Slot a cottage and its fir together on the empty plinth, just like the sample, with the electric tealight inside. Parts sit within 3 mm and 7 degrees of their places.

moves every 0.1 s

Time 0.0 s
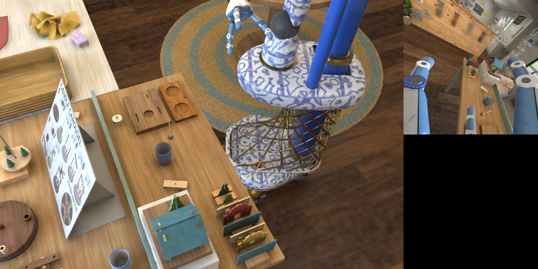C553 R534707503519529406402494479142t500418647i571541647m429541647e596654566

hold
B501504504
B505513516
B509526532
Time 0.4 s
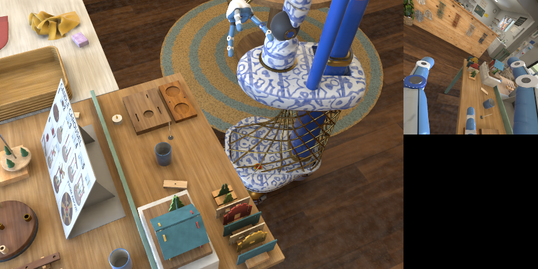C553 R534707498522528407403494476142t500418647i571541647m429541647e595654564

B513539547
B515549559
B517555567
B518559571
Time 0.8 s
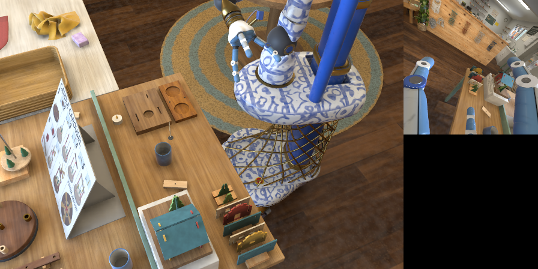C553 R538707472535529411408494462142t500418647i571541647m429541647e588654545

B518560572
B517557569
B516550561
B513540548
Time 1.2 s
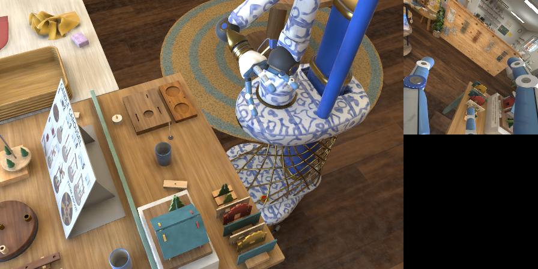C553 R551707436553529421418494443142t500418647i571541647m429541647e584654521

B510528534
B505515518
hold
hold
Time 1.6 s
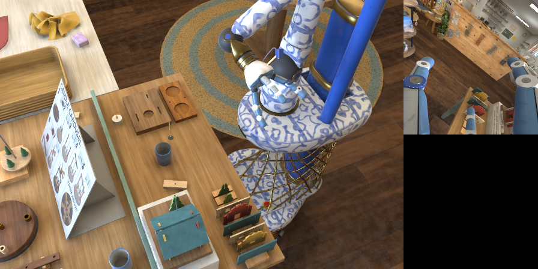C553 R555707429557529423421494439142t500418647i571541647m429541647e584654512

hold
hold
hold
R491501501503500502500t500501500i499500500m501500500
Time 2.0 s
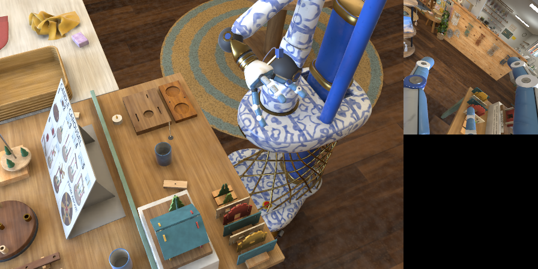C553 R555707429557529423421494439142t500418647i571541647m429541647e584654512

R480504501507500504500t500507500i494497500m506497500
R464507501512501507500t500512500i490494500m510494500
R452509502516502510500t500511500i491494500m509494500
R442511502519502513500t500509499i491495499m509495499
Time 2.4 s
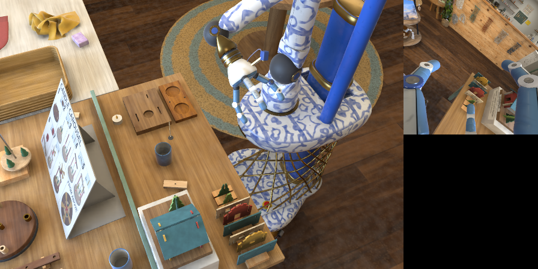C553 R538710430552549430421496439124t500430647i561535647m439535647e578652507

R436513502522502514500t500506500i491495500m509495500
R432514502523503514500t500505500i490495500m510495500
R432514503522504515500t500505500i490494500m510494500
R433514507520504516500t500507500i490494500m510494500
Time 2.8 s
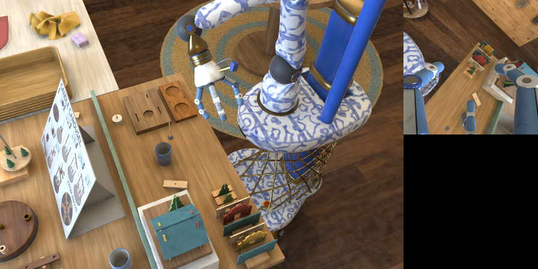C553 R510717432537577448419499441101t500437647i549529647m451529647e563652496

R434514511518505516500t500508500i490494500m510494500
R435515516516505516500t500508500i490494500m510494500
R437516521514506516500t500508500i490494500m510494500
R439516526511506515500t500508500i490494500m510494500
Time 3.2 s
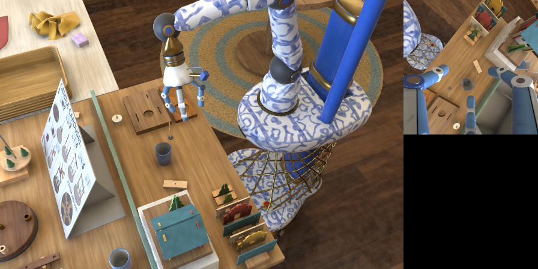C553 R483724439516592465416494447077t500447647i538522647m462522647e551655488

R441516530509506515500t500509500i489494500m511494500
R442517534507507515500t500510500i495497500m505497500
R444517537505506514500t500512500i495497500m505497500
R445518538505506512500t500512500
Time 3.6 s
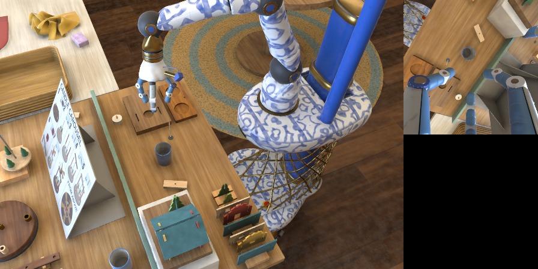C553 R458731454496596472414483452057t500460647i530517647m470517647e542658486

R445520538507506509500t500503499i494496498m506496498
R446523538508506505500t500511497i483490494m517490494
R446524538509506502500t500501500i499500500m501500500
R446526537510505500500t500510498i493496497m507496497
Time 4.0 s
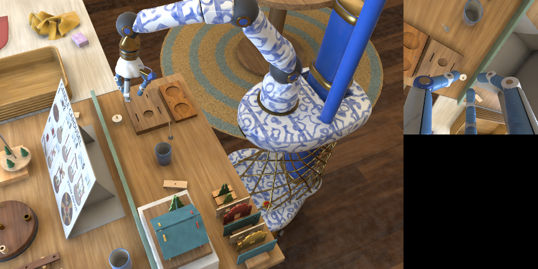C553 R436741470489598484411484457038t500468646i521512645m479512645e526667484

R447529536511505498500t500499502i509505503m491505503
R453535533511505496500t500499501
R461541528509504495500
R476548517506502495500
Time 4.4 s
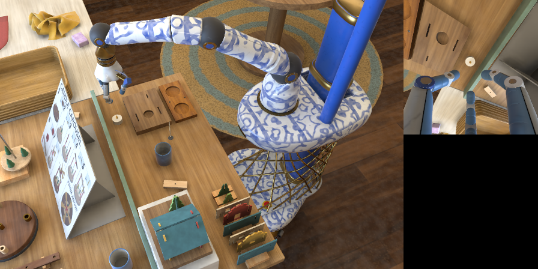C553 R418756483496600499408496461048t500468647i527516647m473516647e504688484

R490550506503501495500
R498540500e490519495
R500528500500500499500e496510494
R501514500
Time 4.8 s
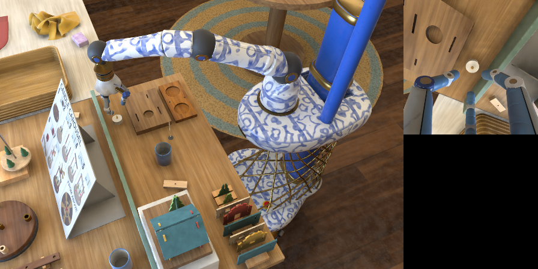C553 R417772483501600500408501461049t500467647i528516647m472516647e498698483

hold
hold
hold
R500500500
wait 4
R500499499
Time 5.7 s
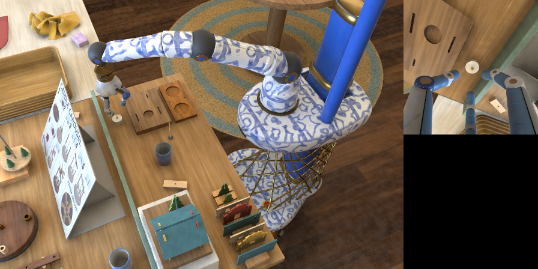C553 R417772483500600500408500461049t500467647i528516647m472516647e498699483

hold
hold
hold
R501509499
R501519497
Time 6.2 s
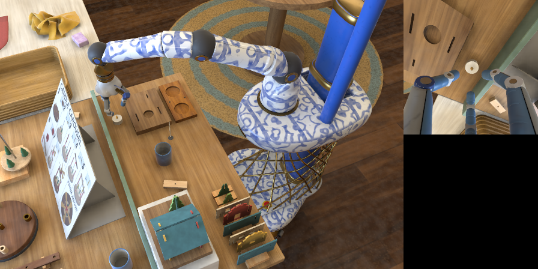C553 R417772483500600500408500461049t500467647i528516647m472516647e498699483

R501527496
R501531497
R501529499
R500522499
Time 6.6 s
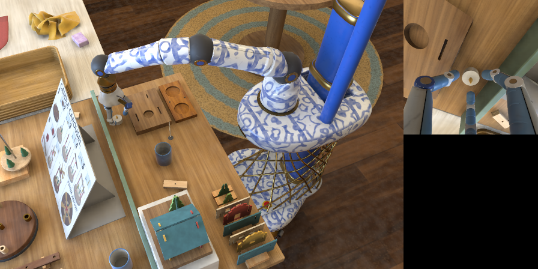C553 R417785482500600500408500461049t500467647i528516647m472516647e496702481

R500512500
hold
hold
hold
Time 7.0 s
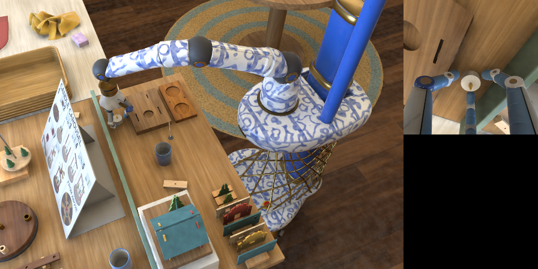C553 R417788482500600500408500461049t500467647i528516647m472516647e496703481

Rt500503500i497499500m503499500
Rt500505500i495498500m505498500
R500500500t500505500
Rt500505500i495497500m504497500
Rt500505500i496497500m504497500
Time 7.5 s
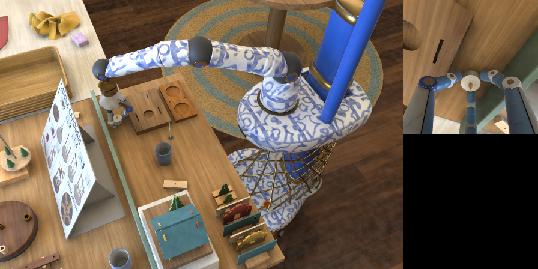C553 R417788482500600500408500461038t500473647i523514647m477514647e496703481

Rt500505500i496497500m504497500
Rt500501500i498499500m502499500
Rt500505498i493496497m506496497
Rt500509496i487493494m513493494
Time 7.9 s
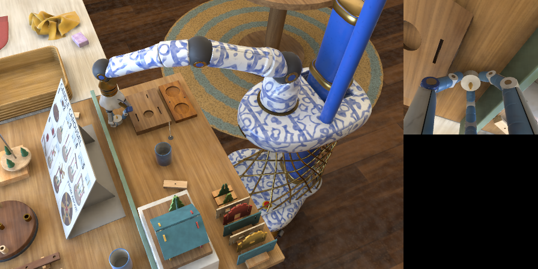C553 R417788482500600500408500461034t500475647i522513647m478513647e496703481

Rt500514494i483490491m517490491
hold
Rt500512495
Rm515491493
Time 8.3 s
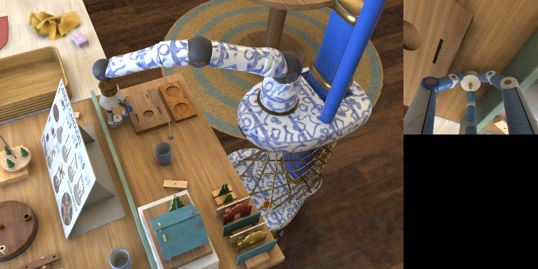C553 R417788482500600500408500461031t500476646i521512646m480512646e496703481

hold
hold
R500491500
R501480500
R504466501
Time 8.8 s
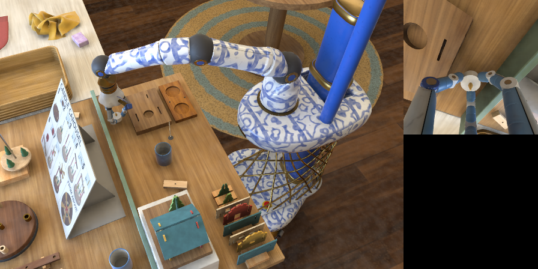C553 R418783482500600500408500461031t500476646i521512646m480512646e497702481

R510457502
R523451504500501500500
R539454507
R552473509
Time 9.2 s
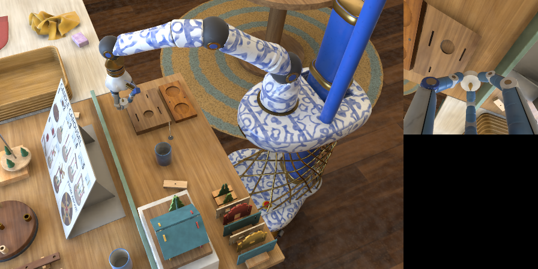C553 R429764484499600500407499462031t500476646i521512646m480512646e507685481

R558497510500501499500
R549520508
R534533507e513490496
R517533504
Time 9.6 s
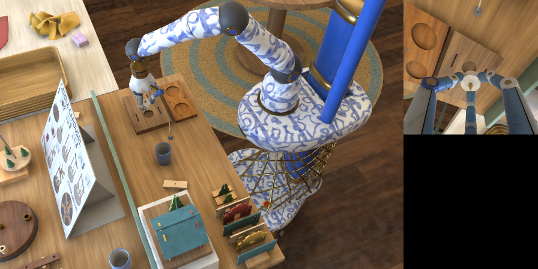C553 R446773487499600500407499463031t500476646i521511646m480512646e519673481

R507525501
R502513500
hold
Ri484492492m514490493
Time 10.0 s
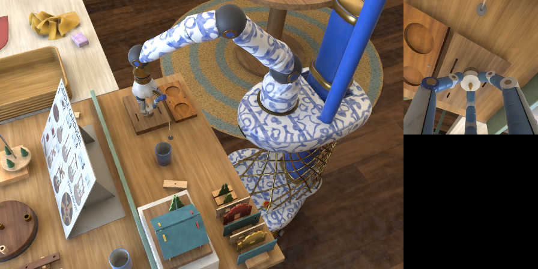C553 R447778487500600500407500463031t500476646i521511646m480512646e518674480

hold
hold
R500500500
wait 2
R500501500
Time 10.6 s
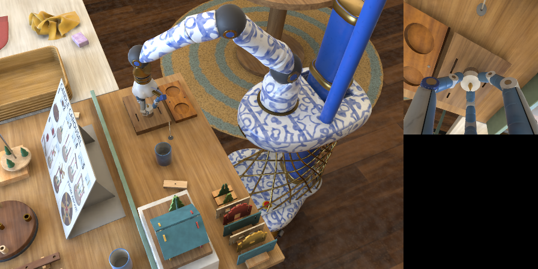C553 R447778487500600500407500463031t500476646i520512646m479512646e518674480

R500503500500500499500
R500505500499500499500
R499506500499500499500
R499505500499500499500
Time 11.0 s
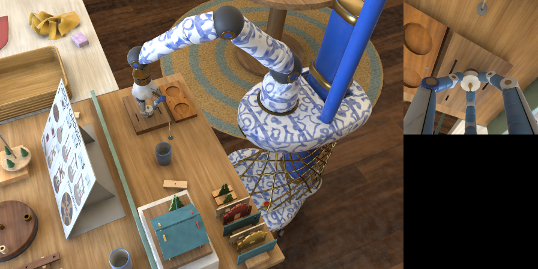C553 R447780487501600499407501463031t500476646i520512646m479512646e516675480

R499505500
R500505500
R500505500
R500504500
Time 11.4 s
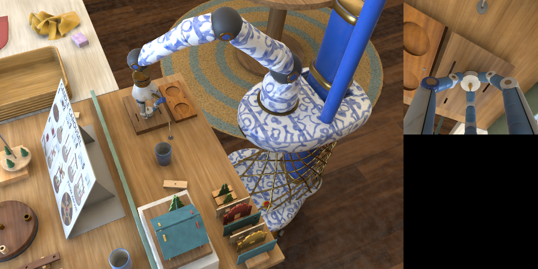C553 R447782487502600499407501463031t500476646i520512646m479512646e515677480

R500504501
R500504500
R500504500
R500505500
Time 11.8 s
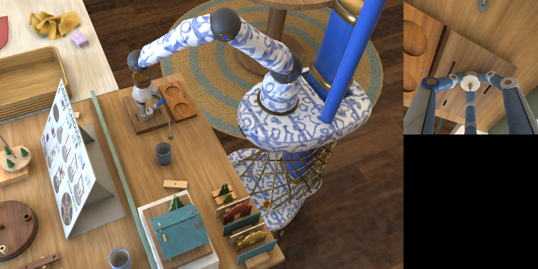C553 R447784487502600499407501463031t500476646i520512646m479511646e514677480

R500498499
hold
hold
hold
Rt500513494i486492493m515491493
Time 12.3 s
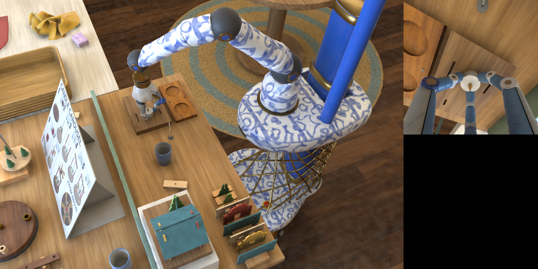C553 R447783487502600499407501463031t500476646i520512646m479511646e514677480

hold
hold
R500500499501500499500
R500500499502500499500
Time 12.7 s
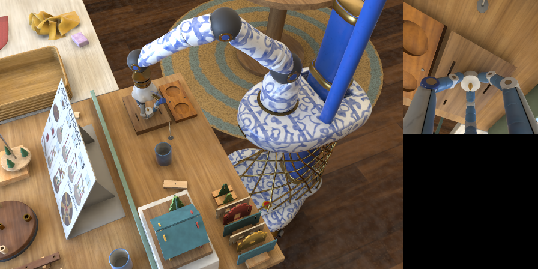C553 R447783487502600499407501463031t500476646i520512646m479512646e514677480

R500502499
R501504500
R501505500
R500500500
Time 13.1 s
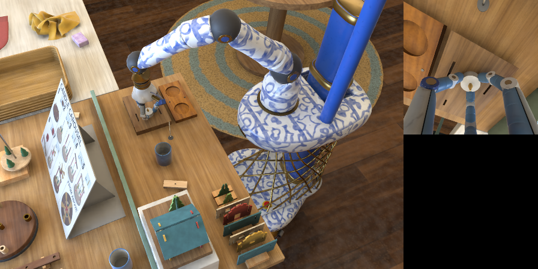C553 R447784487503600501407503463031t500476646i520512646m479512646e514678479

hold
hold
hold
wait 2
Rt500512495i487491494m515492493
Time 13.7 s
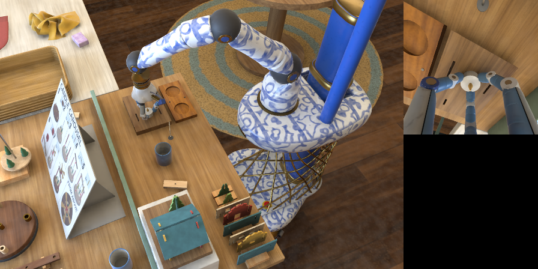C553 R446784487503600501407503463031t500476646i520512646m479512646e514678479

R501500499t500506498i494496498m508496497
Rt500499500i499500500m500499500
Ri500501500m499500500
Rt500498500i501501500m499500500
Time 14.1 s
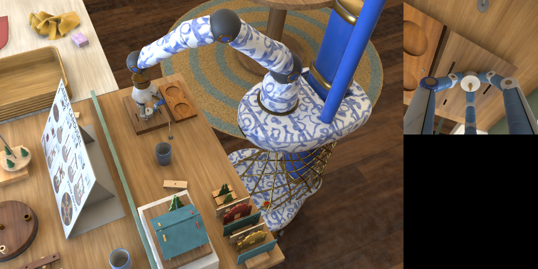C553 R447784487503600501407503463034t500475646i521513646m477512647e514678479

R500499500t500498500i502501500m499501500
Rt500497500i503501500m498502500
hold
Rt500498500i503501500m498502500
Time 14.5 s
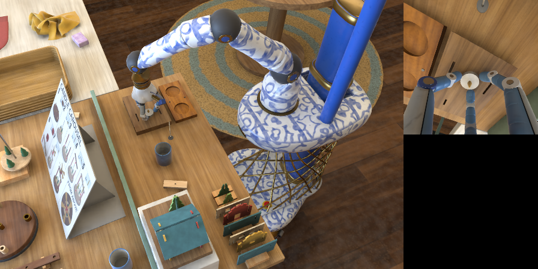C553 R447784487503600501407503463039t500472646i523514646m476514647e514678479

Rt500498500i503501500m498501500
hold
Ri502501500
hold
hold
Rt500499500
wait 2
R500500501
hold
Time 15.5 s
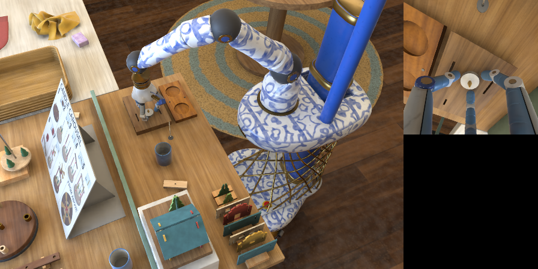C553 R447784487503600501407503463045t500469646i526516646m473515647e514678479

hold
R500498500m501500500
R500491500t500504500i496498500m505498500
R501480499
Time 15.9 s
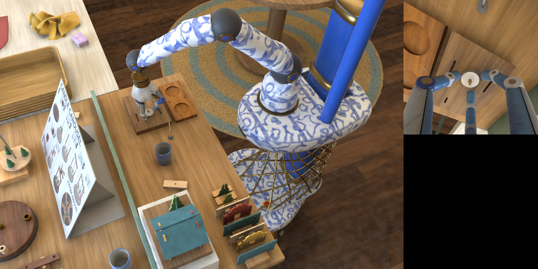C553 R447781487503600500407503463042t500471646i525515646m475514647e515677479

R504465495499498502500i496498500m505497500
R508455487498495504500t500504500i496497500
R518458470496490508500t500501501i500499500m501499500
R527467455494485512500t500503499i496497498m505497498
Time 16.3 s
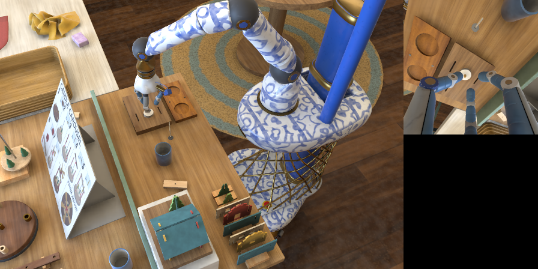C553 R452765478494600496412493454034t500474647i522512646m479512647e526667481

R533478445494482515500t500501500i499499500m501500500
R535485442494480516500t500503499i496498499m504498499
R536490441495480515500t500507498i491495497m508495496
R537491441496480514500t500500501i501501501m499501501
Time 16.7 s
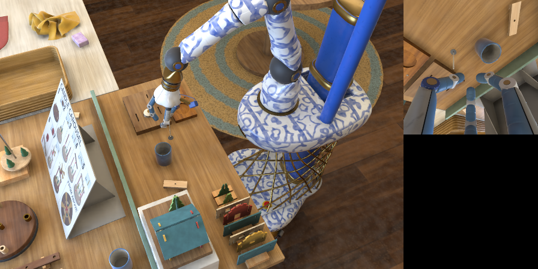C553 R466758454474595484432470433021t500479645i516509644m485509644e547657485

R539493442497480513500t500499501
R540494443497480511500i505503502
R541495445498480508500
R542496445498480506500
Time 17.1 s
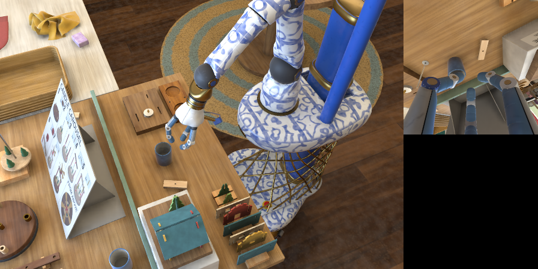C553 R483756430466590473459460418030t500477646i520512646m480512647e558654487

R543497445499480504500m499500500
R544497446500480503500
R543496445502480502500
R542496445504481500500
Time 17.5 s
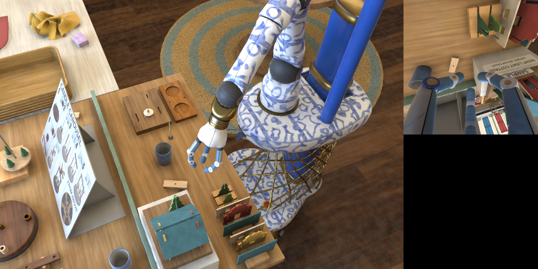C553 R501754406471589465485460409031t500477646i520512646m480512647e561654484

R542496444507481499500
R541495443510480498500e498509466
R540494442513480497500
R539494441516480496500
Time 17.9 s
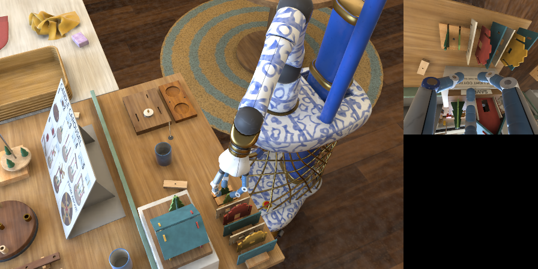C553 R519753383483595474511476404031t500477646i520512646m480512647e560658470

R538493440517480494500
R537494440518481493500
R533499446516482492500
R527507455513485493500
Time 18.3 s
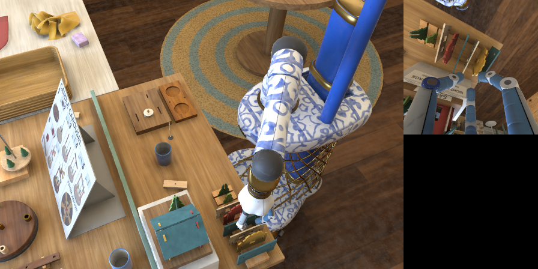C553 R535751360497600496536498407031t500477646i520512646m480512647e555673445

R516515474507491495500
R506519490
R500513500
hold
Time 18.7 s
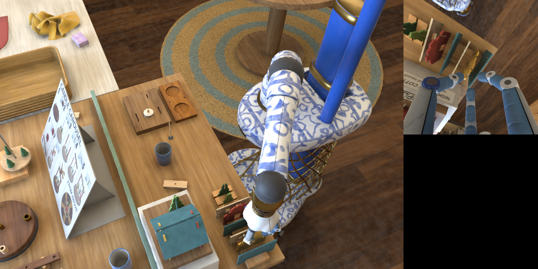C553 R538757356500600501540500409031t500477646i520512646m480512647e554683435

hold
hold
hold
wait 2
R500505502t500504500i496498500m505497499
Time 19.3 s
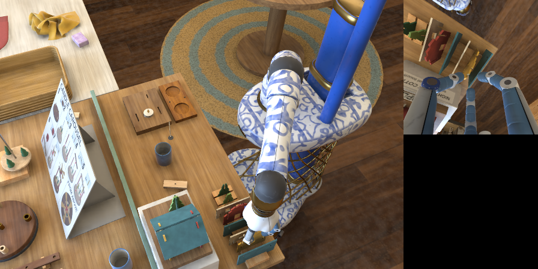C553 R538757356500600500540500408031t500477646i520512646m480512647e554683436

R501512503
R501518503501500500500t500505500i496498500m505497500
R501522503t500505500i496498500m504498500
R501521502t500504500i496498500m504498500
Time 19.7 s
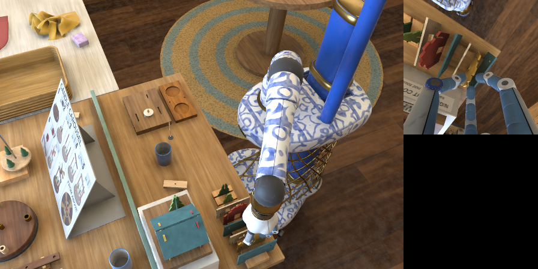C553 R538764357500600501540501408020t500482646i516510646m485509647e554684435

R500516501t500504500i496497500m504497500
R500508500t500504500i496497500m504498500
Rt500504500i496497500m504498500
Rt500505500i496498500m504498500
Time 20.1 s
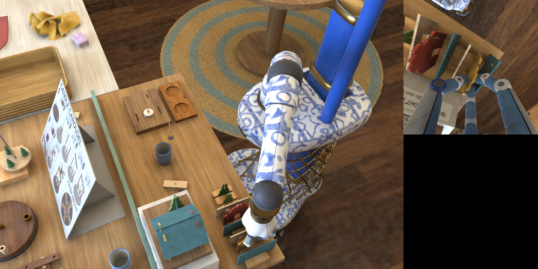C553 R538769358500600501540501408010t500487646i512507647m489506647e554685435

Rt500505500i495498500m504497500
Rt500499500i499500500m504497500
Rt500506497i493495496m507495496
R500499501t500517490i481487486m520488485
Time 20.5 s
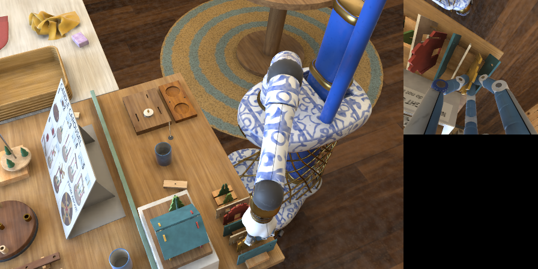C553 R538768358500600501540501408005t500488647i508506647m493505647e554685435

R500490500t500527482i471482474m528483473
R500479500499500500500t500529480i470482472m529481471
R500463501497500501500i470482472m529481471
R500449501494500502500t500527481
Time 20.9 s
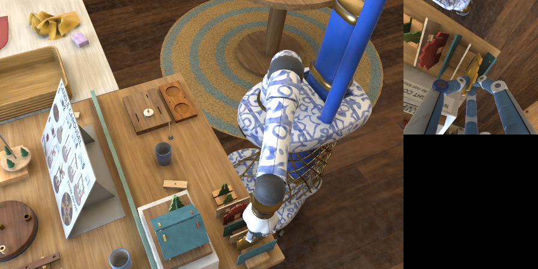C553 R538760357499600499540499408000t500491646i505505645m495504645e554681437

R500437502491500502500
R500431501489500502500
R500428501488500503500
R500429502488500503500
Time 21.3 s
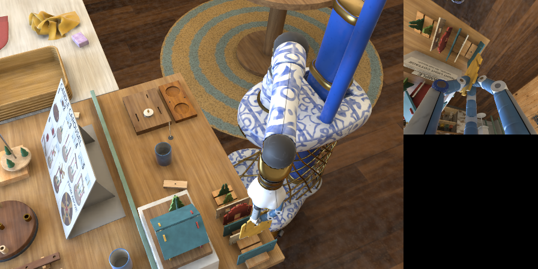C553 R538736357497599486540488409000t500491646i505505645m495504645e557670448

R497431507489502503500
R490436514490504502500
R477455530492510501500
R465476545496516499500
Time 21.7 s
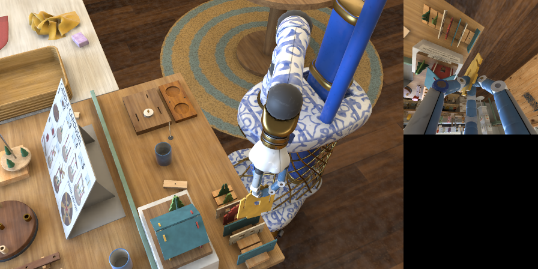C553 R535708361492595471537476411000t500491646i505505645m495504645e559662461

R459493554499519498500
R457503555500519498500
R457507555501519497500
R456507557501520497500
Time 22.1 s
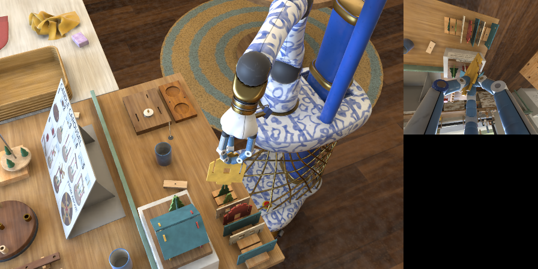C553 R515706386486595471508472404000t500491646i505505645m495504645e560655477

R456506556502520497500
R456506556502520497500
R456505555503520497500
R456505556503520497500
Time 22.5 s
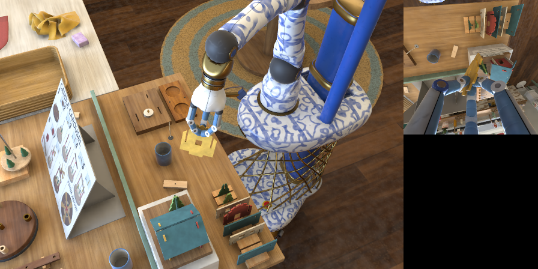C553 R497709409483596478479474406000t500491646i505505645m495504645e561653486

R456505555503520497500
R456504555503520497500
R456505556502520496500
R456506555502520496500
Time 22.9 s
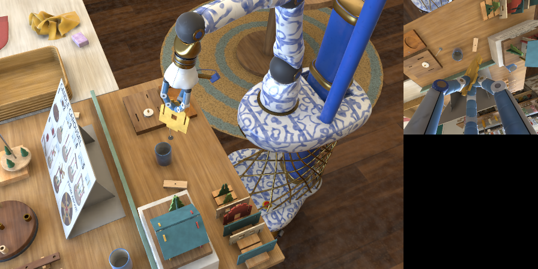C553 R478711433483597485452479415000t500491646i505505645m495504645e557654487

R456507555502520496500
R456507555501520497500e477507492
R456508555501520496500
R456509554501520496500
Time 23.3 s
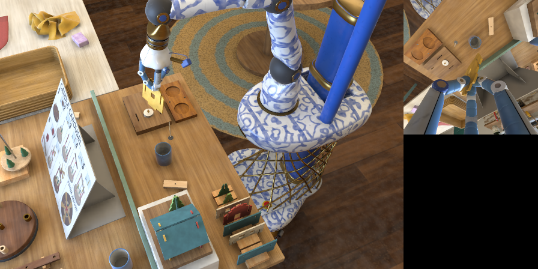C553 R462714453485598490431483429000t500491646i505505645m495504645e547657485

R455511555501520496500
R458513553501519496500
R464524545501516497500
R472536535500512498500
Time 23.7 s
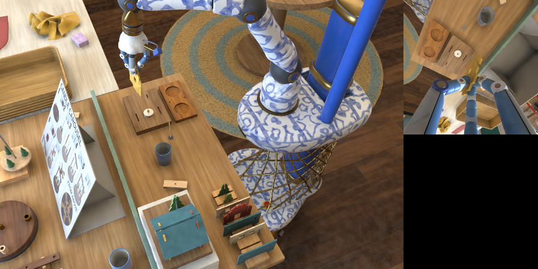C553 R442721478491599495412490453000t500491646i505505645m495504645e529665484

R484544521500507500500
R493546509501503501500
R499548501501501501500
R500548499
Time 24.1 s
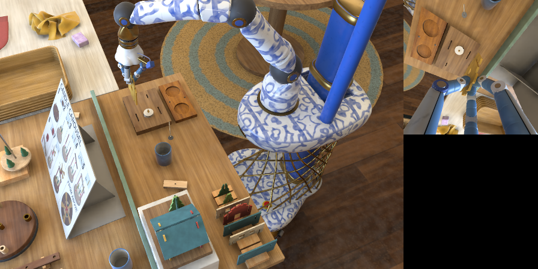C553 R437737484492600496409491459000t500491646i505505645m495504645e524668484

R501547499
R501544499
R501537499
R500527500
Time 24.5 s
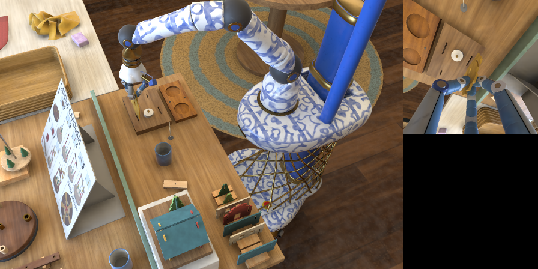C553 R437758483491600496409491459000t500491646i505505645m495504645e521671483

R501514500
hold
hold
hold
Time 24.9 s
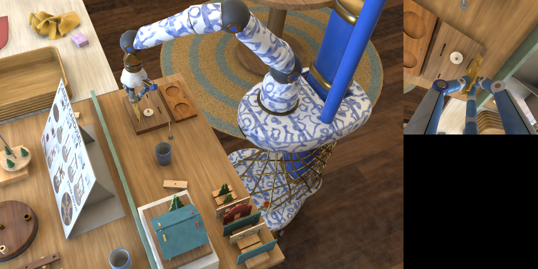C553 R438762483491600496409490459000t500491646i505505645m495504645e520671482

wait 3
R500501500
R500504500
R501505499
R501505499
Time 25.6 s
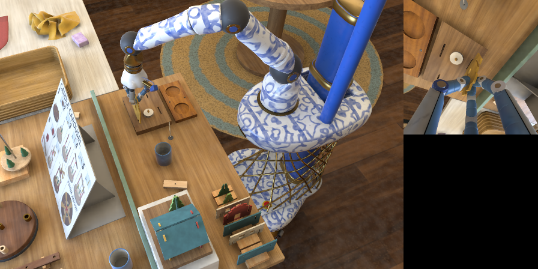C553 R438763483491600496409490459000t500491646i505505645m495504645e520672482

R501505500
R501504501
R502502501
R502501501
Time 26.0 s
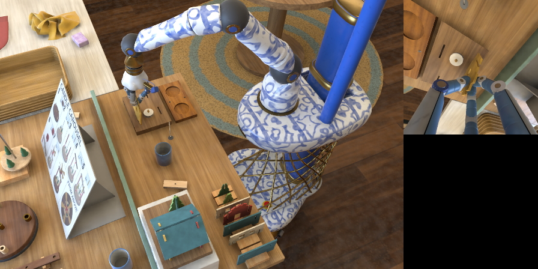C553 R438765483491600496409490459000t500491646i505505645m495504645e520672482

R503500501
R502500501
R501501500
R499502500501500499500
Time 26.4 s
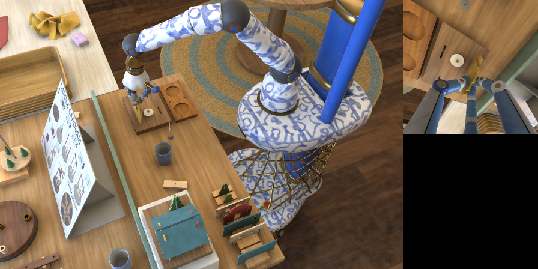C553 R439765483491599496409490459000t500491646i505505645m495505645e520671482

R497503499501500497500
R495503498502500496500
R495504498502500496500
R495503498502500496500
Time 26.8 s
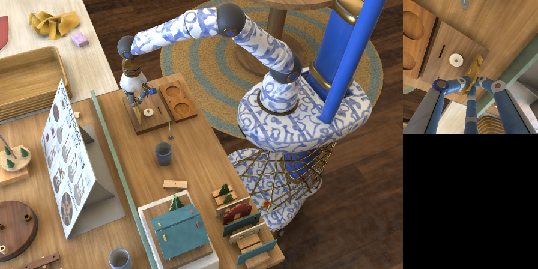C553 R437767483495600498409495459000t500491646i505505645m495505645e517675481

R495502498502500496500
hold
R499501499
hold
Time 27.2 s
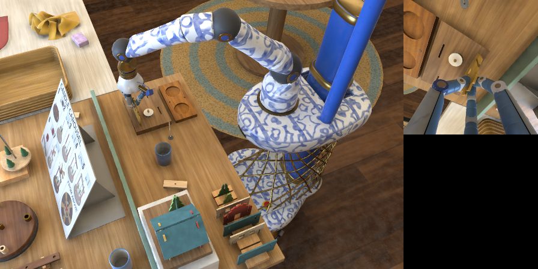C553 R436767482499600500409499459000t500491645i505505645m495505645e514677480

hold
Rt500522486i476485479m524484479
Rt500509495i490494493m510493493
Rt500499500i500500501m499500500
Rt500499500i501500500m499500500
Rt500499500i501501500m499501500
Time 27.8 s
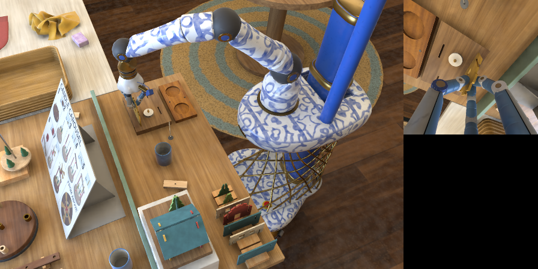C553 R436767482499600500409499459002t500489646i506506645m494506645e514677480

Rt500499499i502501499m499501499
Rt500495500i505502500m495502500
Rt500488500i511505501m489505501
Rt500488500i511505501m489505501
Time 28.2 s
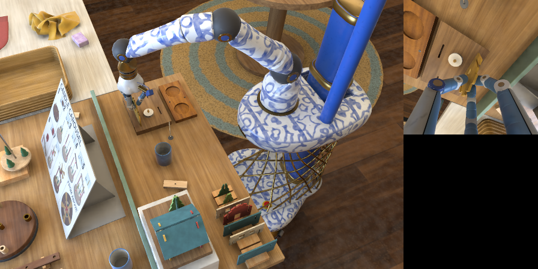C553 R436768482499600500409499459013t500483646i511508645m489508645e514677480

Rt500493500m491504501
Ri505502501
Rt500500501
R500498500
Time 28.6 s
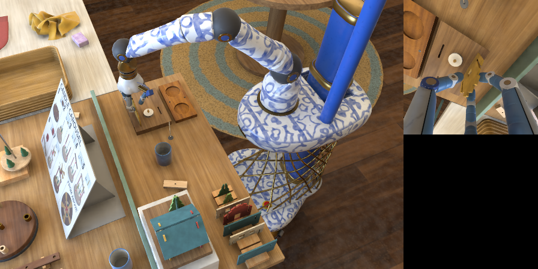C553 R436768482499600500409499459030t500476646i520512646m480512646e514677480

R500491500
R502483499
R512479489498495505500e522481498
R524479475495489510500e540468499
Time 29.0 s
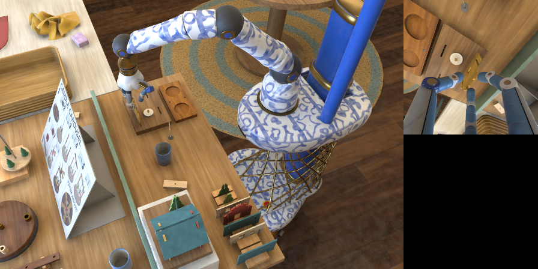C553 R438762481496600499410496457031t500476647i520512647m480512646e518674480

R537485461494483516500
R545492453495479519500
R549497449496477520500
R549498448497477518500
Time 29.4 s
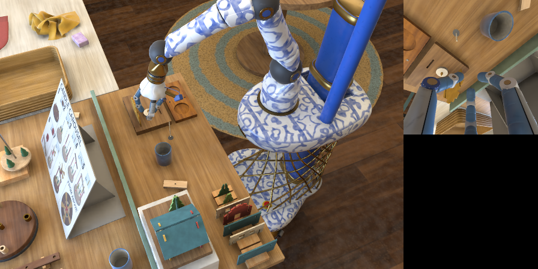C553 R454758462472595487430471435031t500476647i520512647m480512646e542659483

R548497449499478514500
R546497448501479511500
R545497447502478507500
R545497447503478503500
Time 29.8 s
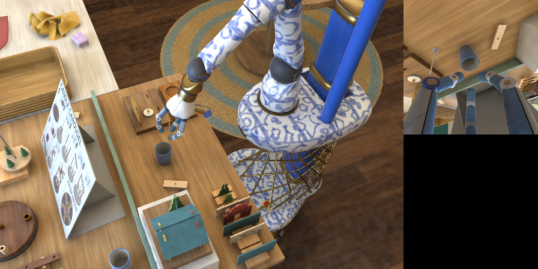C553 R474756440461589477460461417031t500476647i520512647m480512646e557654487

R544497448504478500500
R544497447505478498500
R544496446507478496500
R544496447509478495500
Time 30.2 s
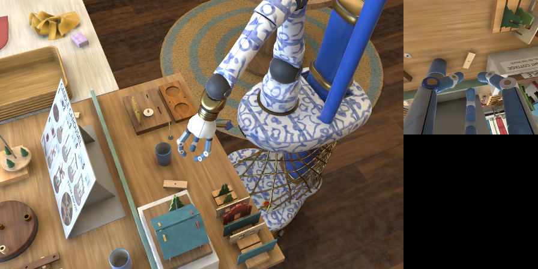C553 R493755417471592473487469406031t500476647i520512647m480512646e560654484

R545496447512478494500
R545496447514477493500
R546496447515477492500
R546497448515478491500e492519453
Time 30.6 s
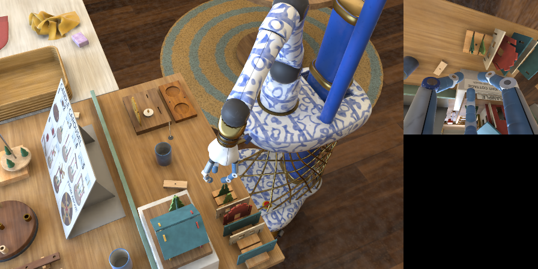C553 R513753396486598485517488402031t500476647i520512647m480512646e557658471

R542502453514480491500e493523452
R535508460511483491500
R521515476507489494500
R508519491
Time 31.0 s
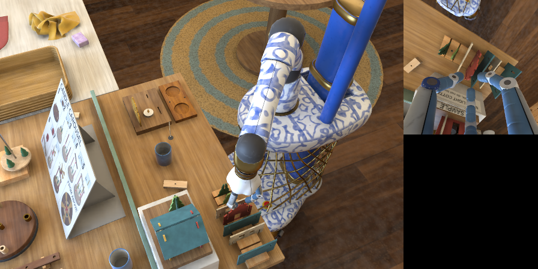C553 R527755381499600499539500408031t500476647i520512647m480512646e554667454

R502514499
hold
hold
hold
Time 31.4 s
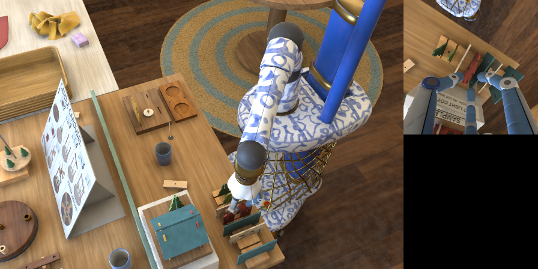C553 R529760380500600500540500408031t500476647i520512647m480512646e553668452

hold
hold
hold
hold
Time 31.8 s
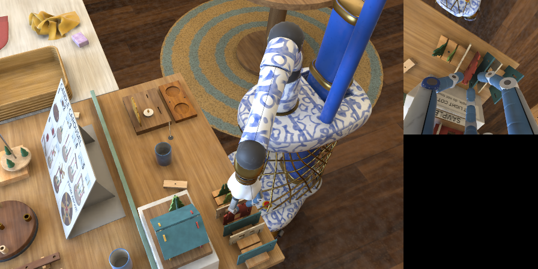C553 R528760380500600500540500408031t500476647i520512647m480512646e553668452

R500508500t500506500i496497500m504497500
R500517499
R499521499t500506500i495497500
R499519499501500500500t500506500i495497500m504498500
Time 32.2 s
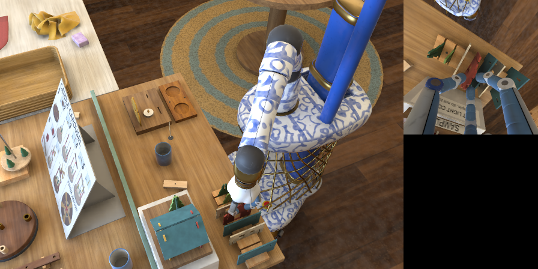C553 R528766379500600500540500408022t500482647i517509647m483509647e552670450

R500511500t500505500i495497500m504498500
R500504500t500506500i495497500m504498500
Rt500506500i495497500m504497500
R500500500t500506500i495497500m504497500
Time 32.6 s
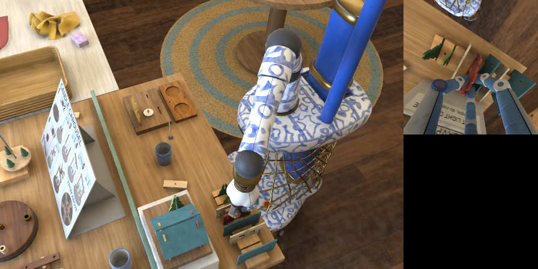C553 R528769379500600501540501408010t500488647i511507647m487507647e552671449

Rt500501500i499500500m505497500
Rt500500499m505497500
Rm506496499
Rt500507497i492495496m506496496
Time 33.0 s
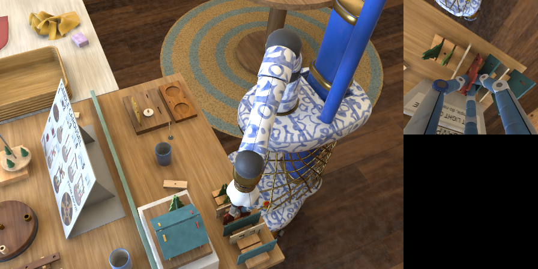C553 R528769379500600501540501408007t500488647i510507647m491506648e552671449

Rt500519490i479487486m518488486
Rt500528482i469481474m528482474
Rt500530479i470480471m530480471
Ri470481471
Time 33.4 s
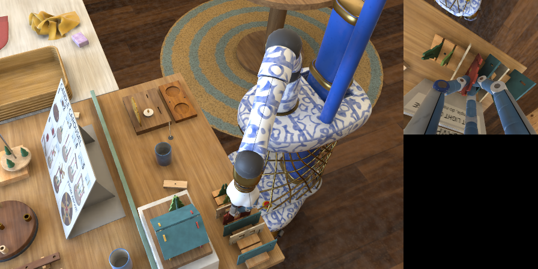C553 R528769379500600501540501408000t500491646i505505645m495505645e552671449

Rm530481471
R500498500t500528481
R500491500
R500480500
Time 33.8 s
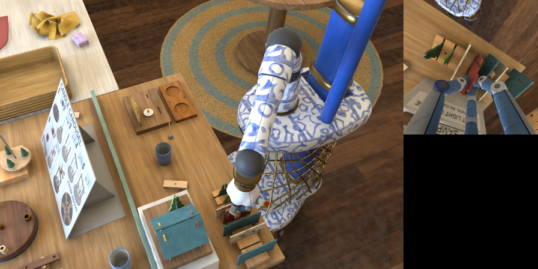C553 R528766379500600501540501408000t500491646i505505645m495505645e552671449

R500465500
R499453502499501500500
R493446509498504501500
R484445517497508503500
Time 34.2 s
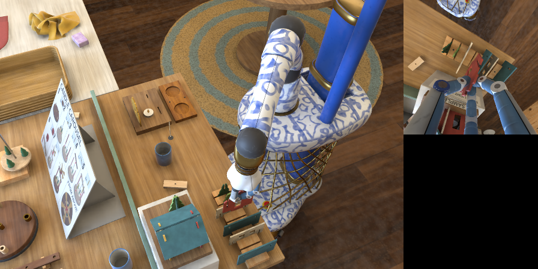C553 R526747381498600499537499407000t500491646i505505645m495505645e554666456

R471461531494515504500
R462482544491520505500
R456496551489523505500
R456501552490523505500
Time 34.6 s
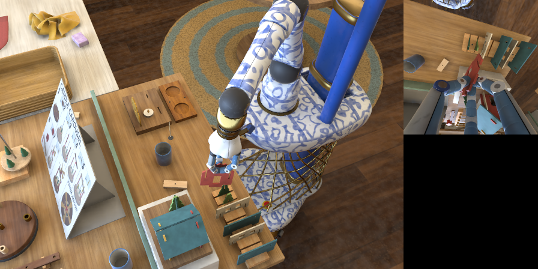C553 R512739396491599488513490401000t500492646i505505645m495505645e557657473

R456503552491523504500
R456503552493523502500
R457503553495522501500
R457503553496522501500
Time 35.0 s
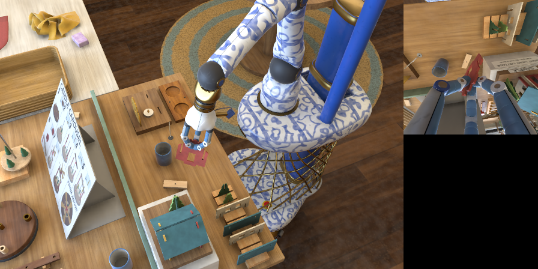C553 R493740418483597482482479404000t500492646i505505645m495505645e559654485

R458502554498522501500
R460502554499521500500
R462503555500521498500
R465503557500521497500
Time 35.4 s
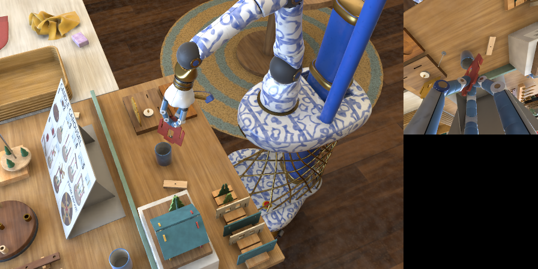C553 R474742444478597486450477417000t500492646i505505645m495505645e557654488

R470503560500522496500
R474503562500522495500
R478504564500523493500
R481506564500522492500e481505497
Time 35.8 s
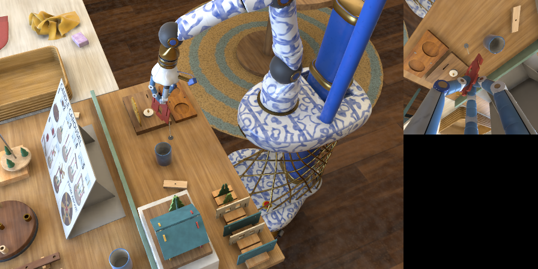C553 R463743470483598491424482438000t500492646i505505645m495505645e551655489

R484510562501521492500
R487518556501519493500
R491530540501514495500
R494538524501509498500
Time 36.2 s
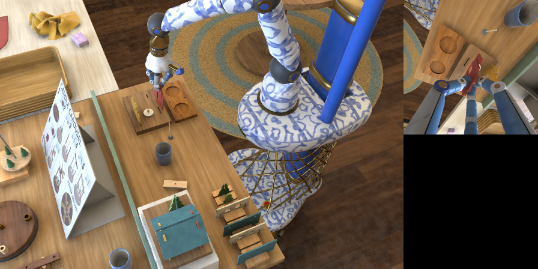C553 R459753491491599495410490457000t500492646i505505645m495505645e541658488

R498534510
R500525503501501500500
R500513500
hold
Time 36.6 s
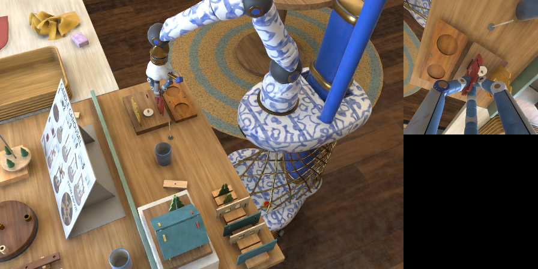C553 R458762492491600496409491459000t500492646i505505645m495505645e535661487

hold
hold
R500500500
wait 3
R500501500
R500503500500499500500
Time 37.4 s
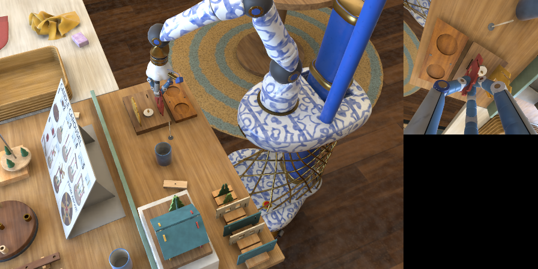C553 R458762492491600496409490459000t500492646i505505645m495505645e535661487

R500505500500498499500
R500505500
R500505500
R501505500
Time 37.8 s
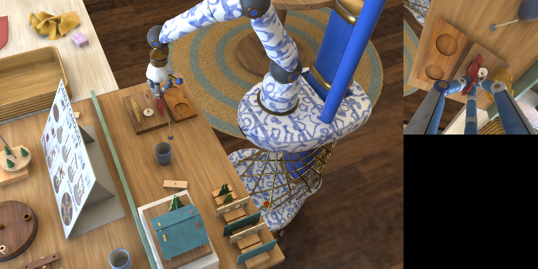C553 R458765492492600496410491458000t500492646i505505645m495505645e534662486

R502503501
R502501501
R502502501
R502502501
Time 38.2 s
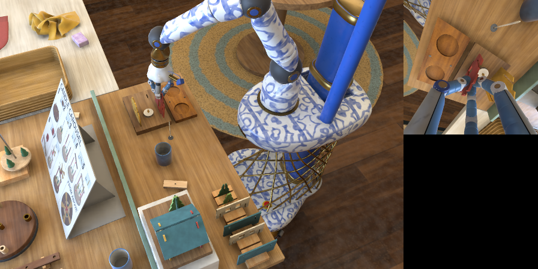C553 R459765493492600496410491458000t500492646i505505645m495505645e534661487

hold
R500503500501500498500
R498505499501500497500
R495506498502500497500
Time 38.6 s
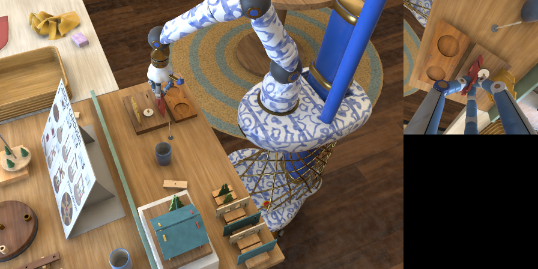C553 R459765493493600496410492458000t500491646i504505645m495505645e533662486

R500500500500500500500
hold
hold
hold
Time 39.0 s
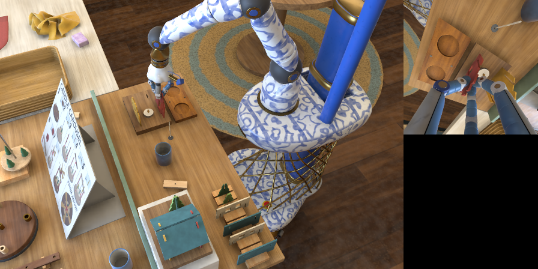C553 R459765493493600496410492458000t500492646i504505645m495505645e534662486

hold
hold
hold
R498501500501500498500
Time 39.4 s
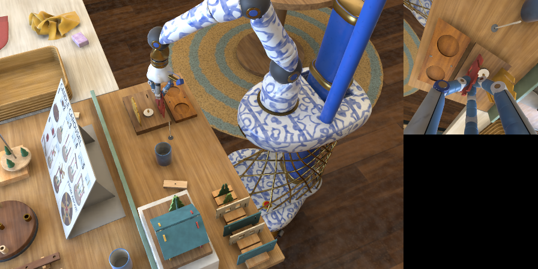C553 R459765493493600497410492458000t500492646i504505645m495505645e534662486

R496502499502500496500
R495503498502500495500
R496504498502500495500
R497503499502500496500
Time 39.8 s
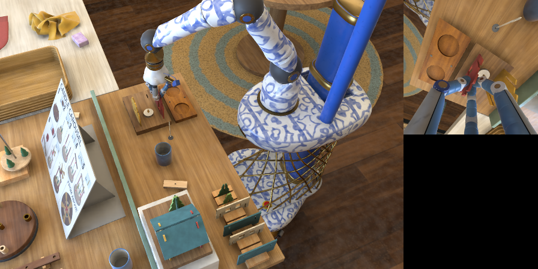C553 R457767492500600499409500458000t500492646i504505645m495505645e529664484

R497504499502500496500
R497504499502500497500
R497503499501500498500
hold
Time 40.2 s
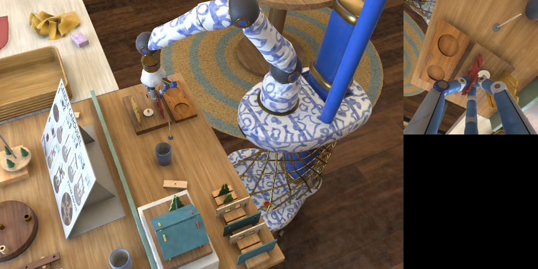C553 R456768492504600501410504458000t500492646i504505645m495505645e526667483

R500503500
hold
R500500500
hold
hold
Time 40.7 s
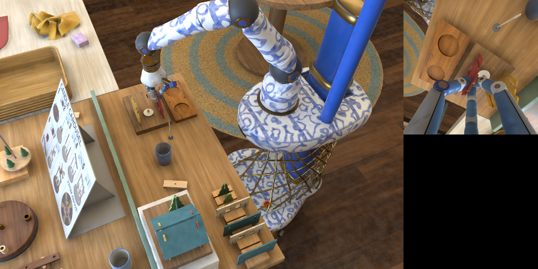C553 R456767492504600501410504458000t500492646i504505645m495505645e526667483

hold
Rt500526482i472481473m529481473
R500501500t500514492i485490489m515490489
R500502500t500499500i501500500m499500500
R500503500i502501500m498500500
Rt500499500i503501500m497501500
Rt500499499i503501499
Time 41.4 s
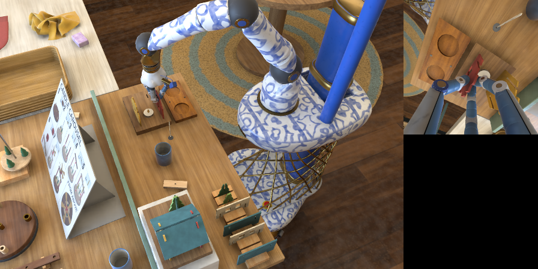C553 R456768492504600501410504458005t500489647i507507645m492507646e526667483

Rt500497500i503501500m497501500
Rt500491499i510504500m490504500
Rt500487500i512505502m488505501
Rt500491500i510504501
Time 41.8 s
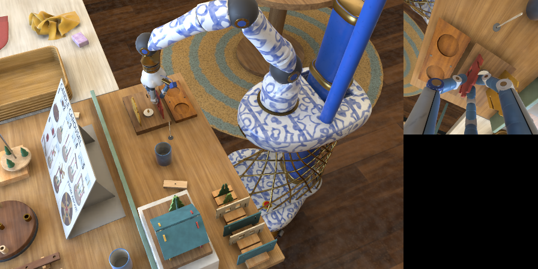C553 R456768492504600501410504458015t500483646i512509645m487508646e526667483

Ri506502501
Rm498501500
hold
R500494500
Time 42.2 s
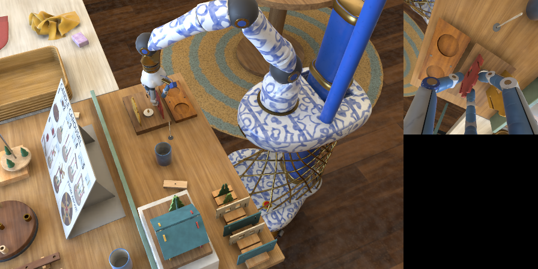C553 R456768492504600501410504458031t500476646i520512646m480512646e526667483

R500485500
R502480491498496504500
R504480476496490511500
R508485460494484519500
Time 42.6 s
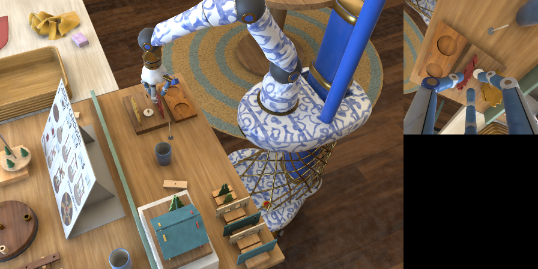C553 R456762489500600500411500454031t500476646i520512646m480512646e532663484

R510493448494479526500
R513499441495476528500
R517500437496474527500
R522500436498474523500
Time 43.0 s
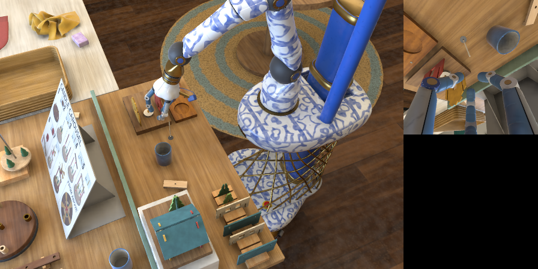C553 R460760466467593487435467431031t500476646i520512646m480512646e550655488

R526500438500475518500
R531500439501476512500
R534500441502477507500
R539499443504477503500
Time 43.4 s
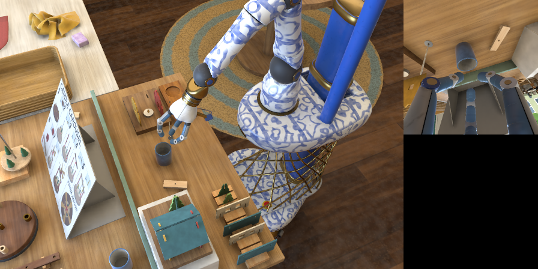C553 R473759438454584471476457413031t500476646i520512646m480512646e556654487

R543499446507476499500
R546498450512476495500
R549498454517476492500
R552499459521475488500
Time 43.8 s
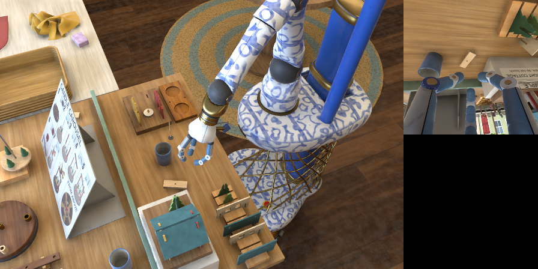C553 R493759416468590472506473404031t500476646i520512646m480512646e559654482

R555499463523475484500
R551503468522477483500e491513463
R544508473519480484500
R530515481512486488500
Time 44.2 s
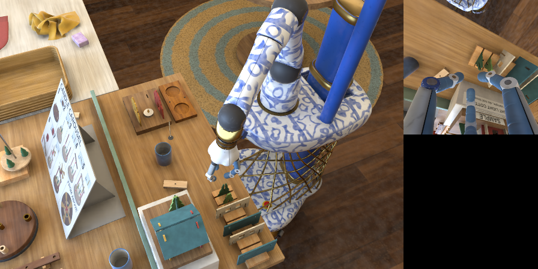C553 R515761403494600495535498406031t500476646i520512646m480512646e556659468

R514519492506493493500
R503516499
hold
hold
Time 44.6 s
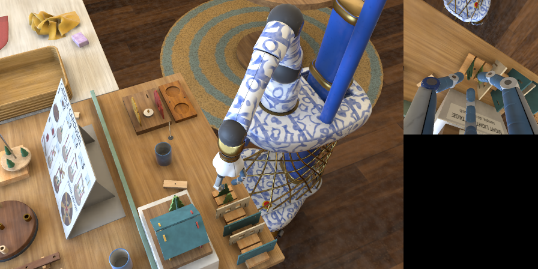C553 R519767401500600501540501409031t500476646i520512646m480512646e553662463

R500500500
hold
hold
hold
R500506500t500503500i498499500m502499500
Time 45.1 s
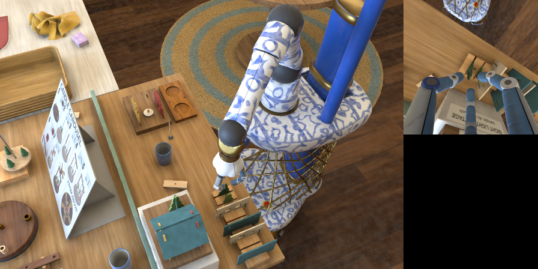C553 R519767401500600500540500408031t500476646i520512646m480512646e553662463

R500512500t500505500i496498500m504498500
R499519500
R499522500t500505500i496498500m504498500
R500521500t500505500i496498500m504498500
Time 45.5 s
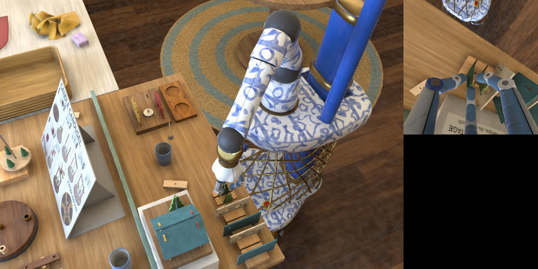C553 R518775401500600500540500408021t500482646i516510646m484510646e551664460

R500516500499499500500i496498500m504498500
R500509500t500505500i496497500m504497500
Rt500505500i496497500m504497500
Ri496497500m504497500
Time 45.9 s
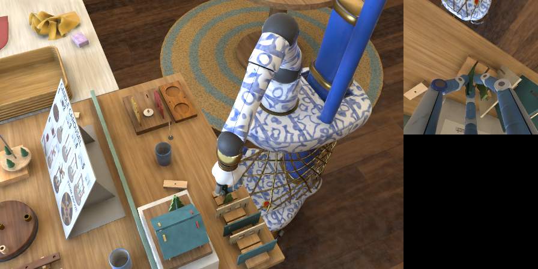C553 R518778401500600500541500409011t500488647i513507647m487507647e550666458

Rt500505500i496498500m504498500
Rt500499500i499500500m504497500
Rt500510494i487492492m512493492
R500498500t500521487i476485481m524485481
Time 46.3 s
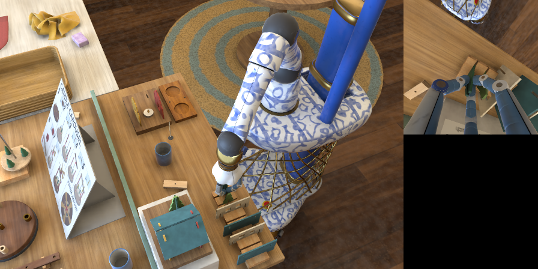C553 R518778401500600500541500409005t500489647i509506646m492505646e550665458

R500491500t500529479i469481471m530482471
R500481500t500528481i473482475m526482475
R500467500i472482474m528482474
R497456502500501501500t500526482
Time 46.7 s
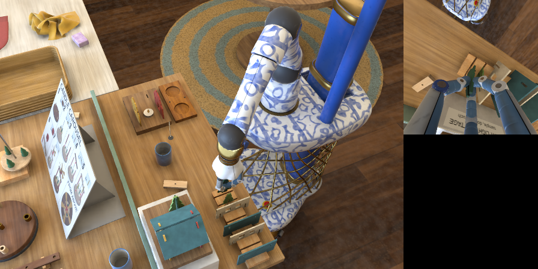C553 R518768401500600499541500409000t500492645i505505644m495505644e552663462

R486450508497505504500
R473452516493510507500
R459467524489515511500
R449484530486519514500
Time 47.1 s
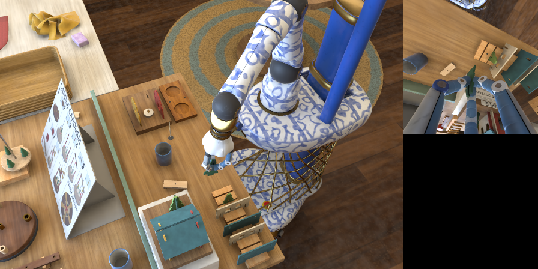C553 R505752408487598489526492404000t500492645i505505644m495505644e557657474

R445495534484520514500
R445498537484520513500
R448499540485520511500
R450499543486520510500
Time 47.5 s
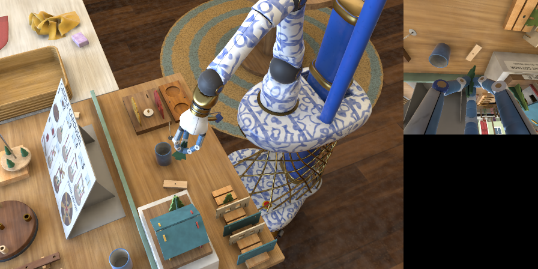C553 R482750423465590474500473404000t500492645i505505644m495505644e558654484

R453500547489520508500
R456499550491520507500
R460500553493519506500
R462500555495519504500
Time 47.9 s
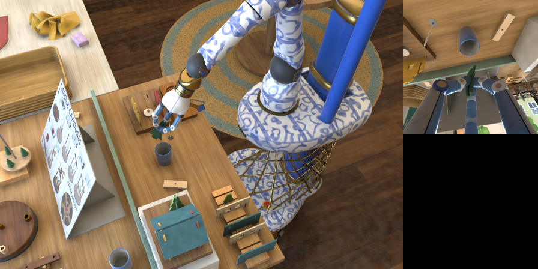C553 R463750444450583475478460411000t500492645i505505644m495505644e557653489

R465499557496519502500
R467499559496519500500
R472499561496520495500
R476499563496520490500
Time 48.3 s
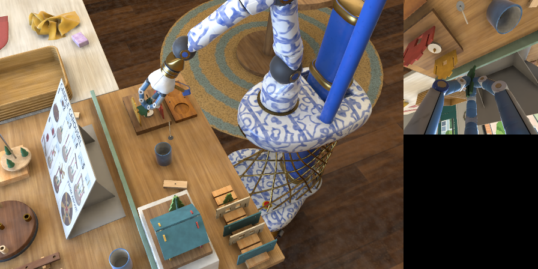C553 R450749469448584484452457424000t500492645i505505644m495505644e553654491

R481498564496521484500e477506497
R485497565496521479500
R488499564497522476500
R491505563499522475500
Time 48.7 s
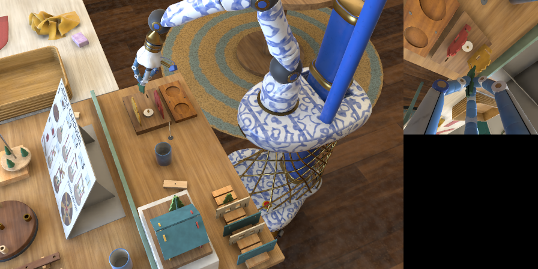C553 R445749493468594491425469442000t500492645i505505644m495505644e540658490

R494519551501518479500
R496532537501514484500
R497541521501508491500
R499542509501503496500
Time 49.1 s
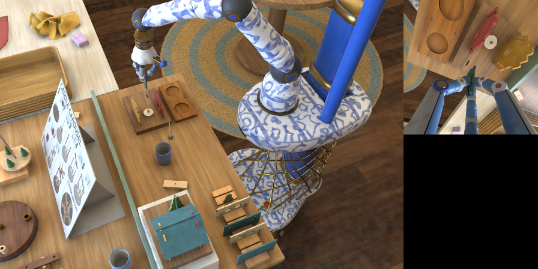C553 R443763510491600496409490459000t500492645i505505644m495505644e522668491

R500535502
R500525500
R500512500
hold
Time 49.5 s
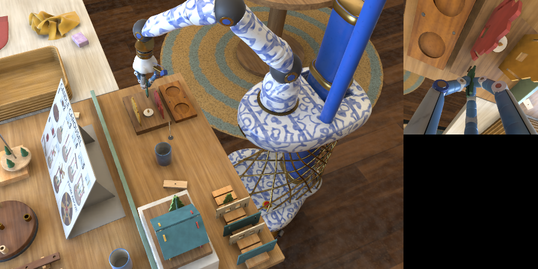C553 R444772511492600496409491459000t500492645i505505644m495505644e518672491

hold
R500500500
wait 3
R500501500
R501503500499498500500
R501505500499497500500
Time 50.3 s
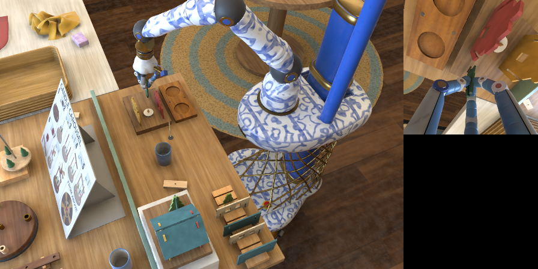C553 R444773511492600496409491459000t500492645i505505644m495505644e518672491

R501506500499497500500
R500506500499498500500
R501504501
R502502501
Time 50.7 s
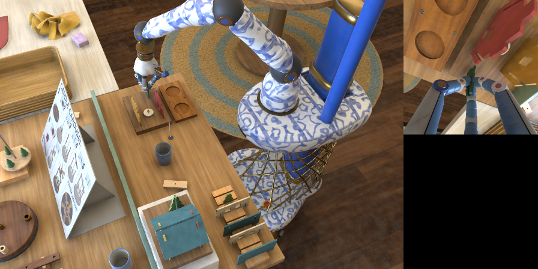C553 R444775511492599494411490456000t500492645i505505644m495505644e517672492

R502500501
R503500501
hold
R502501501501500499500
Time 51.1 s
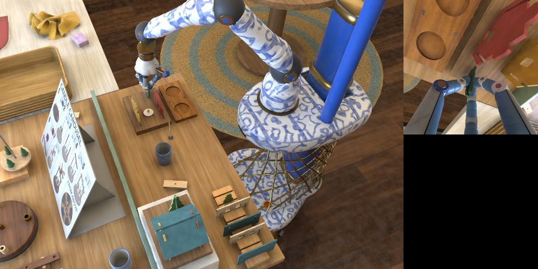C553 R445775511491599494411490456000t500492645i505506644m495505644e517672492

R500502500501500498500
R498503499501500497500
R497504499502500496500
R496505498502500495500
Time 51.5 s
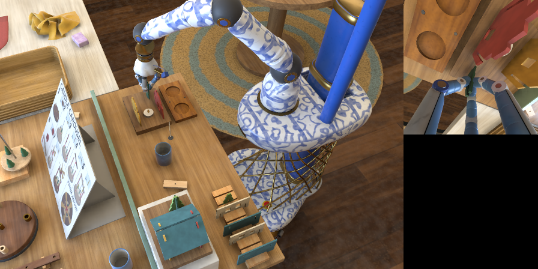C553 R444776511495600496411493456000t500492645i505506644m495505644e515674491

R496505498502500495500
R497503499502500496500
hold
hold
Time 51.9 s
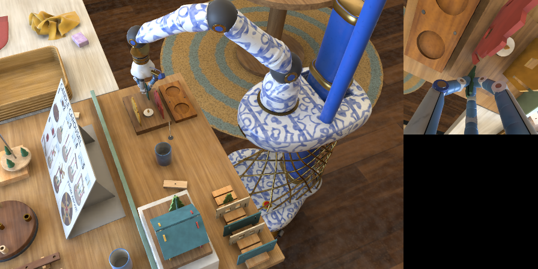C553 R443777510500600498410499456000t500492645i505505644m495505644e512677490

hold
Rt500516490i482488486m518488486
Rt500503499i497498498m503498498
Rt500499500i501500500m499500500
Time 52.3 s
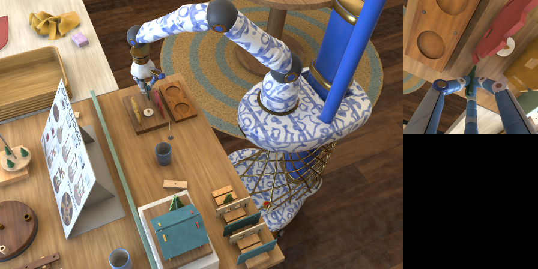C553 R443777510500600498410499456001t500490646i505506644m494506644e512677490

Rt500499500i501501500m499501500
Rt500498500i501500500m499500500
Rt500498499i502501499m499501499
Rt500492500i507503501m493503501
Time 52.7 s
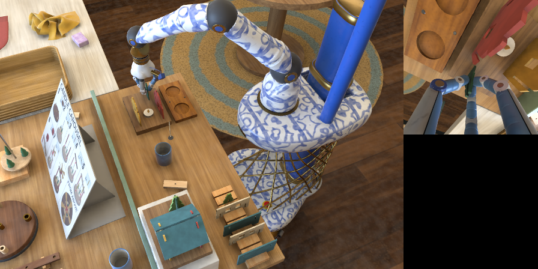C553 R443778510500600498410499456006t500487646i508507644m492507644e512677490

Rt500484500i513506501m487506501
Rt500487501i513505502m487506502
Ri510504501m490504501
Ri506502501m495502501
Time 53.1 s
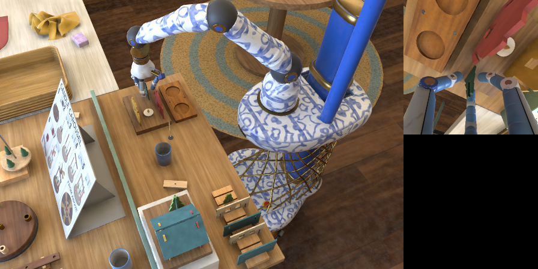C553 R443778510500600498410499456034t500474646i521513646m479512646e512677490

hold
R500496500
R500487500
R500476497499499501500
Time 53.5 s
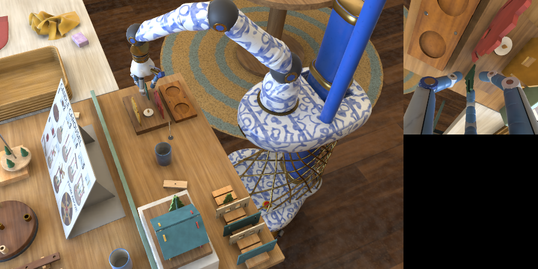C553 R443774510500600498410499456036t500473646i523513646m478513646e513676490

R501463490499497504500
R503459477499493509500
R506468457498486518500
R509482441498480524500
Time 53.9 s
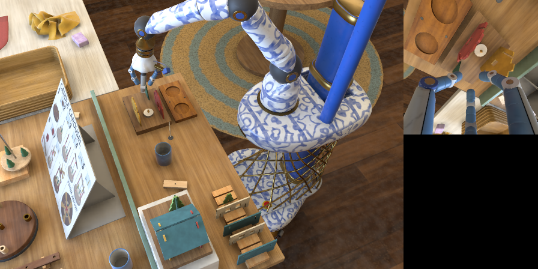C553 R444760497481598494420482443036t500473646i523513646m478513647e526666489

R512492433499478526500
R514498431500478524500m499500500
R517501432501479521500
R521501434502479517500
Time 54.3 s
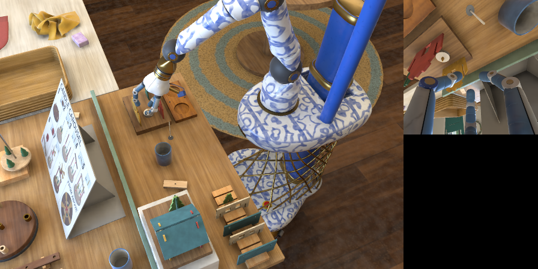C553 R449759468454587485451460423037t500473646i523513646m477513647e543657488

R526500435503480513500
R530500436502481508500
R533500438501481504500
R536500441502481501500
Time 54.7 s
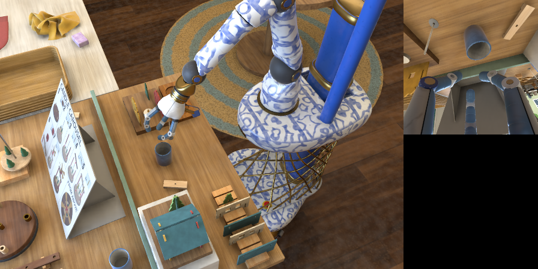C553 R462759442450583474478459411037t500473646i523513646m477513647e551655485

R539500443504482498500
R543499445506481496500e514500485
R547499449509481495500e513501485
R551499453512481493500e510502486
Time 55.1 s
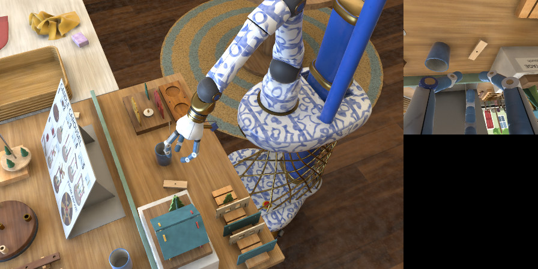C553 R482759419462588472502470405037t500473646i523513646m477513647e556655480

R553499457515481490500e506503484
R556499461517480487500e503506479
R558499464518480485500
R557501467518480484500
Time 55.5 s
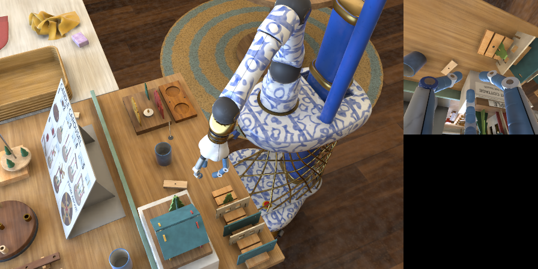C553 R506759404484598487526491404037t500473646i523513646m477513647e558657472

R551506471516482485500
R539513478512486487500
R521519488506493492500
R507518496
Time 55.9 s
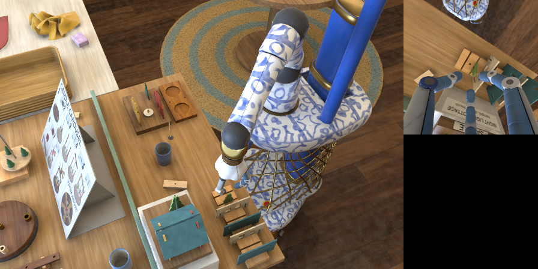C553 R520765397499600501540501409037t500473646i523513646m477513647e556663460

R501511500
hold
hold
hold
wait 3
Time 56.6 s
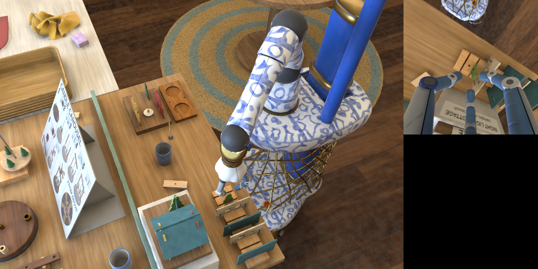C553 R520766397500600500540500408037t500473646i523513646m477513647e556663459

R500505500
R500512500500499500500
R500519500
R499522500500500500500
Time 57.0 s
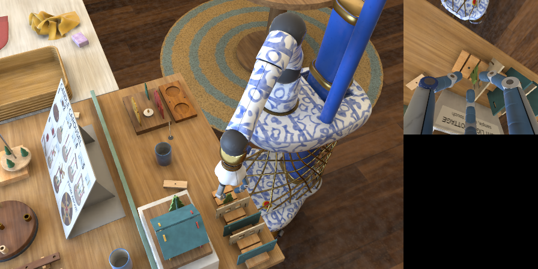C553 R520772397500600500541500409037t500473646i523513646m477513647e555665457

R500521501
R500516501
R500509500
hold
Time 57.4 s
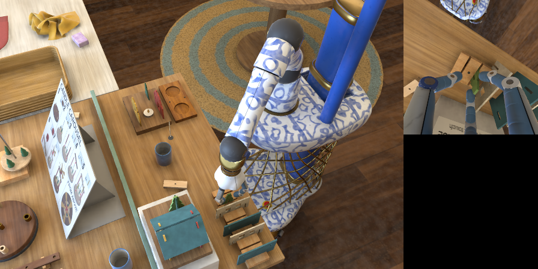C553 R520778397500600500541500409037t500473646i523513646m477513647e553667454

hold
hold
Ri492495501m508496501
hold
Ri492495501m508496501
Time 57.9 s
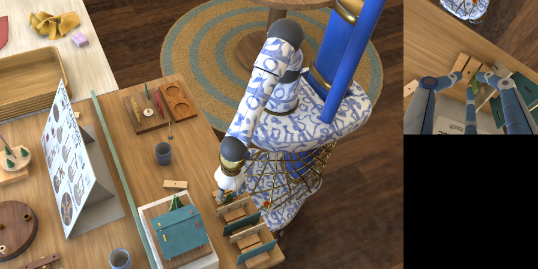C553 R520778397500600500541500409029t500473646i518510648m482510648e553667454

Ri492495500m508495500
Ri492496500m508496500
Ri491497500m509497500
Ri489499499m510498499
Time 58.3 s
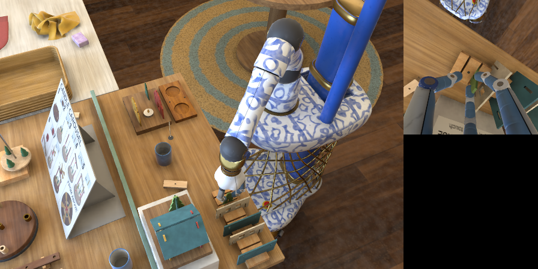C553 R520778397500600500541500409026t500473646i516508651m483508651e553667454

Ri487499498m512498498
hold
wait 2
R500495499
R500488498
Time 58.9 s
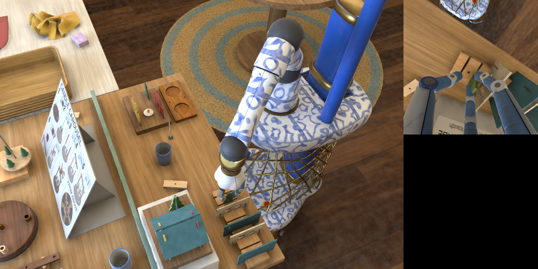C553 R520777397500600500541500409025t500474646i515508652m484508652e553667455

R501475499
R499462501
R492449505498500503500
R482445510495500506500
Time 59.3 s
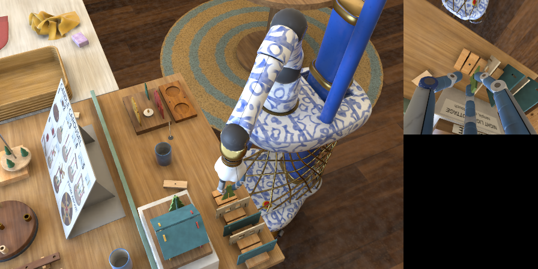C553 R519762397498600499541500409025t500473646i515508652m484508652e556662461

R465457520491500510500
R450476528488500515500
R442490534487500517500
R442496538487500518500
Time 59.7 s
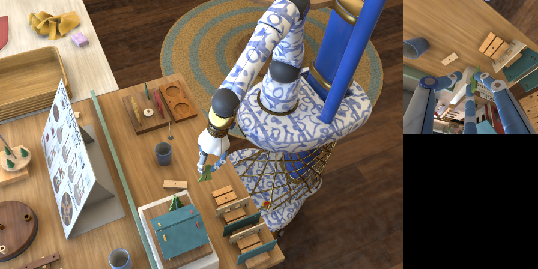C553 R500750407480597483542493409025t500473646i515508652m484508652e558656477

R443498541489500517500
R445499544491500516500
R448499548495501514500
R452499552498502513500
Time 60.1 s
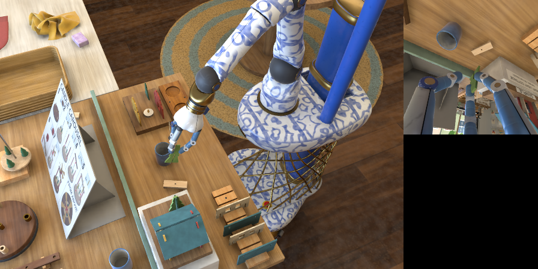C553 R479749422462588471543490410025t500473646i515508652m484508652e558654486

R456498555501502511500
R459499558504503509500
R461499559507503507500
R464499561508503505500
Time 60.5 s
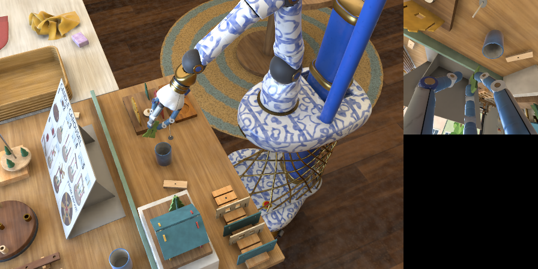C553 R458748448448582476541500409025t500473646i515508652m484508652e556654490

R468498563508502500500
R472498566507502494500
R478497568507501487500e476506501
R482497569507501481500
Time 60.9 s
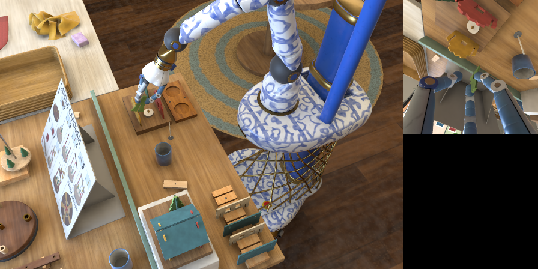C553 R446747476454588486540506408025t500473646i515508652m484508652e548655492

R487496569507500476500
R490498569506500472500
R493502563505500473500
R494508552505500477500
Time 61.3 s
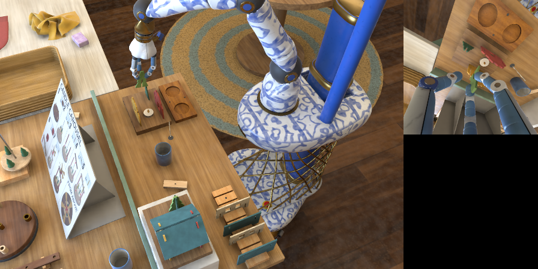C553 R443747504488599493541499409025t500473646i515508652m484508652e528664494

R497516531503500485500
R499520512
R500514501501500499500
hold
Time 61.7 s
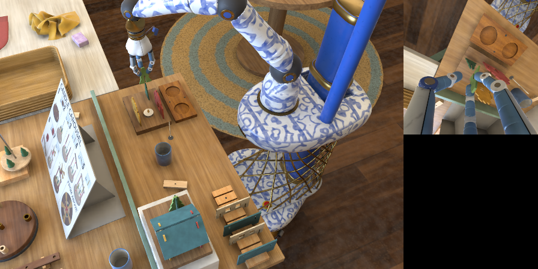C553 R443753512502600496541495409025t500473646i515508652m484508652e519670496

hold
R500500500
hold
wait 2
R499501500501500499500
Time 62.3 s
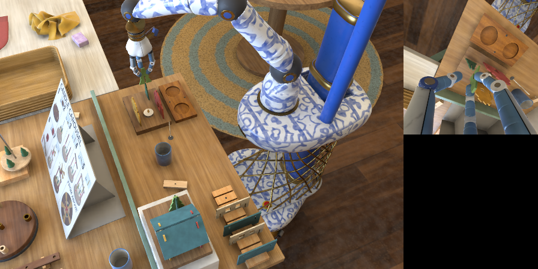C553 R442753512502600496541496409025t500473646i515508652m484508652e519670496

R498502500501500498500
R496504501502499497500
R497504501502499498500
R498505500
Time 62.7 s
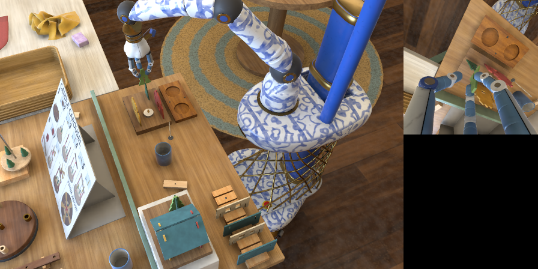C553 R441755512505600499542497409025t500473646i515508652m484508652e516673495

R500504500
R500504501
R500504501
R500504500
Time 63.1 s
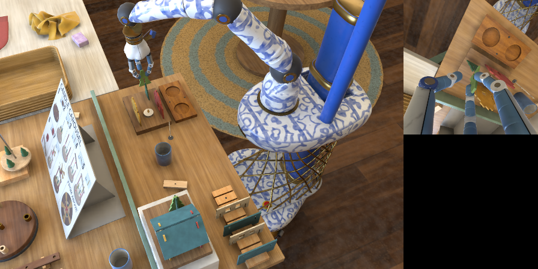C553 R441757513504600499542497409025t500473646i515508652m484508652e515673495

R500500500
hold
hold
R500500499
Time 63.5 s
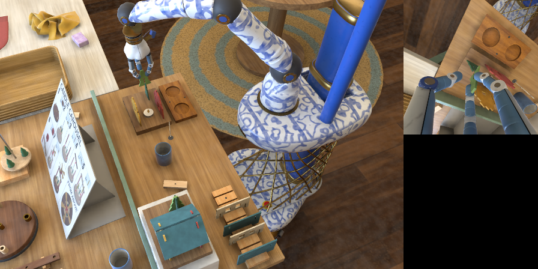C553 R441756512505600499542497409025t500473646i515508652m483508652e515673495

hold
hold
hold
R502500500
R504500500501501501500
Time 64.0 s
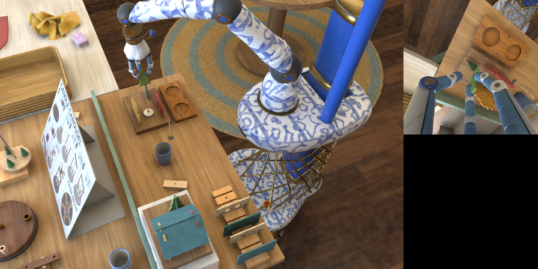C553 R441756512505600499542497409025t500473646i515508652m483508652e516673495

R505500501
R504501501
R503501501
R503501501
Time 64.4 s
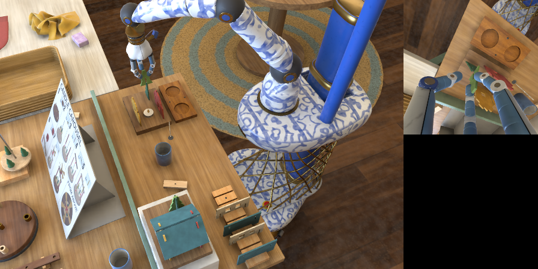C553 R443756513504600500541498409025t500473646i515508652m483507652e517671495

R503501501
R503501501
R502502501500500501500
R501502500499500502500
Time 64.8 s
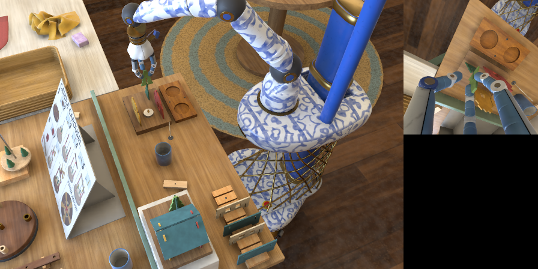C553 R444757513503600500541498409025t500473646i515508652m483507652e518671495

R500503500499500502500
R499504500499500502500
R497504499
R497504499499500501500
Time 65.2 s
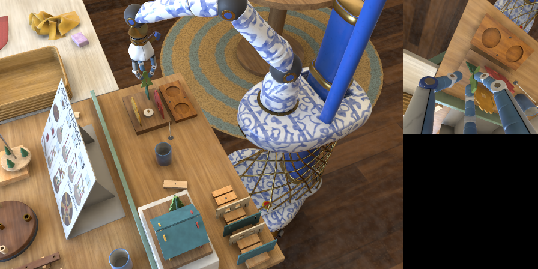C553 R443758513500600498541498409025t500473646i515508652m483507652e519670495

R497504499
R498505499
R499505499
R500505500
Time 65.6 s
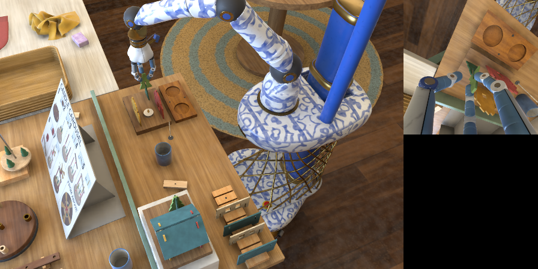C553 R442761512500600498541498409025t500473646i515508652m483507652e518671495

R500505500
R500506500
R500506500
R500505500
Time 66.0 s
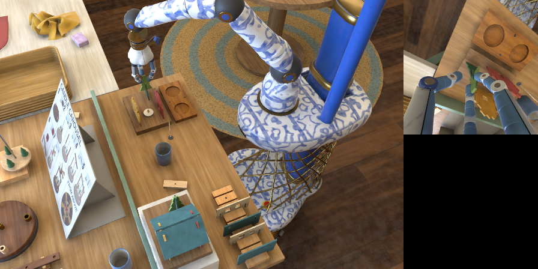C553 R442763512500600497541498409025t500473646i515508652m483507652e517672495

R500505500
R500505500
R500504500
R500502501
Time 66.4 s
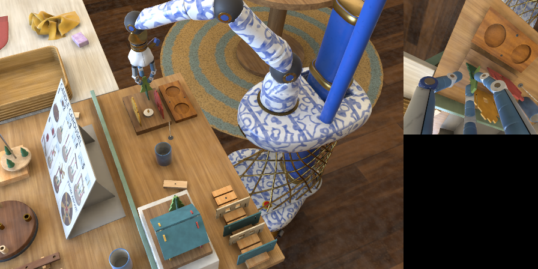C553 R442765512500600497541498409025t500473646i515508652m483507652e516672495

R500501502
R499501502
hold
R500502500501500501500
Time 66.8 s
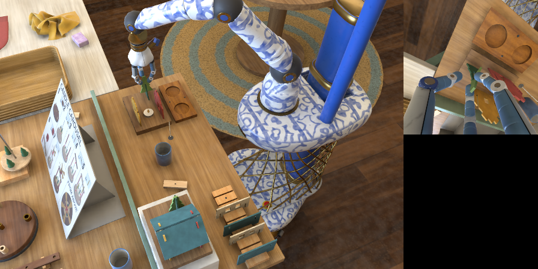C553 R442765513500600497541498409025t500473646i515508652m483507652e516672496

R501504499503500501500
R501505498504500502500
R501506496505499502500
R501507497505500502500
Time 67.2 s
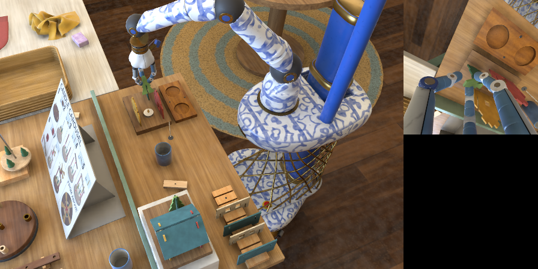C553 R442766513498600501541502409025t500473646i515507652m483506652e517672494

R501507497504500502500
R501506499503500501500
R500505500i495500499m505500499
R500506500i493500498m507499498
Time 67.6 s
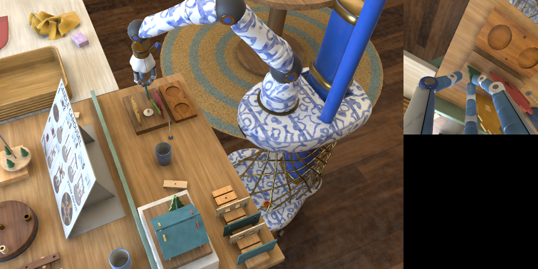C553 R443769512496600507542508409016t500473646i507507650m491506650e518672492

R500507500i492499498
R500506500
R500507500m507499498
R500507500
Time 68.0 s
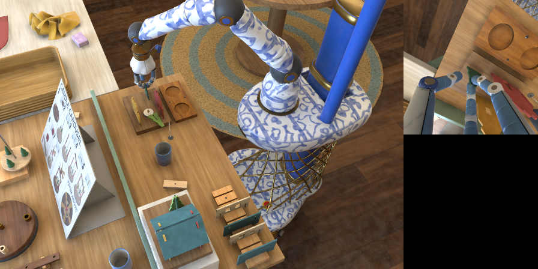C553 R443771512496600507542508409015t500473646i507507650m491506650e517672492

R500507500
R500507500
R500506500
hold
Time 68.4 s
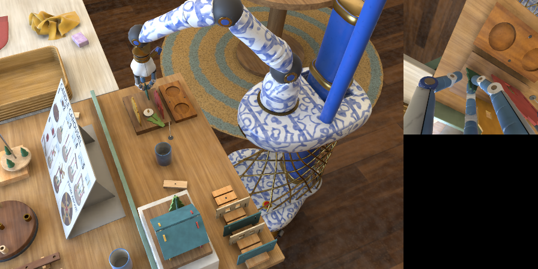C553 R443774512496600507541508409015t500473646i506506650m491506651e516673492

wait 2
Ri497500499m503500499
Ri501500500m499500500
Rt500499500i501501500m499501500
Rt500498500i501501500m499501500
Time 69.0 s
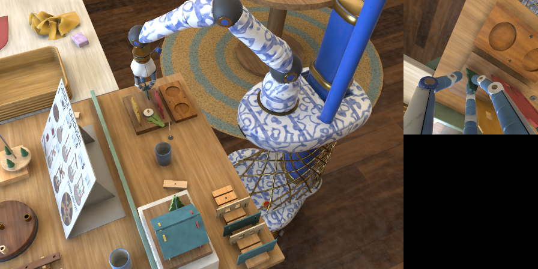C553 R443774512496600507541508409016t500473646i508506650m490506651e516673492

Rt500497500i502502500m498502500
Rt500496500i503502499m497502499
Rt500498500
Rt500501500i504501498m497502498
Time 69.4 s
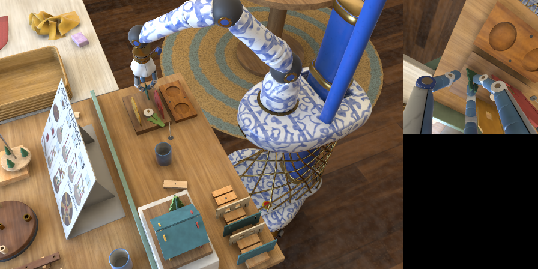C553 R443774512496600507541508409023t500469647i510508649m487508650e516673492

Rt500503500i507502498m495503498
Rt500504500i507502498m495502498
R500496500499500500500t500504500i505502499m497501498
R500490501498500499500t500504500i502501499
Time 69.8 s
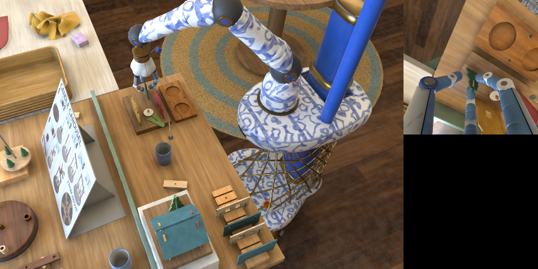C553 R443773512496600506542507409027t500474646i516510647m483510647e516673492

R500482501497500498500t500504500
R500476500497500498500t500505500
R500476500497500498500t500505500
R500480501497500498500
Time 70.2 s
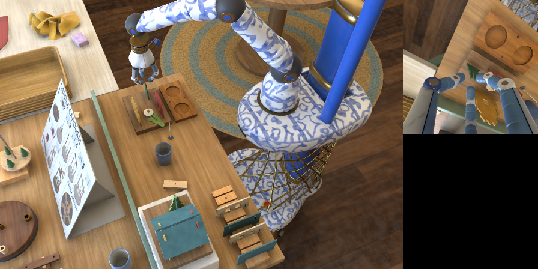C553 R443764512499600502542502409023t500480646i516510647m483510647e518671494

R499488501498500498500
R500495500
hold
hold
R500500499i500499500m501500500
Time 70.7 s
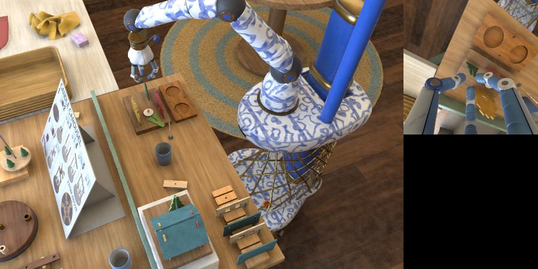C553 R443762512500600501542500409022t500481646i516510647m483510647e518671495

R501497492t500505500i496497500m504498500
R503493484499498500500
R507489473499497500500t500505500i496498500m504497500e510493488
R510488464500496500500t500505500i495497500m505497500
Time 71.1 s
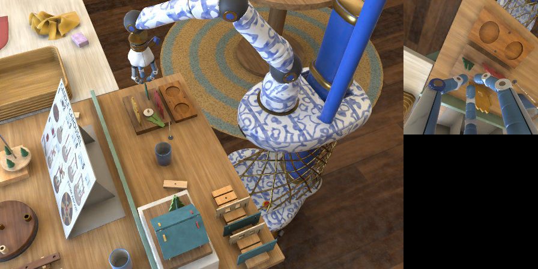C553 R444759506500600500544500410014t500486646i513508647m487508647e520669492

R514490458500496500500t500505500
R518495458500496500500t500505500i495497500m505497500
R520498459500496500500t500505500i495497500m505497500
R521501459500496499500t500505500i495497500m505497500
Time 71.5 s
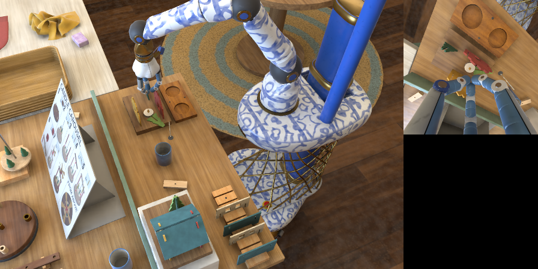C553 R451756488499600500549501413002t500491647i508505647m492505647e528665487

R518509465500497499500t500503500
R513518474t500504498i494497497m506497497
R507525485499499500500t500505497i493496496m507496496
R503529495
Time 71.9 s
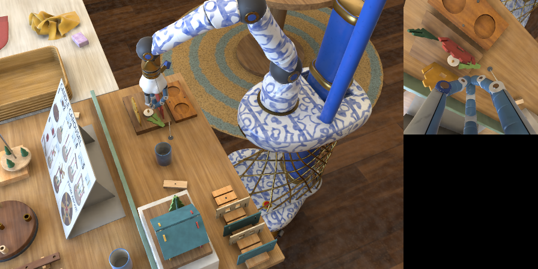C553 R457763477500600500551500414000t500493647i506504647m493504647e530664483

R501532500t500505498
R500532501
R500527500
R500521500
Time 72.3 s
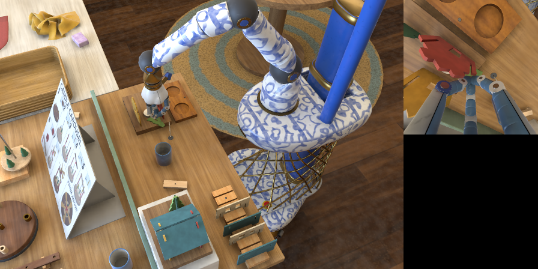C553 R457776477500600500552500414000t500493647i506504647m494504647e525668482

R500512500
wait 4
Ri494497497
Rt500504498m506497497
hold
hold
R500501500
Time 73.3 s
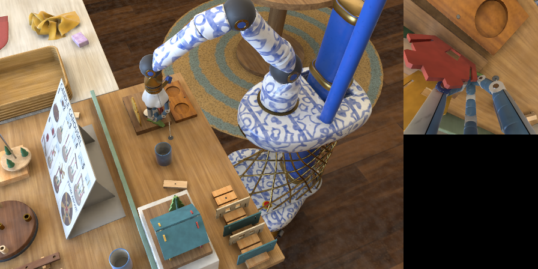C553 R457779477500600500552500414000t500493647i506504647m494504648e524669482

R500503501
R500505502e498503496
R500505502
R501505500
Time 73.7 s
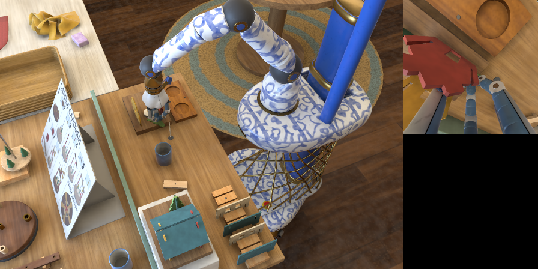C553 R457781477500600500552500414000t500493647i506504647m494504648e523669481

R500504500
R500504500
R500504500
R501505500
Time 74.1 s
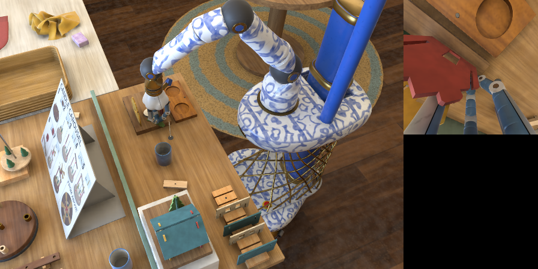C553 R457783477500600500551500414000t500493647i506504647m494504648e522670480

R500505500
R500504500i495497497
R500500500
hold
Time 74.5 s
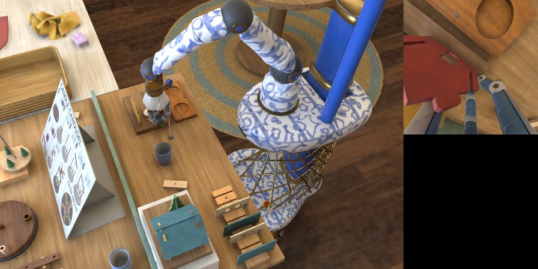C553 R457783477500600499551500414000t500493647i507504647m494504647e522670480

hold
Rm505497497
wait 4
R500501500
hold
R499501500501501500500t500503498m505498497
R498501498501503500500i495498497
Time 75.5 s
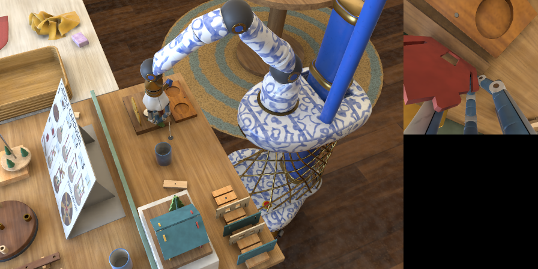C553 R457783477500600500551500414000t500493647i507504647m494504647e522670480

R497501497500506500500
R497501497500507500500
R497501497500507500500
R497501497500507500500
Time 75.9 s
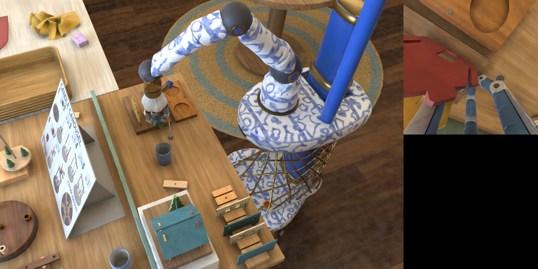C553 R456783476500600500542500409000t500493647i507504647m494504647e521671479

R497501497500506500500
R497501497500506500500
R497501497500507500500
R496501497500507500500
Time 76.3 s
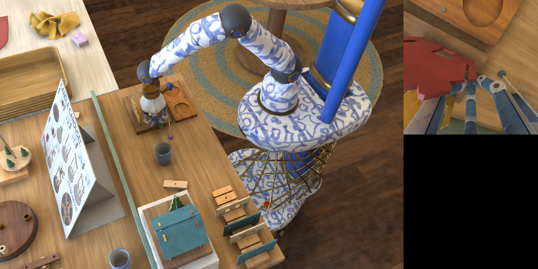C553 R455783475500600500533500406000t500493647i507504647m494504647e521672478

R496501497500507500500
R496501498500507500500
R496501498500507500500t500504498i494497497m506497497
R496501498500507500500t500506497i492496496m508495496
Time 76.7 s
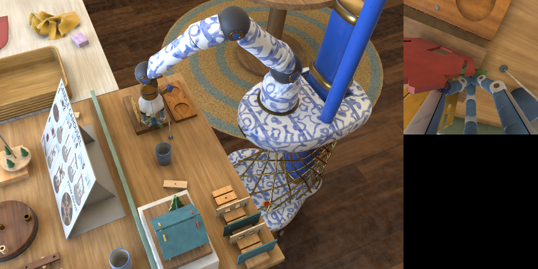C553 R453783474500600500525500403000t500493647i507504647m494504647e520673476

R496501497500506500500
R496501497500506500500m508495495
R497501498499507500500t500507497i492496496
R497501498499507501500i491495495m509495495
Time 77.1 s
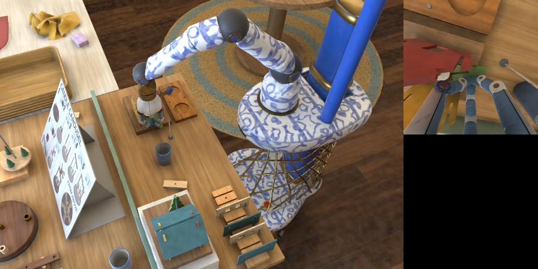C553 R452784473500600500515500401000t500493647i506503647m494504647e519674475

R496501498500507501500
R496501498500507500500
R495501498500507500500
R496501499500507500500
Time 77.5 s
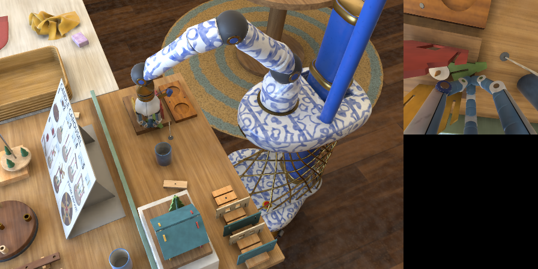C553 R450784472500600500505500400000t500493647i506504647m494504647e519675474

R496500498500506500500
R496500498500506500500
R497500499500506500500
Rt500504498i494496497m506496497
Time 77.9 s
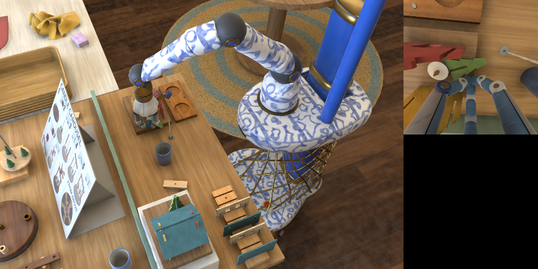C553 R449784471500600500497500400000t500493647i506504647m494504647e518677473

hold
hold
R501494500i494497497m506497497
R502488501
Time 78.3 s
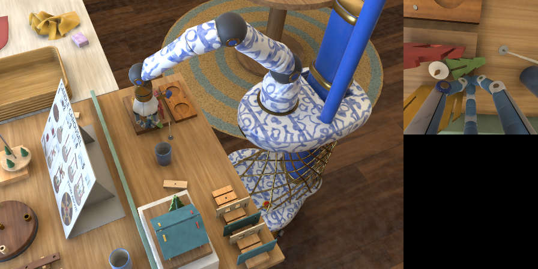C553 R449782471500600500497500400000t500493647i507504647m494504647e518676473

R502485501
R502487501
R501492500t500504498
hold
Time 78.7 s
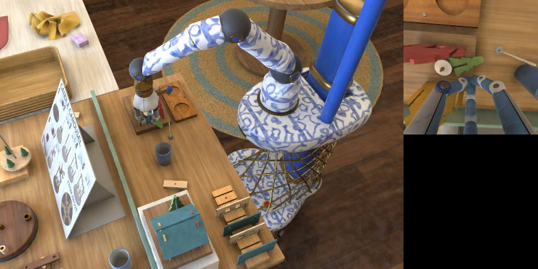C553 R450778472500600500497500400000t500493647i507504647m494504647e520674474

hold
Ri502501500
hold
Rt500505498i502501500m506496497
Ri502501500
Ri502501500
Ri502501500
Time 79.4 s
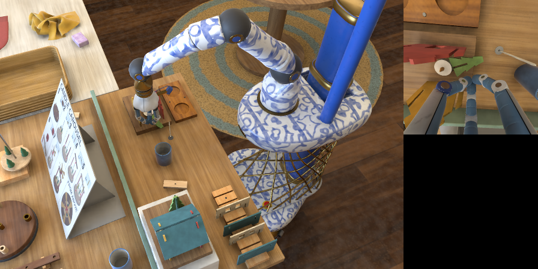C553 R450778472500600500497500400000t500494647i510506648m495505647e520674474

Ri502501500
Ri502501500
hold
Ri502501500
hold
Ri502501500
Ri508504499
R501499501500498501500i508504499
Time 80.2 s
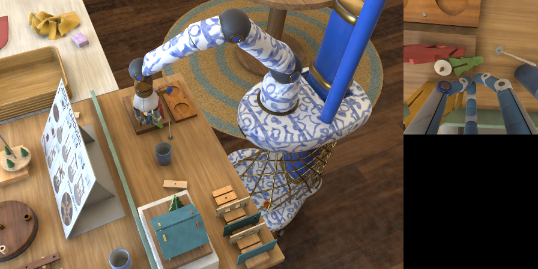C553 R450778472500600500497500400004t500494647i515508647m495505647e520674474

R502499501500495502500i508504498
R502500501500494502500i510506500
R502500501500493502500i511507500
R503500501500493502500i512507501
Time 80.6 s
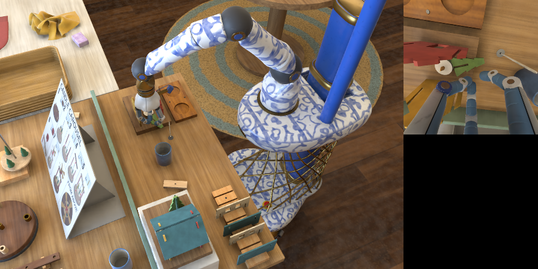C553 R450778472498600500505500400013t500494647i526515646m495505647e522672475

R503499501500493502500
R503499501500493502500
R502499501500493502500
R502499501500493502500
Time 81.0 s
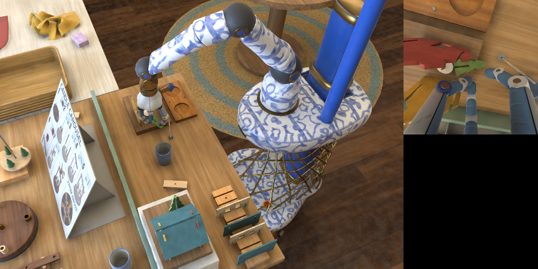C553 R451778473495600500514500401018t500494647i533519647m495505647e524670477

R503500501501493502500
R503500501501493502500
R503500501500492502500
R502500501500493502500
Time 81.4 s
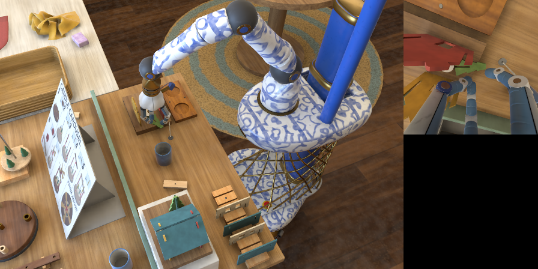C553 R452778473492600500525502403019t500494647i534519647m495505647e525669478

R502500501501493502500
R503499501501493502500
R503499501501493502500
R502499502501493502500
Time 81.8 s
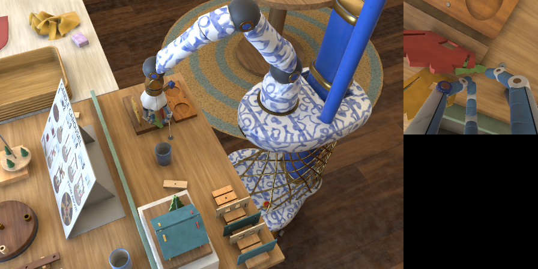C553 R453778473489599500534503406019t500494647i534519647m495505647e527667479

R503500501501493502500
R503500501500493502500
R503500501500493502500
R503500501501493502500
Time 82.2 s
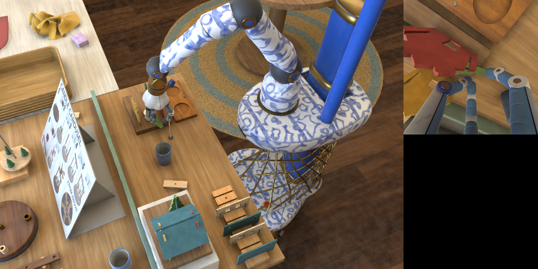C553 R454778474486599499543505410019t500494647i534519647m495505647e528666481

R502499501501493502500
R503499501501493502500
R502500501501494502500
hold
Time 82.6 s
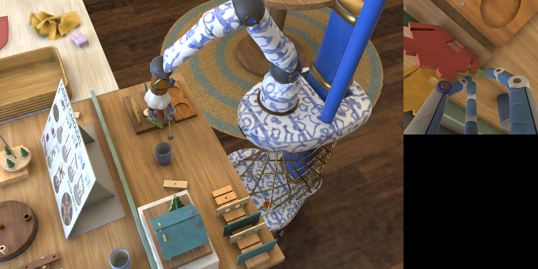C553 R455777474483599499553508415019t500494647i534519647m495505647e530665482

hold
hold
R500506500
R500512500
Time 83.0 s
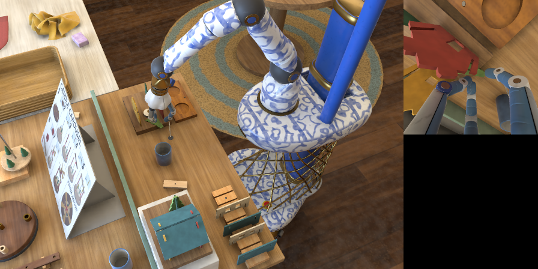C553 R455778474483598499553509416019t500494647i534519647m495505647e530665482

R498513500500501500500
R497510499500502500500
R495506498500503500500
R495503497500503500500
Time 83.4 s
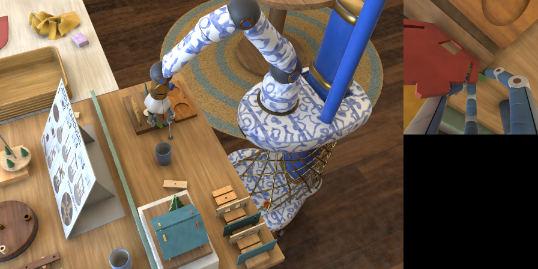C553 R454783474483599500551509414019t500494647i534519647m495505647e526667480

R495501497500503500500
R495500497500503500500
R495500497500504500500
R496500497500504500500
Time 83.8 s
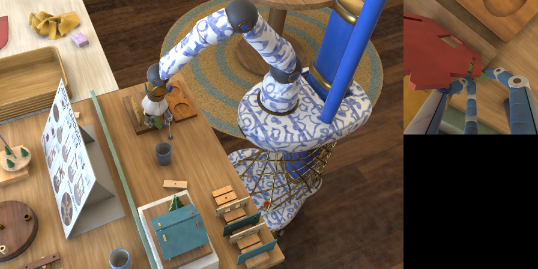C553 R452783473483599500547508412019t500494647i534519647m495505647e525669479

R496500497500503501500
R496500497500503500500
R497500498500504500500e499503493
R496500498500504500500
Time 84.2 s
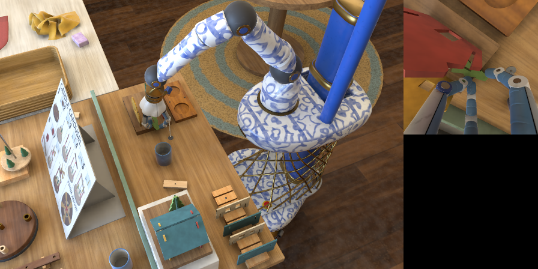C553 R451783472483599501543508410019t500494647i534519647m495505647e524670477

R496500498500503501500
R496500498500503500500
R497500498500504500500
R496500498500504500500
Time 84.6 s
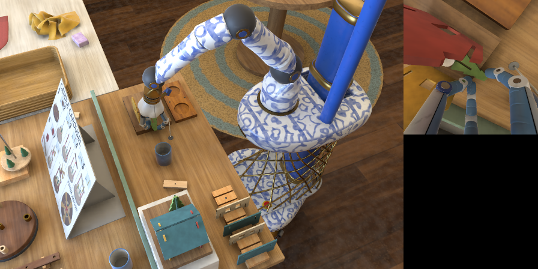C553 R449784471483599502537509408019t500494647i534519647m495505647e524671475

R496500497500503500500
R496500497500503500500
R496499497500503500500
R496499498500503500500
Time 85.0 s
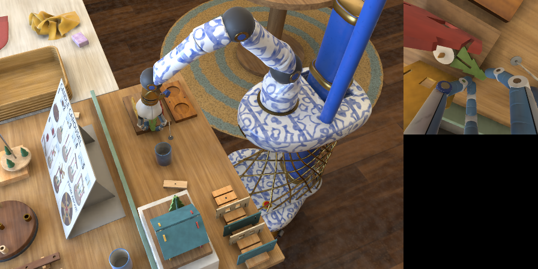C553 R447784469483599503533509406019t500494647i534519647m495505647e523672473

R497500499
R499500500500501500500
R500500500
hold
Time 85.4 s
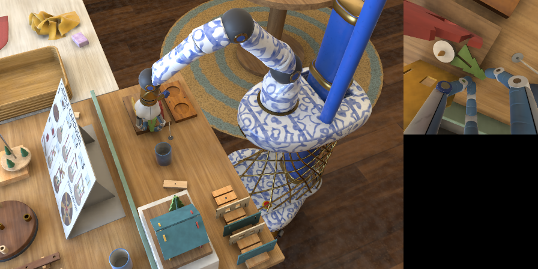C553 R446784469483599503531509405019t500494647i534519647m495505647e522673473

hold
R502494501
R503488502
R504485503
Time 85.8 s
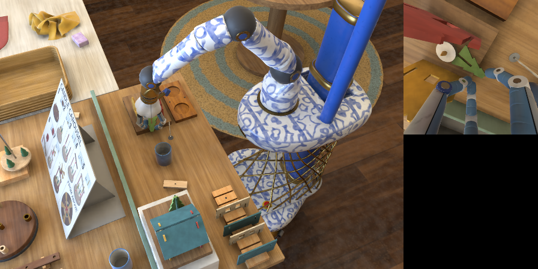C553 R447780470483599503531509405019t500494647i534519647m495505647e524671473

R502487502
R501492501
hold
R500499500
hold
Rt500492500i491495500m491503500
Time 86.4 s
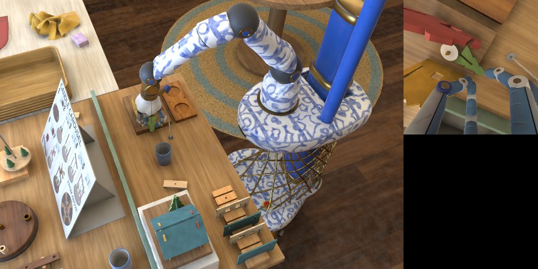C553 R448778470483599503531509405019t500494647i534519647m495505647e526670474

Rt500490498i489494500
Rt500488500i489494500
Rt500484501i492495499m492504499
Rt500480503i495497500m493504500
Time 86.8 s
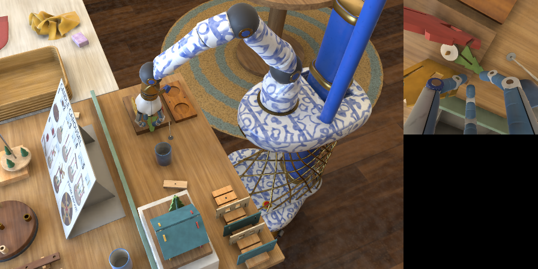C553 R448778470483599503531509405025t500481646i523513647m486508647e526670474

Rt500480502
Rt500480501m496502500
Rt500480499
Rt500482499
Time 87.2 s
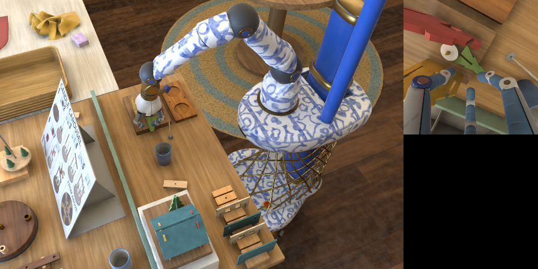C553 R448778470483599503531509405044t500455648i520511647m481511647e526670474

Rt500488499
Rt500495499
hold
hold
R501500500502501500500
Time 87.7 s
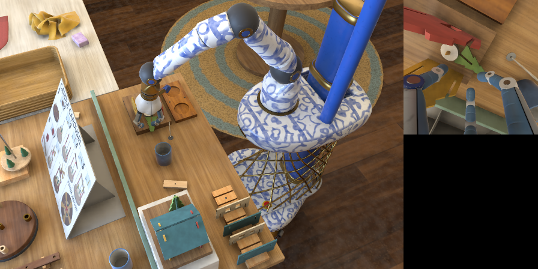C553 R448778470483599503531509405051t500444647i520511647m480511647e526670474

R501501499504502500500
R501502498505503499500
R501502499505503499500
R502502499505503499500
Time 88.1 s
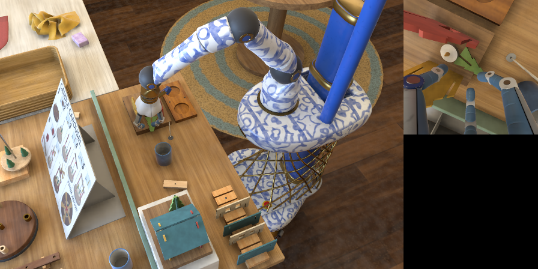C553 R448778470484598509528513405051t500444647i520511647m480511647e526671471

R502502499506503499500
R502502499506503499500
R502503498506503499500
R501502498505503499500
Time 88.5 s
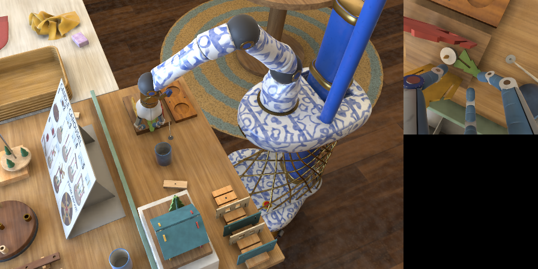C553 R449779469486597519524522405052t500444647i520511647m480511647e526673466

R501502498505503499500
R502502499506502499500
R502502499506502499500
R502502499506503500500
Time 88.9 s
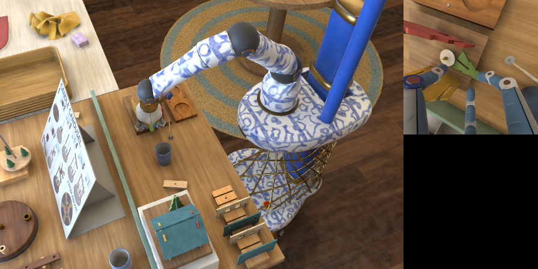C553 R450780469488596526522528406052t500444647i520511647m480511647e526676461

R502502499506503500500
R502502498505503499500
R501503499505503499500
R501502499506503500500
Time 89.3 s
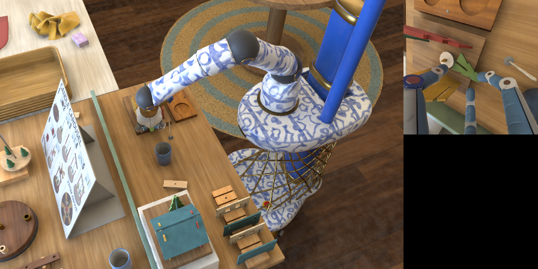C553 R451781469491593534517535408052t500444647i520511647m480511647e525679457

R502502499506502500500
R502502498505502500500
R502503499505503500500e501511487
R502502499506503499500
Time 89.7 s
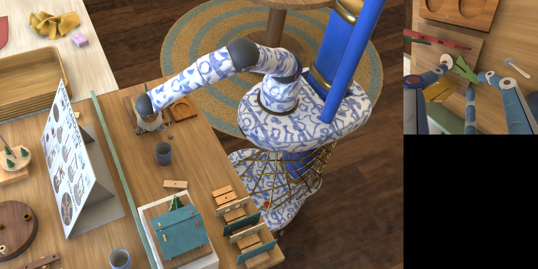C553 R451782468492591541514542410052t500444647i520511647m480511647e526683452

R501502498505502500500
R500501500503501500500
hold
hold
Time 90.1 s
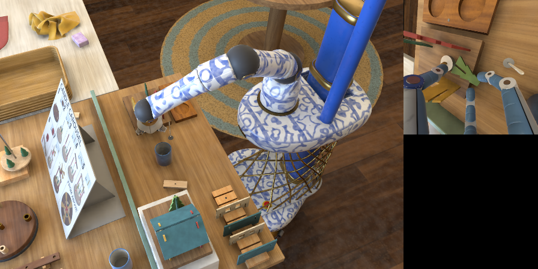C553 R452783468493588546512547413052t500444647i520511647m480511647e526685450

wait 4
R501501499
R501503499
R501505500
R500506500
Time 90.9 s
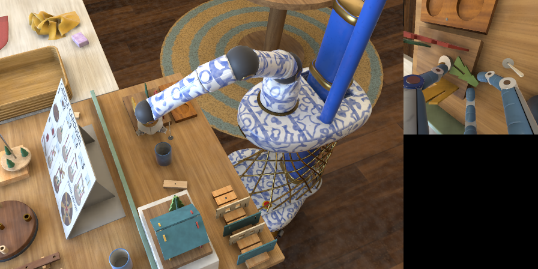C553 R452784468493588546512547413052t500444647i520511647m480511647e526686449

R500506500
R500506500
R500505500
R500505500
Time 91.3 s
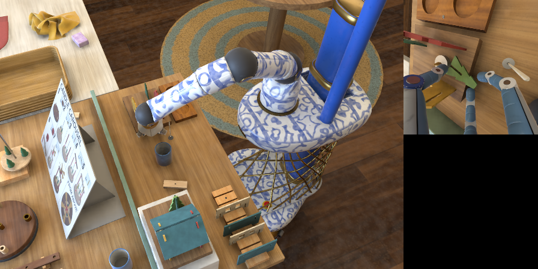C553 R452787468493588546512547413052t500444647i520511647m480511647e525687449

R500505500
R500505501
R500503501
R500502500
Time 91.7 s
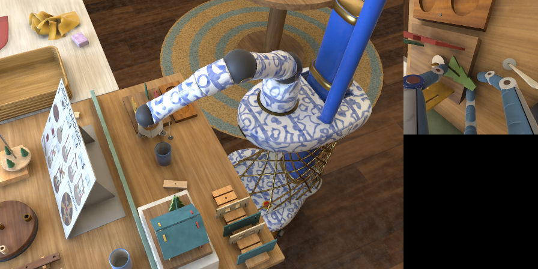C553 R452788468493588546512547413052t500444647i520511647m480511647e524688449

hold
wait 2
Ri492496501m508496501
hold
Ri492495501m508496501
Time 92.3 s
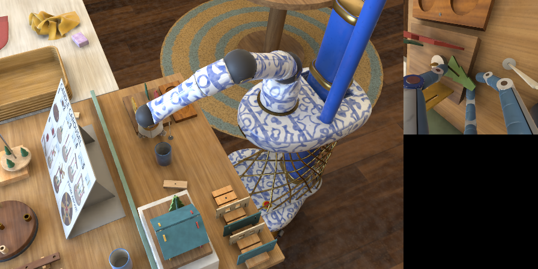C553 R452789468493588546512547413045t500444647i516509648m484509648e524688448

Ri491495499m509495499
hold
hold
Ri498499499
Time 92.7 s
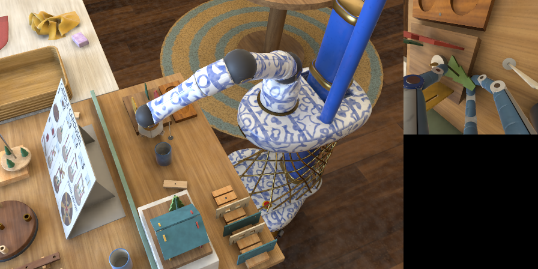C553 R452789468493588546512547413033t500444647i508505647m492504647e524688448

hold
hold
R500499500
R500498500
R500496500
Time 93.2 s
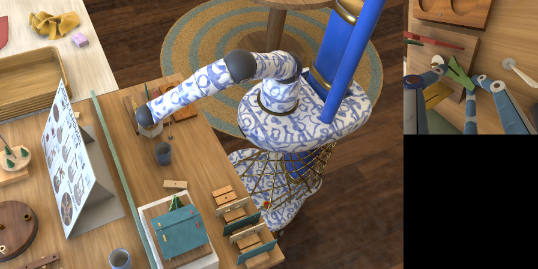C553 R452788468493588546512547413032t500444647i507504647m493504647e524688449

R500496500
R500495500
R500494501
R500493501
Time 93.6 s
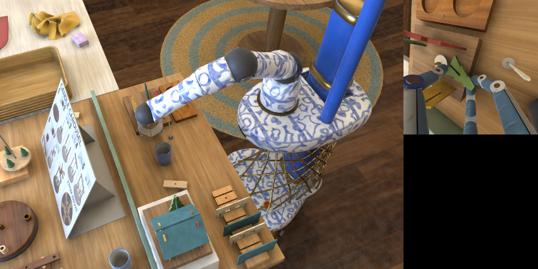C553 R452787468493588546512547413032t500444647i507504647m493504647e525687449

R501493502
R500492502
R500491502
R500491503
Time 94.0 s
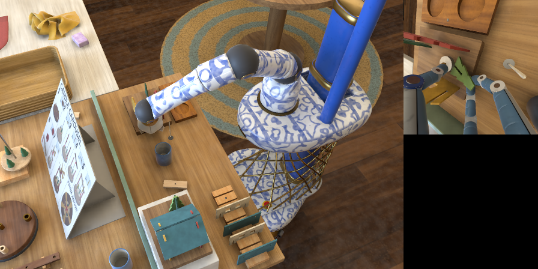C553 R452783469493588546512547413032t500444647i507504647m493504647e526685450

R500492503
R499492504
R499492504
R500493505
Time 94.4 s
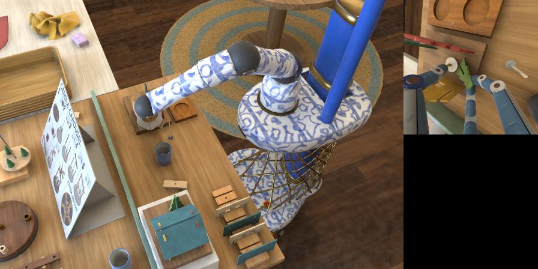C553 R452780470493588546512547413032t500444647i507504647m493504647e526683452

R500494505
R499494505
R499494505
R499495505
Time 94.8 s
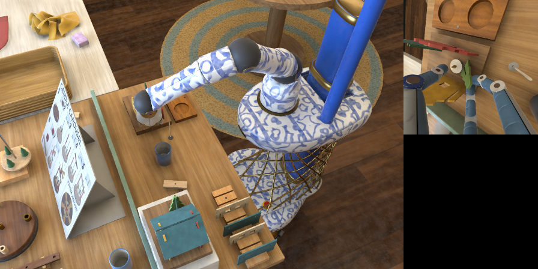C553 R452777472493588546512547413032t500444647i507504647m493504647e527682453

R500495504
R500496503
R500497503
hold
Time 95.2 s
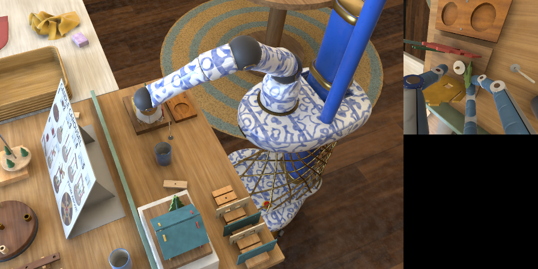C553 R452776474493588546512547413032t500444647i507504647m493504647e527681454

R499499502
hold
hold
hold
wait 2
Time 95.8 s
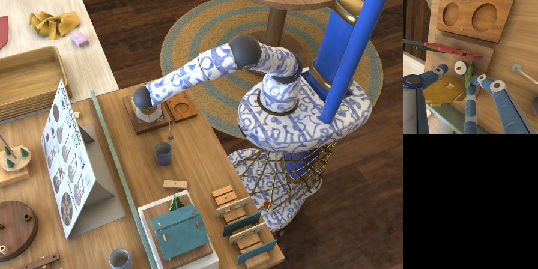C553 R451775474493588546512547413032t500444647i507504647m493504647e527681454

Rt500523500i498499498m502499498
Rt500514503
Rt500514504
Rt500514502
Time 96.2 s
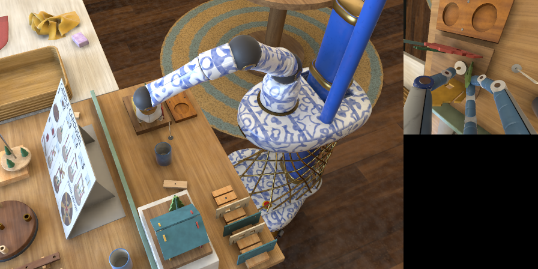C553 R451775474493588546512547413020t500461650i507504646m493503646e527681454

Rt500518500
Rt500520498
Rt500520496
Rt500519495
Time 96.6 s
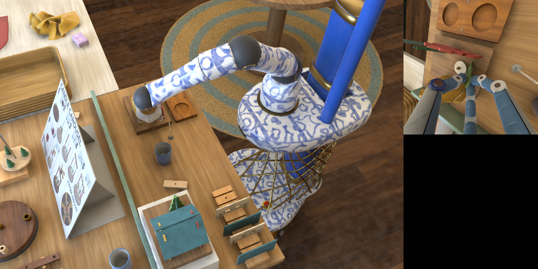C553 R451775474493588546512547413004t500485648i507504646m493504646e527681454

hold
Rt500515494
Rt500519491i497496499m503496499
Rt500523488i495493497m504493498
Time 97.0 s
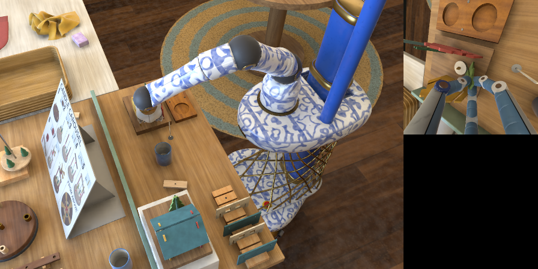C553 R451775474493588546512547413002t500493646i507508647m494508647e527681454

Rt500521487i494488496m505488497
Rt500527479i493483493m506483494
Rt500527478i492480491m508480491
Ri490479489m509479490
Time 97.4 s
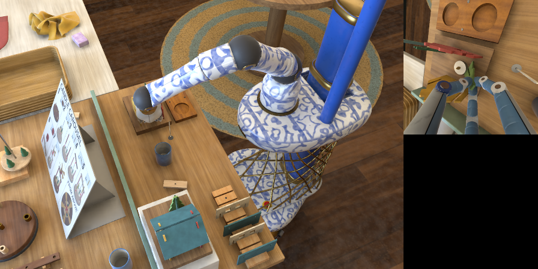C553 R451775474493588546512547413001t500495645i506509647m494509648e527681454

Rm509479489
hold
hold
hold
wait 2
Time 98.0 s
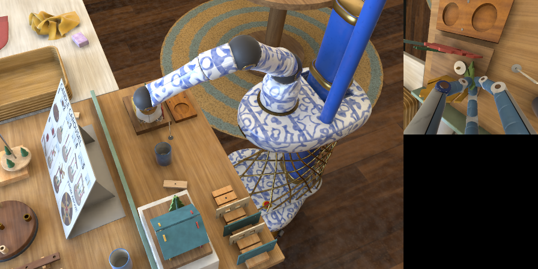C553 R451775474493588546512547413001t500495645i506508647m494508647e527681454

R500493500498499499500
R499485501496499499500
R498475504493498498500
R497471507490496497500
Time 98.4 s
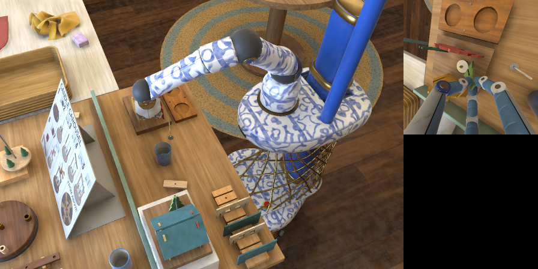C553 R451771474494590543514543411001t500495645i506508647m494508647e528677458

R496470512487495496500
R495473517486495496500
R493477522486495496500e497488529
R492481526486495496500
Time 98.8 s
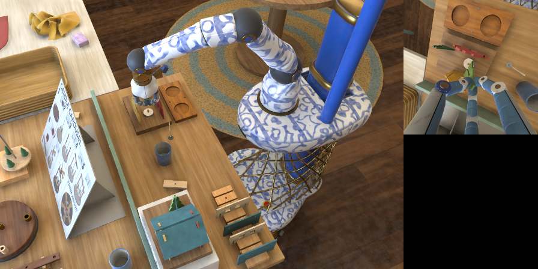C553 R449758481496597523523523406001t500495645i506508647m494508647e528670471

R491483529486495496500
R491485530486495496500
R492488529486495496500
R492490529486496496500
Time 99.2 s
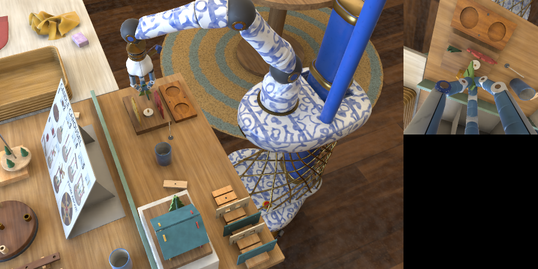C553 R445752492501600503531503405001t500495645i506508647m494508647e523669483

R494494529487496497500
R496498529488496497500
R497500528488496497500
R497502527489496497500
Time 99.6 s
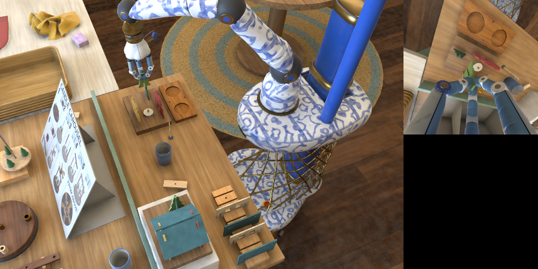C553 R443751504507599485536484408001t500495645i506508647m494508647e517672494

R498505523491497498500
R499508518494498499500
R500506510497499499500
hold
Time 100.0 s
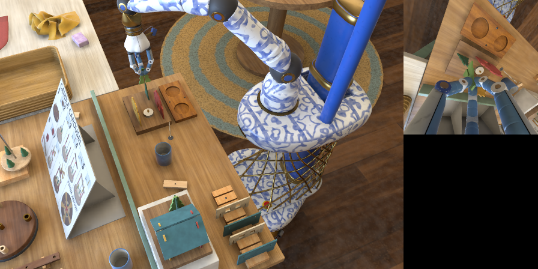C553 R442753511510597476539474412001t500495645i506508647m494508647e513676501

R500500500
hold
hold
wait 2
R501501501498500501500
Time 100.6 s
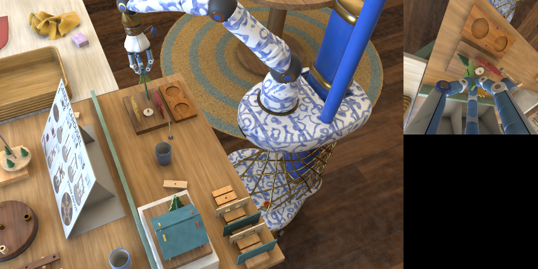C553 R442753511510597476539474412001t500495645i506508647m494508647e513676501

R502502502496500502500
R503503504495500503500
R502503503496500502500
R501504501
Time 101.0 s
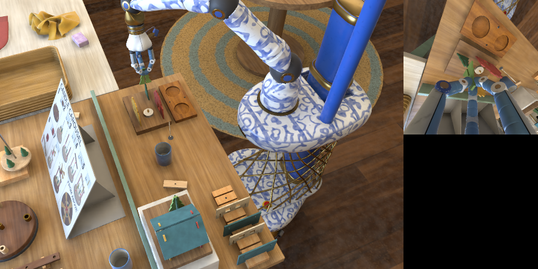C553 R443754512507595471540470413001t500495645i506508647m494508647e514675503

R500504500
R500503500
R501502500
hold
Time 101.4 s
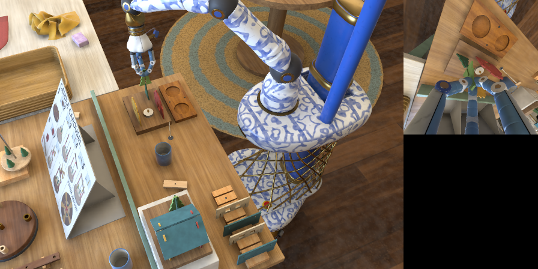C553 R443756512507595470540470413001t500495645i506508647m494508647e513675503

R500501500
hold
R500500500
hold
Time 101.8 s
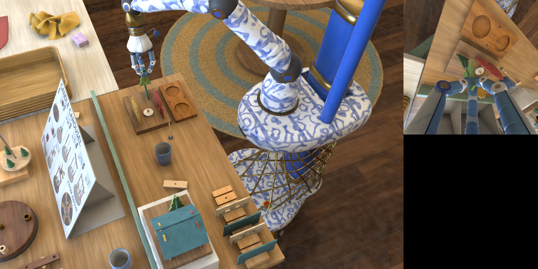C553 R443756512507595470540470413001t500495645i506508647m494508647e513675503

hold
hold
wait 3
R499500500
hold
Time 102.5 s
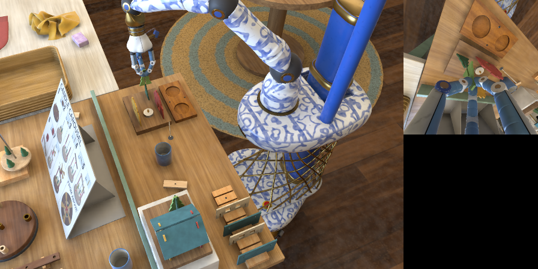C553 R443756512507595470540470413001t500495645i506508647m494508647e513675503

R498500499
R498500499
R498501499
hold
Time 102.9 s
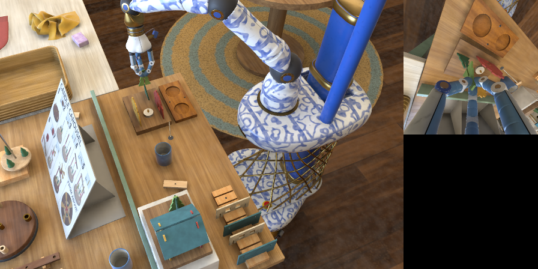C553 R442756512507595470540470413001t500495645i506508647m494508647e513676503

R499501499
hold
R499501499
R499501500
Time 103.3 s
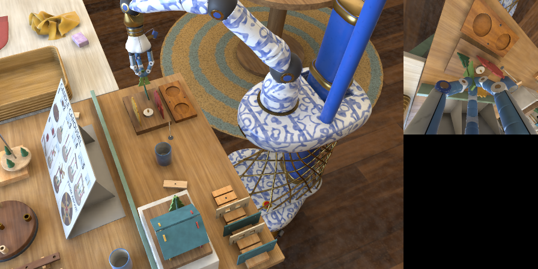C553 R442756511507595470540470413001t500495645i506508647m494508647e513676503

hold
hold
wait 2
R499501499
hold
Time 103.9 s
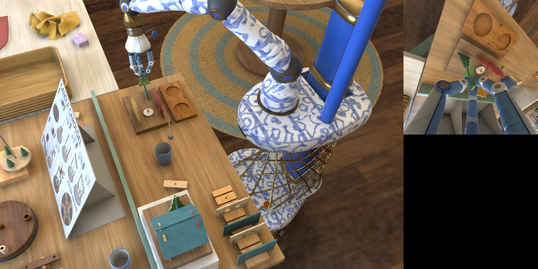C553 R442756511507595470540470413001t500495645i506508647m494508647e512676503

R499502499
hold
hold
hold
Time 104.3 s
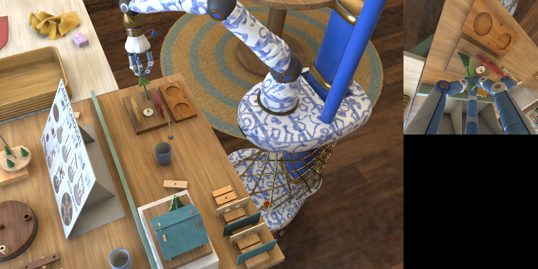C553 R442756511507595470540470413001t500495645i506508647m494508647e512676503

R499501500
hold
R500500500
hold
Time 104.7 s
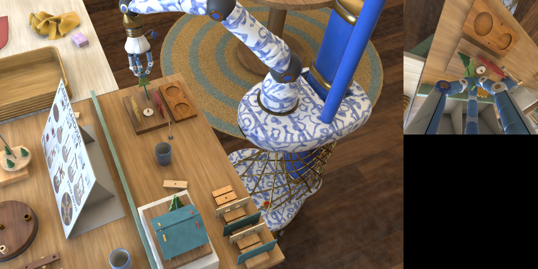C553 R441757511507595470540470413001t500495645i506508647m494508647e512677503

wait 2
R500500500
R501501500500499499500
R501502500
R501503500500500499500
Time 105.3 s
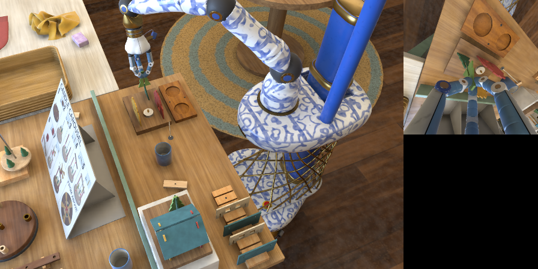C553 R442757511508595470540470414001t500495645i506508647m494508647e512677503

R502503501
R502504501
R501505501
R500505500
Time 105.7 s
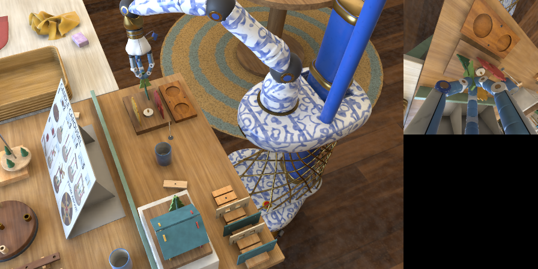C553 R442759511509595470540469414001t500495645i506508647m494508647e511677504

R500505500
R500506500
R500506500
R500506500
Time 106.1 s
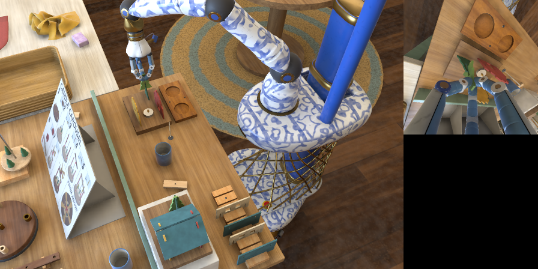C553 R442761511509595470540469414001t500495645i506508647m494508647e511678504

R500505500
R500505500
R500505500
R500499500
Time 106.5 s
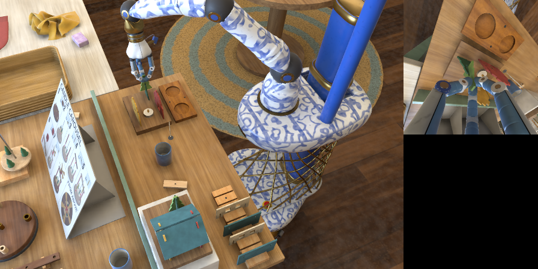C553 R442762511508595470540469414001t500496644i506509647m494509647e510678504

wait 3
R500500500
hold
hold
R501500500500500499500
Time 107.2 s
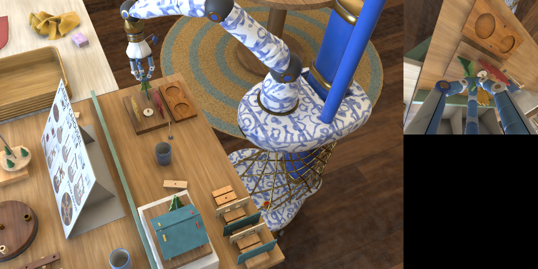C553 R442762511509595470540469414001t500496644i506509647m494509647e511678504

R501501500
R500503501
R500504501
R500503500
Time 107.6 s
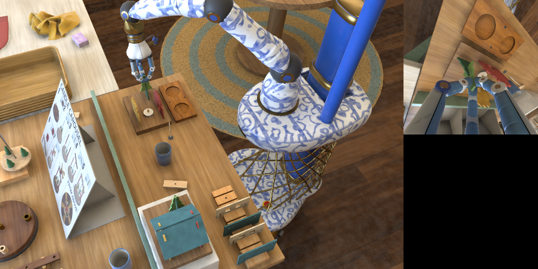C553 R442764512509595470540469414001t500496644i506509647m494509647e510679504

R500502499
R500502500
hold
R500501500
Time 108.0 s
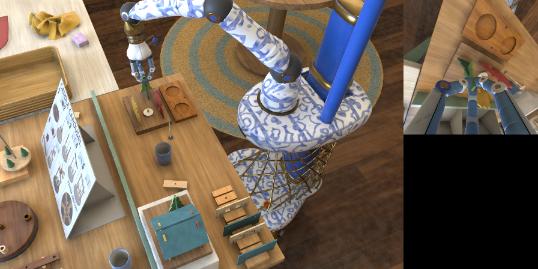C553 R442764512509595470540469414001t500496644i506509647m494509647e510679504

R500501500
R500502500
hold
R501501500
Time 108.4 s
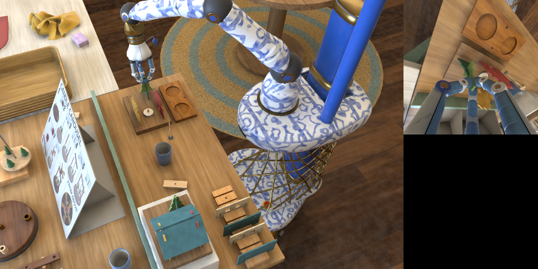C553 R442765512509595470540469414001t500496644i506509647m494509647e510679504

R501501499
hold
R500500500
hold
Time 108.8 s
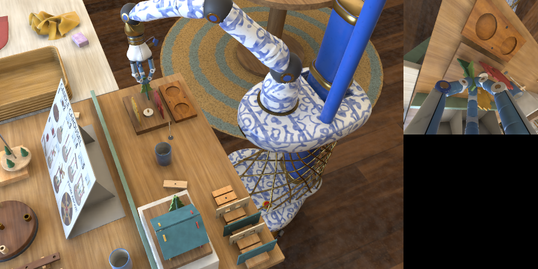C553 R443765512509595470540469414001t500496644i506509647m494509647e510679504

hold
hold
R500500500501500500500
R500501500503500501500
R500501499504500501500
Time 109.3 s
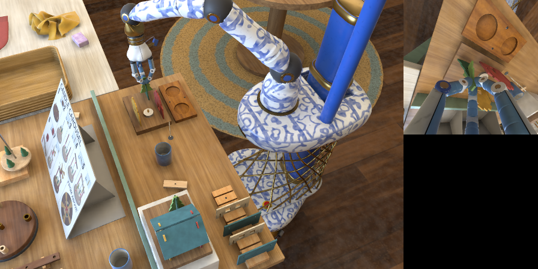C553 R443766512509596472540471413001t500496644i506509647m494509647e510679503

R500501499504500501500
R500502499504500501500
R500502499504500501500
R501502500
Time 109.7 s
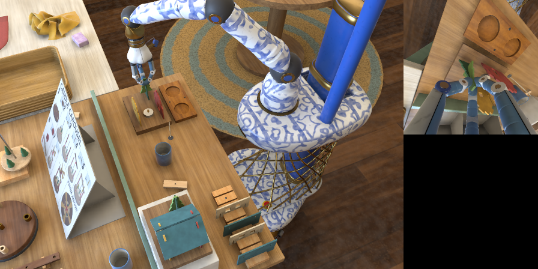C553 R442766511508597477540476412001t500496644i506509647m494509647e511678501

R500502500501500501500
R500502500
hold
R500501499
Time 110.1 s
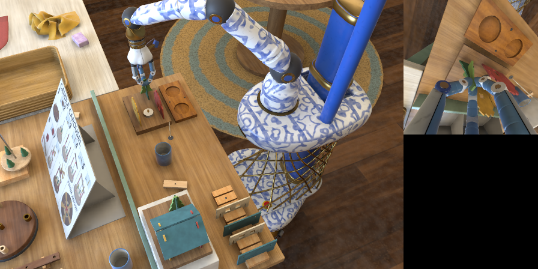C553 R443767511507597478540478411001t500496644i506509647m494509647e511677501

R500502500
R500502500
R500500500
hold
hold
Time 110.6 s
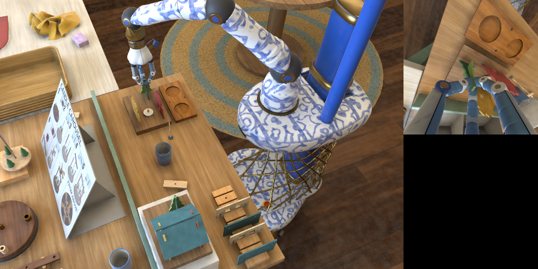C553 R442767511507597478540478411001t500496644i506509647m494509647e511677501

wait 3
Rt500522483i500497499m500498499
Rt500491500i508504500m492504500
Rt500490498
Rt500489499i511499499m489499499
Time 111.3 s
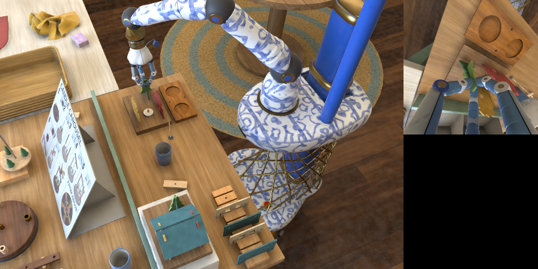C553 R442767511507597478540477411011t500492642i510512647m489512647e511677501

Rt500487502i510501499m490501499
Rt500495504i511503500m489503500
Rt500498505
Ri505502500m495502500
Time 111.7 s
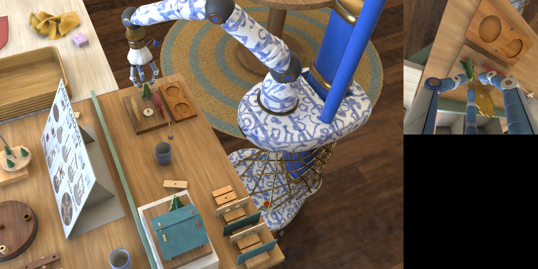C553 R442767511507597478540477411029t500482645i521514647m479514647e511677501

Rm498500500
hold
hold
R501491500t500492500i497497500m504497500
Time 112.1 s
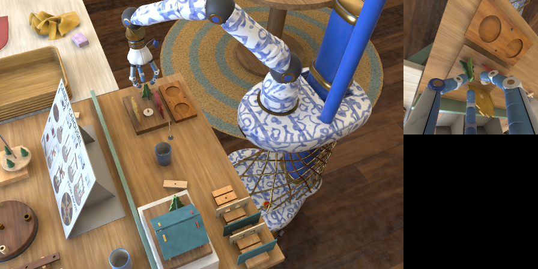C553 R443767511507597478540477411032t500484646i524515646m476514647e511677501

R501481498
R504469491501500502500
R509464481502500505500
R518473463503501511500
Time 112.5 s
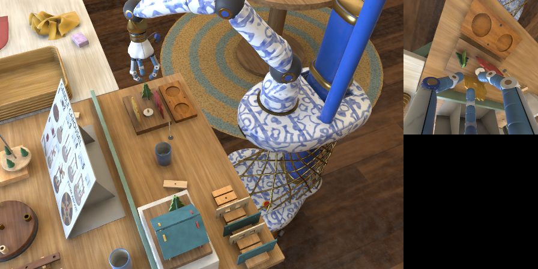C553 R444756508503598480541480411031t500477646i521512646m480512647e518671499

R524487446504502515500
R528496438504502516500
R529499437503501515500
R530500439502501513500
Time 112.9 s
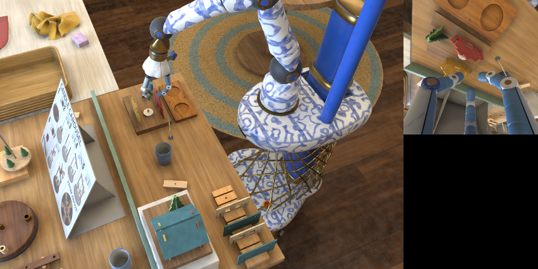C553 R456753480478597485541496409031t500476646i521512646m480511647e541658492

R530500439501501511500
R530499439499500508500
R531500440498500505500
R532500441497499502500
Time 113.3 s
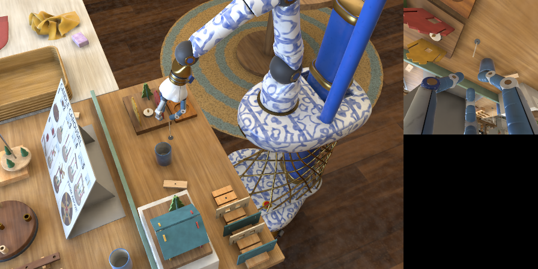C553 R469753455468594485541499409031t500476646i521512646m480511647e555654490

R532500442496499500500
R533499442495499498500
R534500443496499496500
R536500444497499494500
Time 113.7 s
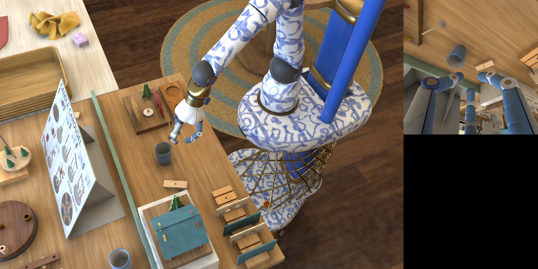C553 R483753431471594480542493409031t500476646i521512646m480511647e558654488

R538500445499499493500
R540499447502499492500e500504478
R543499448504500492500
R545500449507500491500
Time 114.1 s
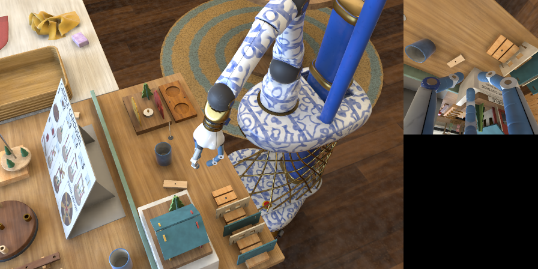C553 R501753409481597484541493409031t500476646i521512646m480511647e558655479

R546500452508500489500
R546502453509500489500
R544507456509500489500
R534521466507500491500
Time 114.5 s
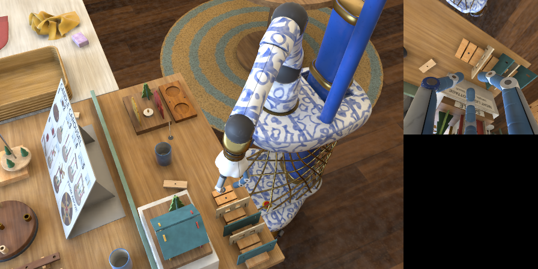C553 R521755390496600497540499409031t500476646i521512646m480511647e556661463

R522533478505499494500
R510533490
R503524497500500499500
R500513500
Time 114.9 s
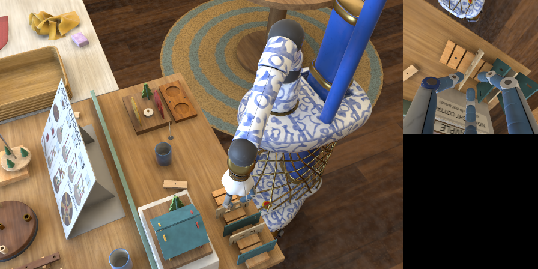C553 R525767386500600501541500409031t500476646i521512646m480511647e553667454

hold
hold
hold
hold
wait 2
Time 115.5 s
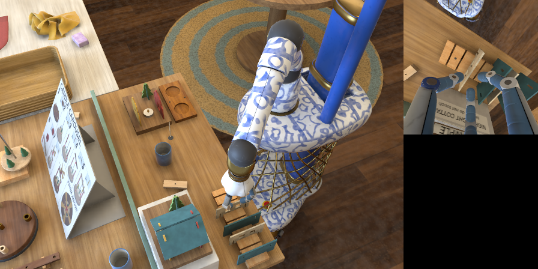C553 R525768386500600500541500409031t500476646i521512646m480511647e553667454

R500508501t500505500i496498500m505498500
R500517501e502505492
R500521500i496498500m505497500e501507490
R500519500t500505500i496498500m505497500
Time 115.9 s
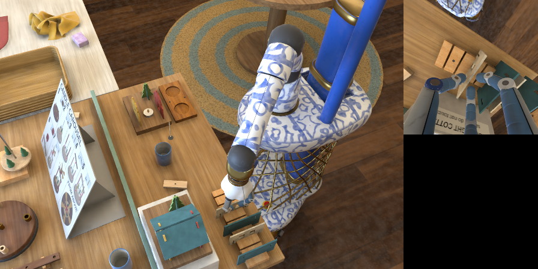C553 R525774386500600500541500409022t500481646i517510647m485509647e554669451

R500512501i496498500m504497500
Rt500505500i496497500m505497500
Rt500505500i496497500m505497500
Rt500505500i496497500m505497500
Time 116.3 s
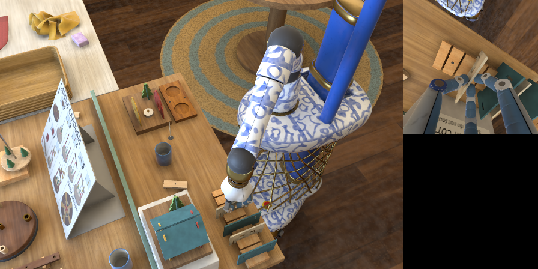C553 R525776386500600500541500409011t500487646i513507647m489506647e553670450

R500499500501500500500t500505500i495498500m505497500
Rt500499500i495498500m501499499
R500500500t500499500i495497500
Ri495496499
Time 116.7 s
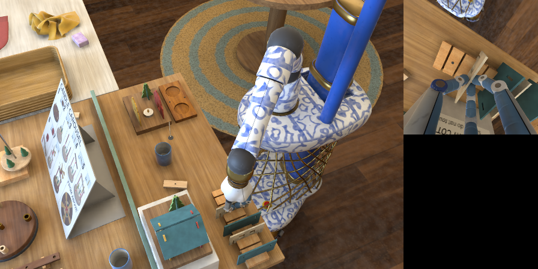C553 R525776386500600501541501409006t500487647i508506647m492506647e553670450

Rt500502499i497497499m501499499
Rt500513494i487492491m514492492
Rt500523486i475485479m526485480
Rt500529480i468481468m533481469
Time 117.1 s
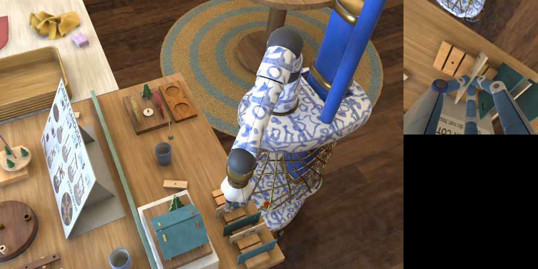C553 R525776386500600501541501409000t500490646i505504646m495504645e553670450

Ri469481469m531481470
hold
R500498500m530481471
R500491500
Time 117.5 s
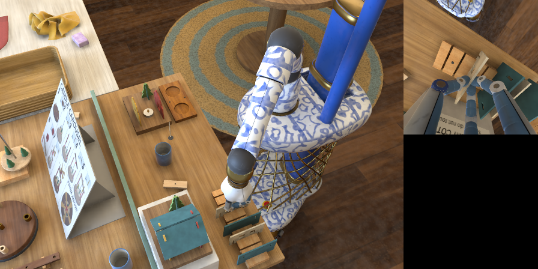C553 R525776386500600501541501409000t500490646i505504646m495504645e553670450

R500481500
R500467501
R500455501t500526482
R498444502
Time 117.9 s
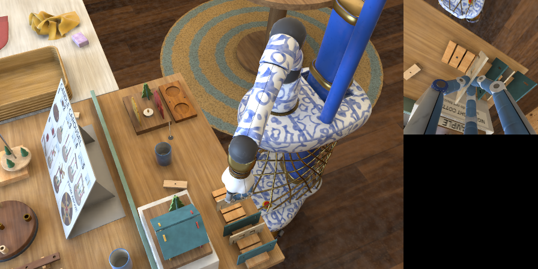C553 R525764387500600501541501409000t500490646i505504646m495504645e555667455

R495440505499501501500
R485447519498501502500
R474460534496500503500t500527482
R465479545495499504500
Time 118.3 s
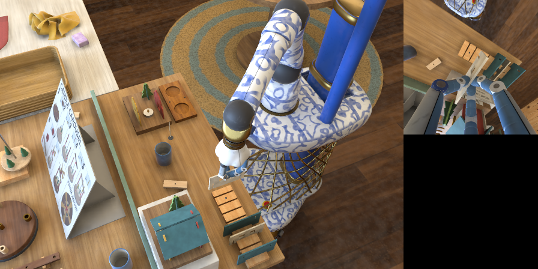C553 R517741396496600496540497409000t500490646i505504646m495504645e557660467

R461494551495500505500
R460502553495500505500
R459503553496500505500
R460503553498500504500
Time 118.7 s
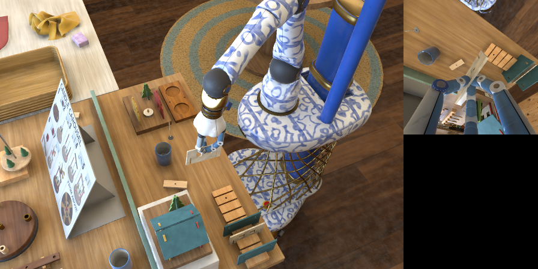C553 R500741418490599488541494409000t500490646i505504646m495504645e559655481

R460503552500500503500
R460503551502500503500
R459502551
R458502552503501500500
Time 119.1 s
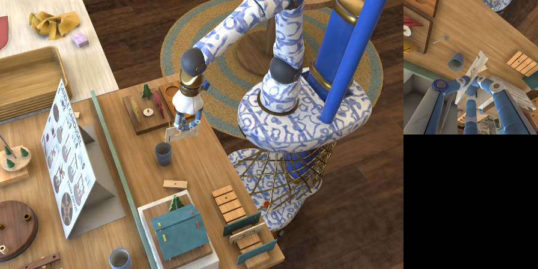C553 R482742439487599490541496409000t500490646i505504646m495504645e557654487

R459503552504501499500
R459503551504500498500
R458502552504500496500
R458503552504500494500e465513490
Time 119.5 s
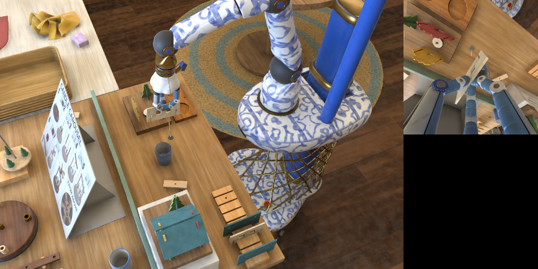C553 R465743461492600495541498409000t500490646i505504646m495504645e547656486

R459504550504500494500
R465508543504500495500
R472513536504500496500
R483518520502500498500
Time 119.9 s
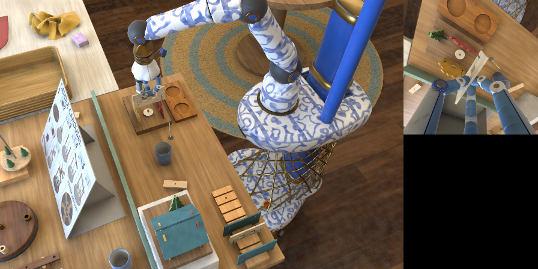C553 R451748479500600500541500409000t500490646i505504645m495504645e532664483

R494519507
R500512500
hold
hold
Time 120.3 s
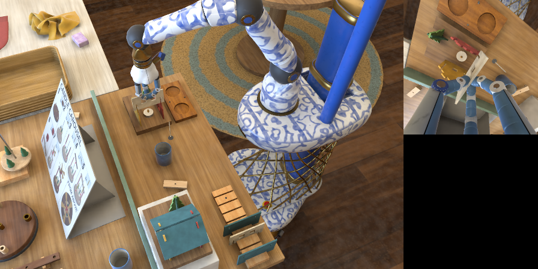C553 R451752479500600500541500409000t500490646i505504646m495504645e529665483

hold
hold
R500500500
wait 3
R501502499
R501504499
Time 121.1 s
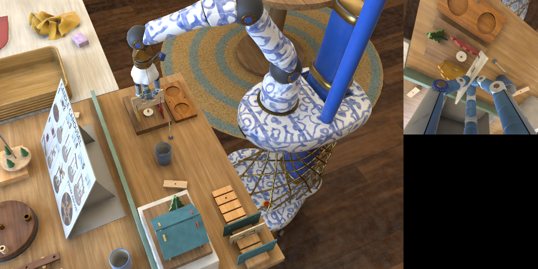C553 R451753479500600500541500409000t500490646i505504646m495504645e529665483

R500505499
R500505500
R500505500
R500505500
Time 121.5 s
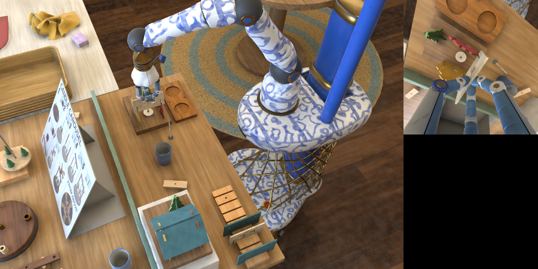C553 R451755479500600500541500409000t500490646i505504646m495504645e529665483

R500505500
R500506500
R500506500
R500505500
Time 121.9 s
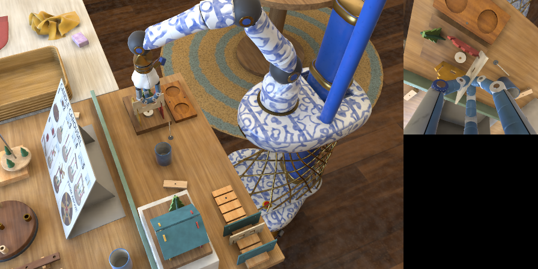C553 R451758478500600500541500409000t500490646i505504646m495504645e528666482

R500505500
R500505500
R500506500
R500505500
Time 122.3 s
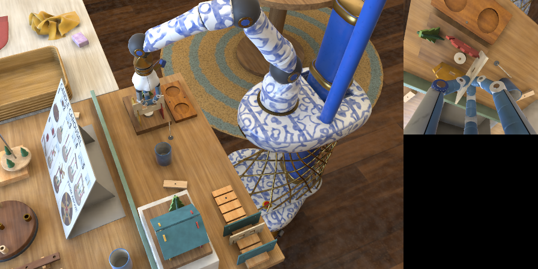C553 R451760478500600500541500409000t500490646i505504646m495504645e527667482

R500505500
R500505500
R500506500
R501506500
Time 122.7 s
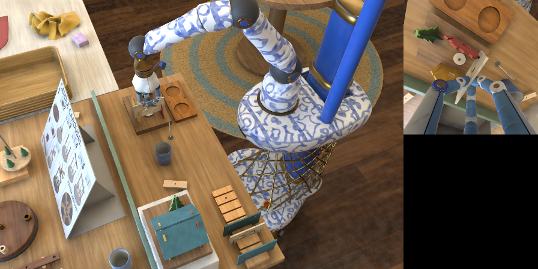C553 R451762478500600500541500409000t500490646i505504645m495504645e526667482

R501505500
R500505500
R499505500
R500506500
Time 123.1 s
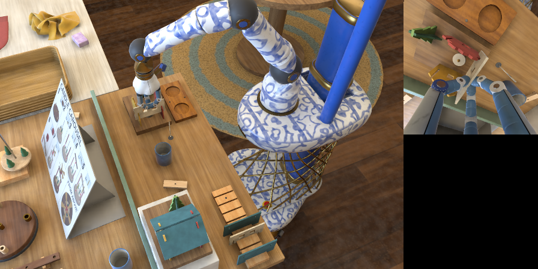C553 R451765478500600500541500409000t500490646i505504645m495504645e525668482

R500505501
R500505501
R500505500
R500506500
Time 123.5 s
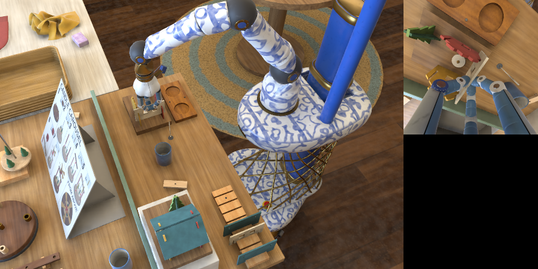C553 R451767478500600500541500409000t500490646i505504646m495504645e525668482

R500506500
R500505500
R500505500
R500505500
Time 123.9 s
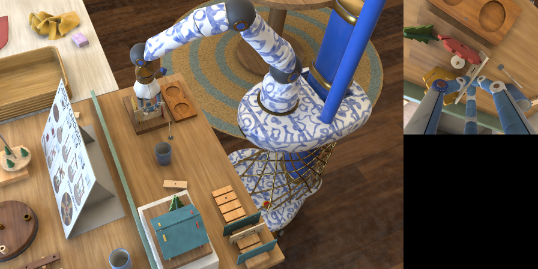C553 R451769479500600500541500409000t500490646i505504645m495504645e524669481

R500506500
R500506500
R500505500
R500505500
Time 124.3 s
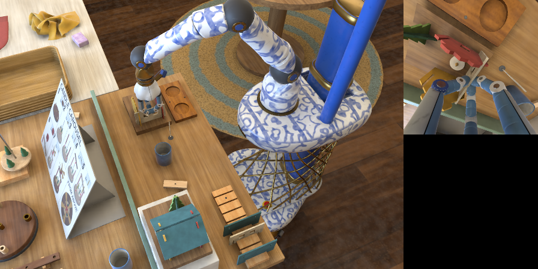C553 R451772479500600500541500409000t500490646i505504645m495504645e523670481

R501505500
R500504500
hold
R500500500
hold
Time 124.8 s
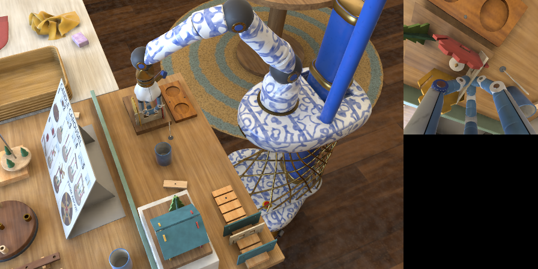C553 R451773479500600499541500409000t500490646i505504645m495504645e522670481

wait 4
Rt500514492i483489487m517490488
Rt500501500i499500500m501500500
Rt500499500i501500500m499500500
R500500500t500499500i501500500m499500500
Rt500498499i501500499m499500499
Rt500498499i502501499m498501499
Rt500491500i509505500m491504500
Rt500488500i512506500m488506501
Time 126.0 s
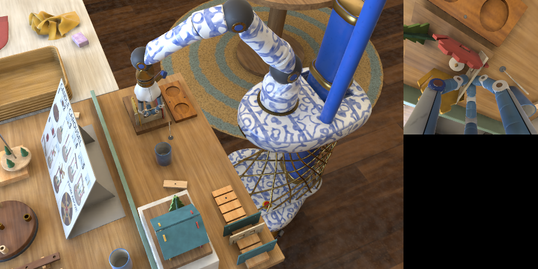C553 R451773478500600500541500409009t500485646i509507646m491507645e522670481

Rt500491501i511505501
Rt500497500m493503501
hold
hold
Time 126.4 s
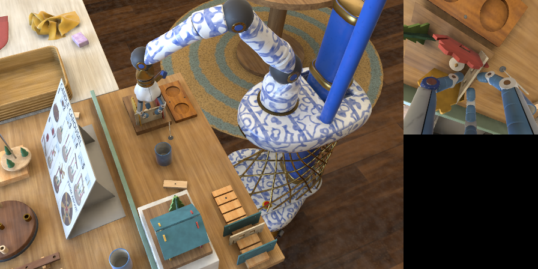C553 R451773478500600500541500409030t500476646i520511647m481511646e522670481

R500495500
R500487500
R502477495498504501500
R507469485496510504500
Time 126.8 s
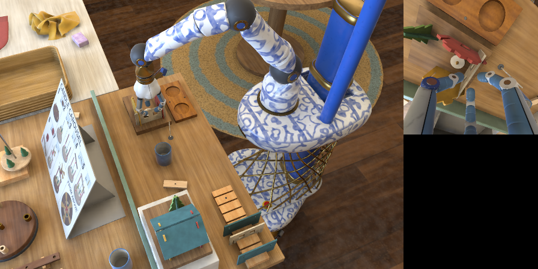C553 R451768478499600499539499408030t500477646i520512647m480511646e525668482

R512471473493518509500
R517483461489527512500
R520492454485532513500
R521495451482533513500
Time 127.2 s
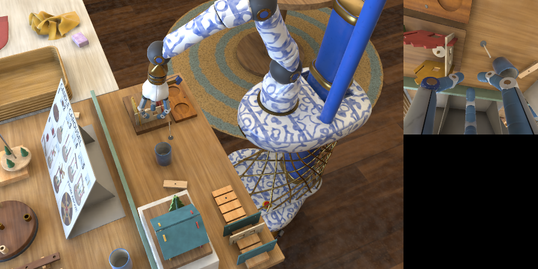C553 R457759462481597487506488401030t500477646i520512647m480511646e540660482

R522495452481532511500
R524495452479532507500
R527496451477532503500
R530497451476532500500
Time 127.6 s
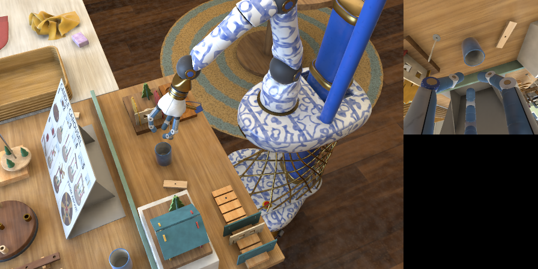C553 R465757444463589476469463412030t500477646i520512647m480511646e553655484

R532497452476531495500
R534498453475530491500
R537498455476529487500
R540499456477528483500
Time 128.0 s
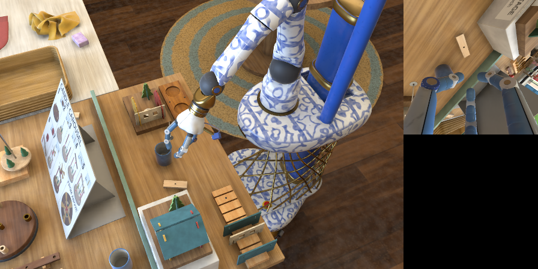C553 R480756422457582463430444457030t500477646i520512647m480511646e560654483

R541499456479528480500
R540500457482528478500e515502483
R541500457486529477500
R541500457490530477500
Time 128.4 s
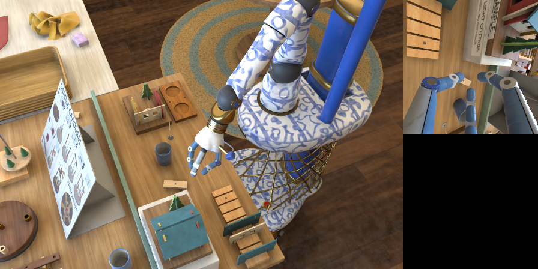C553 R498756403465584458407463504030t500477646i520512647m480511646e566655476

R539501458494531476500
R537502458498531476500
R536503459503532477500
R534503461507533479500
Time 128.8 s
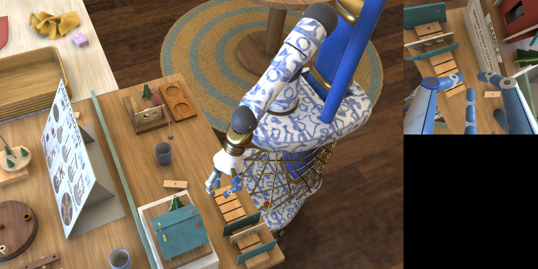C553 R514758386478592469412495548030t500477646i520512647m480511646e577662460

R533503462509533481500
R533503461511533482500
R530506464512531484500
R526512468511527487500
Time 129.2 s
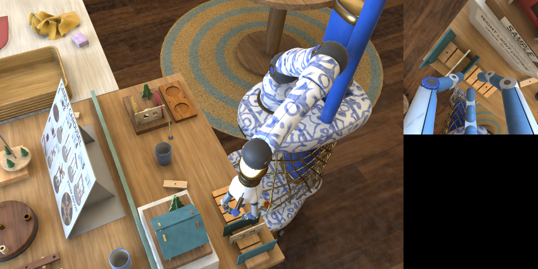C553 R527759373491599489439503579030t500477646i520512647m480511646e581677439

R518517478508520491500
R508520490504510496500
R501516498
R499508501
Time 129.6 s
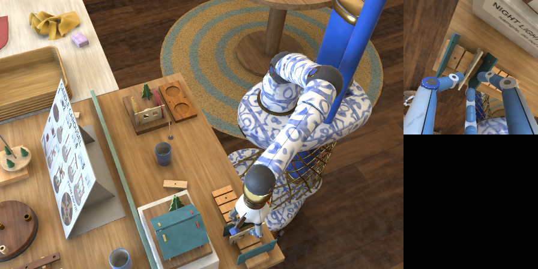C553 R534767366500600501460499591030t500477646i520512647m480511646e580687431

R499502500
hold
hold
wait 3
R500508500t500504500i496497500m504498500
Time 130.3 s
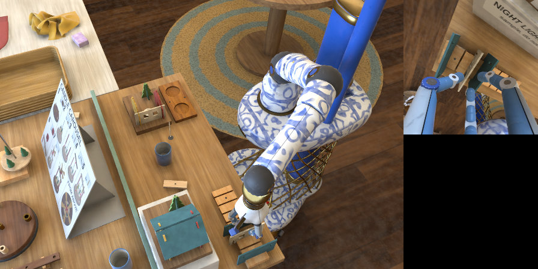C553 R534768366500600500459500591030t500477646i520512647m480511646e580687431

R500517500499500499500
R501521500i495497500m504498500
R500519500t500504501i495498500m504498500
R500512501499499500500i495498500m504498500
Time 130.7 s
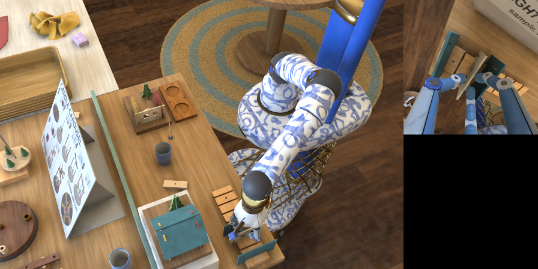C553 R534774366501600499459501591022t500481646i516509647m484509646e579689430

R500505501t500504500i495497500m504498500
Rt500506500i495497500m504497500
Ri495497500m504497500
Rt500505500i495497500m504497500
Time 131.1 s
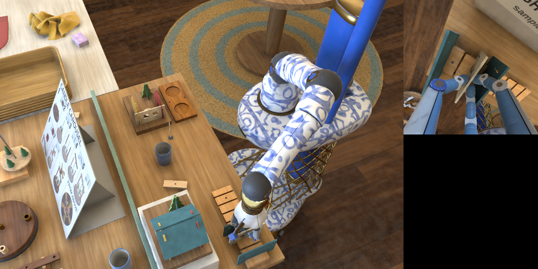C553 R534777366501600498458502591010t500486647i510506647m488507647e579689430

Ri495497500m505498500
Rt500500499i495496499m505497500
Rt500508496i490494494m509495495
Rt500519489i478487482m520488484
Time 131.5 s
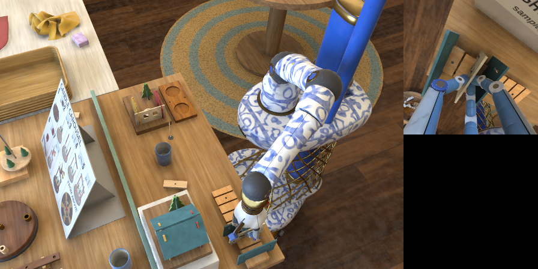C553 R534777366501600498459502591003t500487647i506504648m493504647e579689430

Rt500529481i469482470m530482471
Rt500529480i469481468m530482470
Rt500528481i469481469m530482471
hold
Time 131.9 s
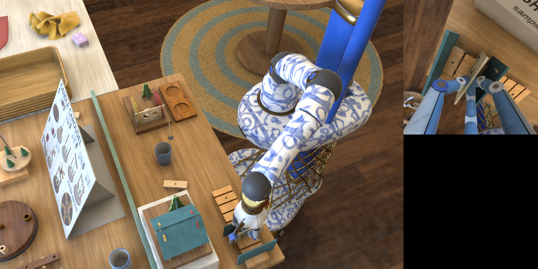C553 R534777366501600498458502591000t500490646i504504646m494504645e579689430

hold
R500490500e502499501
R500478500
R500463500
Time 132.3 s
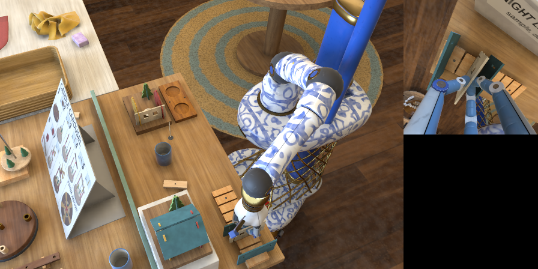C553 R534771366501600498458502591000t500490646i504504646m494504645e580688430

R499450501
R497439503
R494436510499501501500
R483449526497501502500e500473525
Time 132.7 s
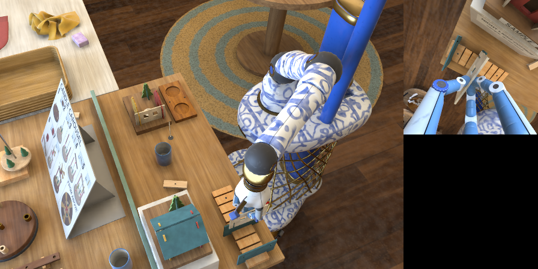C553 R532746368499600496459503591000t500490646i504504646m494504645e578680437

R472467544496500504500
R464485555495500505500
R461497559494500506500
R460503560495500505500
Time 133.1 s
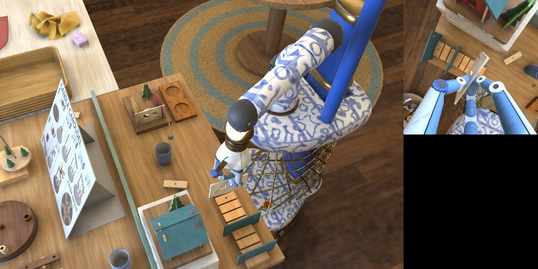C553 R517740390492599488459508591000t500490646i504504646m494504645e579666453

R460504560496499505500e491478537
R460504560498500505500
R461504559499500504500
R461504559501500503500
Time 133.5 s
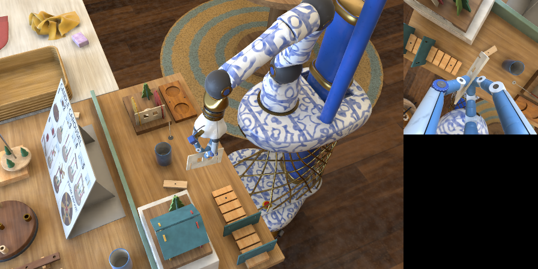C553 R500741415487598484458510590000t500490646i504504646m494504645e573658468

R460503559502500502500
R460502559504501502500
R460502558505501501500
R460502557505500500500
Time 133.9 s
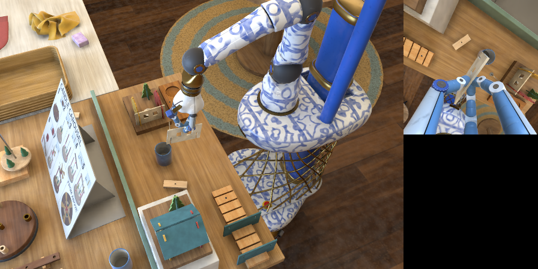C553 R483742439485598488458505591000t500490646i504504646m494504645e566656474

R459502558505500499500
R458502558505500498500
R459502558504501498500e465513485
R459502557504501497500
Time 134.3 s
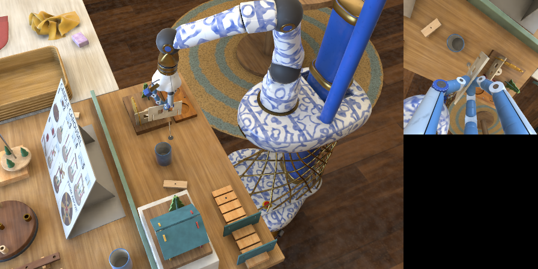C553 R468743460489599493459501591000t500490646i504504646m494504645e553659469

R459501558504500496500
R459501558503500495500
R460502557503500495500
R464507552503500496500
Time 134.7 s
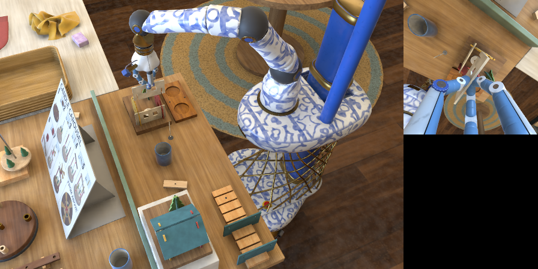C553 R449745487498600498458500591000t500490646i504504646m494504645e532668469

R470512543502500497500
R482517526502501498500
R493519510
R499513501
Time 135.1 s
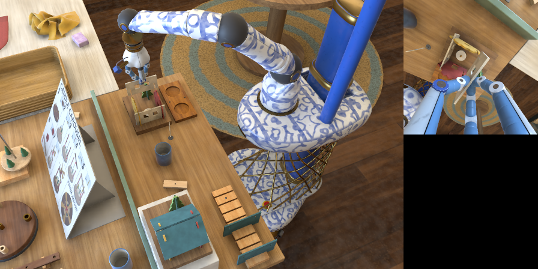C553 R442752497501600500459500591000t500490646i504504646m494504645e519676472

R501505499500500501500
hold
hold
R500499500
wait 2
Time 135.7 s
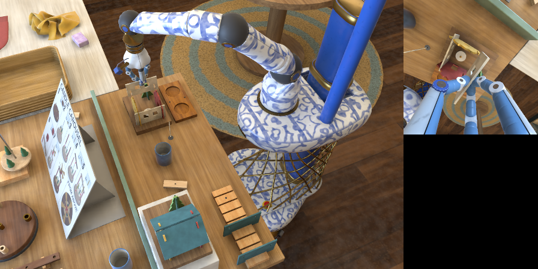C553 R442752497500600500459500591000t500490646i504504646m494504645e519676472

hold
R500501500500499500500
R501502499499497501500
R501504499499497501500
R500505499e499502497
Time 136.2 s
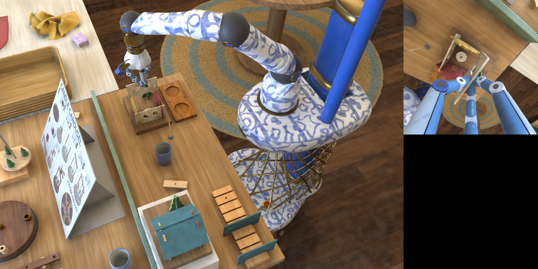C553 R443754496499600499456500590000t500490646i504504646m494504645e519675472

R500506500e498503497
R500505500e498502498
R500505501
R500505500
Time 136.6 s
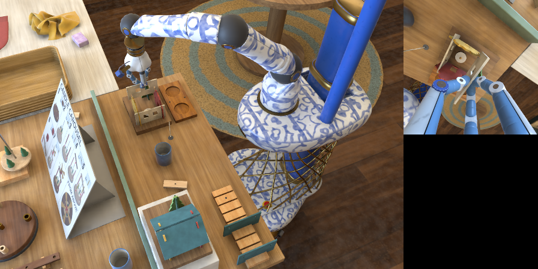C553 R442756496499600499456500590000t500490646i504504646m494504645e519677471

R500506500
R500505500
R500506500
R500506500
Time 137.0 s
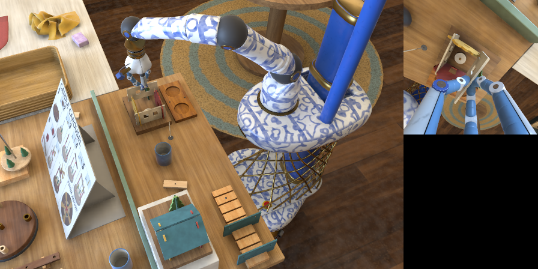C553 R442758496499600499456500590000t500490646i504504646m494504645e518677471

R500505500
R500505500
R500506500
R501506500
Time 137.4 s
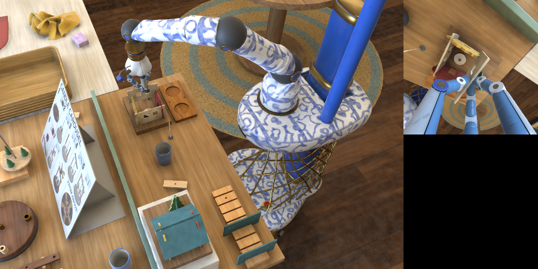C553 R442761496499600499456500590000t500490646i504504646m494504645e518678471

R501505500
R500505500
R500505500500499500500
R500505500
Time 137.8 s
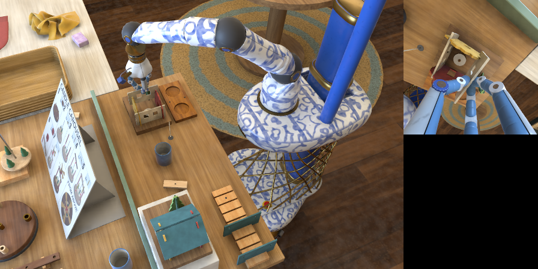C553 R443763496499600499456500590000t500490646i504504646m494504645e517678471

R500505500
R500506500
R500506500
R500505500
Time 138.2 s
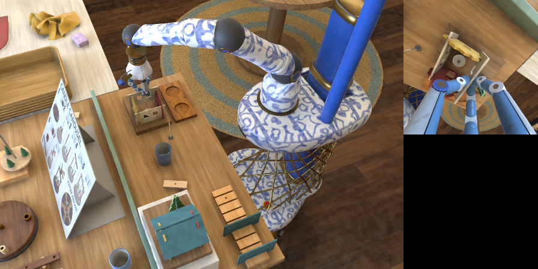C553 R442766496499600499455500590000t500490646i504504646m494504645e517679470

R500505500
R500505500
R501505500
R501505500
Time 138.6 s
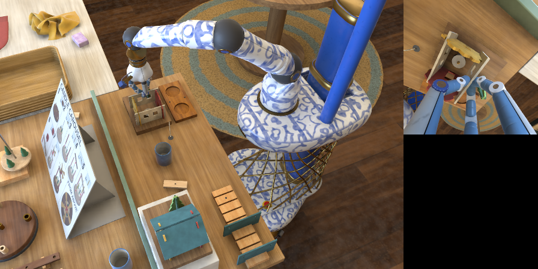C553 R443768496499600499456500590000t500490646i504504646m494504645e516680470

R500506500
R500506500
R500505500
R500505500
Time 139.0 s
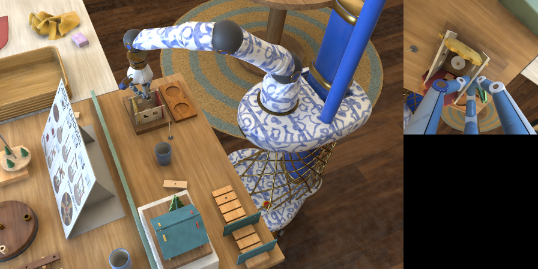C553 R443770496499600499455500590000t500490646i504504646m494504645e515680470

R500505500
R500505500
R500505500
R500506500
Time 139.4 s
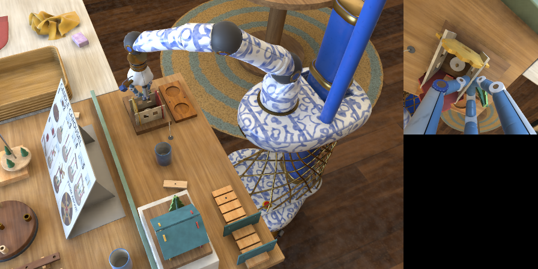C553 R443773496499600499455500590000t500490646i504504646m494504645e515681470

R500505500
R500500500
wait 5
Rt500526482i471481471m529483473
Rt500513493i484490488m515491489
Rt500499500i499500500m501500500
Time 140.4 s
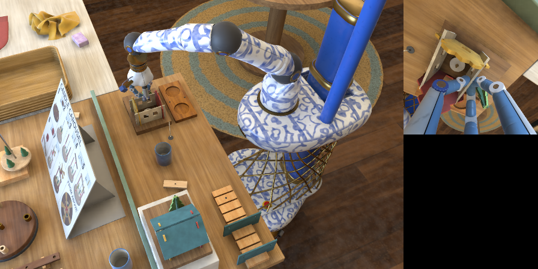C553 R442773496499600499455500590000t500490646i504504646m494504645e514681470

Ri501500500m499500500
Rt500499500i501500500m499500500
Rt500499499i501500499m499500499
Rt500497499i502501499m498501499
Rt500490500i512505500m492504500
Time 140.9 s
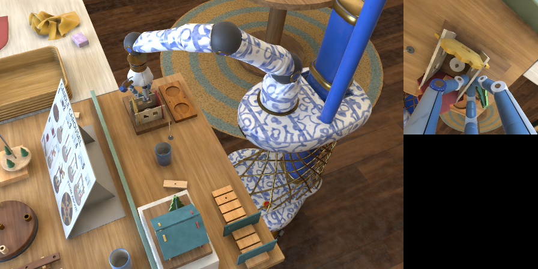C553 R442773496499600499456500590006t500487646i506506646m491506645e514681470

Rt500486501i517508500m489506501
Rt500491501i514506500
Rt500497501i507503501m494503501
Rt500501500i501500501
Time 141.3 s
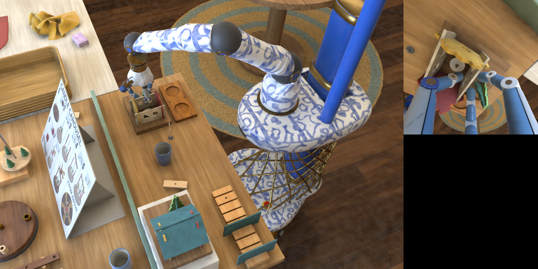C553 R442773496499600499455500590031t500475647i521512646m481511646e514681470

hold
R501495500
R501489500
R500480500
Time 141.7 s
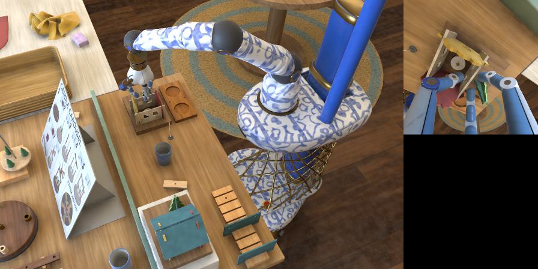C553 R443770496499600499455500590031t500476647i520512647m480511647e515680470

R500473500
R500473500
R500478500
R500487500
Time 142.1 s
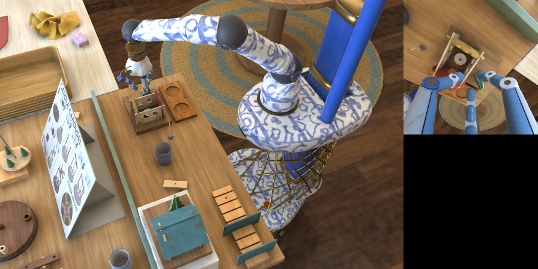C553 R443760496499600499455500590031t500476647i520512647m480511647e518677471

hold
hold
R500500500
Rm499501500
R500494500t500494500i505503500m494503500
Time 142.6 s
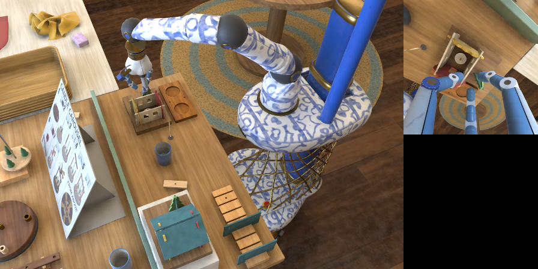C553 R443759496499600499455500590031t500476647i520512647m480512647e518677472

R500485500t500489500i510506500m489506500
R500471500t500484500i514508500m486508500
R501457499t500483500i516509500m484509500
R508450490499500501500t500482500i517509500m484510500
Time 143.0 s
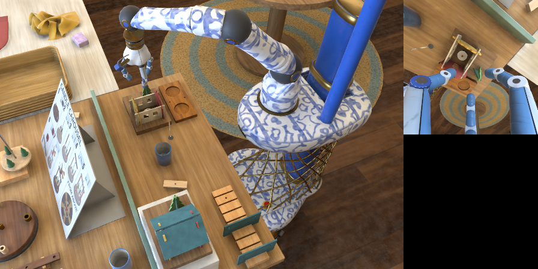C553 R443745496499600499455500590066t500458647i535521647m465520647e521674473

R518450476499501502500t500482500i517509500m483510500e529480497
R528461462499501503500t500482500i517510500m483510500e540478491
R535478451498500503500t500482500i516510500m483509500
R539490445498500503500t500481499i516510499m484509499
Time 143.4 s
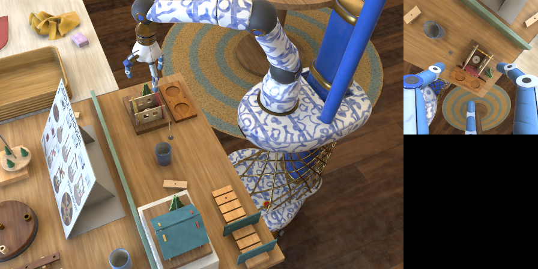C553 R455731479493600497456500590113t500435647i555532647m444532647e537664471

R541494444498500503500t500481499i516509499m484509499
R541495443498501503500t500489500i513507499m487508499
R540496444498500502500t500494501m492505500
R540496444498500500500t500495500e530491510
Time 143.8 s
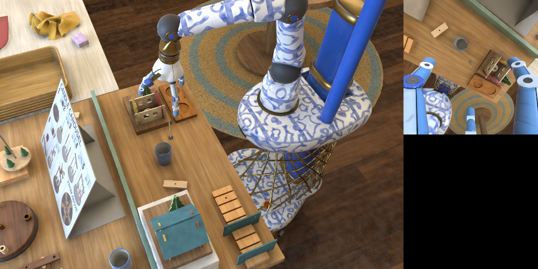C553 R472729455488599495457500590142t500420647i571541646m429541646e557657475

R540496444498500499500t500497500e524494508
R540496444497500499500e519496505
R540497444497500498500t500501500
R540497444495500497500
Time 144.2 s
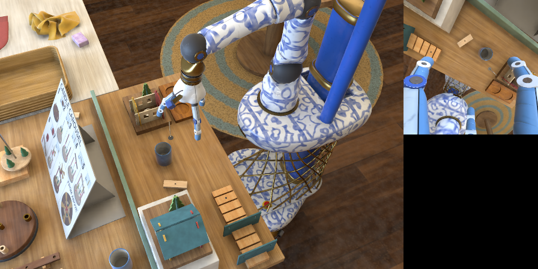C553 R487728434489599492457503590142t500418647i571541646m429541647e566655477

R539497444493500495500
R539496445489500492500
R539496445485499490500
R538496445481499488500
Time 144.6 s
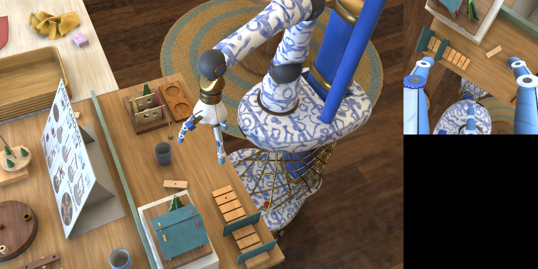C553 R506726408500597475458523588142t500418647i571541646m429541647e568655476

R538496446477498486500
R538497445474498483500
R538497446472498482500
R534507451473499484500e498504489
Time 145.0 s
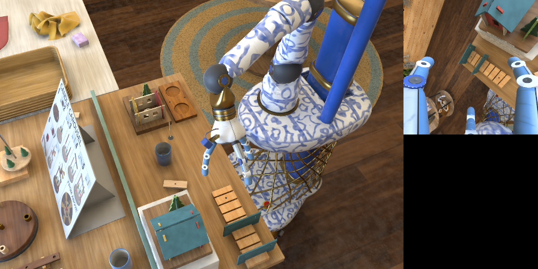C553 R521725387520583448464555575142t500418647i571541646m429541647e567656474

R528522460477499486500
R518536472484500490500
R507544486490500495500
R501546496
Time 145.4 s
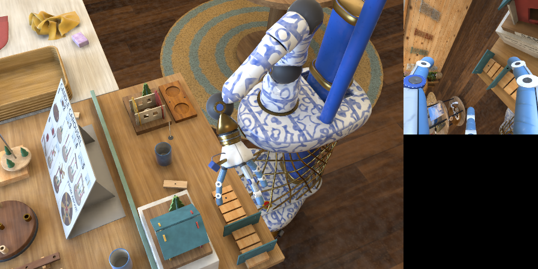C553 R531740374532565431473576559142t500418647i571541646m429541647e566659465

R499547500
R499546501e495515472
R499546501
R499540500
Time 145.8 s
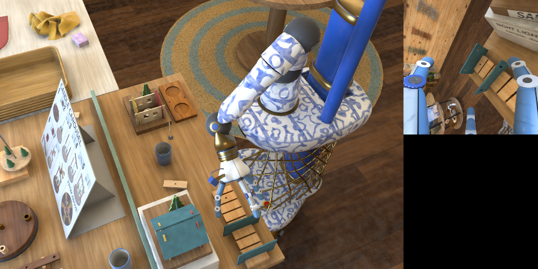C553 R531759374532564430473577558142t500418647i571541646m429541647e563665454

R499531501
R500518501
hold
R500501500
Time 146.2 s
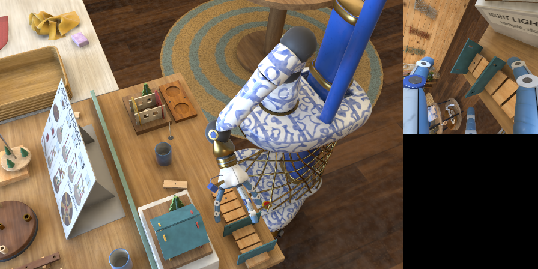C553 R530766374532564430473577558142t500418647i571541646m429541647e561669449

hold
Ri501501500m498501499
Ri505503497m495503497
hold
Ri504502498m496502498
hold
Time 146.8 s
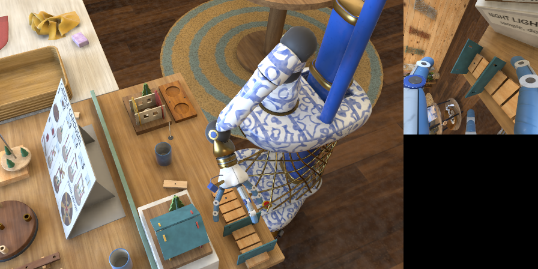C553 R530766374532564430473577558142t500418647i576544644m424544644e561669449

hold
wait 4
R501506493
R503511486499501499500
R505514482
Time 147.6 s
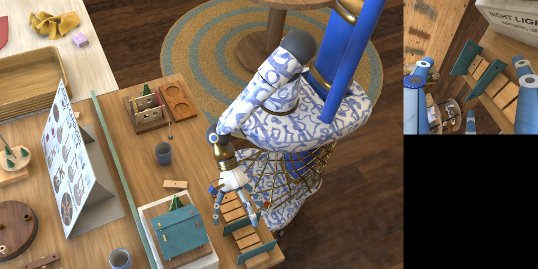C553 R531768371532564430474577558142t500418647i576544644m424544644e561671446

R506513485499500500500
R505508491
hold
hold
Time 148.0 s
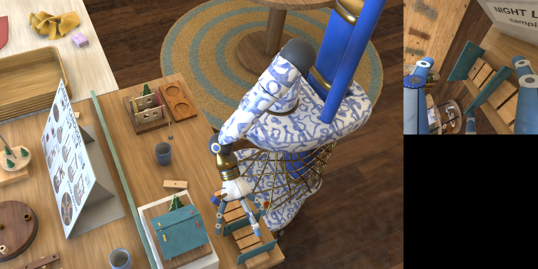C553 R533771367532563429474578558142t500418647i576544644m424544644e561674443

hold
Ri493496503m505497503
Ri491495503m508495503
Ri481489507m519489507
Ri481489506m519489506
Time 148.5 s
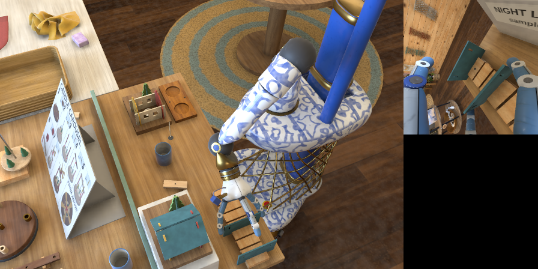C553 R533771367532563429474578558142t500418647i568539647m431539647e561674443

Ri481490505m519490505
Ri479492504m521492505
Ri480494504
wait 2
R500495501
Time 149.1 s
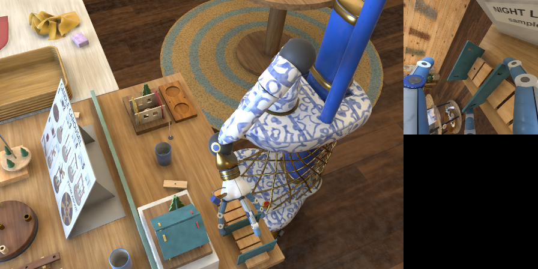C553 R533772367532563429474577558140t500418647i567535648m432536648e561674443

R499489502
R499477502e506489512
R499465501e509484519
R500450500e510479527
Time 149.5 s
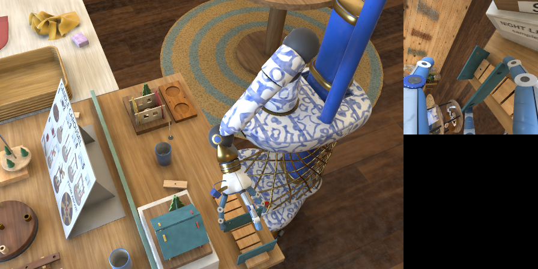C553 R532760368532563429474577558139t500418647i567534648m432534649e563669448

R500439500e509476533
R499433501e508477536
R498432502501500501500e507481535
R492436511505501503500e506484534
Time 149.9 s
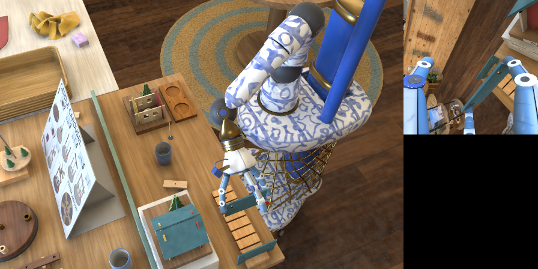C553 R532732368531565430473576559139t500418647i567534648m432533649e567660462

R484444523511501507500e505487531
R473467537518502513500e504491523
R465490548524502517500e504495514
R462503553526502518500
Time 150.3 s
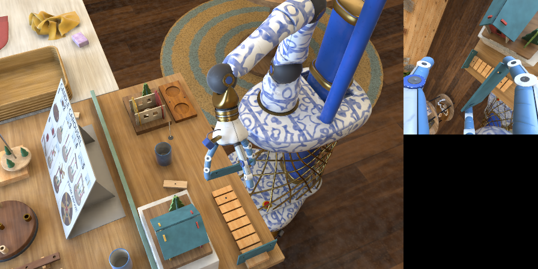C553 R520721386514585449463552577139t500418647i567534648m432533649e568656473

R461507555526503518500
R461508555523502516500
R461507555520502513500
R461506556517501510500
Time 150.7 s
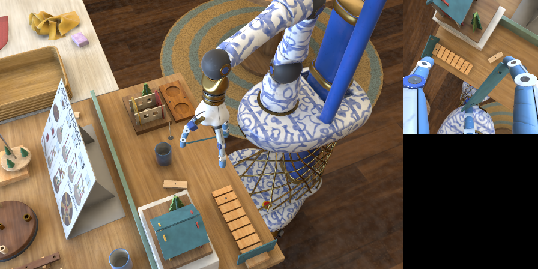C553 R502724409493597476458519589139t500418647i567534648m432533649e569655477

R461505556514501507500e497500499
R461503557511501504500
R460503557508500502500
R460504557506500500500
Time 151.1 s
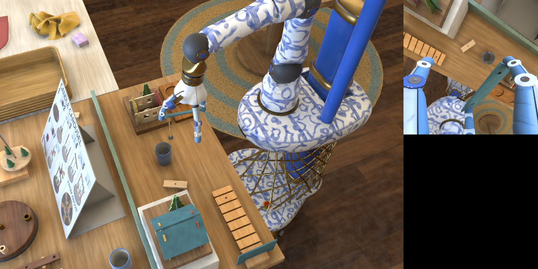C553 R488725430488599488458506591139t500418647i567534648m432533649e566655478

R460506557505500499500
R460509556504500499500
R461513555504500498500
R461516555504500497500
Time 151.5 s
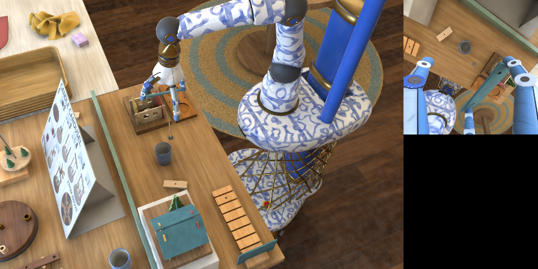C553 R469730456491599494458502591139t500418647i567534648m432533649e556657473

R461519554504500496500
R461521553503500496500
R463524551503500497500
R468531545502500497500e456524496
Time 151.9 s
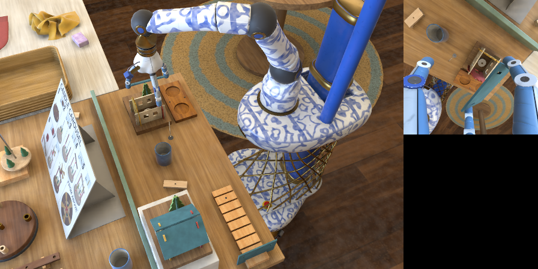C553 R453739478498600498458501591139t500418647i567534648m432533649e537665469

R474538536502500498500
R483544522502500499500
R491544511
R497536504
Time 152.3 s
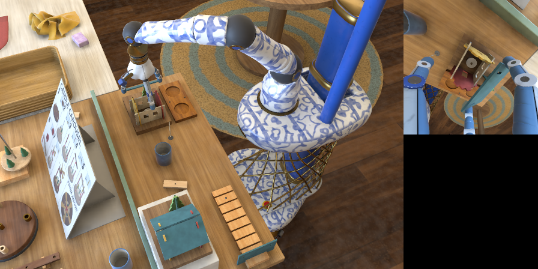C553 R447755487501600500458500591139t500418647i567534648m432533649e524674468

R500526500
R501514499
hold
hold
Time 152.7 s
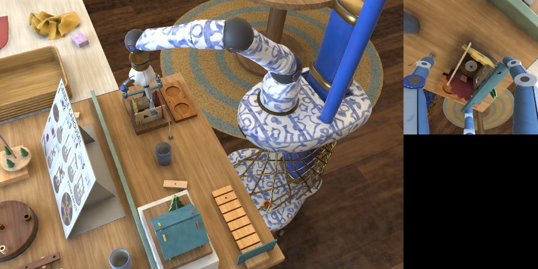C553 R447763487500600500458500591139t500418647i567534648m432533649e522676467

hold
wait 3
R500500500501500500500
R501500498502500500500
R502501497502500500500
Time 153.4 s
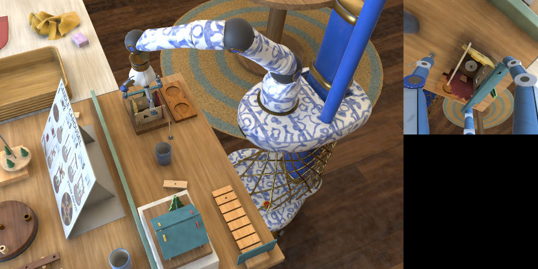C553 R447763487500600501458499591139t500418647i567534648m432533649e522676466

R502502497
R501503497
R501503497
R502503497
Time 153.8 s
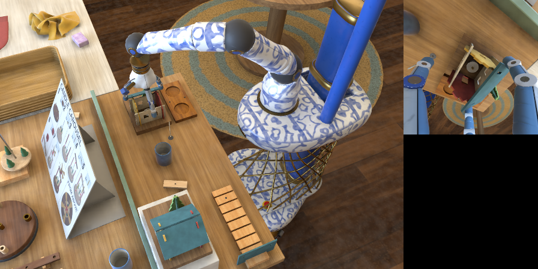C553 R447764485500600502458498591139t500418647i567534648m432533649e523676465

R502504497
R501504497
R501505496
hold
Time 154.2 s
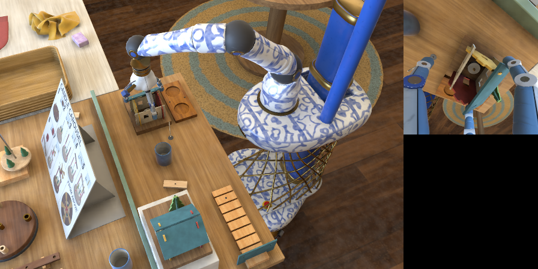C553 R448765484500600502458498591139t500418647i567534648m432534648e523676464

R501501499
hold
hold
hold
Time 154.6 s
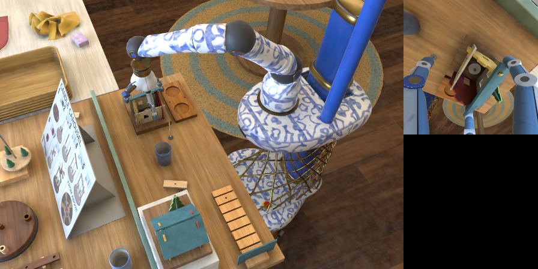C553 R448766484500600502458498591139t500418647i568533648m433534648e523676464

hold
hold
R501500500
R501500501
hold
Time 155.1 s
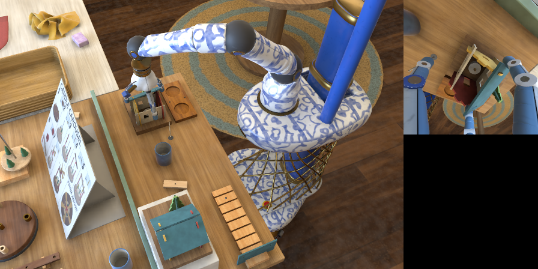C553 R448766484500600502458498591139t500418647i568533648m433534649e523676464

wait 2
R501501500
R501502499
R501503498
R501504496
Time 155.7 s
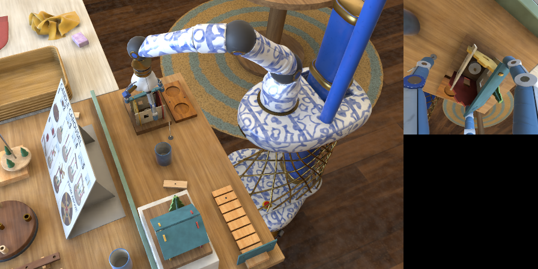C553 R448766484500600503458498591139t500418647i568534648m433535648e523676464

R500500500500500500500
hold
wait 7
R500500499
R500501498
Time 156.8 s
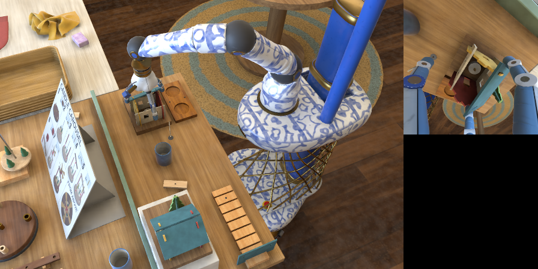C553 R448766484500600503458498591139t500418647i568534648m433534648e523676464

R501503498
R501504497
R500500500500500500500
hold
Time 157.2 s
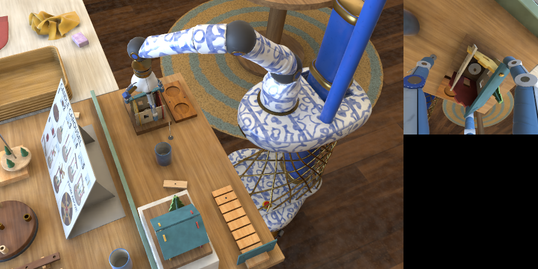C553 R448766484500600503458497591140t500418647i568534648m433535648e524676464

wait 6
R501500500
R501500499
R501502498
R501503498
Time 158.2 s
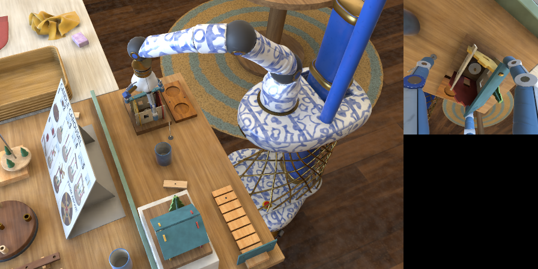C553 R449766484499600503458497591140t500418647i568534648m433535648e524676464

R501504497
R501504497499500499500
R500499500499500500500
R500499501
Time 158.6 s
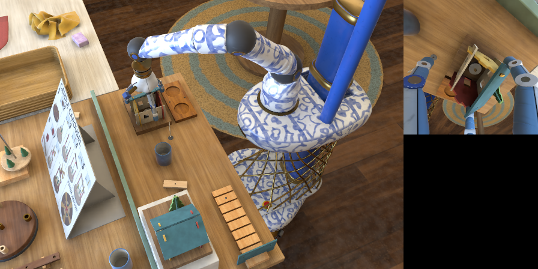C553 R449766484500600503458497591140t500418647i568535648m433535648e524676464

R500500500500500500500
hold
hold
hold
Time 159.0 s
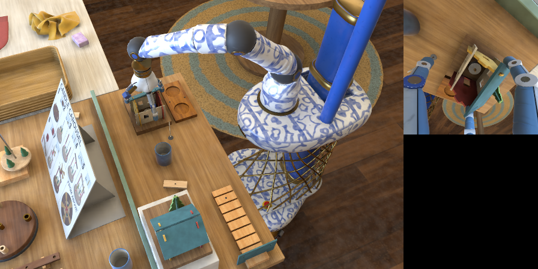C553 R449766484500600503458497591140t500418647i568534648m433535648e524676464

R501500500499500500500
hold
R500501500
R500502499
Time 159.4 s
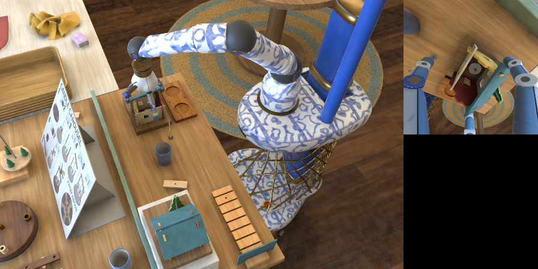C553 R449766484500600502458498591140t500418647i568534648m433535648e524676464

R501503498
R502504497
R502504497
R500500500
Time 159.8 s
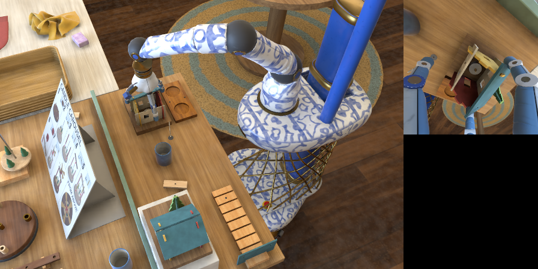C553 R449766484499600503458497591140t500418647i568535648m433536648e524676464

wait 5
R500500500
hold
hold
R501502499
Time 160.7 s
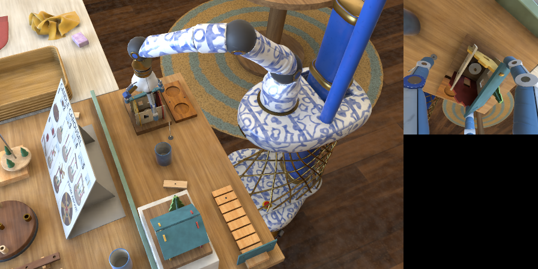C553 R449766484500600502458498591140t500418647i568535648m433535648e524676464

R501503498
R502503497
R502504497
R500500500500500500500
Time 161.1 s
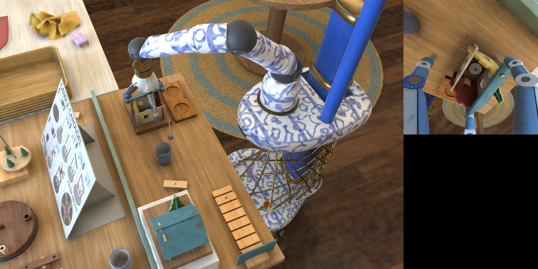C553 R449766484499600503458497591140t500418647i568535648m433536648e524676464

hold
hold
hold
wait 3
R500500499499500499500
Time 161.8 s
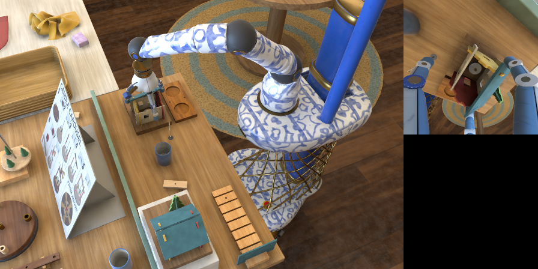C553 R449766484499600503458497591140t500418647i568535648m433535648e524676464

hold
R500501499
R500502498
R501503497
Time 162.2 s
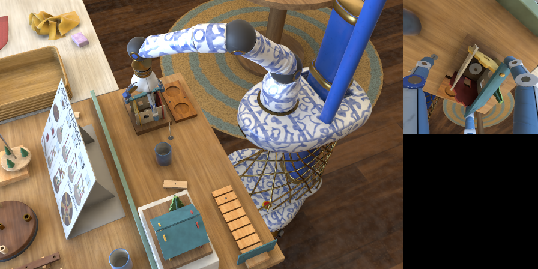C553 R449766484500600502458498591140t500418647i568535648m433535648e524676464

R501504496
R501504497
R500500500500500500500
hold
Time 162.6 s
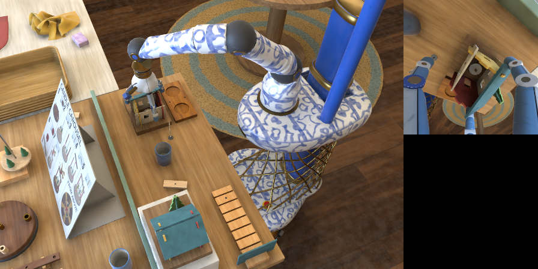C553 R449766483500600503458497591140t500418647i568536648m433536648e524676464

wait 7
R501501499
R501502498
R501503497
R502504497
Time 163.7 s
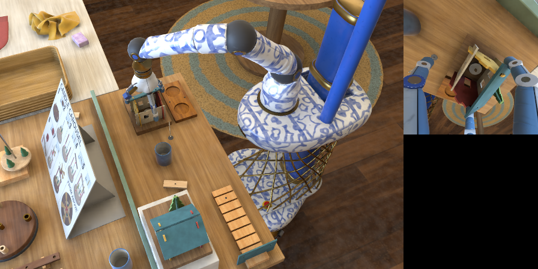C553 R449766483500600503458497591140t500418647i568535648m433536648e524676464

R502504497
R501504497
R499500500
hold
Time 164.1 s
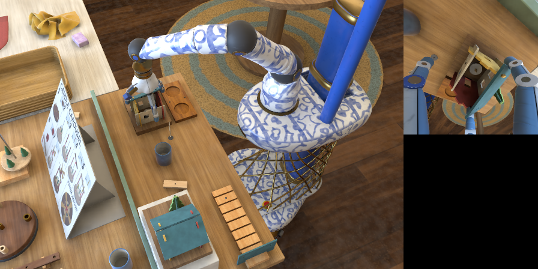C553 R449766483500600503458497591141t500418647i568536648m433537648e524676464

hold
hold
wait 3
R501501500
hold
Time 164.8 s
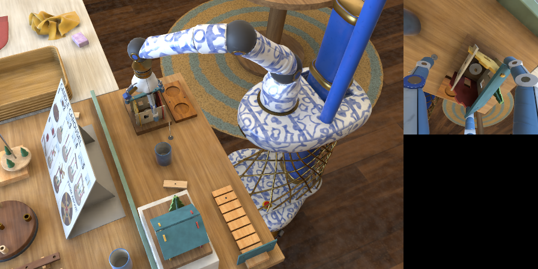C553 R449766483500600503458497591140t500418647i568535648m433536648e524676464

R502501500
R502501500
hold
R501501500
hold
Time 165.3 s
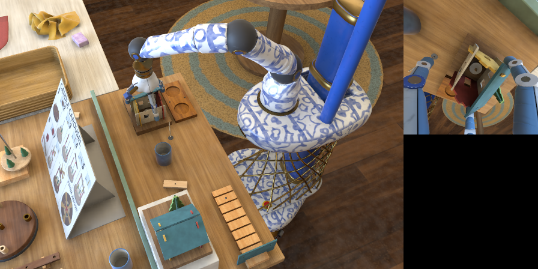C553 R449766484500600503457497590140t500418647i568534648m433536648e524676464

R502501500499501500500
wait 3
R500501500
hold
R500500500
hold
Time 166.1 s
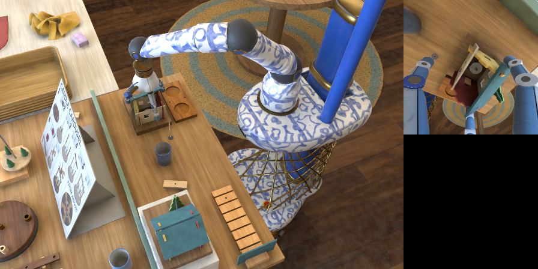C553 R450766484500600502458498591140t500418647i569534648m434536648e524675464

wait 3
R500499501
R499498502
hold
R498498501
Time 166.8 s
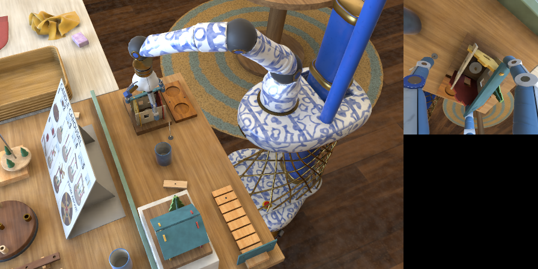C553 R449766484500600502458498591139t500418647i568533648m433534649e524675465

hold
R498499500
hold
hold
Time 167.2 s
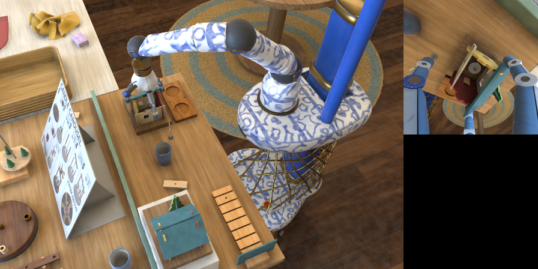C553 R449765484500600502458498591139t500418647i568533648m433533649e524676465

hold
R499500500
hold
R499500500
hold
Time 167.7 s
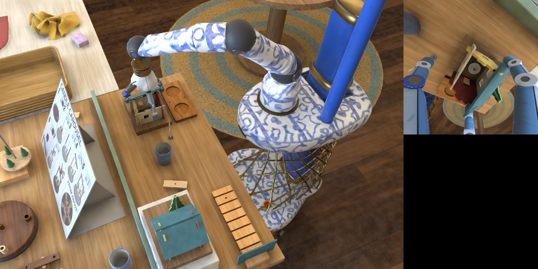C553 R448766484500600502458498591139t500418647i568533648m433533649e523676465

hold
hold
R500500501500499501500
hold
R500500500
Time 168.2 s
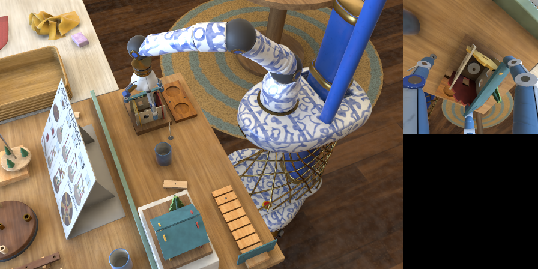C553 R448766484499600502457498590139t500418647i568533648m433533649e524676465

hold
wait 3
R501501499
R501501498
hold
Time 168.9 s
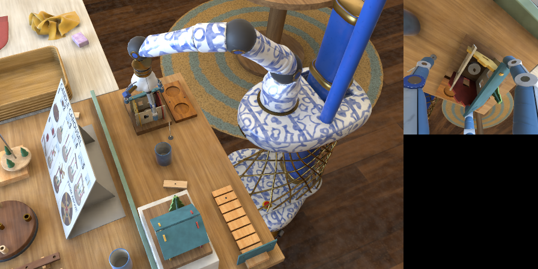C553 R448766484499600502457498590139t500418647i568533648m433533649e524676465

R500501499
R500501499499501502500
R500500500500500500500
R500500500500501500500
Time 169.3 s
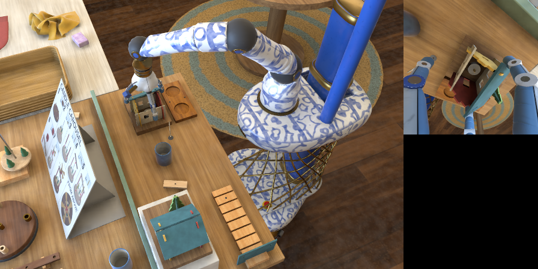C553 R448766484499600502458498591139t500418647i568533648m433534649e524675465

hold
hold
hold
R500500500
R500500500499500501500
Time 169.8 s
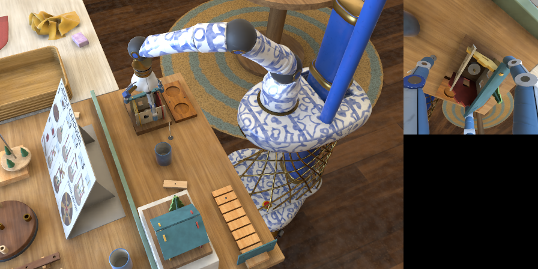C553 R448766484499600502458497591139t500418647i568533648m433534649e524676465

R500499500
R499498501499501501500
R499498501
hold
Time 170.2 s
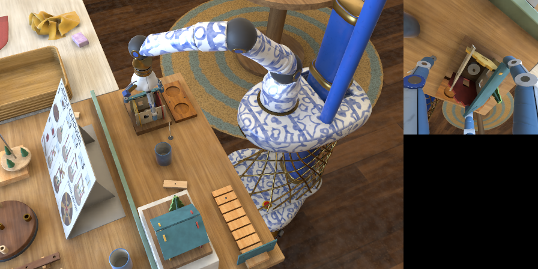C553 R448766484498600501459498591139t500418647i568533648m433533649e524675465

hold
hold
R501500501
hold
hold
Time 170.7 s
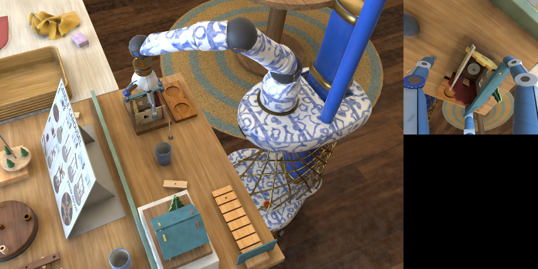C553 R448766484497600501459498591139t500418647i568533648m433533649e524675465

hold
hold
R501499500
hold
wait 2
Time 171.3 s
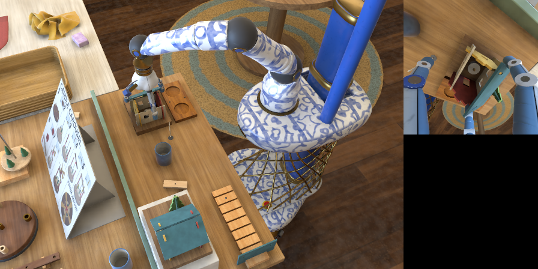C553 R448765484497600501459498591139t500418647i568533648m433533649e525675466

R500500499
hold
R500500499
hold
R500501500
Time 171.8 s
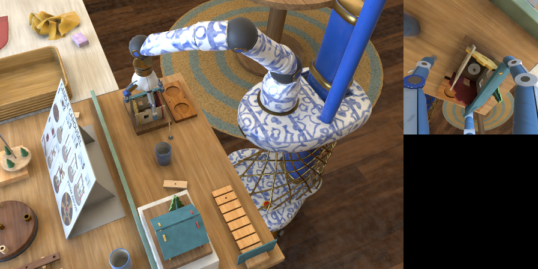C553 R448765484497600501459498591139t500418647i568533648m433533649e525675465

hold
R501502499
R501502498
R501502498500500501500
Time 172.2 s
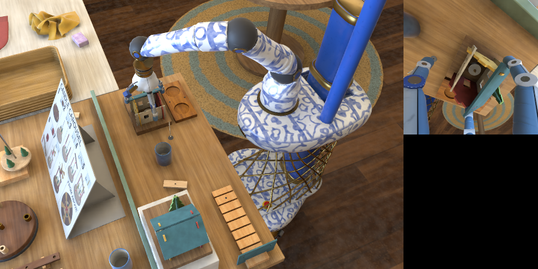C553 R449766484497600501459498591139t500418647i568533648m433533649e525675465

R500502498499502502500
R501501498499502502500
R501502498
R501502498500500501500
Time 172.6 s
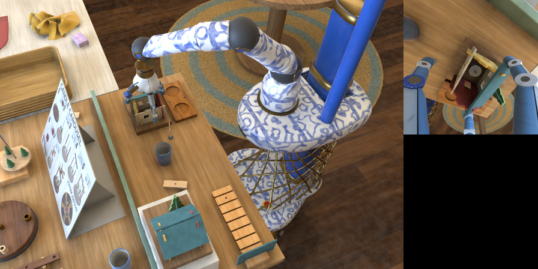C553 R449767483495600500461498592139t500418647i568534648m433533649e526674465

R500499500500500500500
R500499501
hold
hold
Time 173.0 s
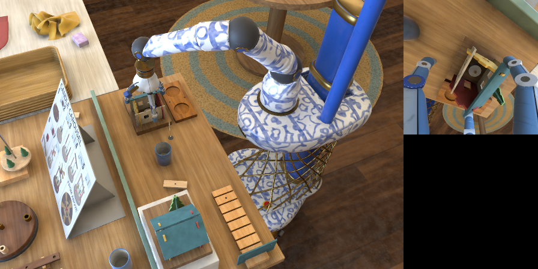C553 R449767483495600500461498592139t500418647i568534648m433533649e526674465

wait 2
Ri506504498m494504498
Ri507504498m493504498
Ri507504498m493504498
Ri506504498m494504498
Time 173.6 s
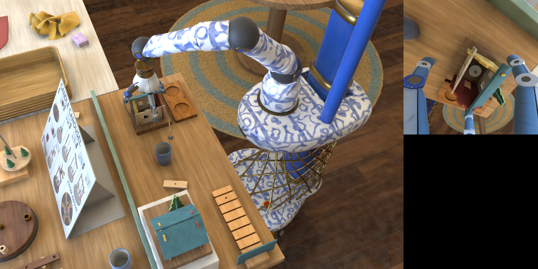C553 R449767483495600500461498592142t500418647i574537646m427537647e526674465

Ri504505497m495506497
Ri501505498m498505498
Rm500504498
Ri499502500
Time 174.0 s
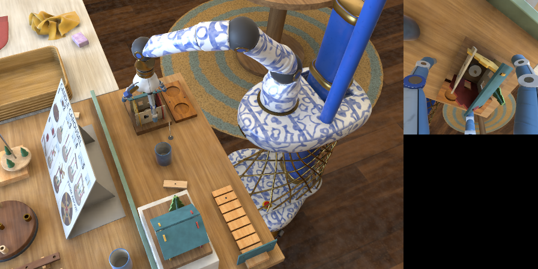C553 R449767483495600500461498592142t500418647i577543644m424542645e526674465

hold
Rm500501500
hold
Rm500501500
R500498500
R500491500
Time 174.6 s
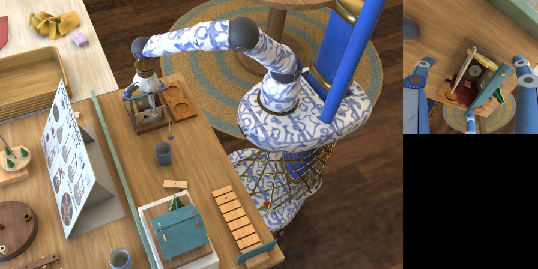C553 R449766483495600500461498592142t500418647i576543644m424544644e526674465

R500480500
R500465500
R500451500
R501441498
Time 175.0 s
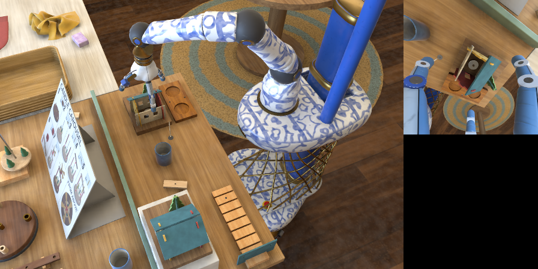C553 R449753483494600500461498592142t500418647i576543644m424544644e530670468

R505437492499500500500
R515445478499500501500
R526457463498500501500
R534473451498500501500e539484499
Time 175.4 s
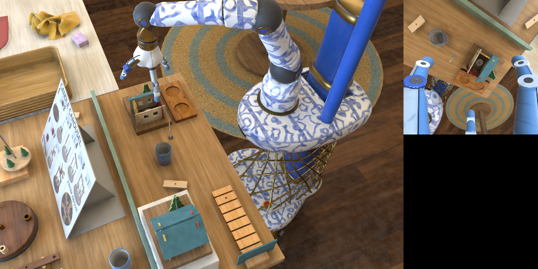C553 R456729472492600498461499592142t500418647i576544644m424544644e540663471

R537485446497499501500e540486501
R539492443497499501500e538487505
R540493443496500501500e534489510
R540493443496500501500
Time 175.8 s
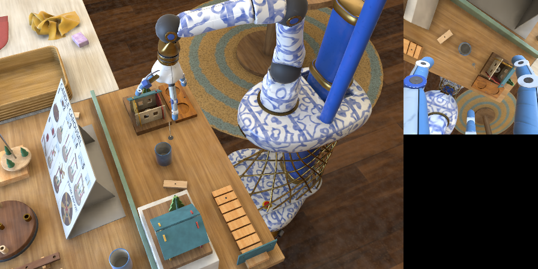C553 R473725449489599494461502592142t500418647i576544644m424544644e556657473

R540494442495499501500
R539495443495499502500
R539496444494499502500
R539497443493499501500
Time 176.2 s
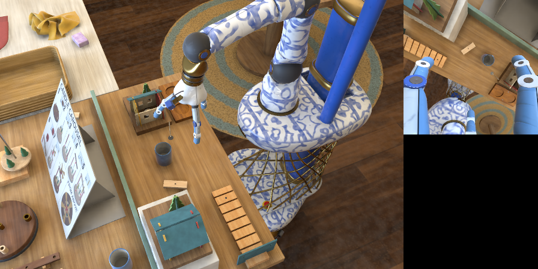C553 R489723424486598486460507591142t500418647i576544644m424544644e565655478

R538497444492499500500
R539497443491499499500e511501494
R539496444490499497500
R538496444488498495500
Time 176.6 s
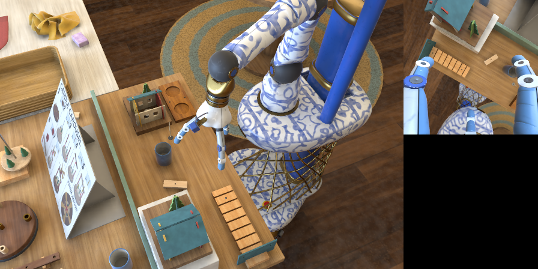C553 R506721400489596474459519589142t500418647i576544644m424544644e570655476

R537496444486498492500
R537495444484497489500
R537495444482496486500
R537495445480496483500
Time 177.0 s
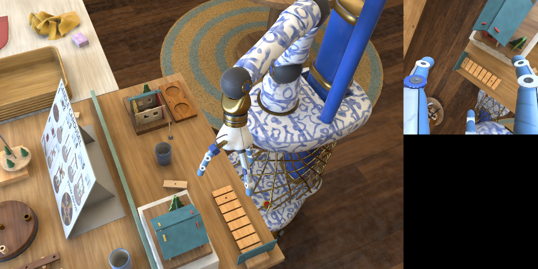C553 R521720379503590457460541582142t500418647i576544644m424544644e570657470

R536497445479496482500
R534504448479496482500e496508480
R530513452480496484500
R520528466485498488500
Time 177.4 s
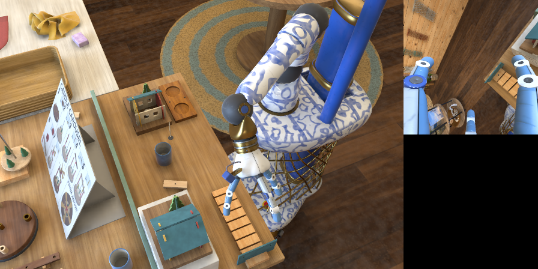C553 R537721357526572436469569565142t500418647i576544644m424544644e569660461

R511541481491499493500
R504547492
R500548498498500499500
R498547501e496512482
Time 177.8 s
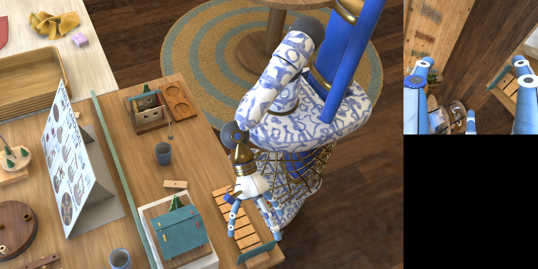C553 R540739352532565431474576559142t500418647i576544644m424544644e566665454

R499546501e497514481
R500545500e496515481
R500544501e494515481
R500536501e495513484
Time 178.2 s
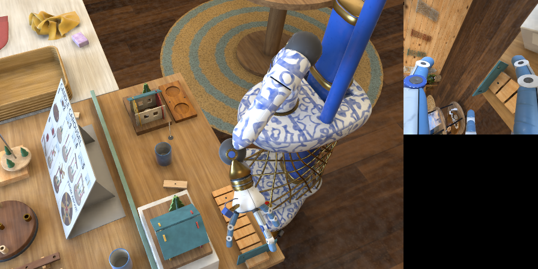C553 R540760352532564430474577559142t500418647i576544644m424544644e564671446

R499526501
R500514500
hold
hold
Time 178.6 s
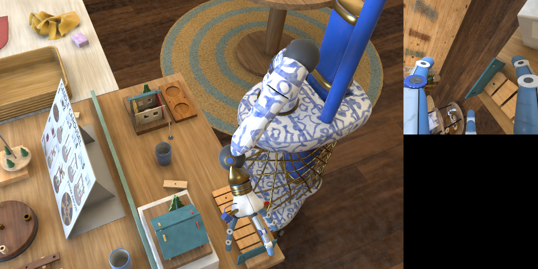C553 R540765352531564430474577559142t500418647i576544644m424544644e563674443

hold
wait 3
R503506494
R505512488499500500500
R507515484
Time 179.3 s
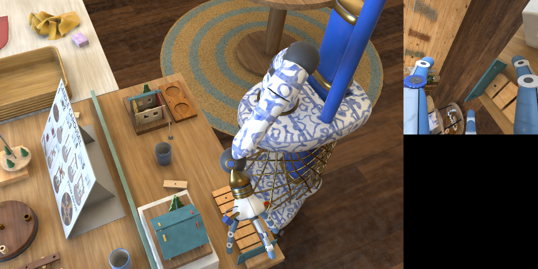C553 R541768349531564430474577559142t500418647i576544644m424544644e563676441

R507513485499500500500
R505508491
R502503497499500500500
hold
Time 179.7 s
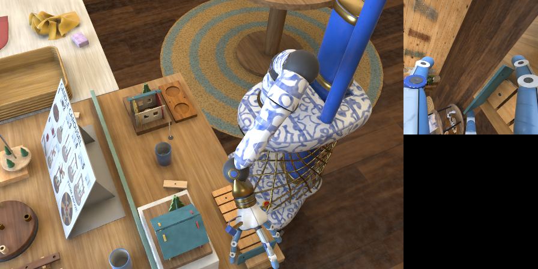C553 R543772345532563430474577558142t500418647i576544644m424544644e563679437

hold
Ri493497503m506496503
Ri492496503m509495503
Ri481489507m519489507
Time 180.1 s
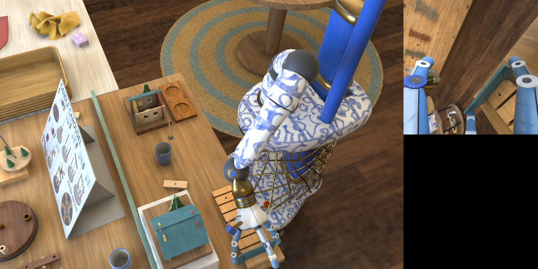C553 R543771345532563429474578557142t500418647i570541647m430540646e563679438

Ri481489506m519489506
Ri481489505m519489505
Ri479492505m520491505
Rm520493504
Ri480494504
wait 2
R500495501
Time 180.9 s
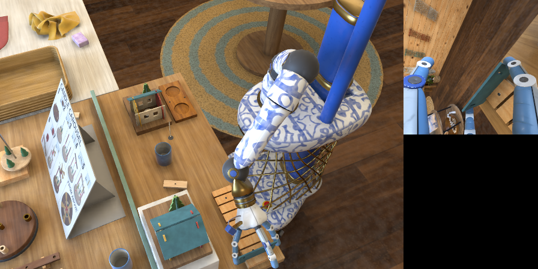C553 R543772345532563429474577558140t500418647i567535649m432536648e563679438

R499489502
R499476502
R500464501e507485515
R500450500e509481520
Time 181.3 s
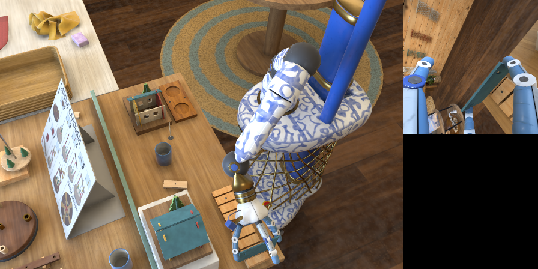C553 R542763346532563429474578557139t500418647i567534649m432534648e564675442

R500439500e508479524
R500433500e507479526
R499431500e506482524
R498431503500499502500e505485523
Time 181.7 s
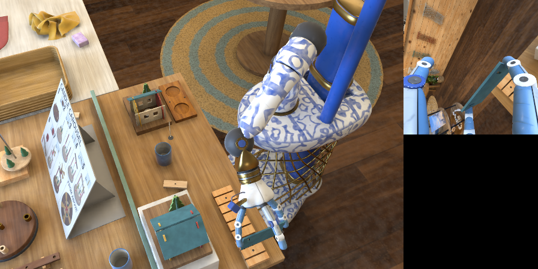C553 R542736346531563429474577558139t500418647i567534649m432534648e568666452

R494435509501497506500e504487521
R485452523504491517500
R475472536506485527500
R470490544508481532500
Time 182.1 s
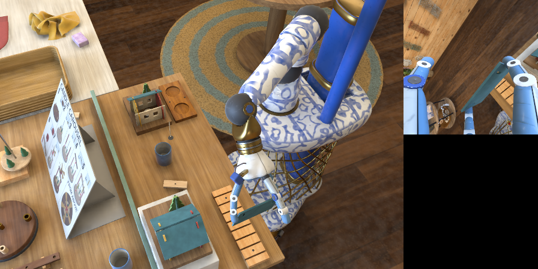C553 R536715355524572435451566556139t500418647i567534649m432533648e569661462

R469501546510480533500
R470507547512478532500
R469508548514476531500
R468508549515474528500
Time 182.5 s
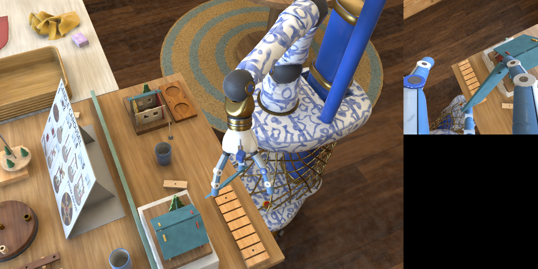C553 R523717375504587451413527542139t500418647i567534649m432533648e569657471

R467507550516473526500
R466507552516471523500
R465506554516468520500
R463504556517466517500
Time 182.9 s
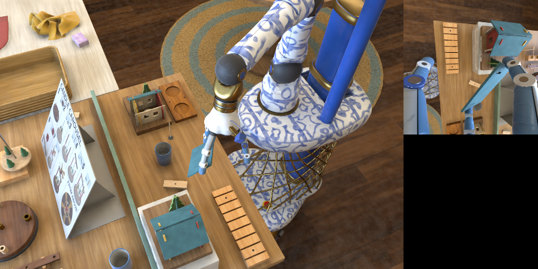C553 R508719397489594468401490504139t500418647i567533649m432533648e567654479

R462503557517465513500
R462503556516465509500e494499503
R462503557514464506500e493500499
R462504557513464504500
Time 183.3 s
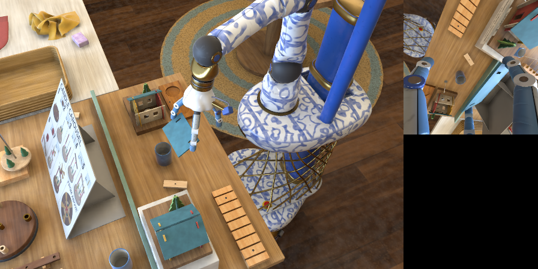C553 R491720420486597482414479453139t500418647i567533649m432533648e564654482

R462506557512464503500
R462509556511464502500
R462512556510463501500
R462515556509464500500
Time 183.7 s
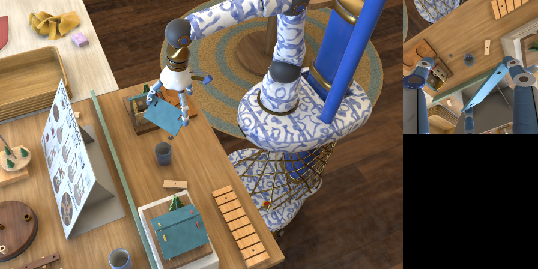C553 R477722441489599490445486418139t500418647i567533649m432533648e557655480

R462517556508464499500
R462520555507464499500
R462522555505465498500
R464524553504466498500
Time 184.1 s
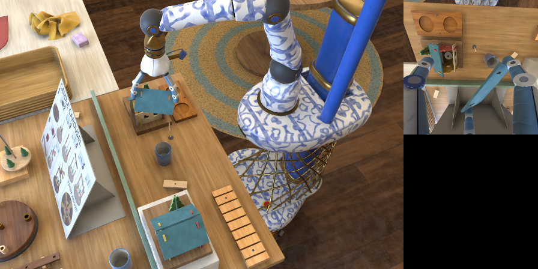C553 R459731467496600497499496400139t500418647i567533649m432533648e543660477

R466528550504468498500e459519500
R472536541503473498500
R480543529502481499500
R489547517501489500500
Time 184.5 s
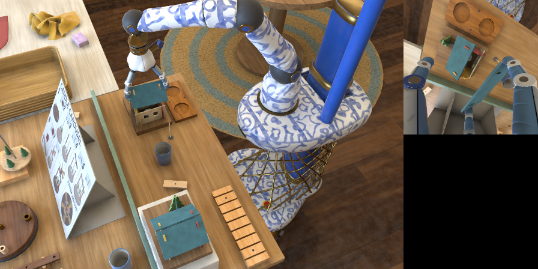C553 R448745485500600500537500407139t500418647i567533649m432533648e528667477

R495546507501495500500
R499538501500498500500
R500527500
R501514500500500501500
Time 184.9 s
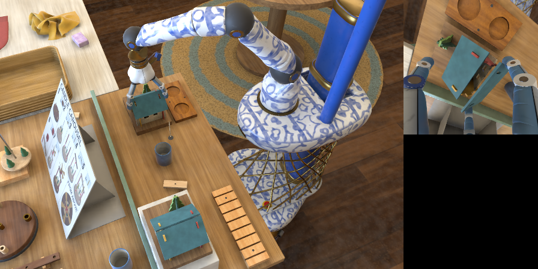C553 R446760487501600500541500409139t500418647i567533649m432533648e523671477

hold
hold
R500500500
hold
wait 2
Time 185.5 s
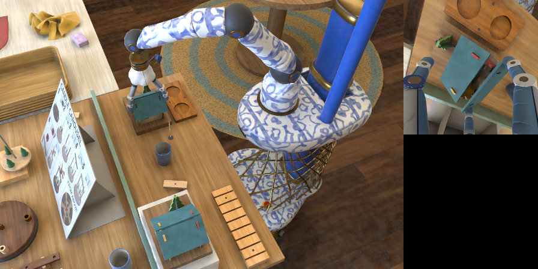C553 R446762487500600500541500409139t500418647i567533649m432533648e523671477

R500502501499500500500
R500503503497500499500
R500504504
R499503504498500500500
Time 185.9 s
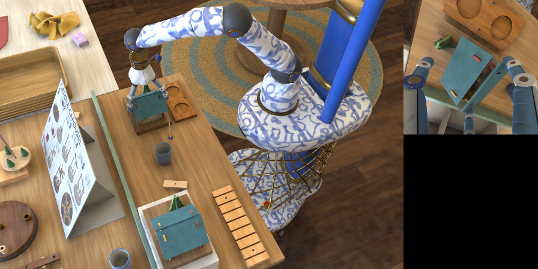C553 R446764488501600497541497409139t500418647i567533649m432533648e522672478

Re498502498
hold
R500500500
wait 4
R500500501
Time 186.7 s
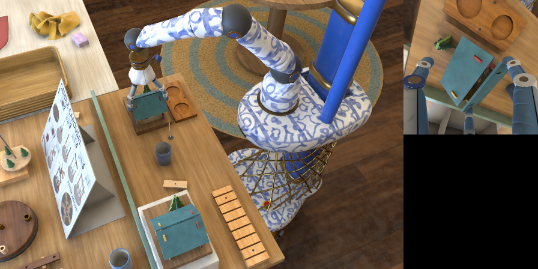C553 R446764488500600497541497409139t500418647i567533649m432533648e521672477

hold
hold
R500501500
hold
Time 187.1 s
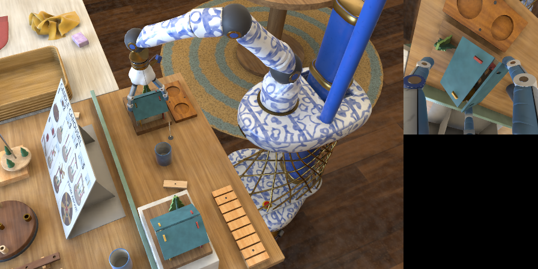C553 R446764488501600497541497409139t500418647i567533649m432533648e521672477

R500502501
R499502502
R499502503
R499503502
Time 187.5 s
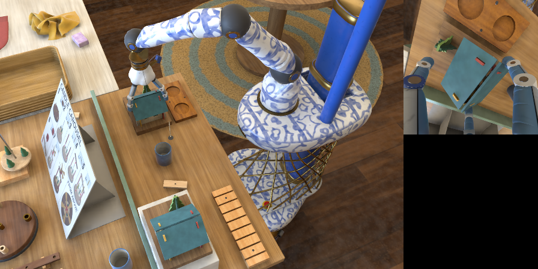C553 R446765489501600497541497409139t500418647i567533649m432533648e520672478

R499503502
R499502502
R500501502
hold
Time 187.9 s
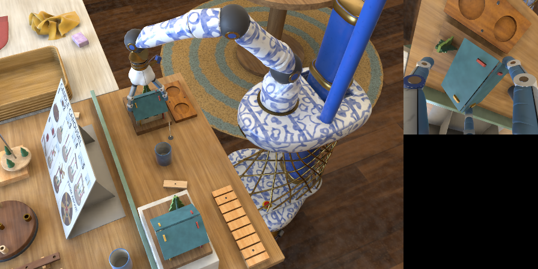C553 R446766490501600497541497409139t500418647i567534649m432533648e520673478

hold
R500500500
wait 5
Ri506504498m493504498
Ri507504498
Ri507504498m493504498
Ri507505497m493505497
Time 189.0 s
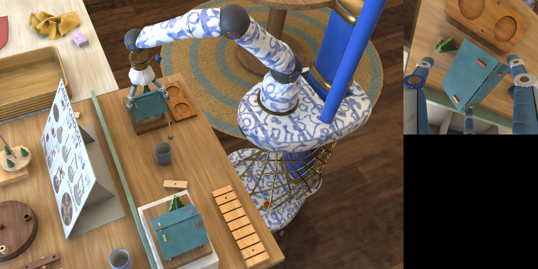C553 R446766490501600497541497409142t500418647i574537647m425537646e520673478

Ri505506497m496506497
Ri502505498m498505498
Rm501503499
Ri499502499m501502500
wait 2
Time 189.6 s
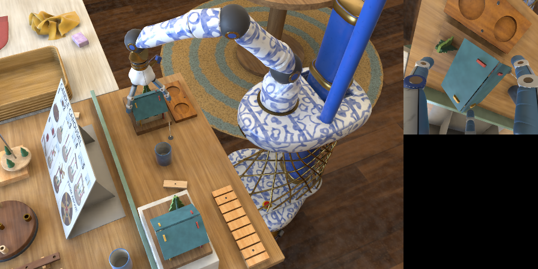C553 R446766490500600497541497409142t500418647i576543644m423544644e520673478

R500491500
R500481500
R501469500500500501500
R503463501500501503500
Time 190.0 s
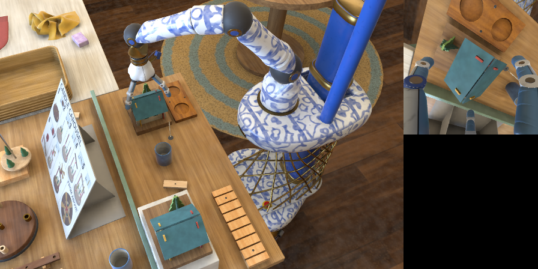C553 R446759490500600497541497409142t500418647i576544644m424544644e522671479

R507464503500500508500
R511471505501500513500
R513477506501500517500
R514481506501500517500
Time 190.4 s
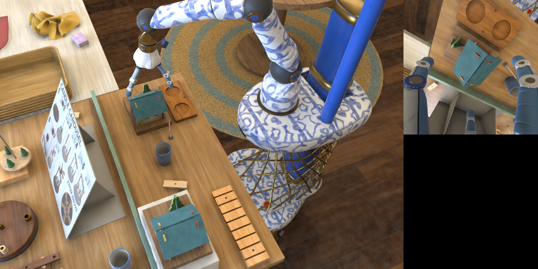C553 R448747491486599497541503409142t500418647i576544644m424544644e538660483

R513483506501500517500
R512485505500500516500
R510488504500500512500
R506492502500500508500
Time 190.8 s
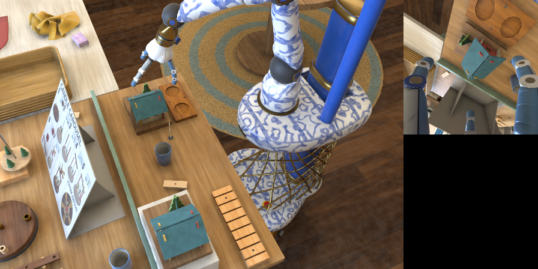C553 R453739494461592498538514409142t500418647i576544644m424544644e555654492

hold
R501499500
hold
hold
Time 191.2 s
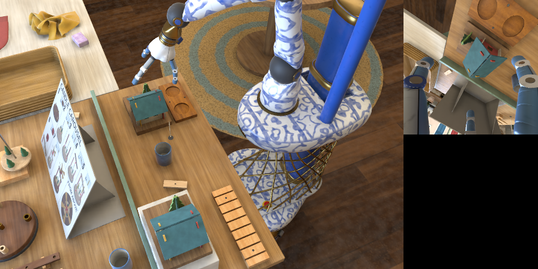C553 R454738494458591498538515409142t500418647i576544644m424544644e557653494

hold
hold
hold
hold
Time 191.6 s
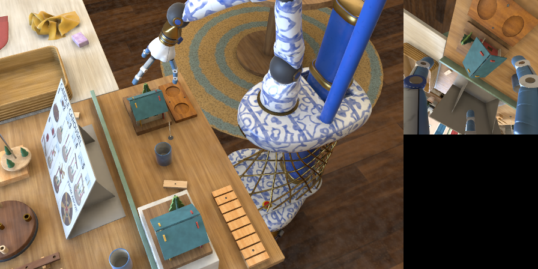C553 R454738494458591498538515409142t500418647i576544644m424544644e557653494

hold
hold
hold
hold
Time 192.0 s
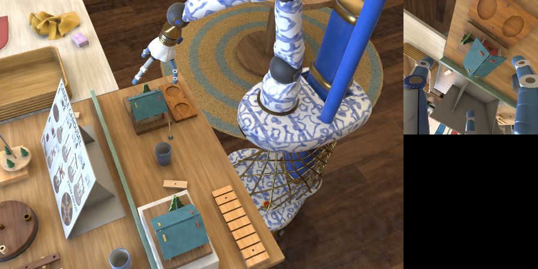C553 R454738494458591498538515409142t500418647i576544644m424544644e557653494

done
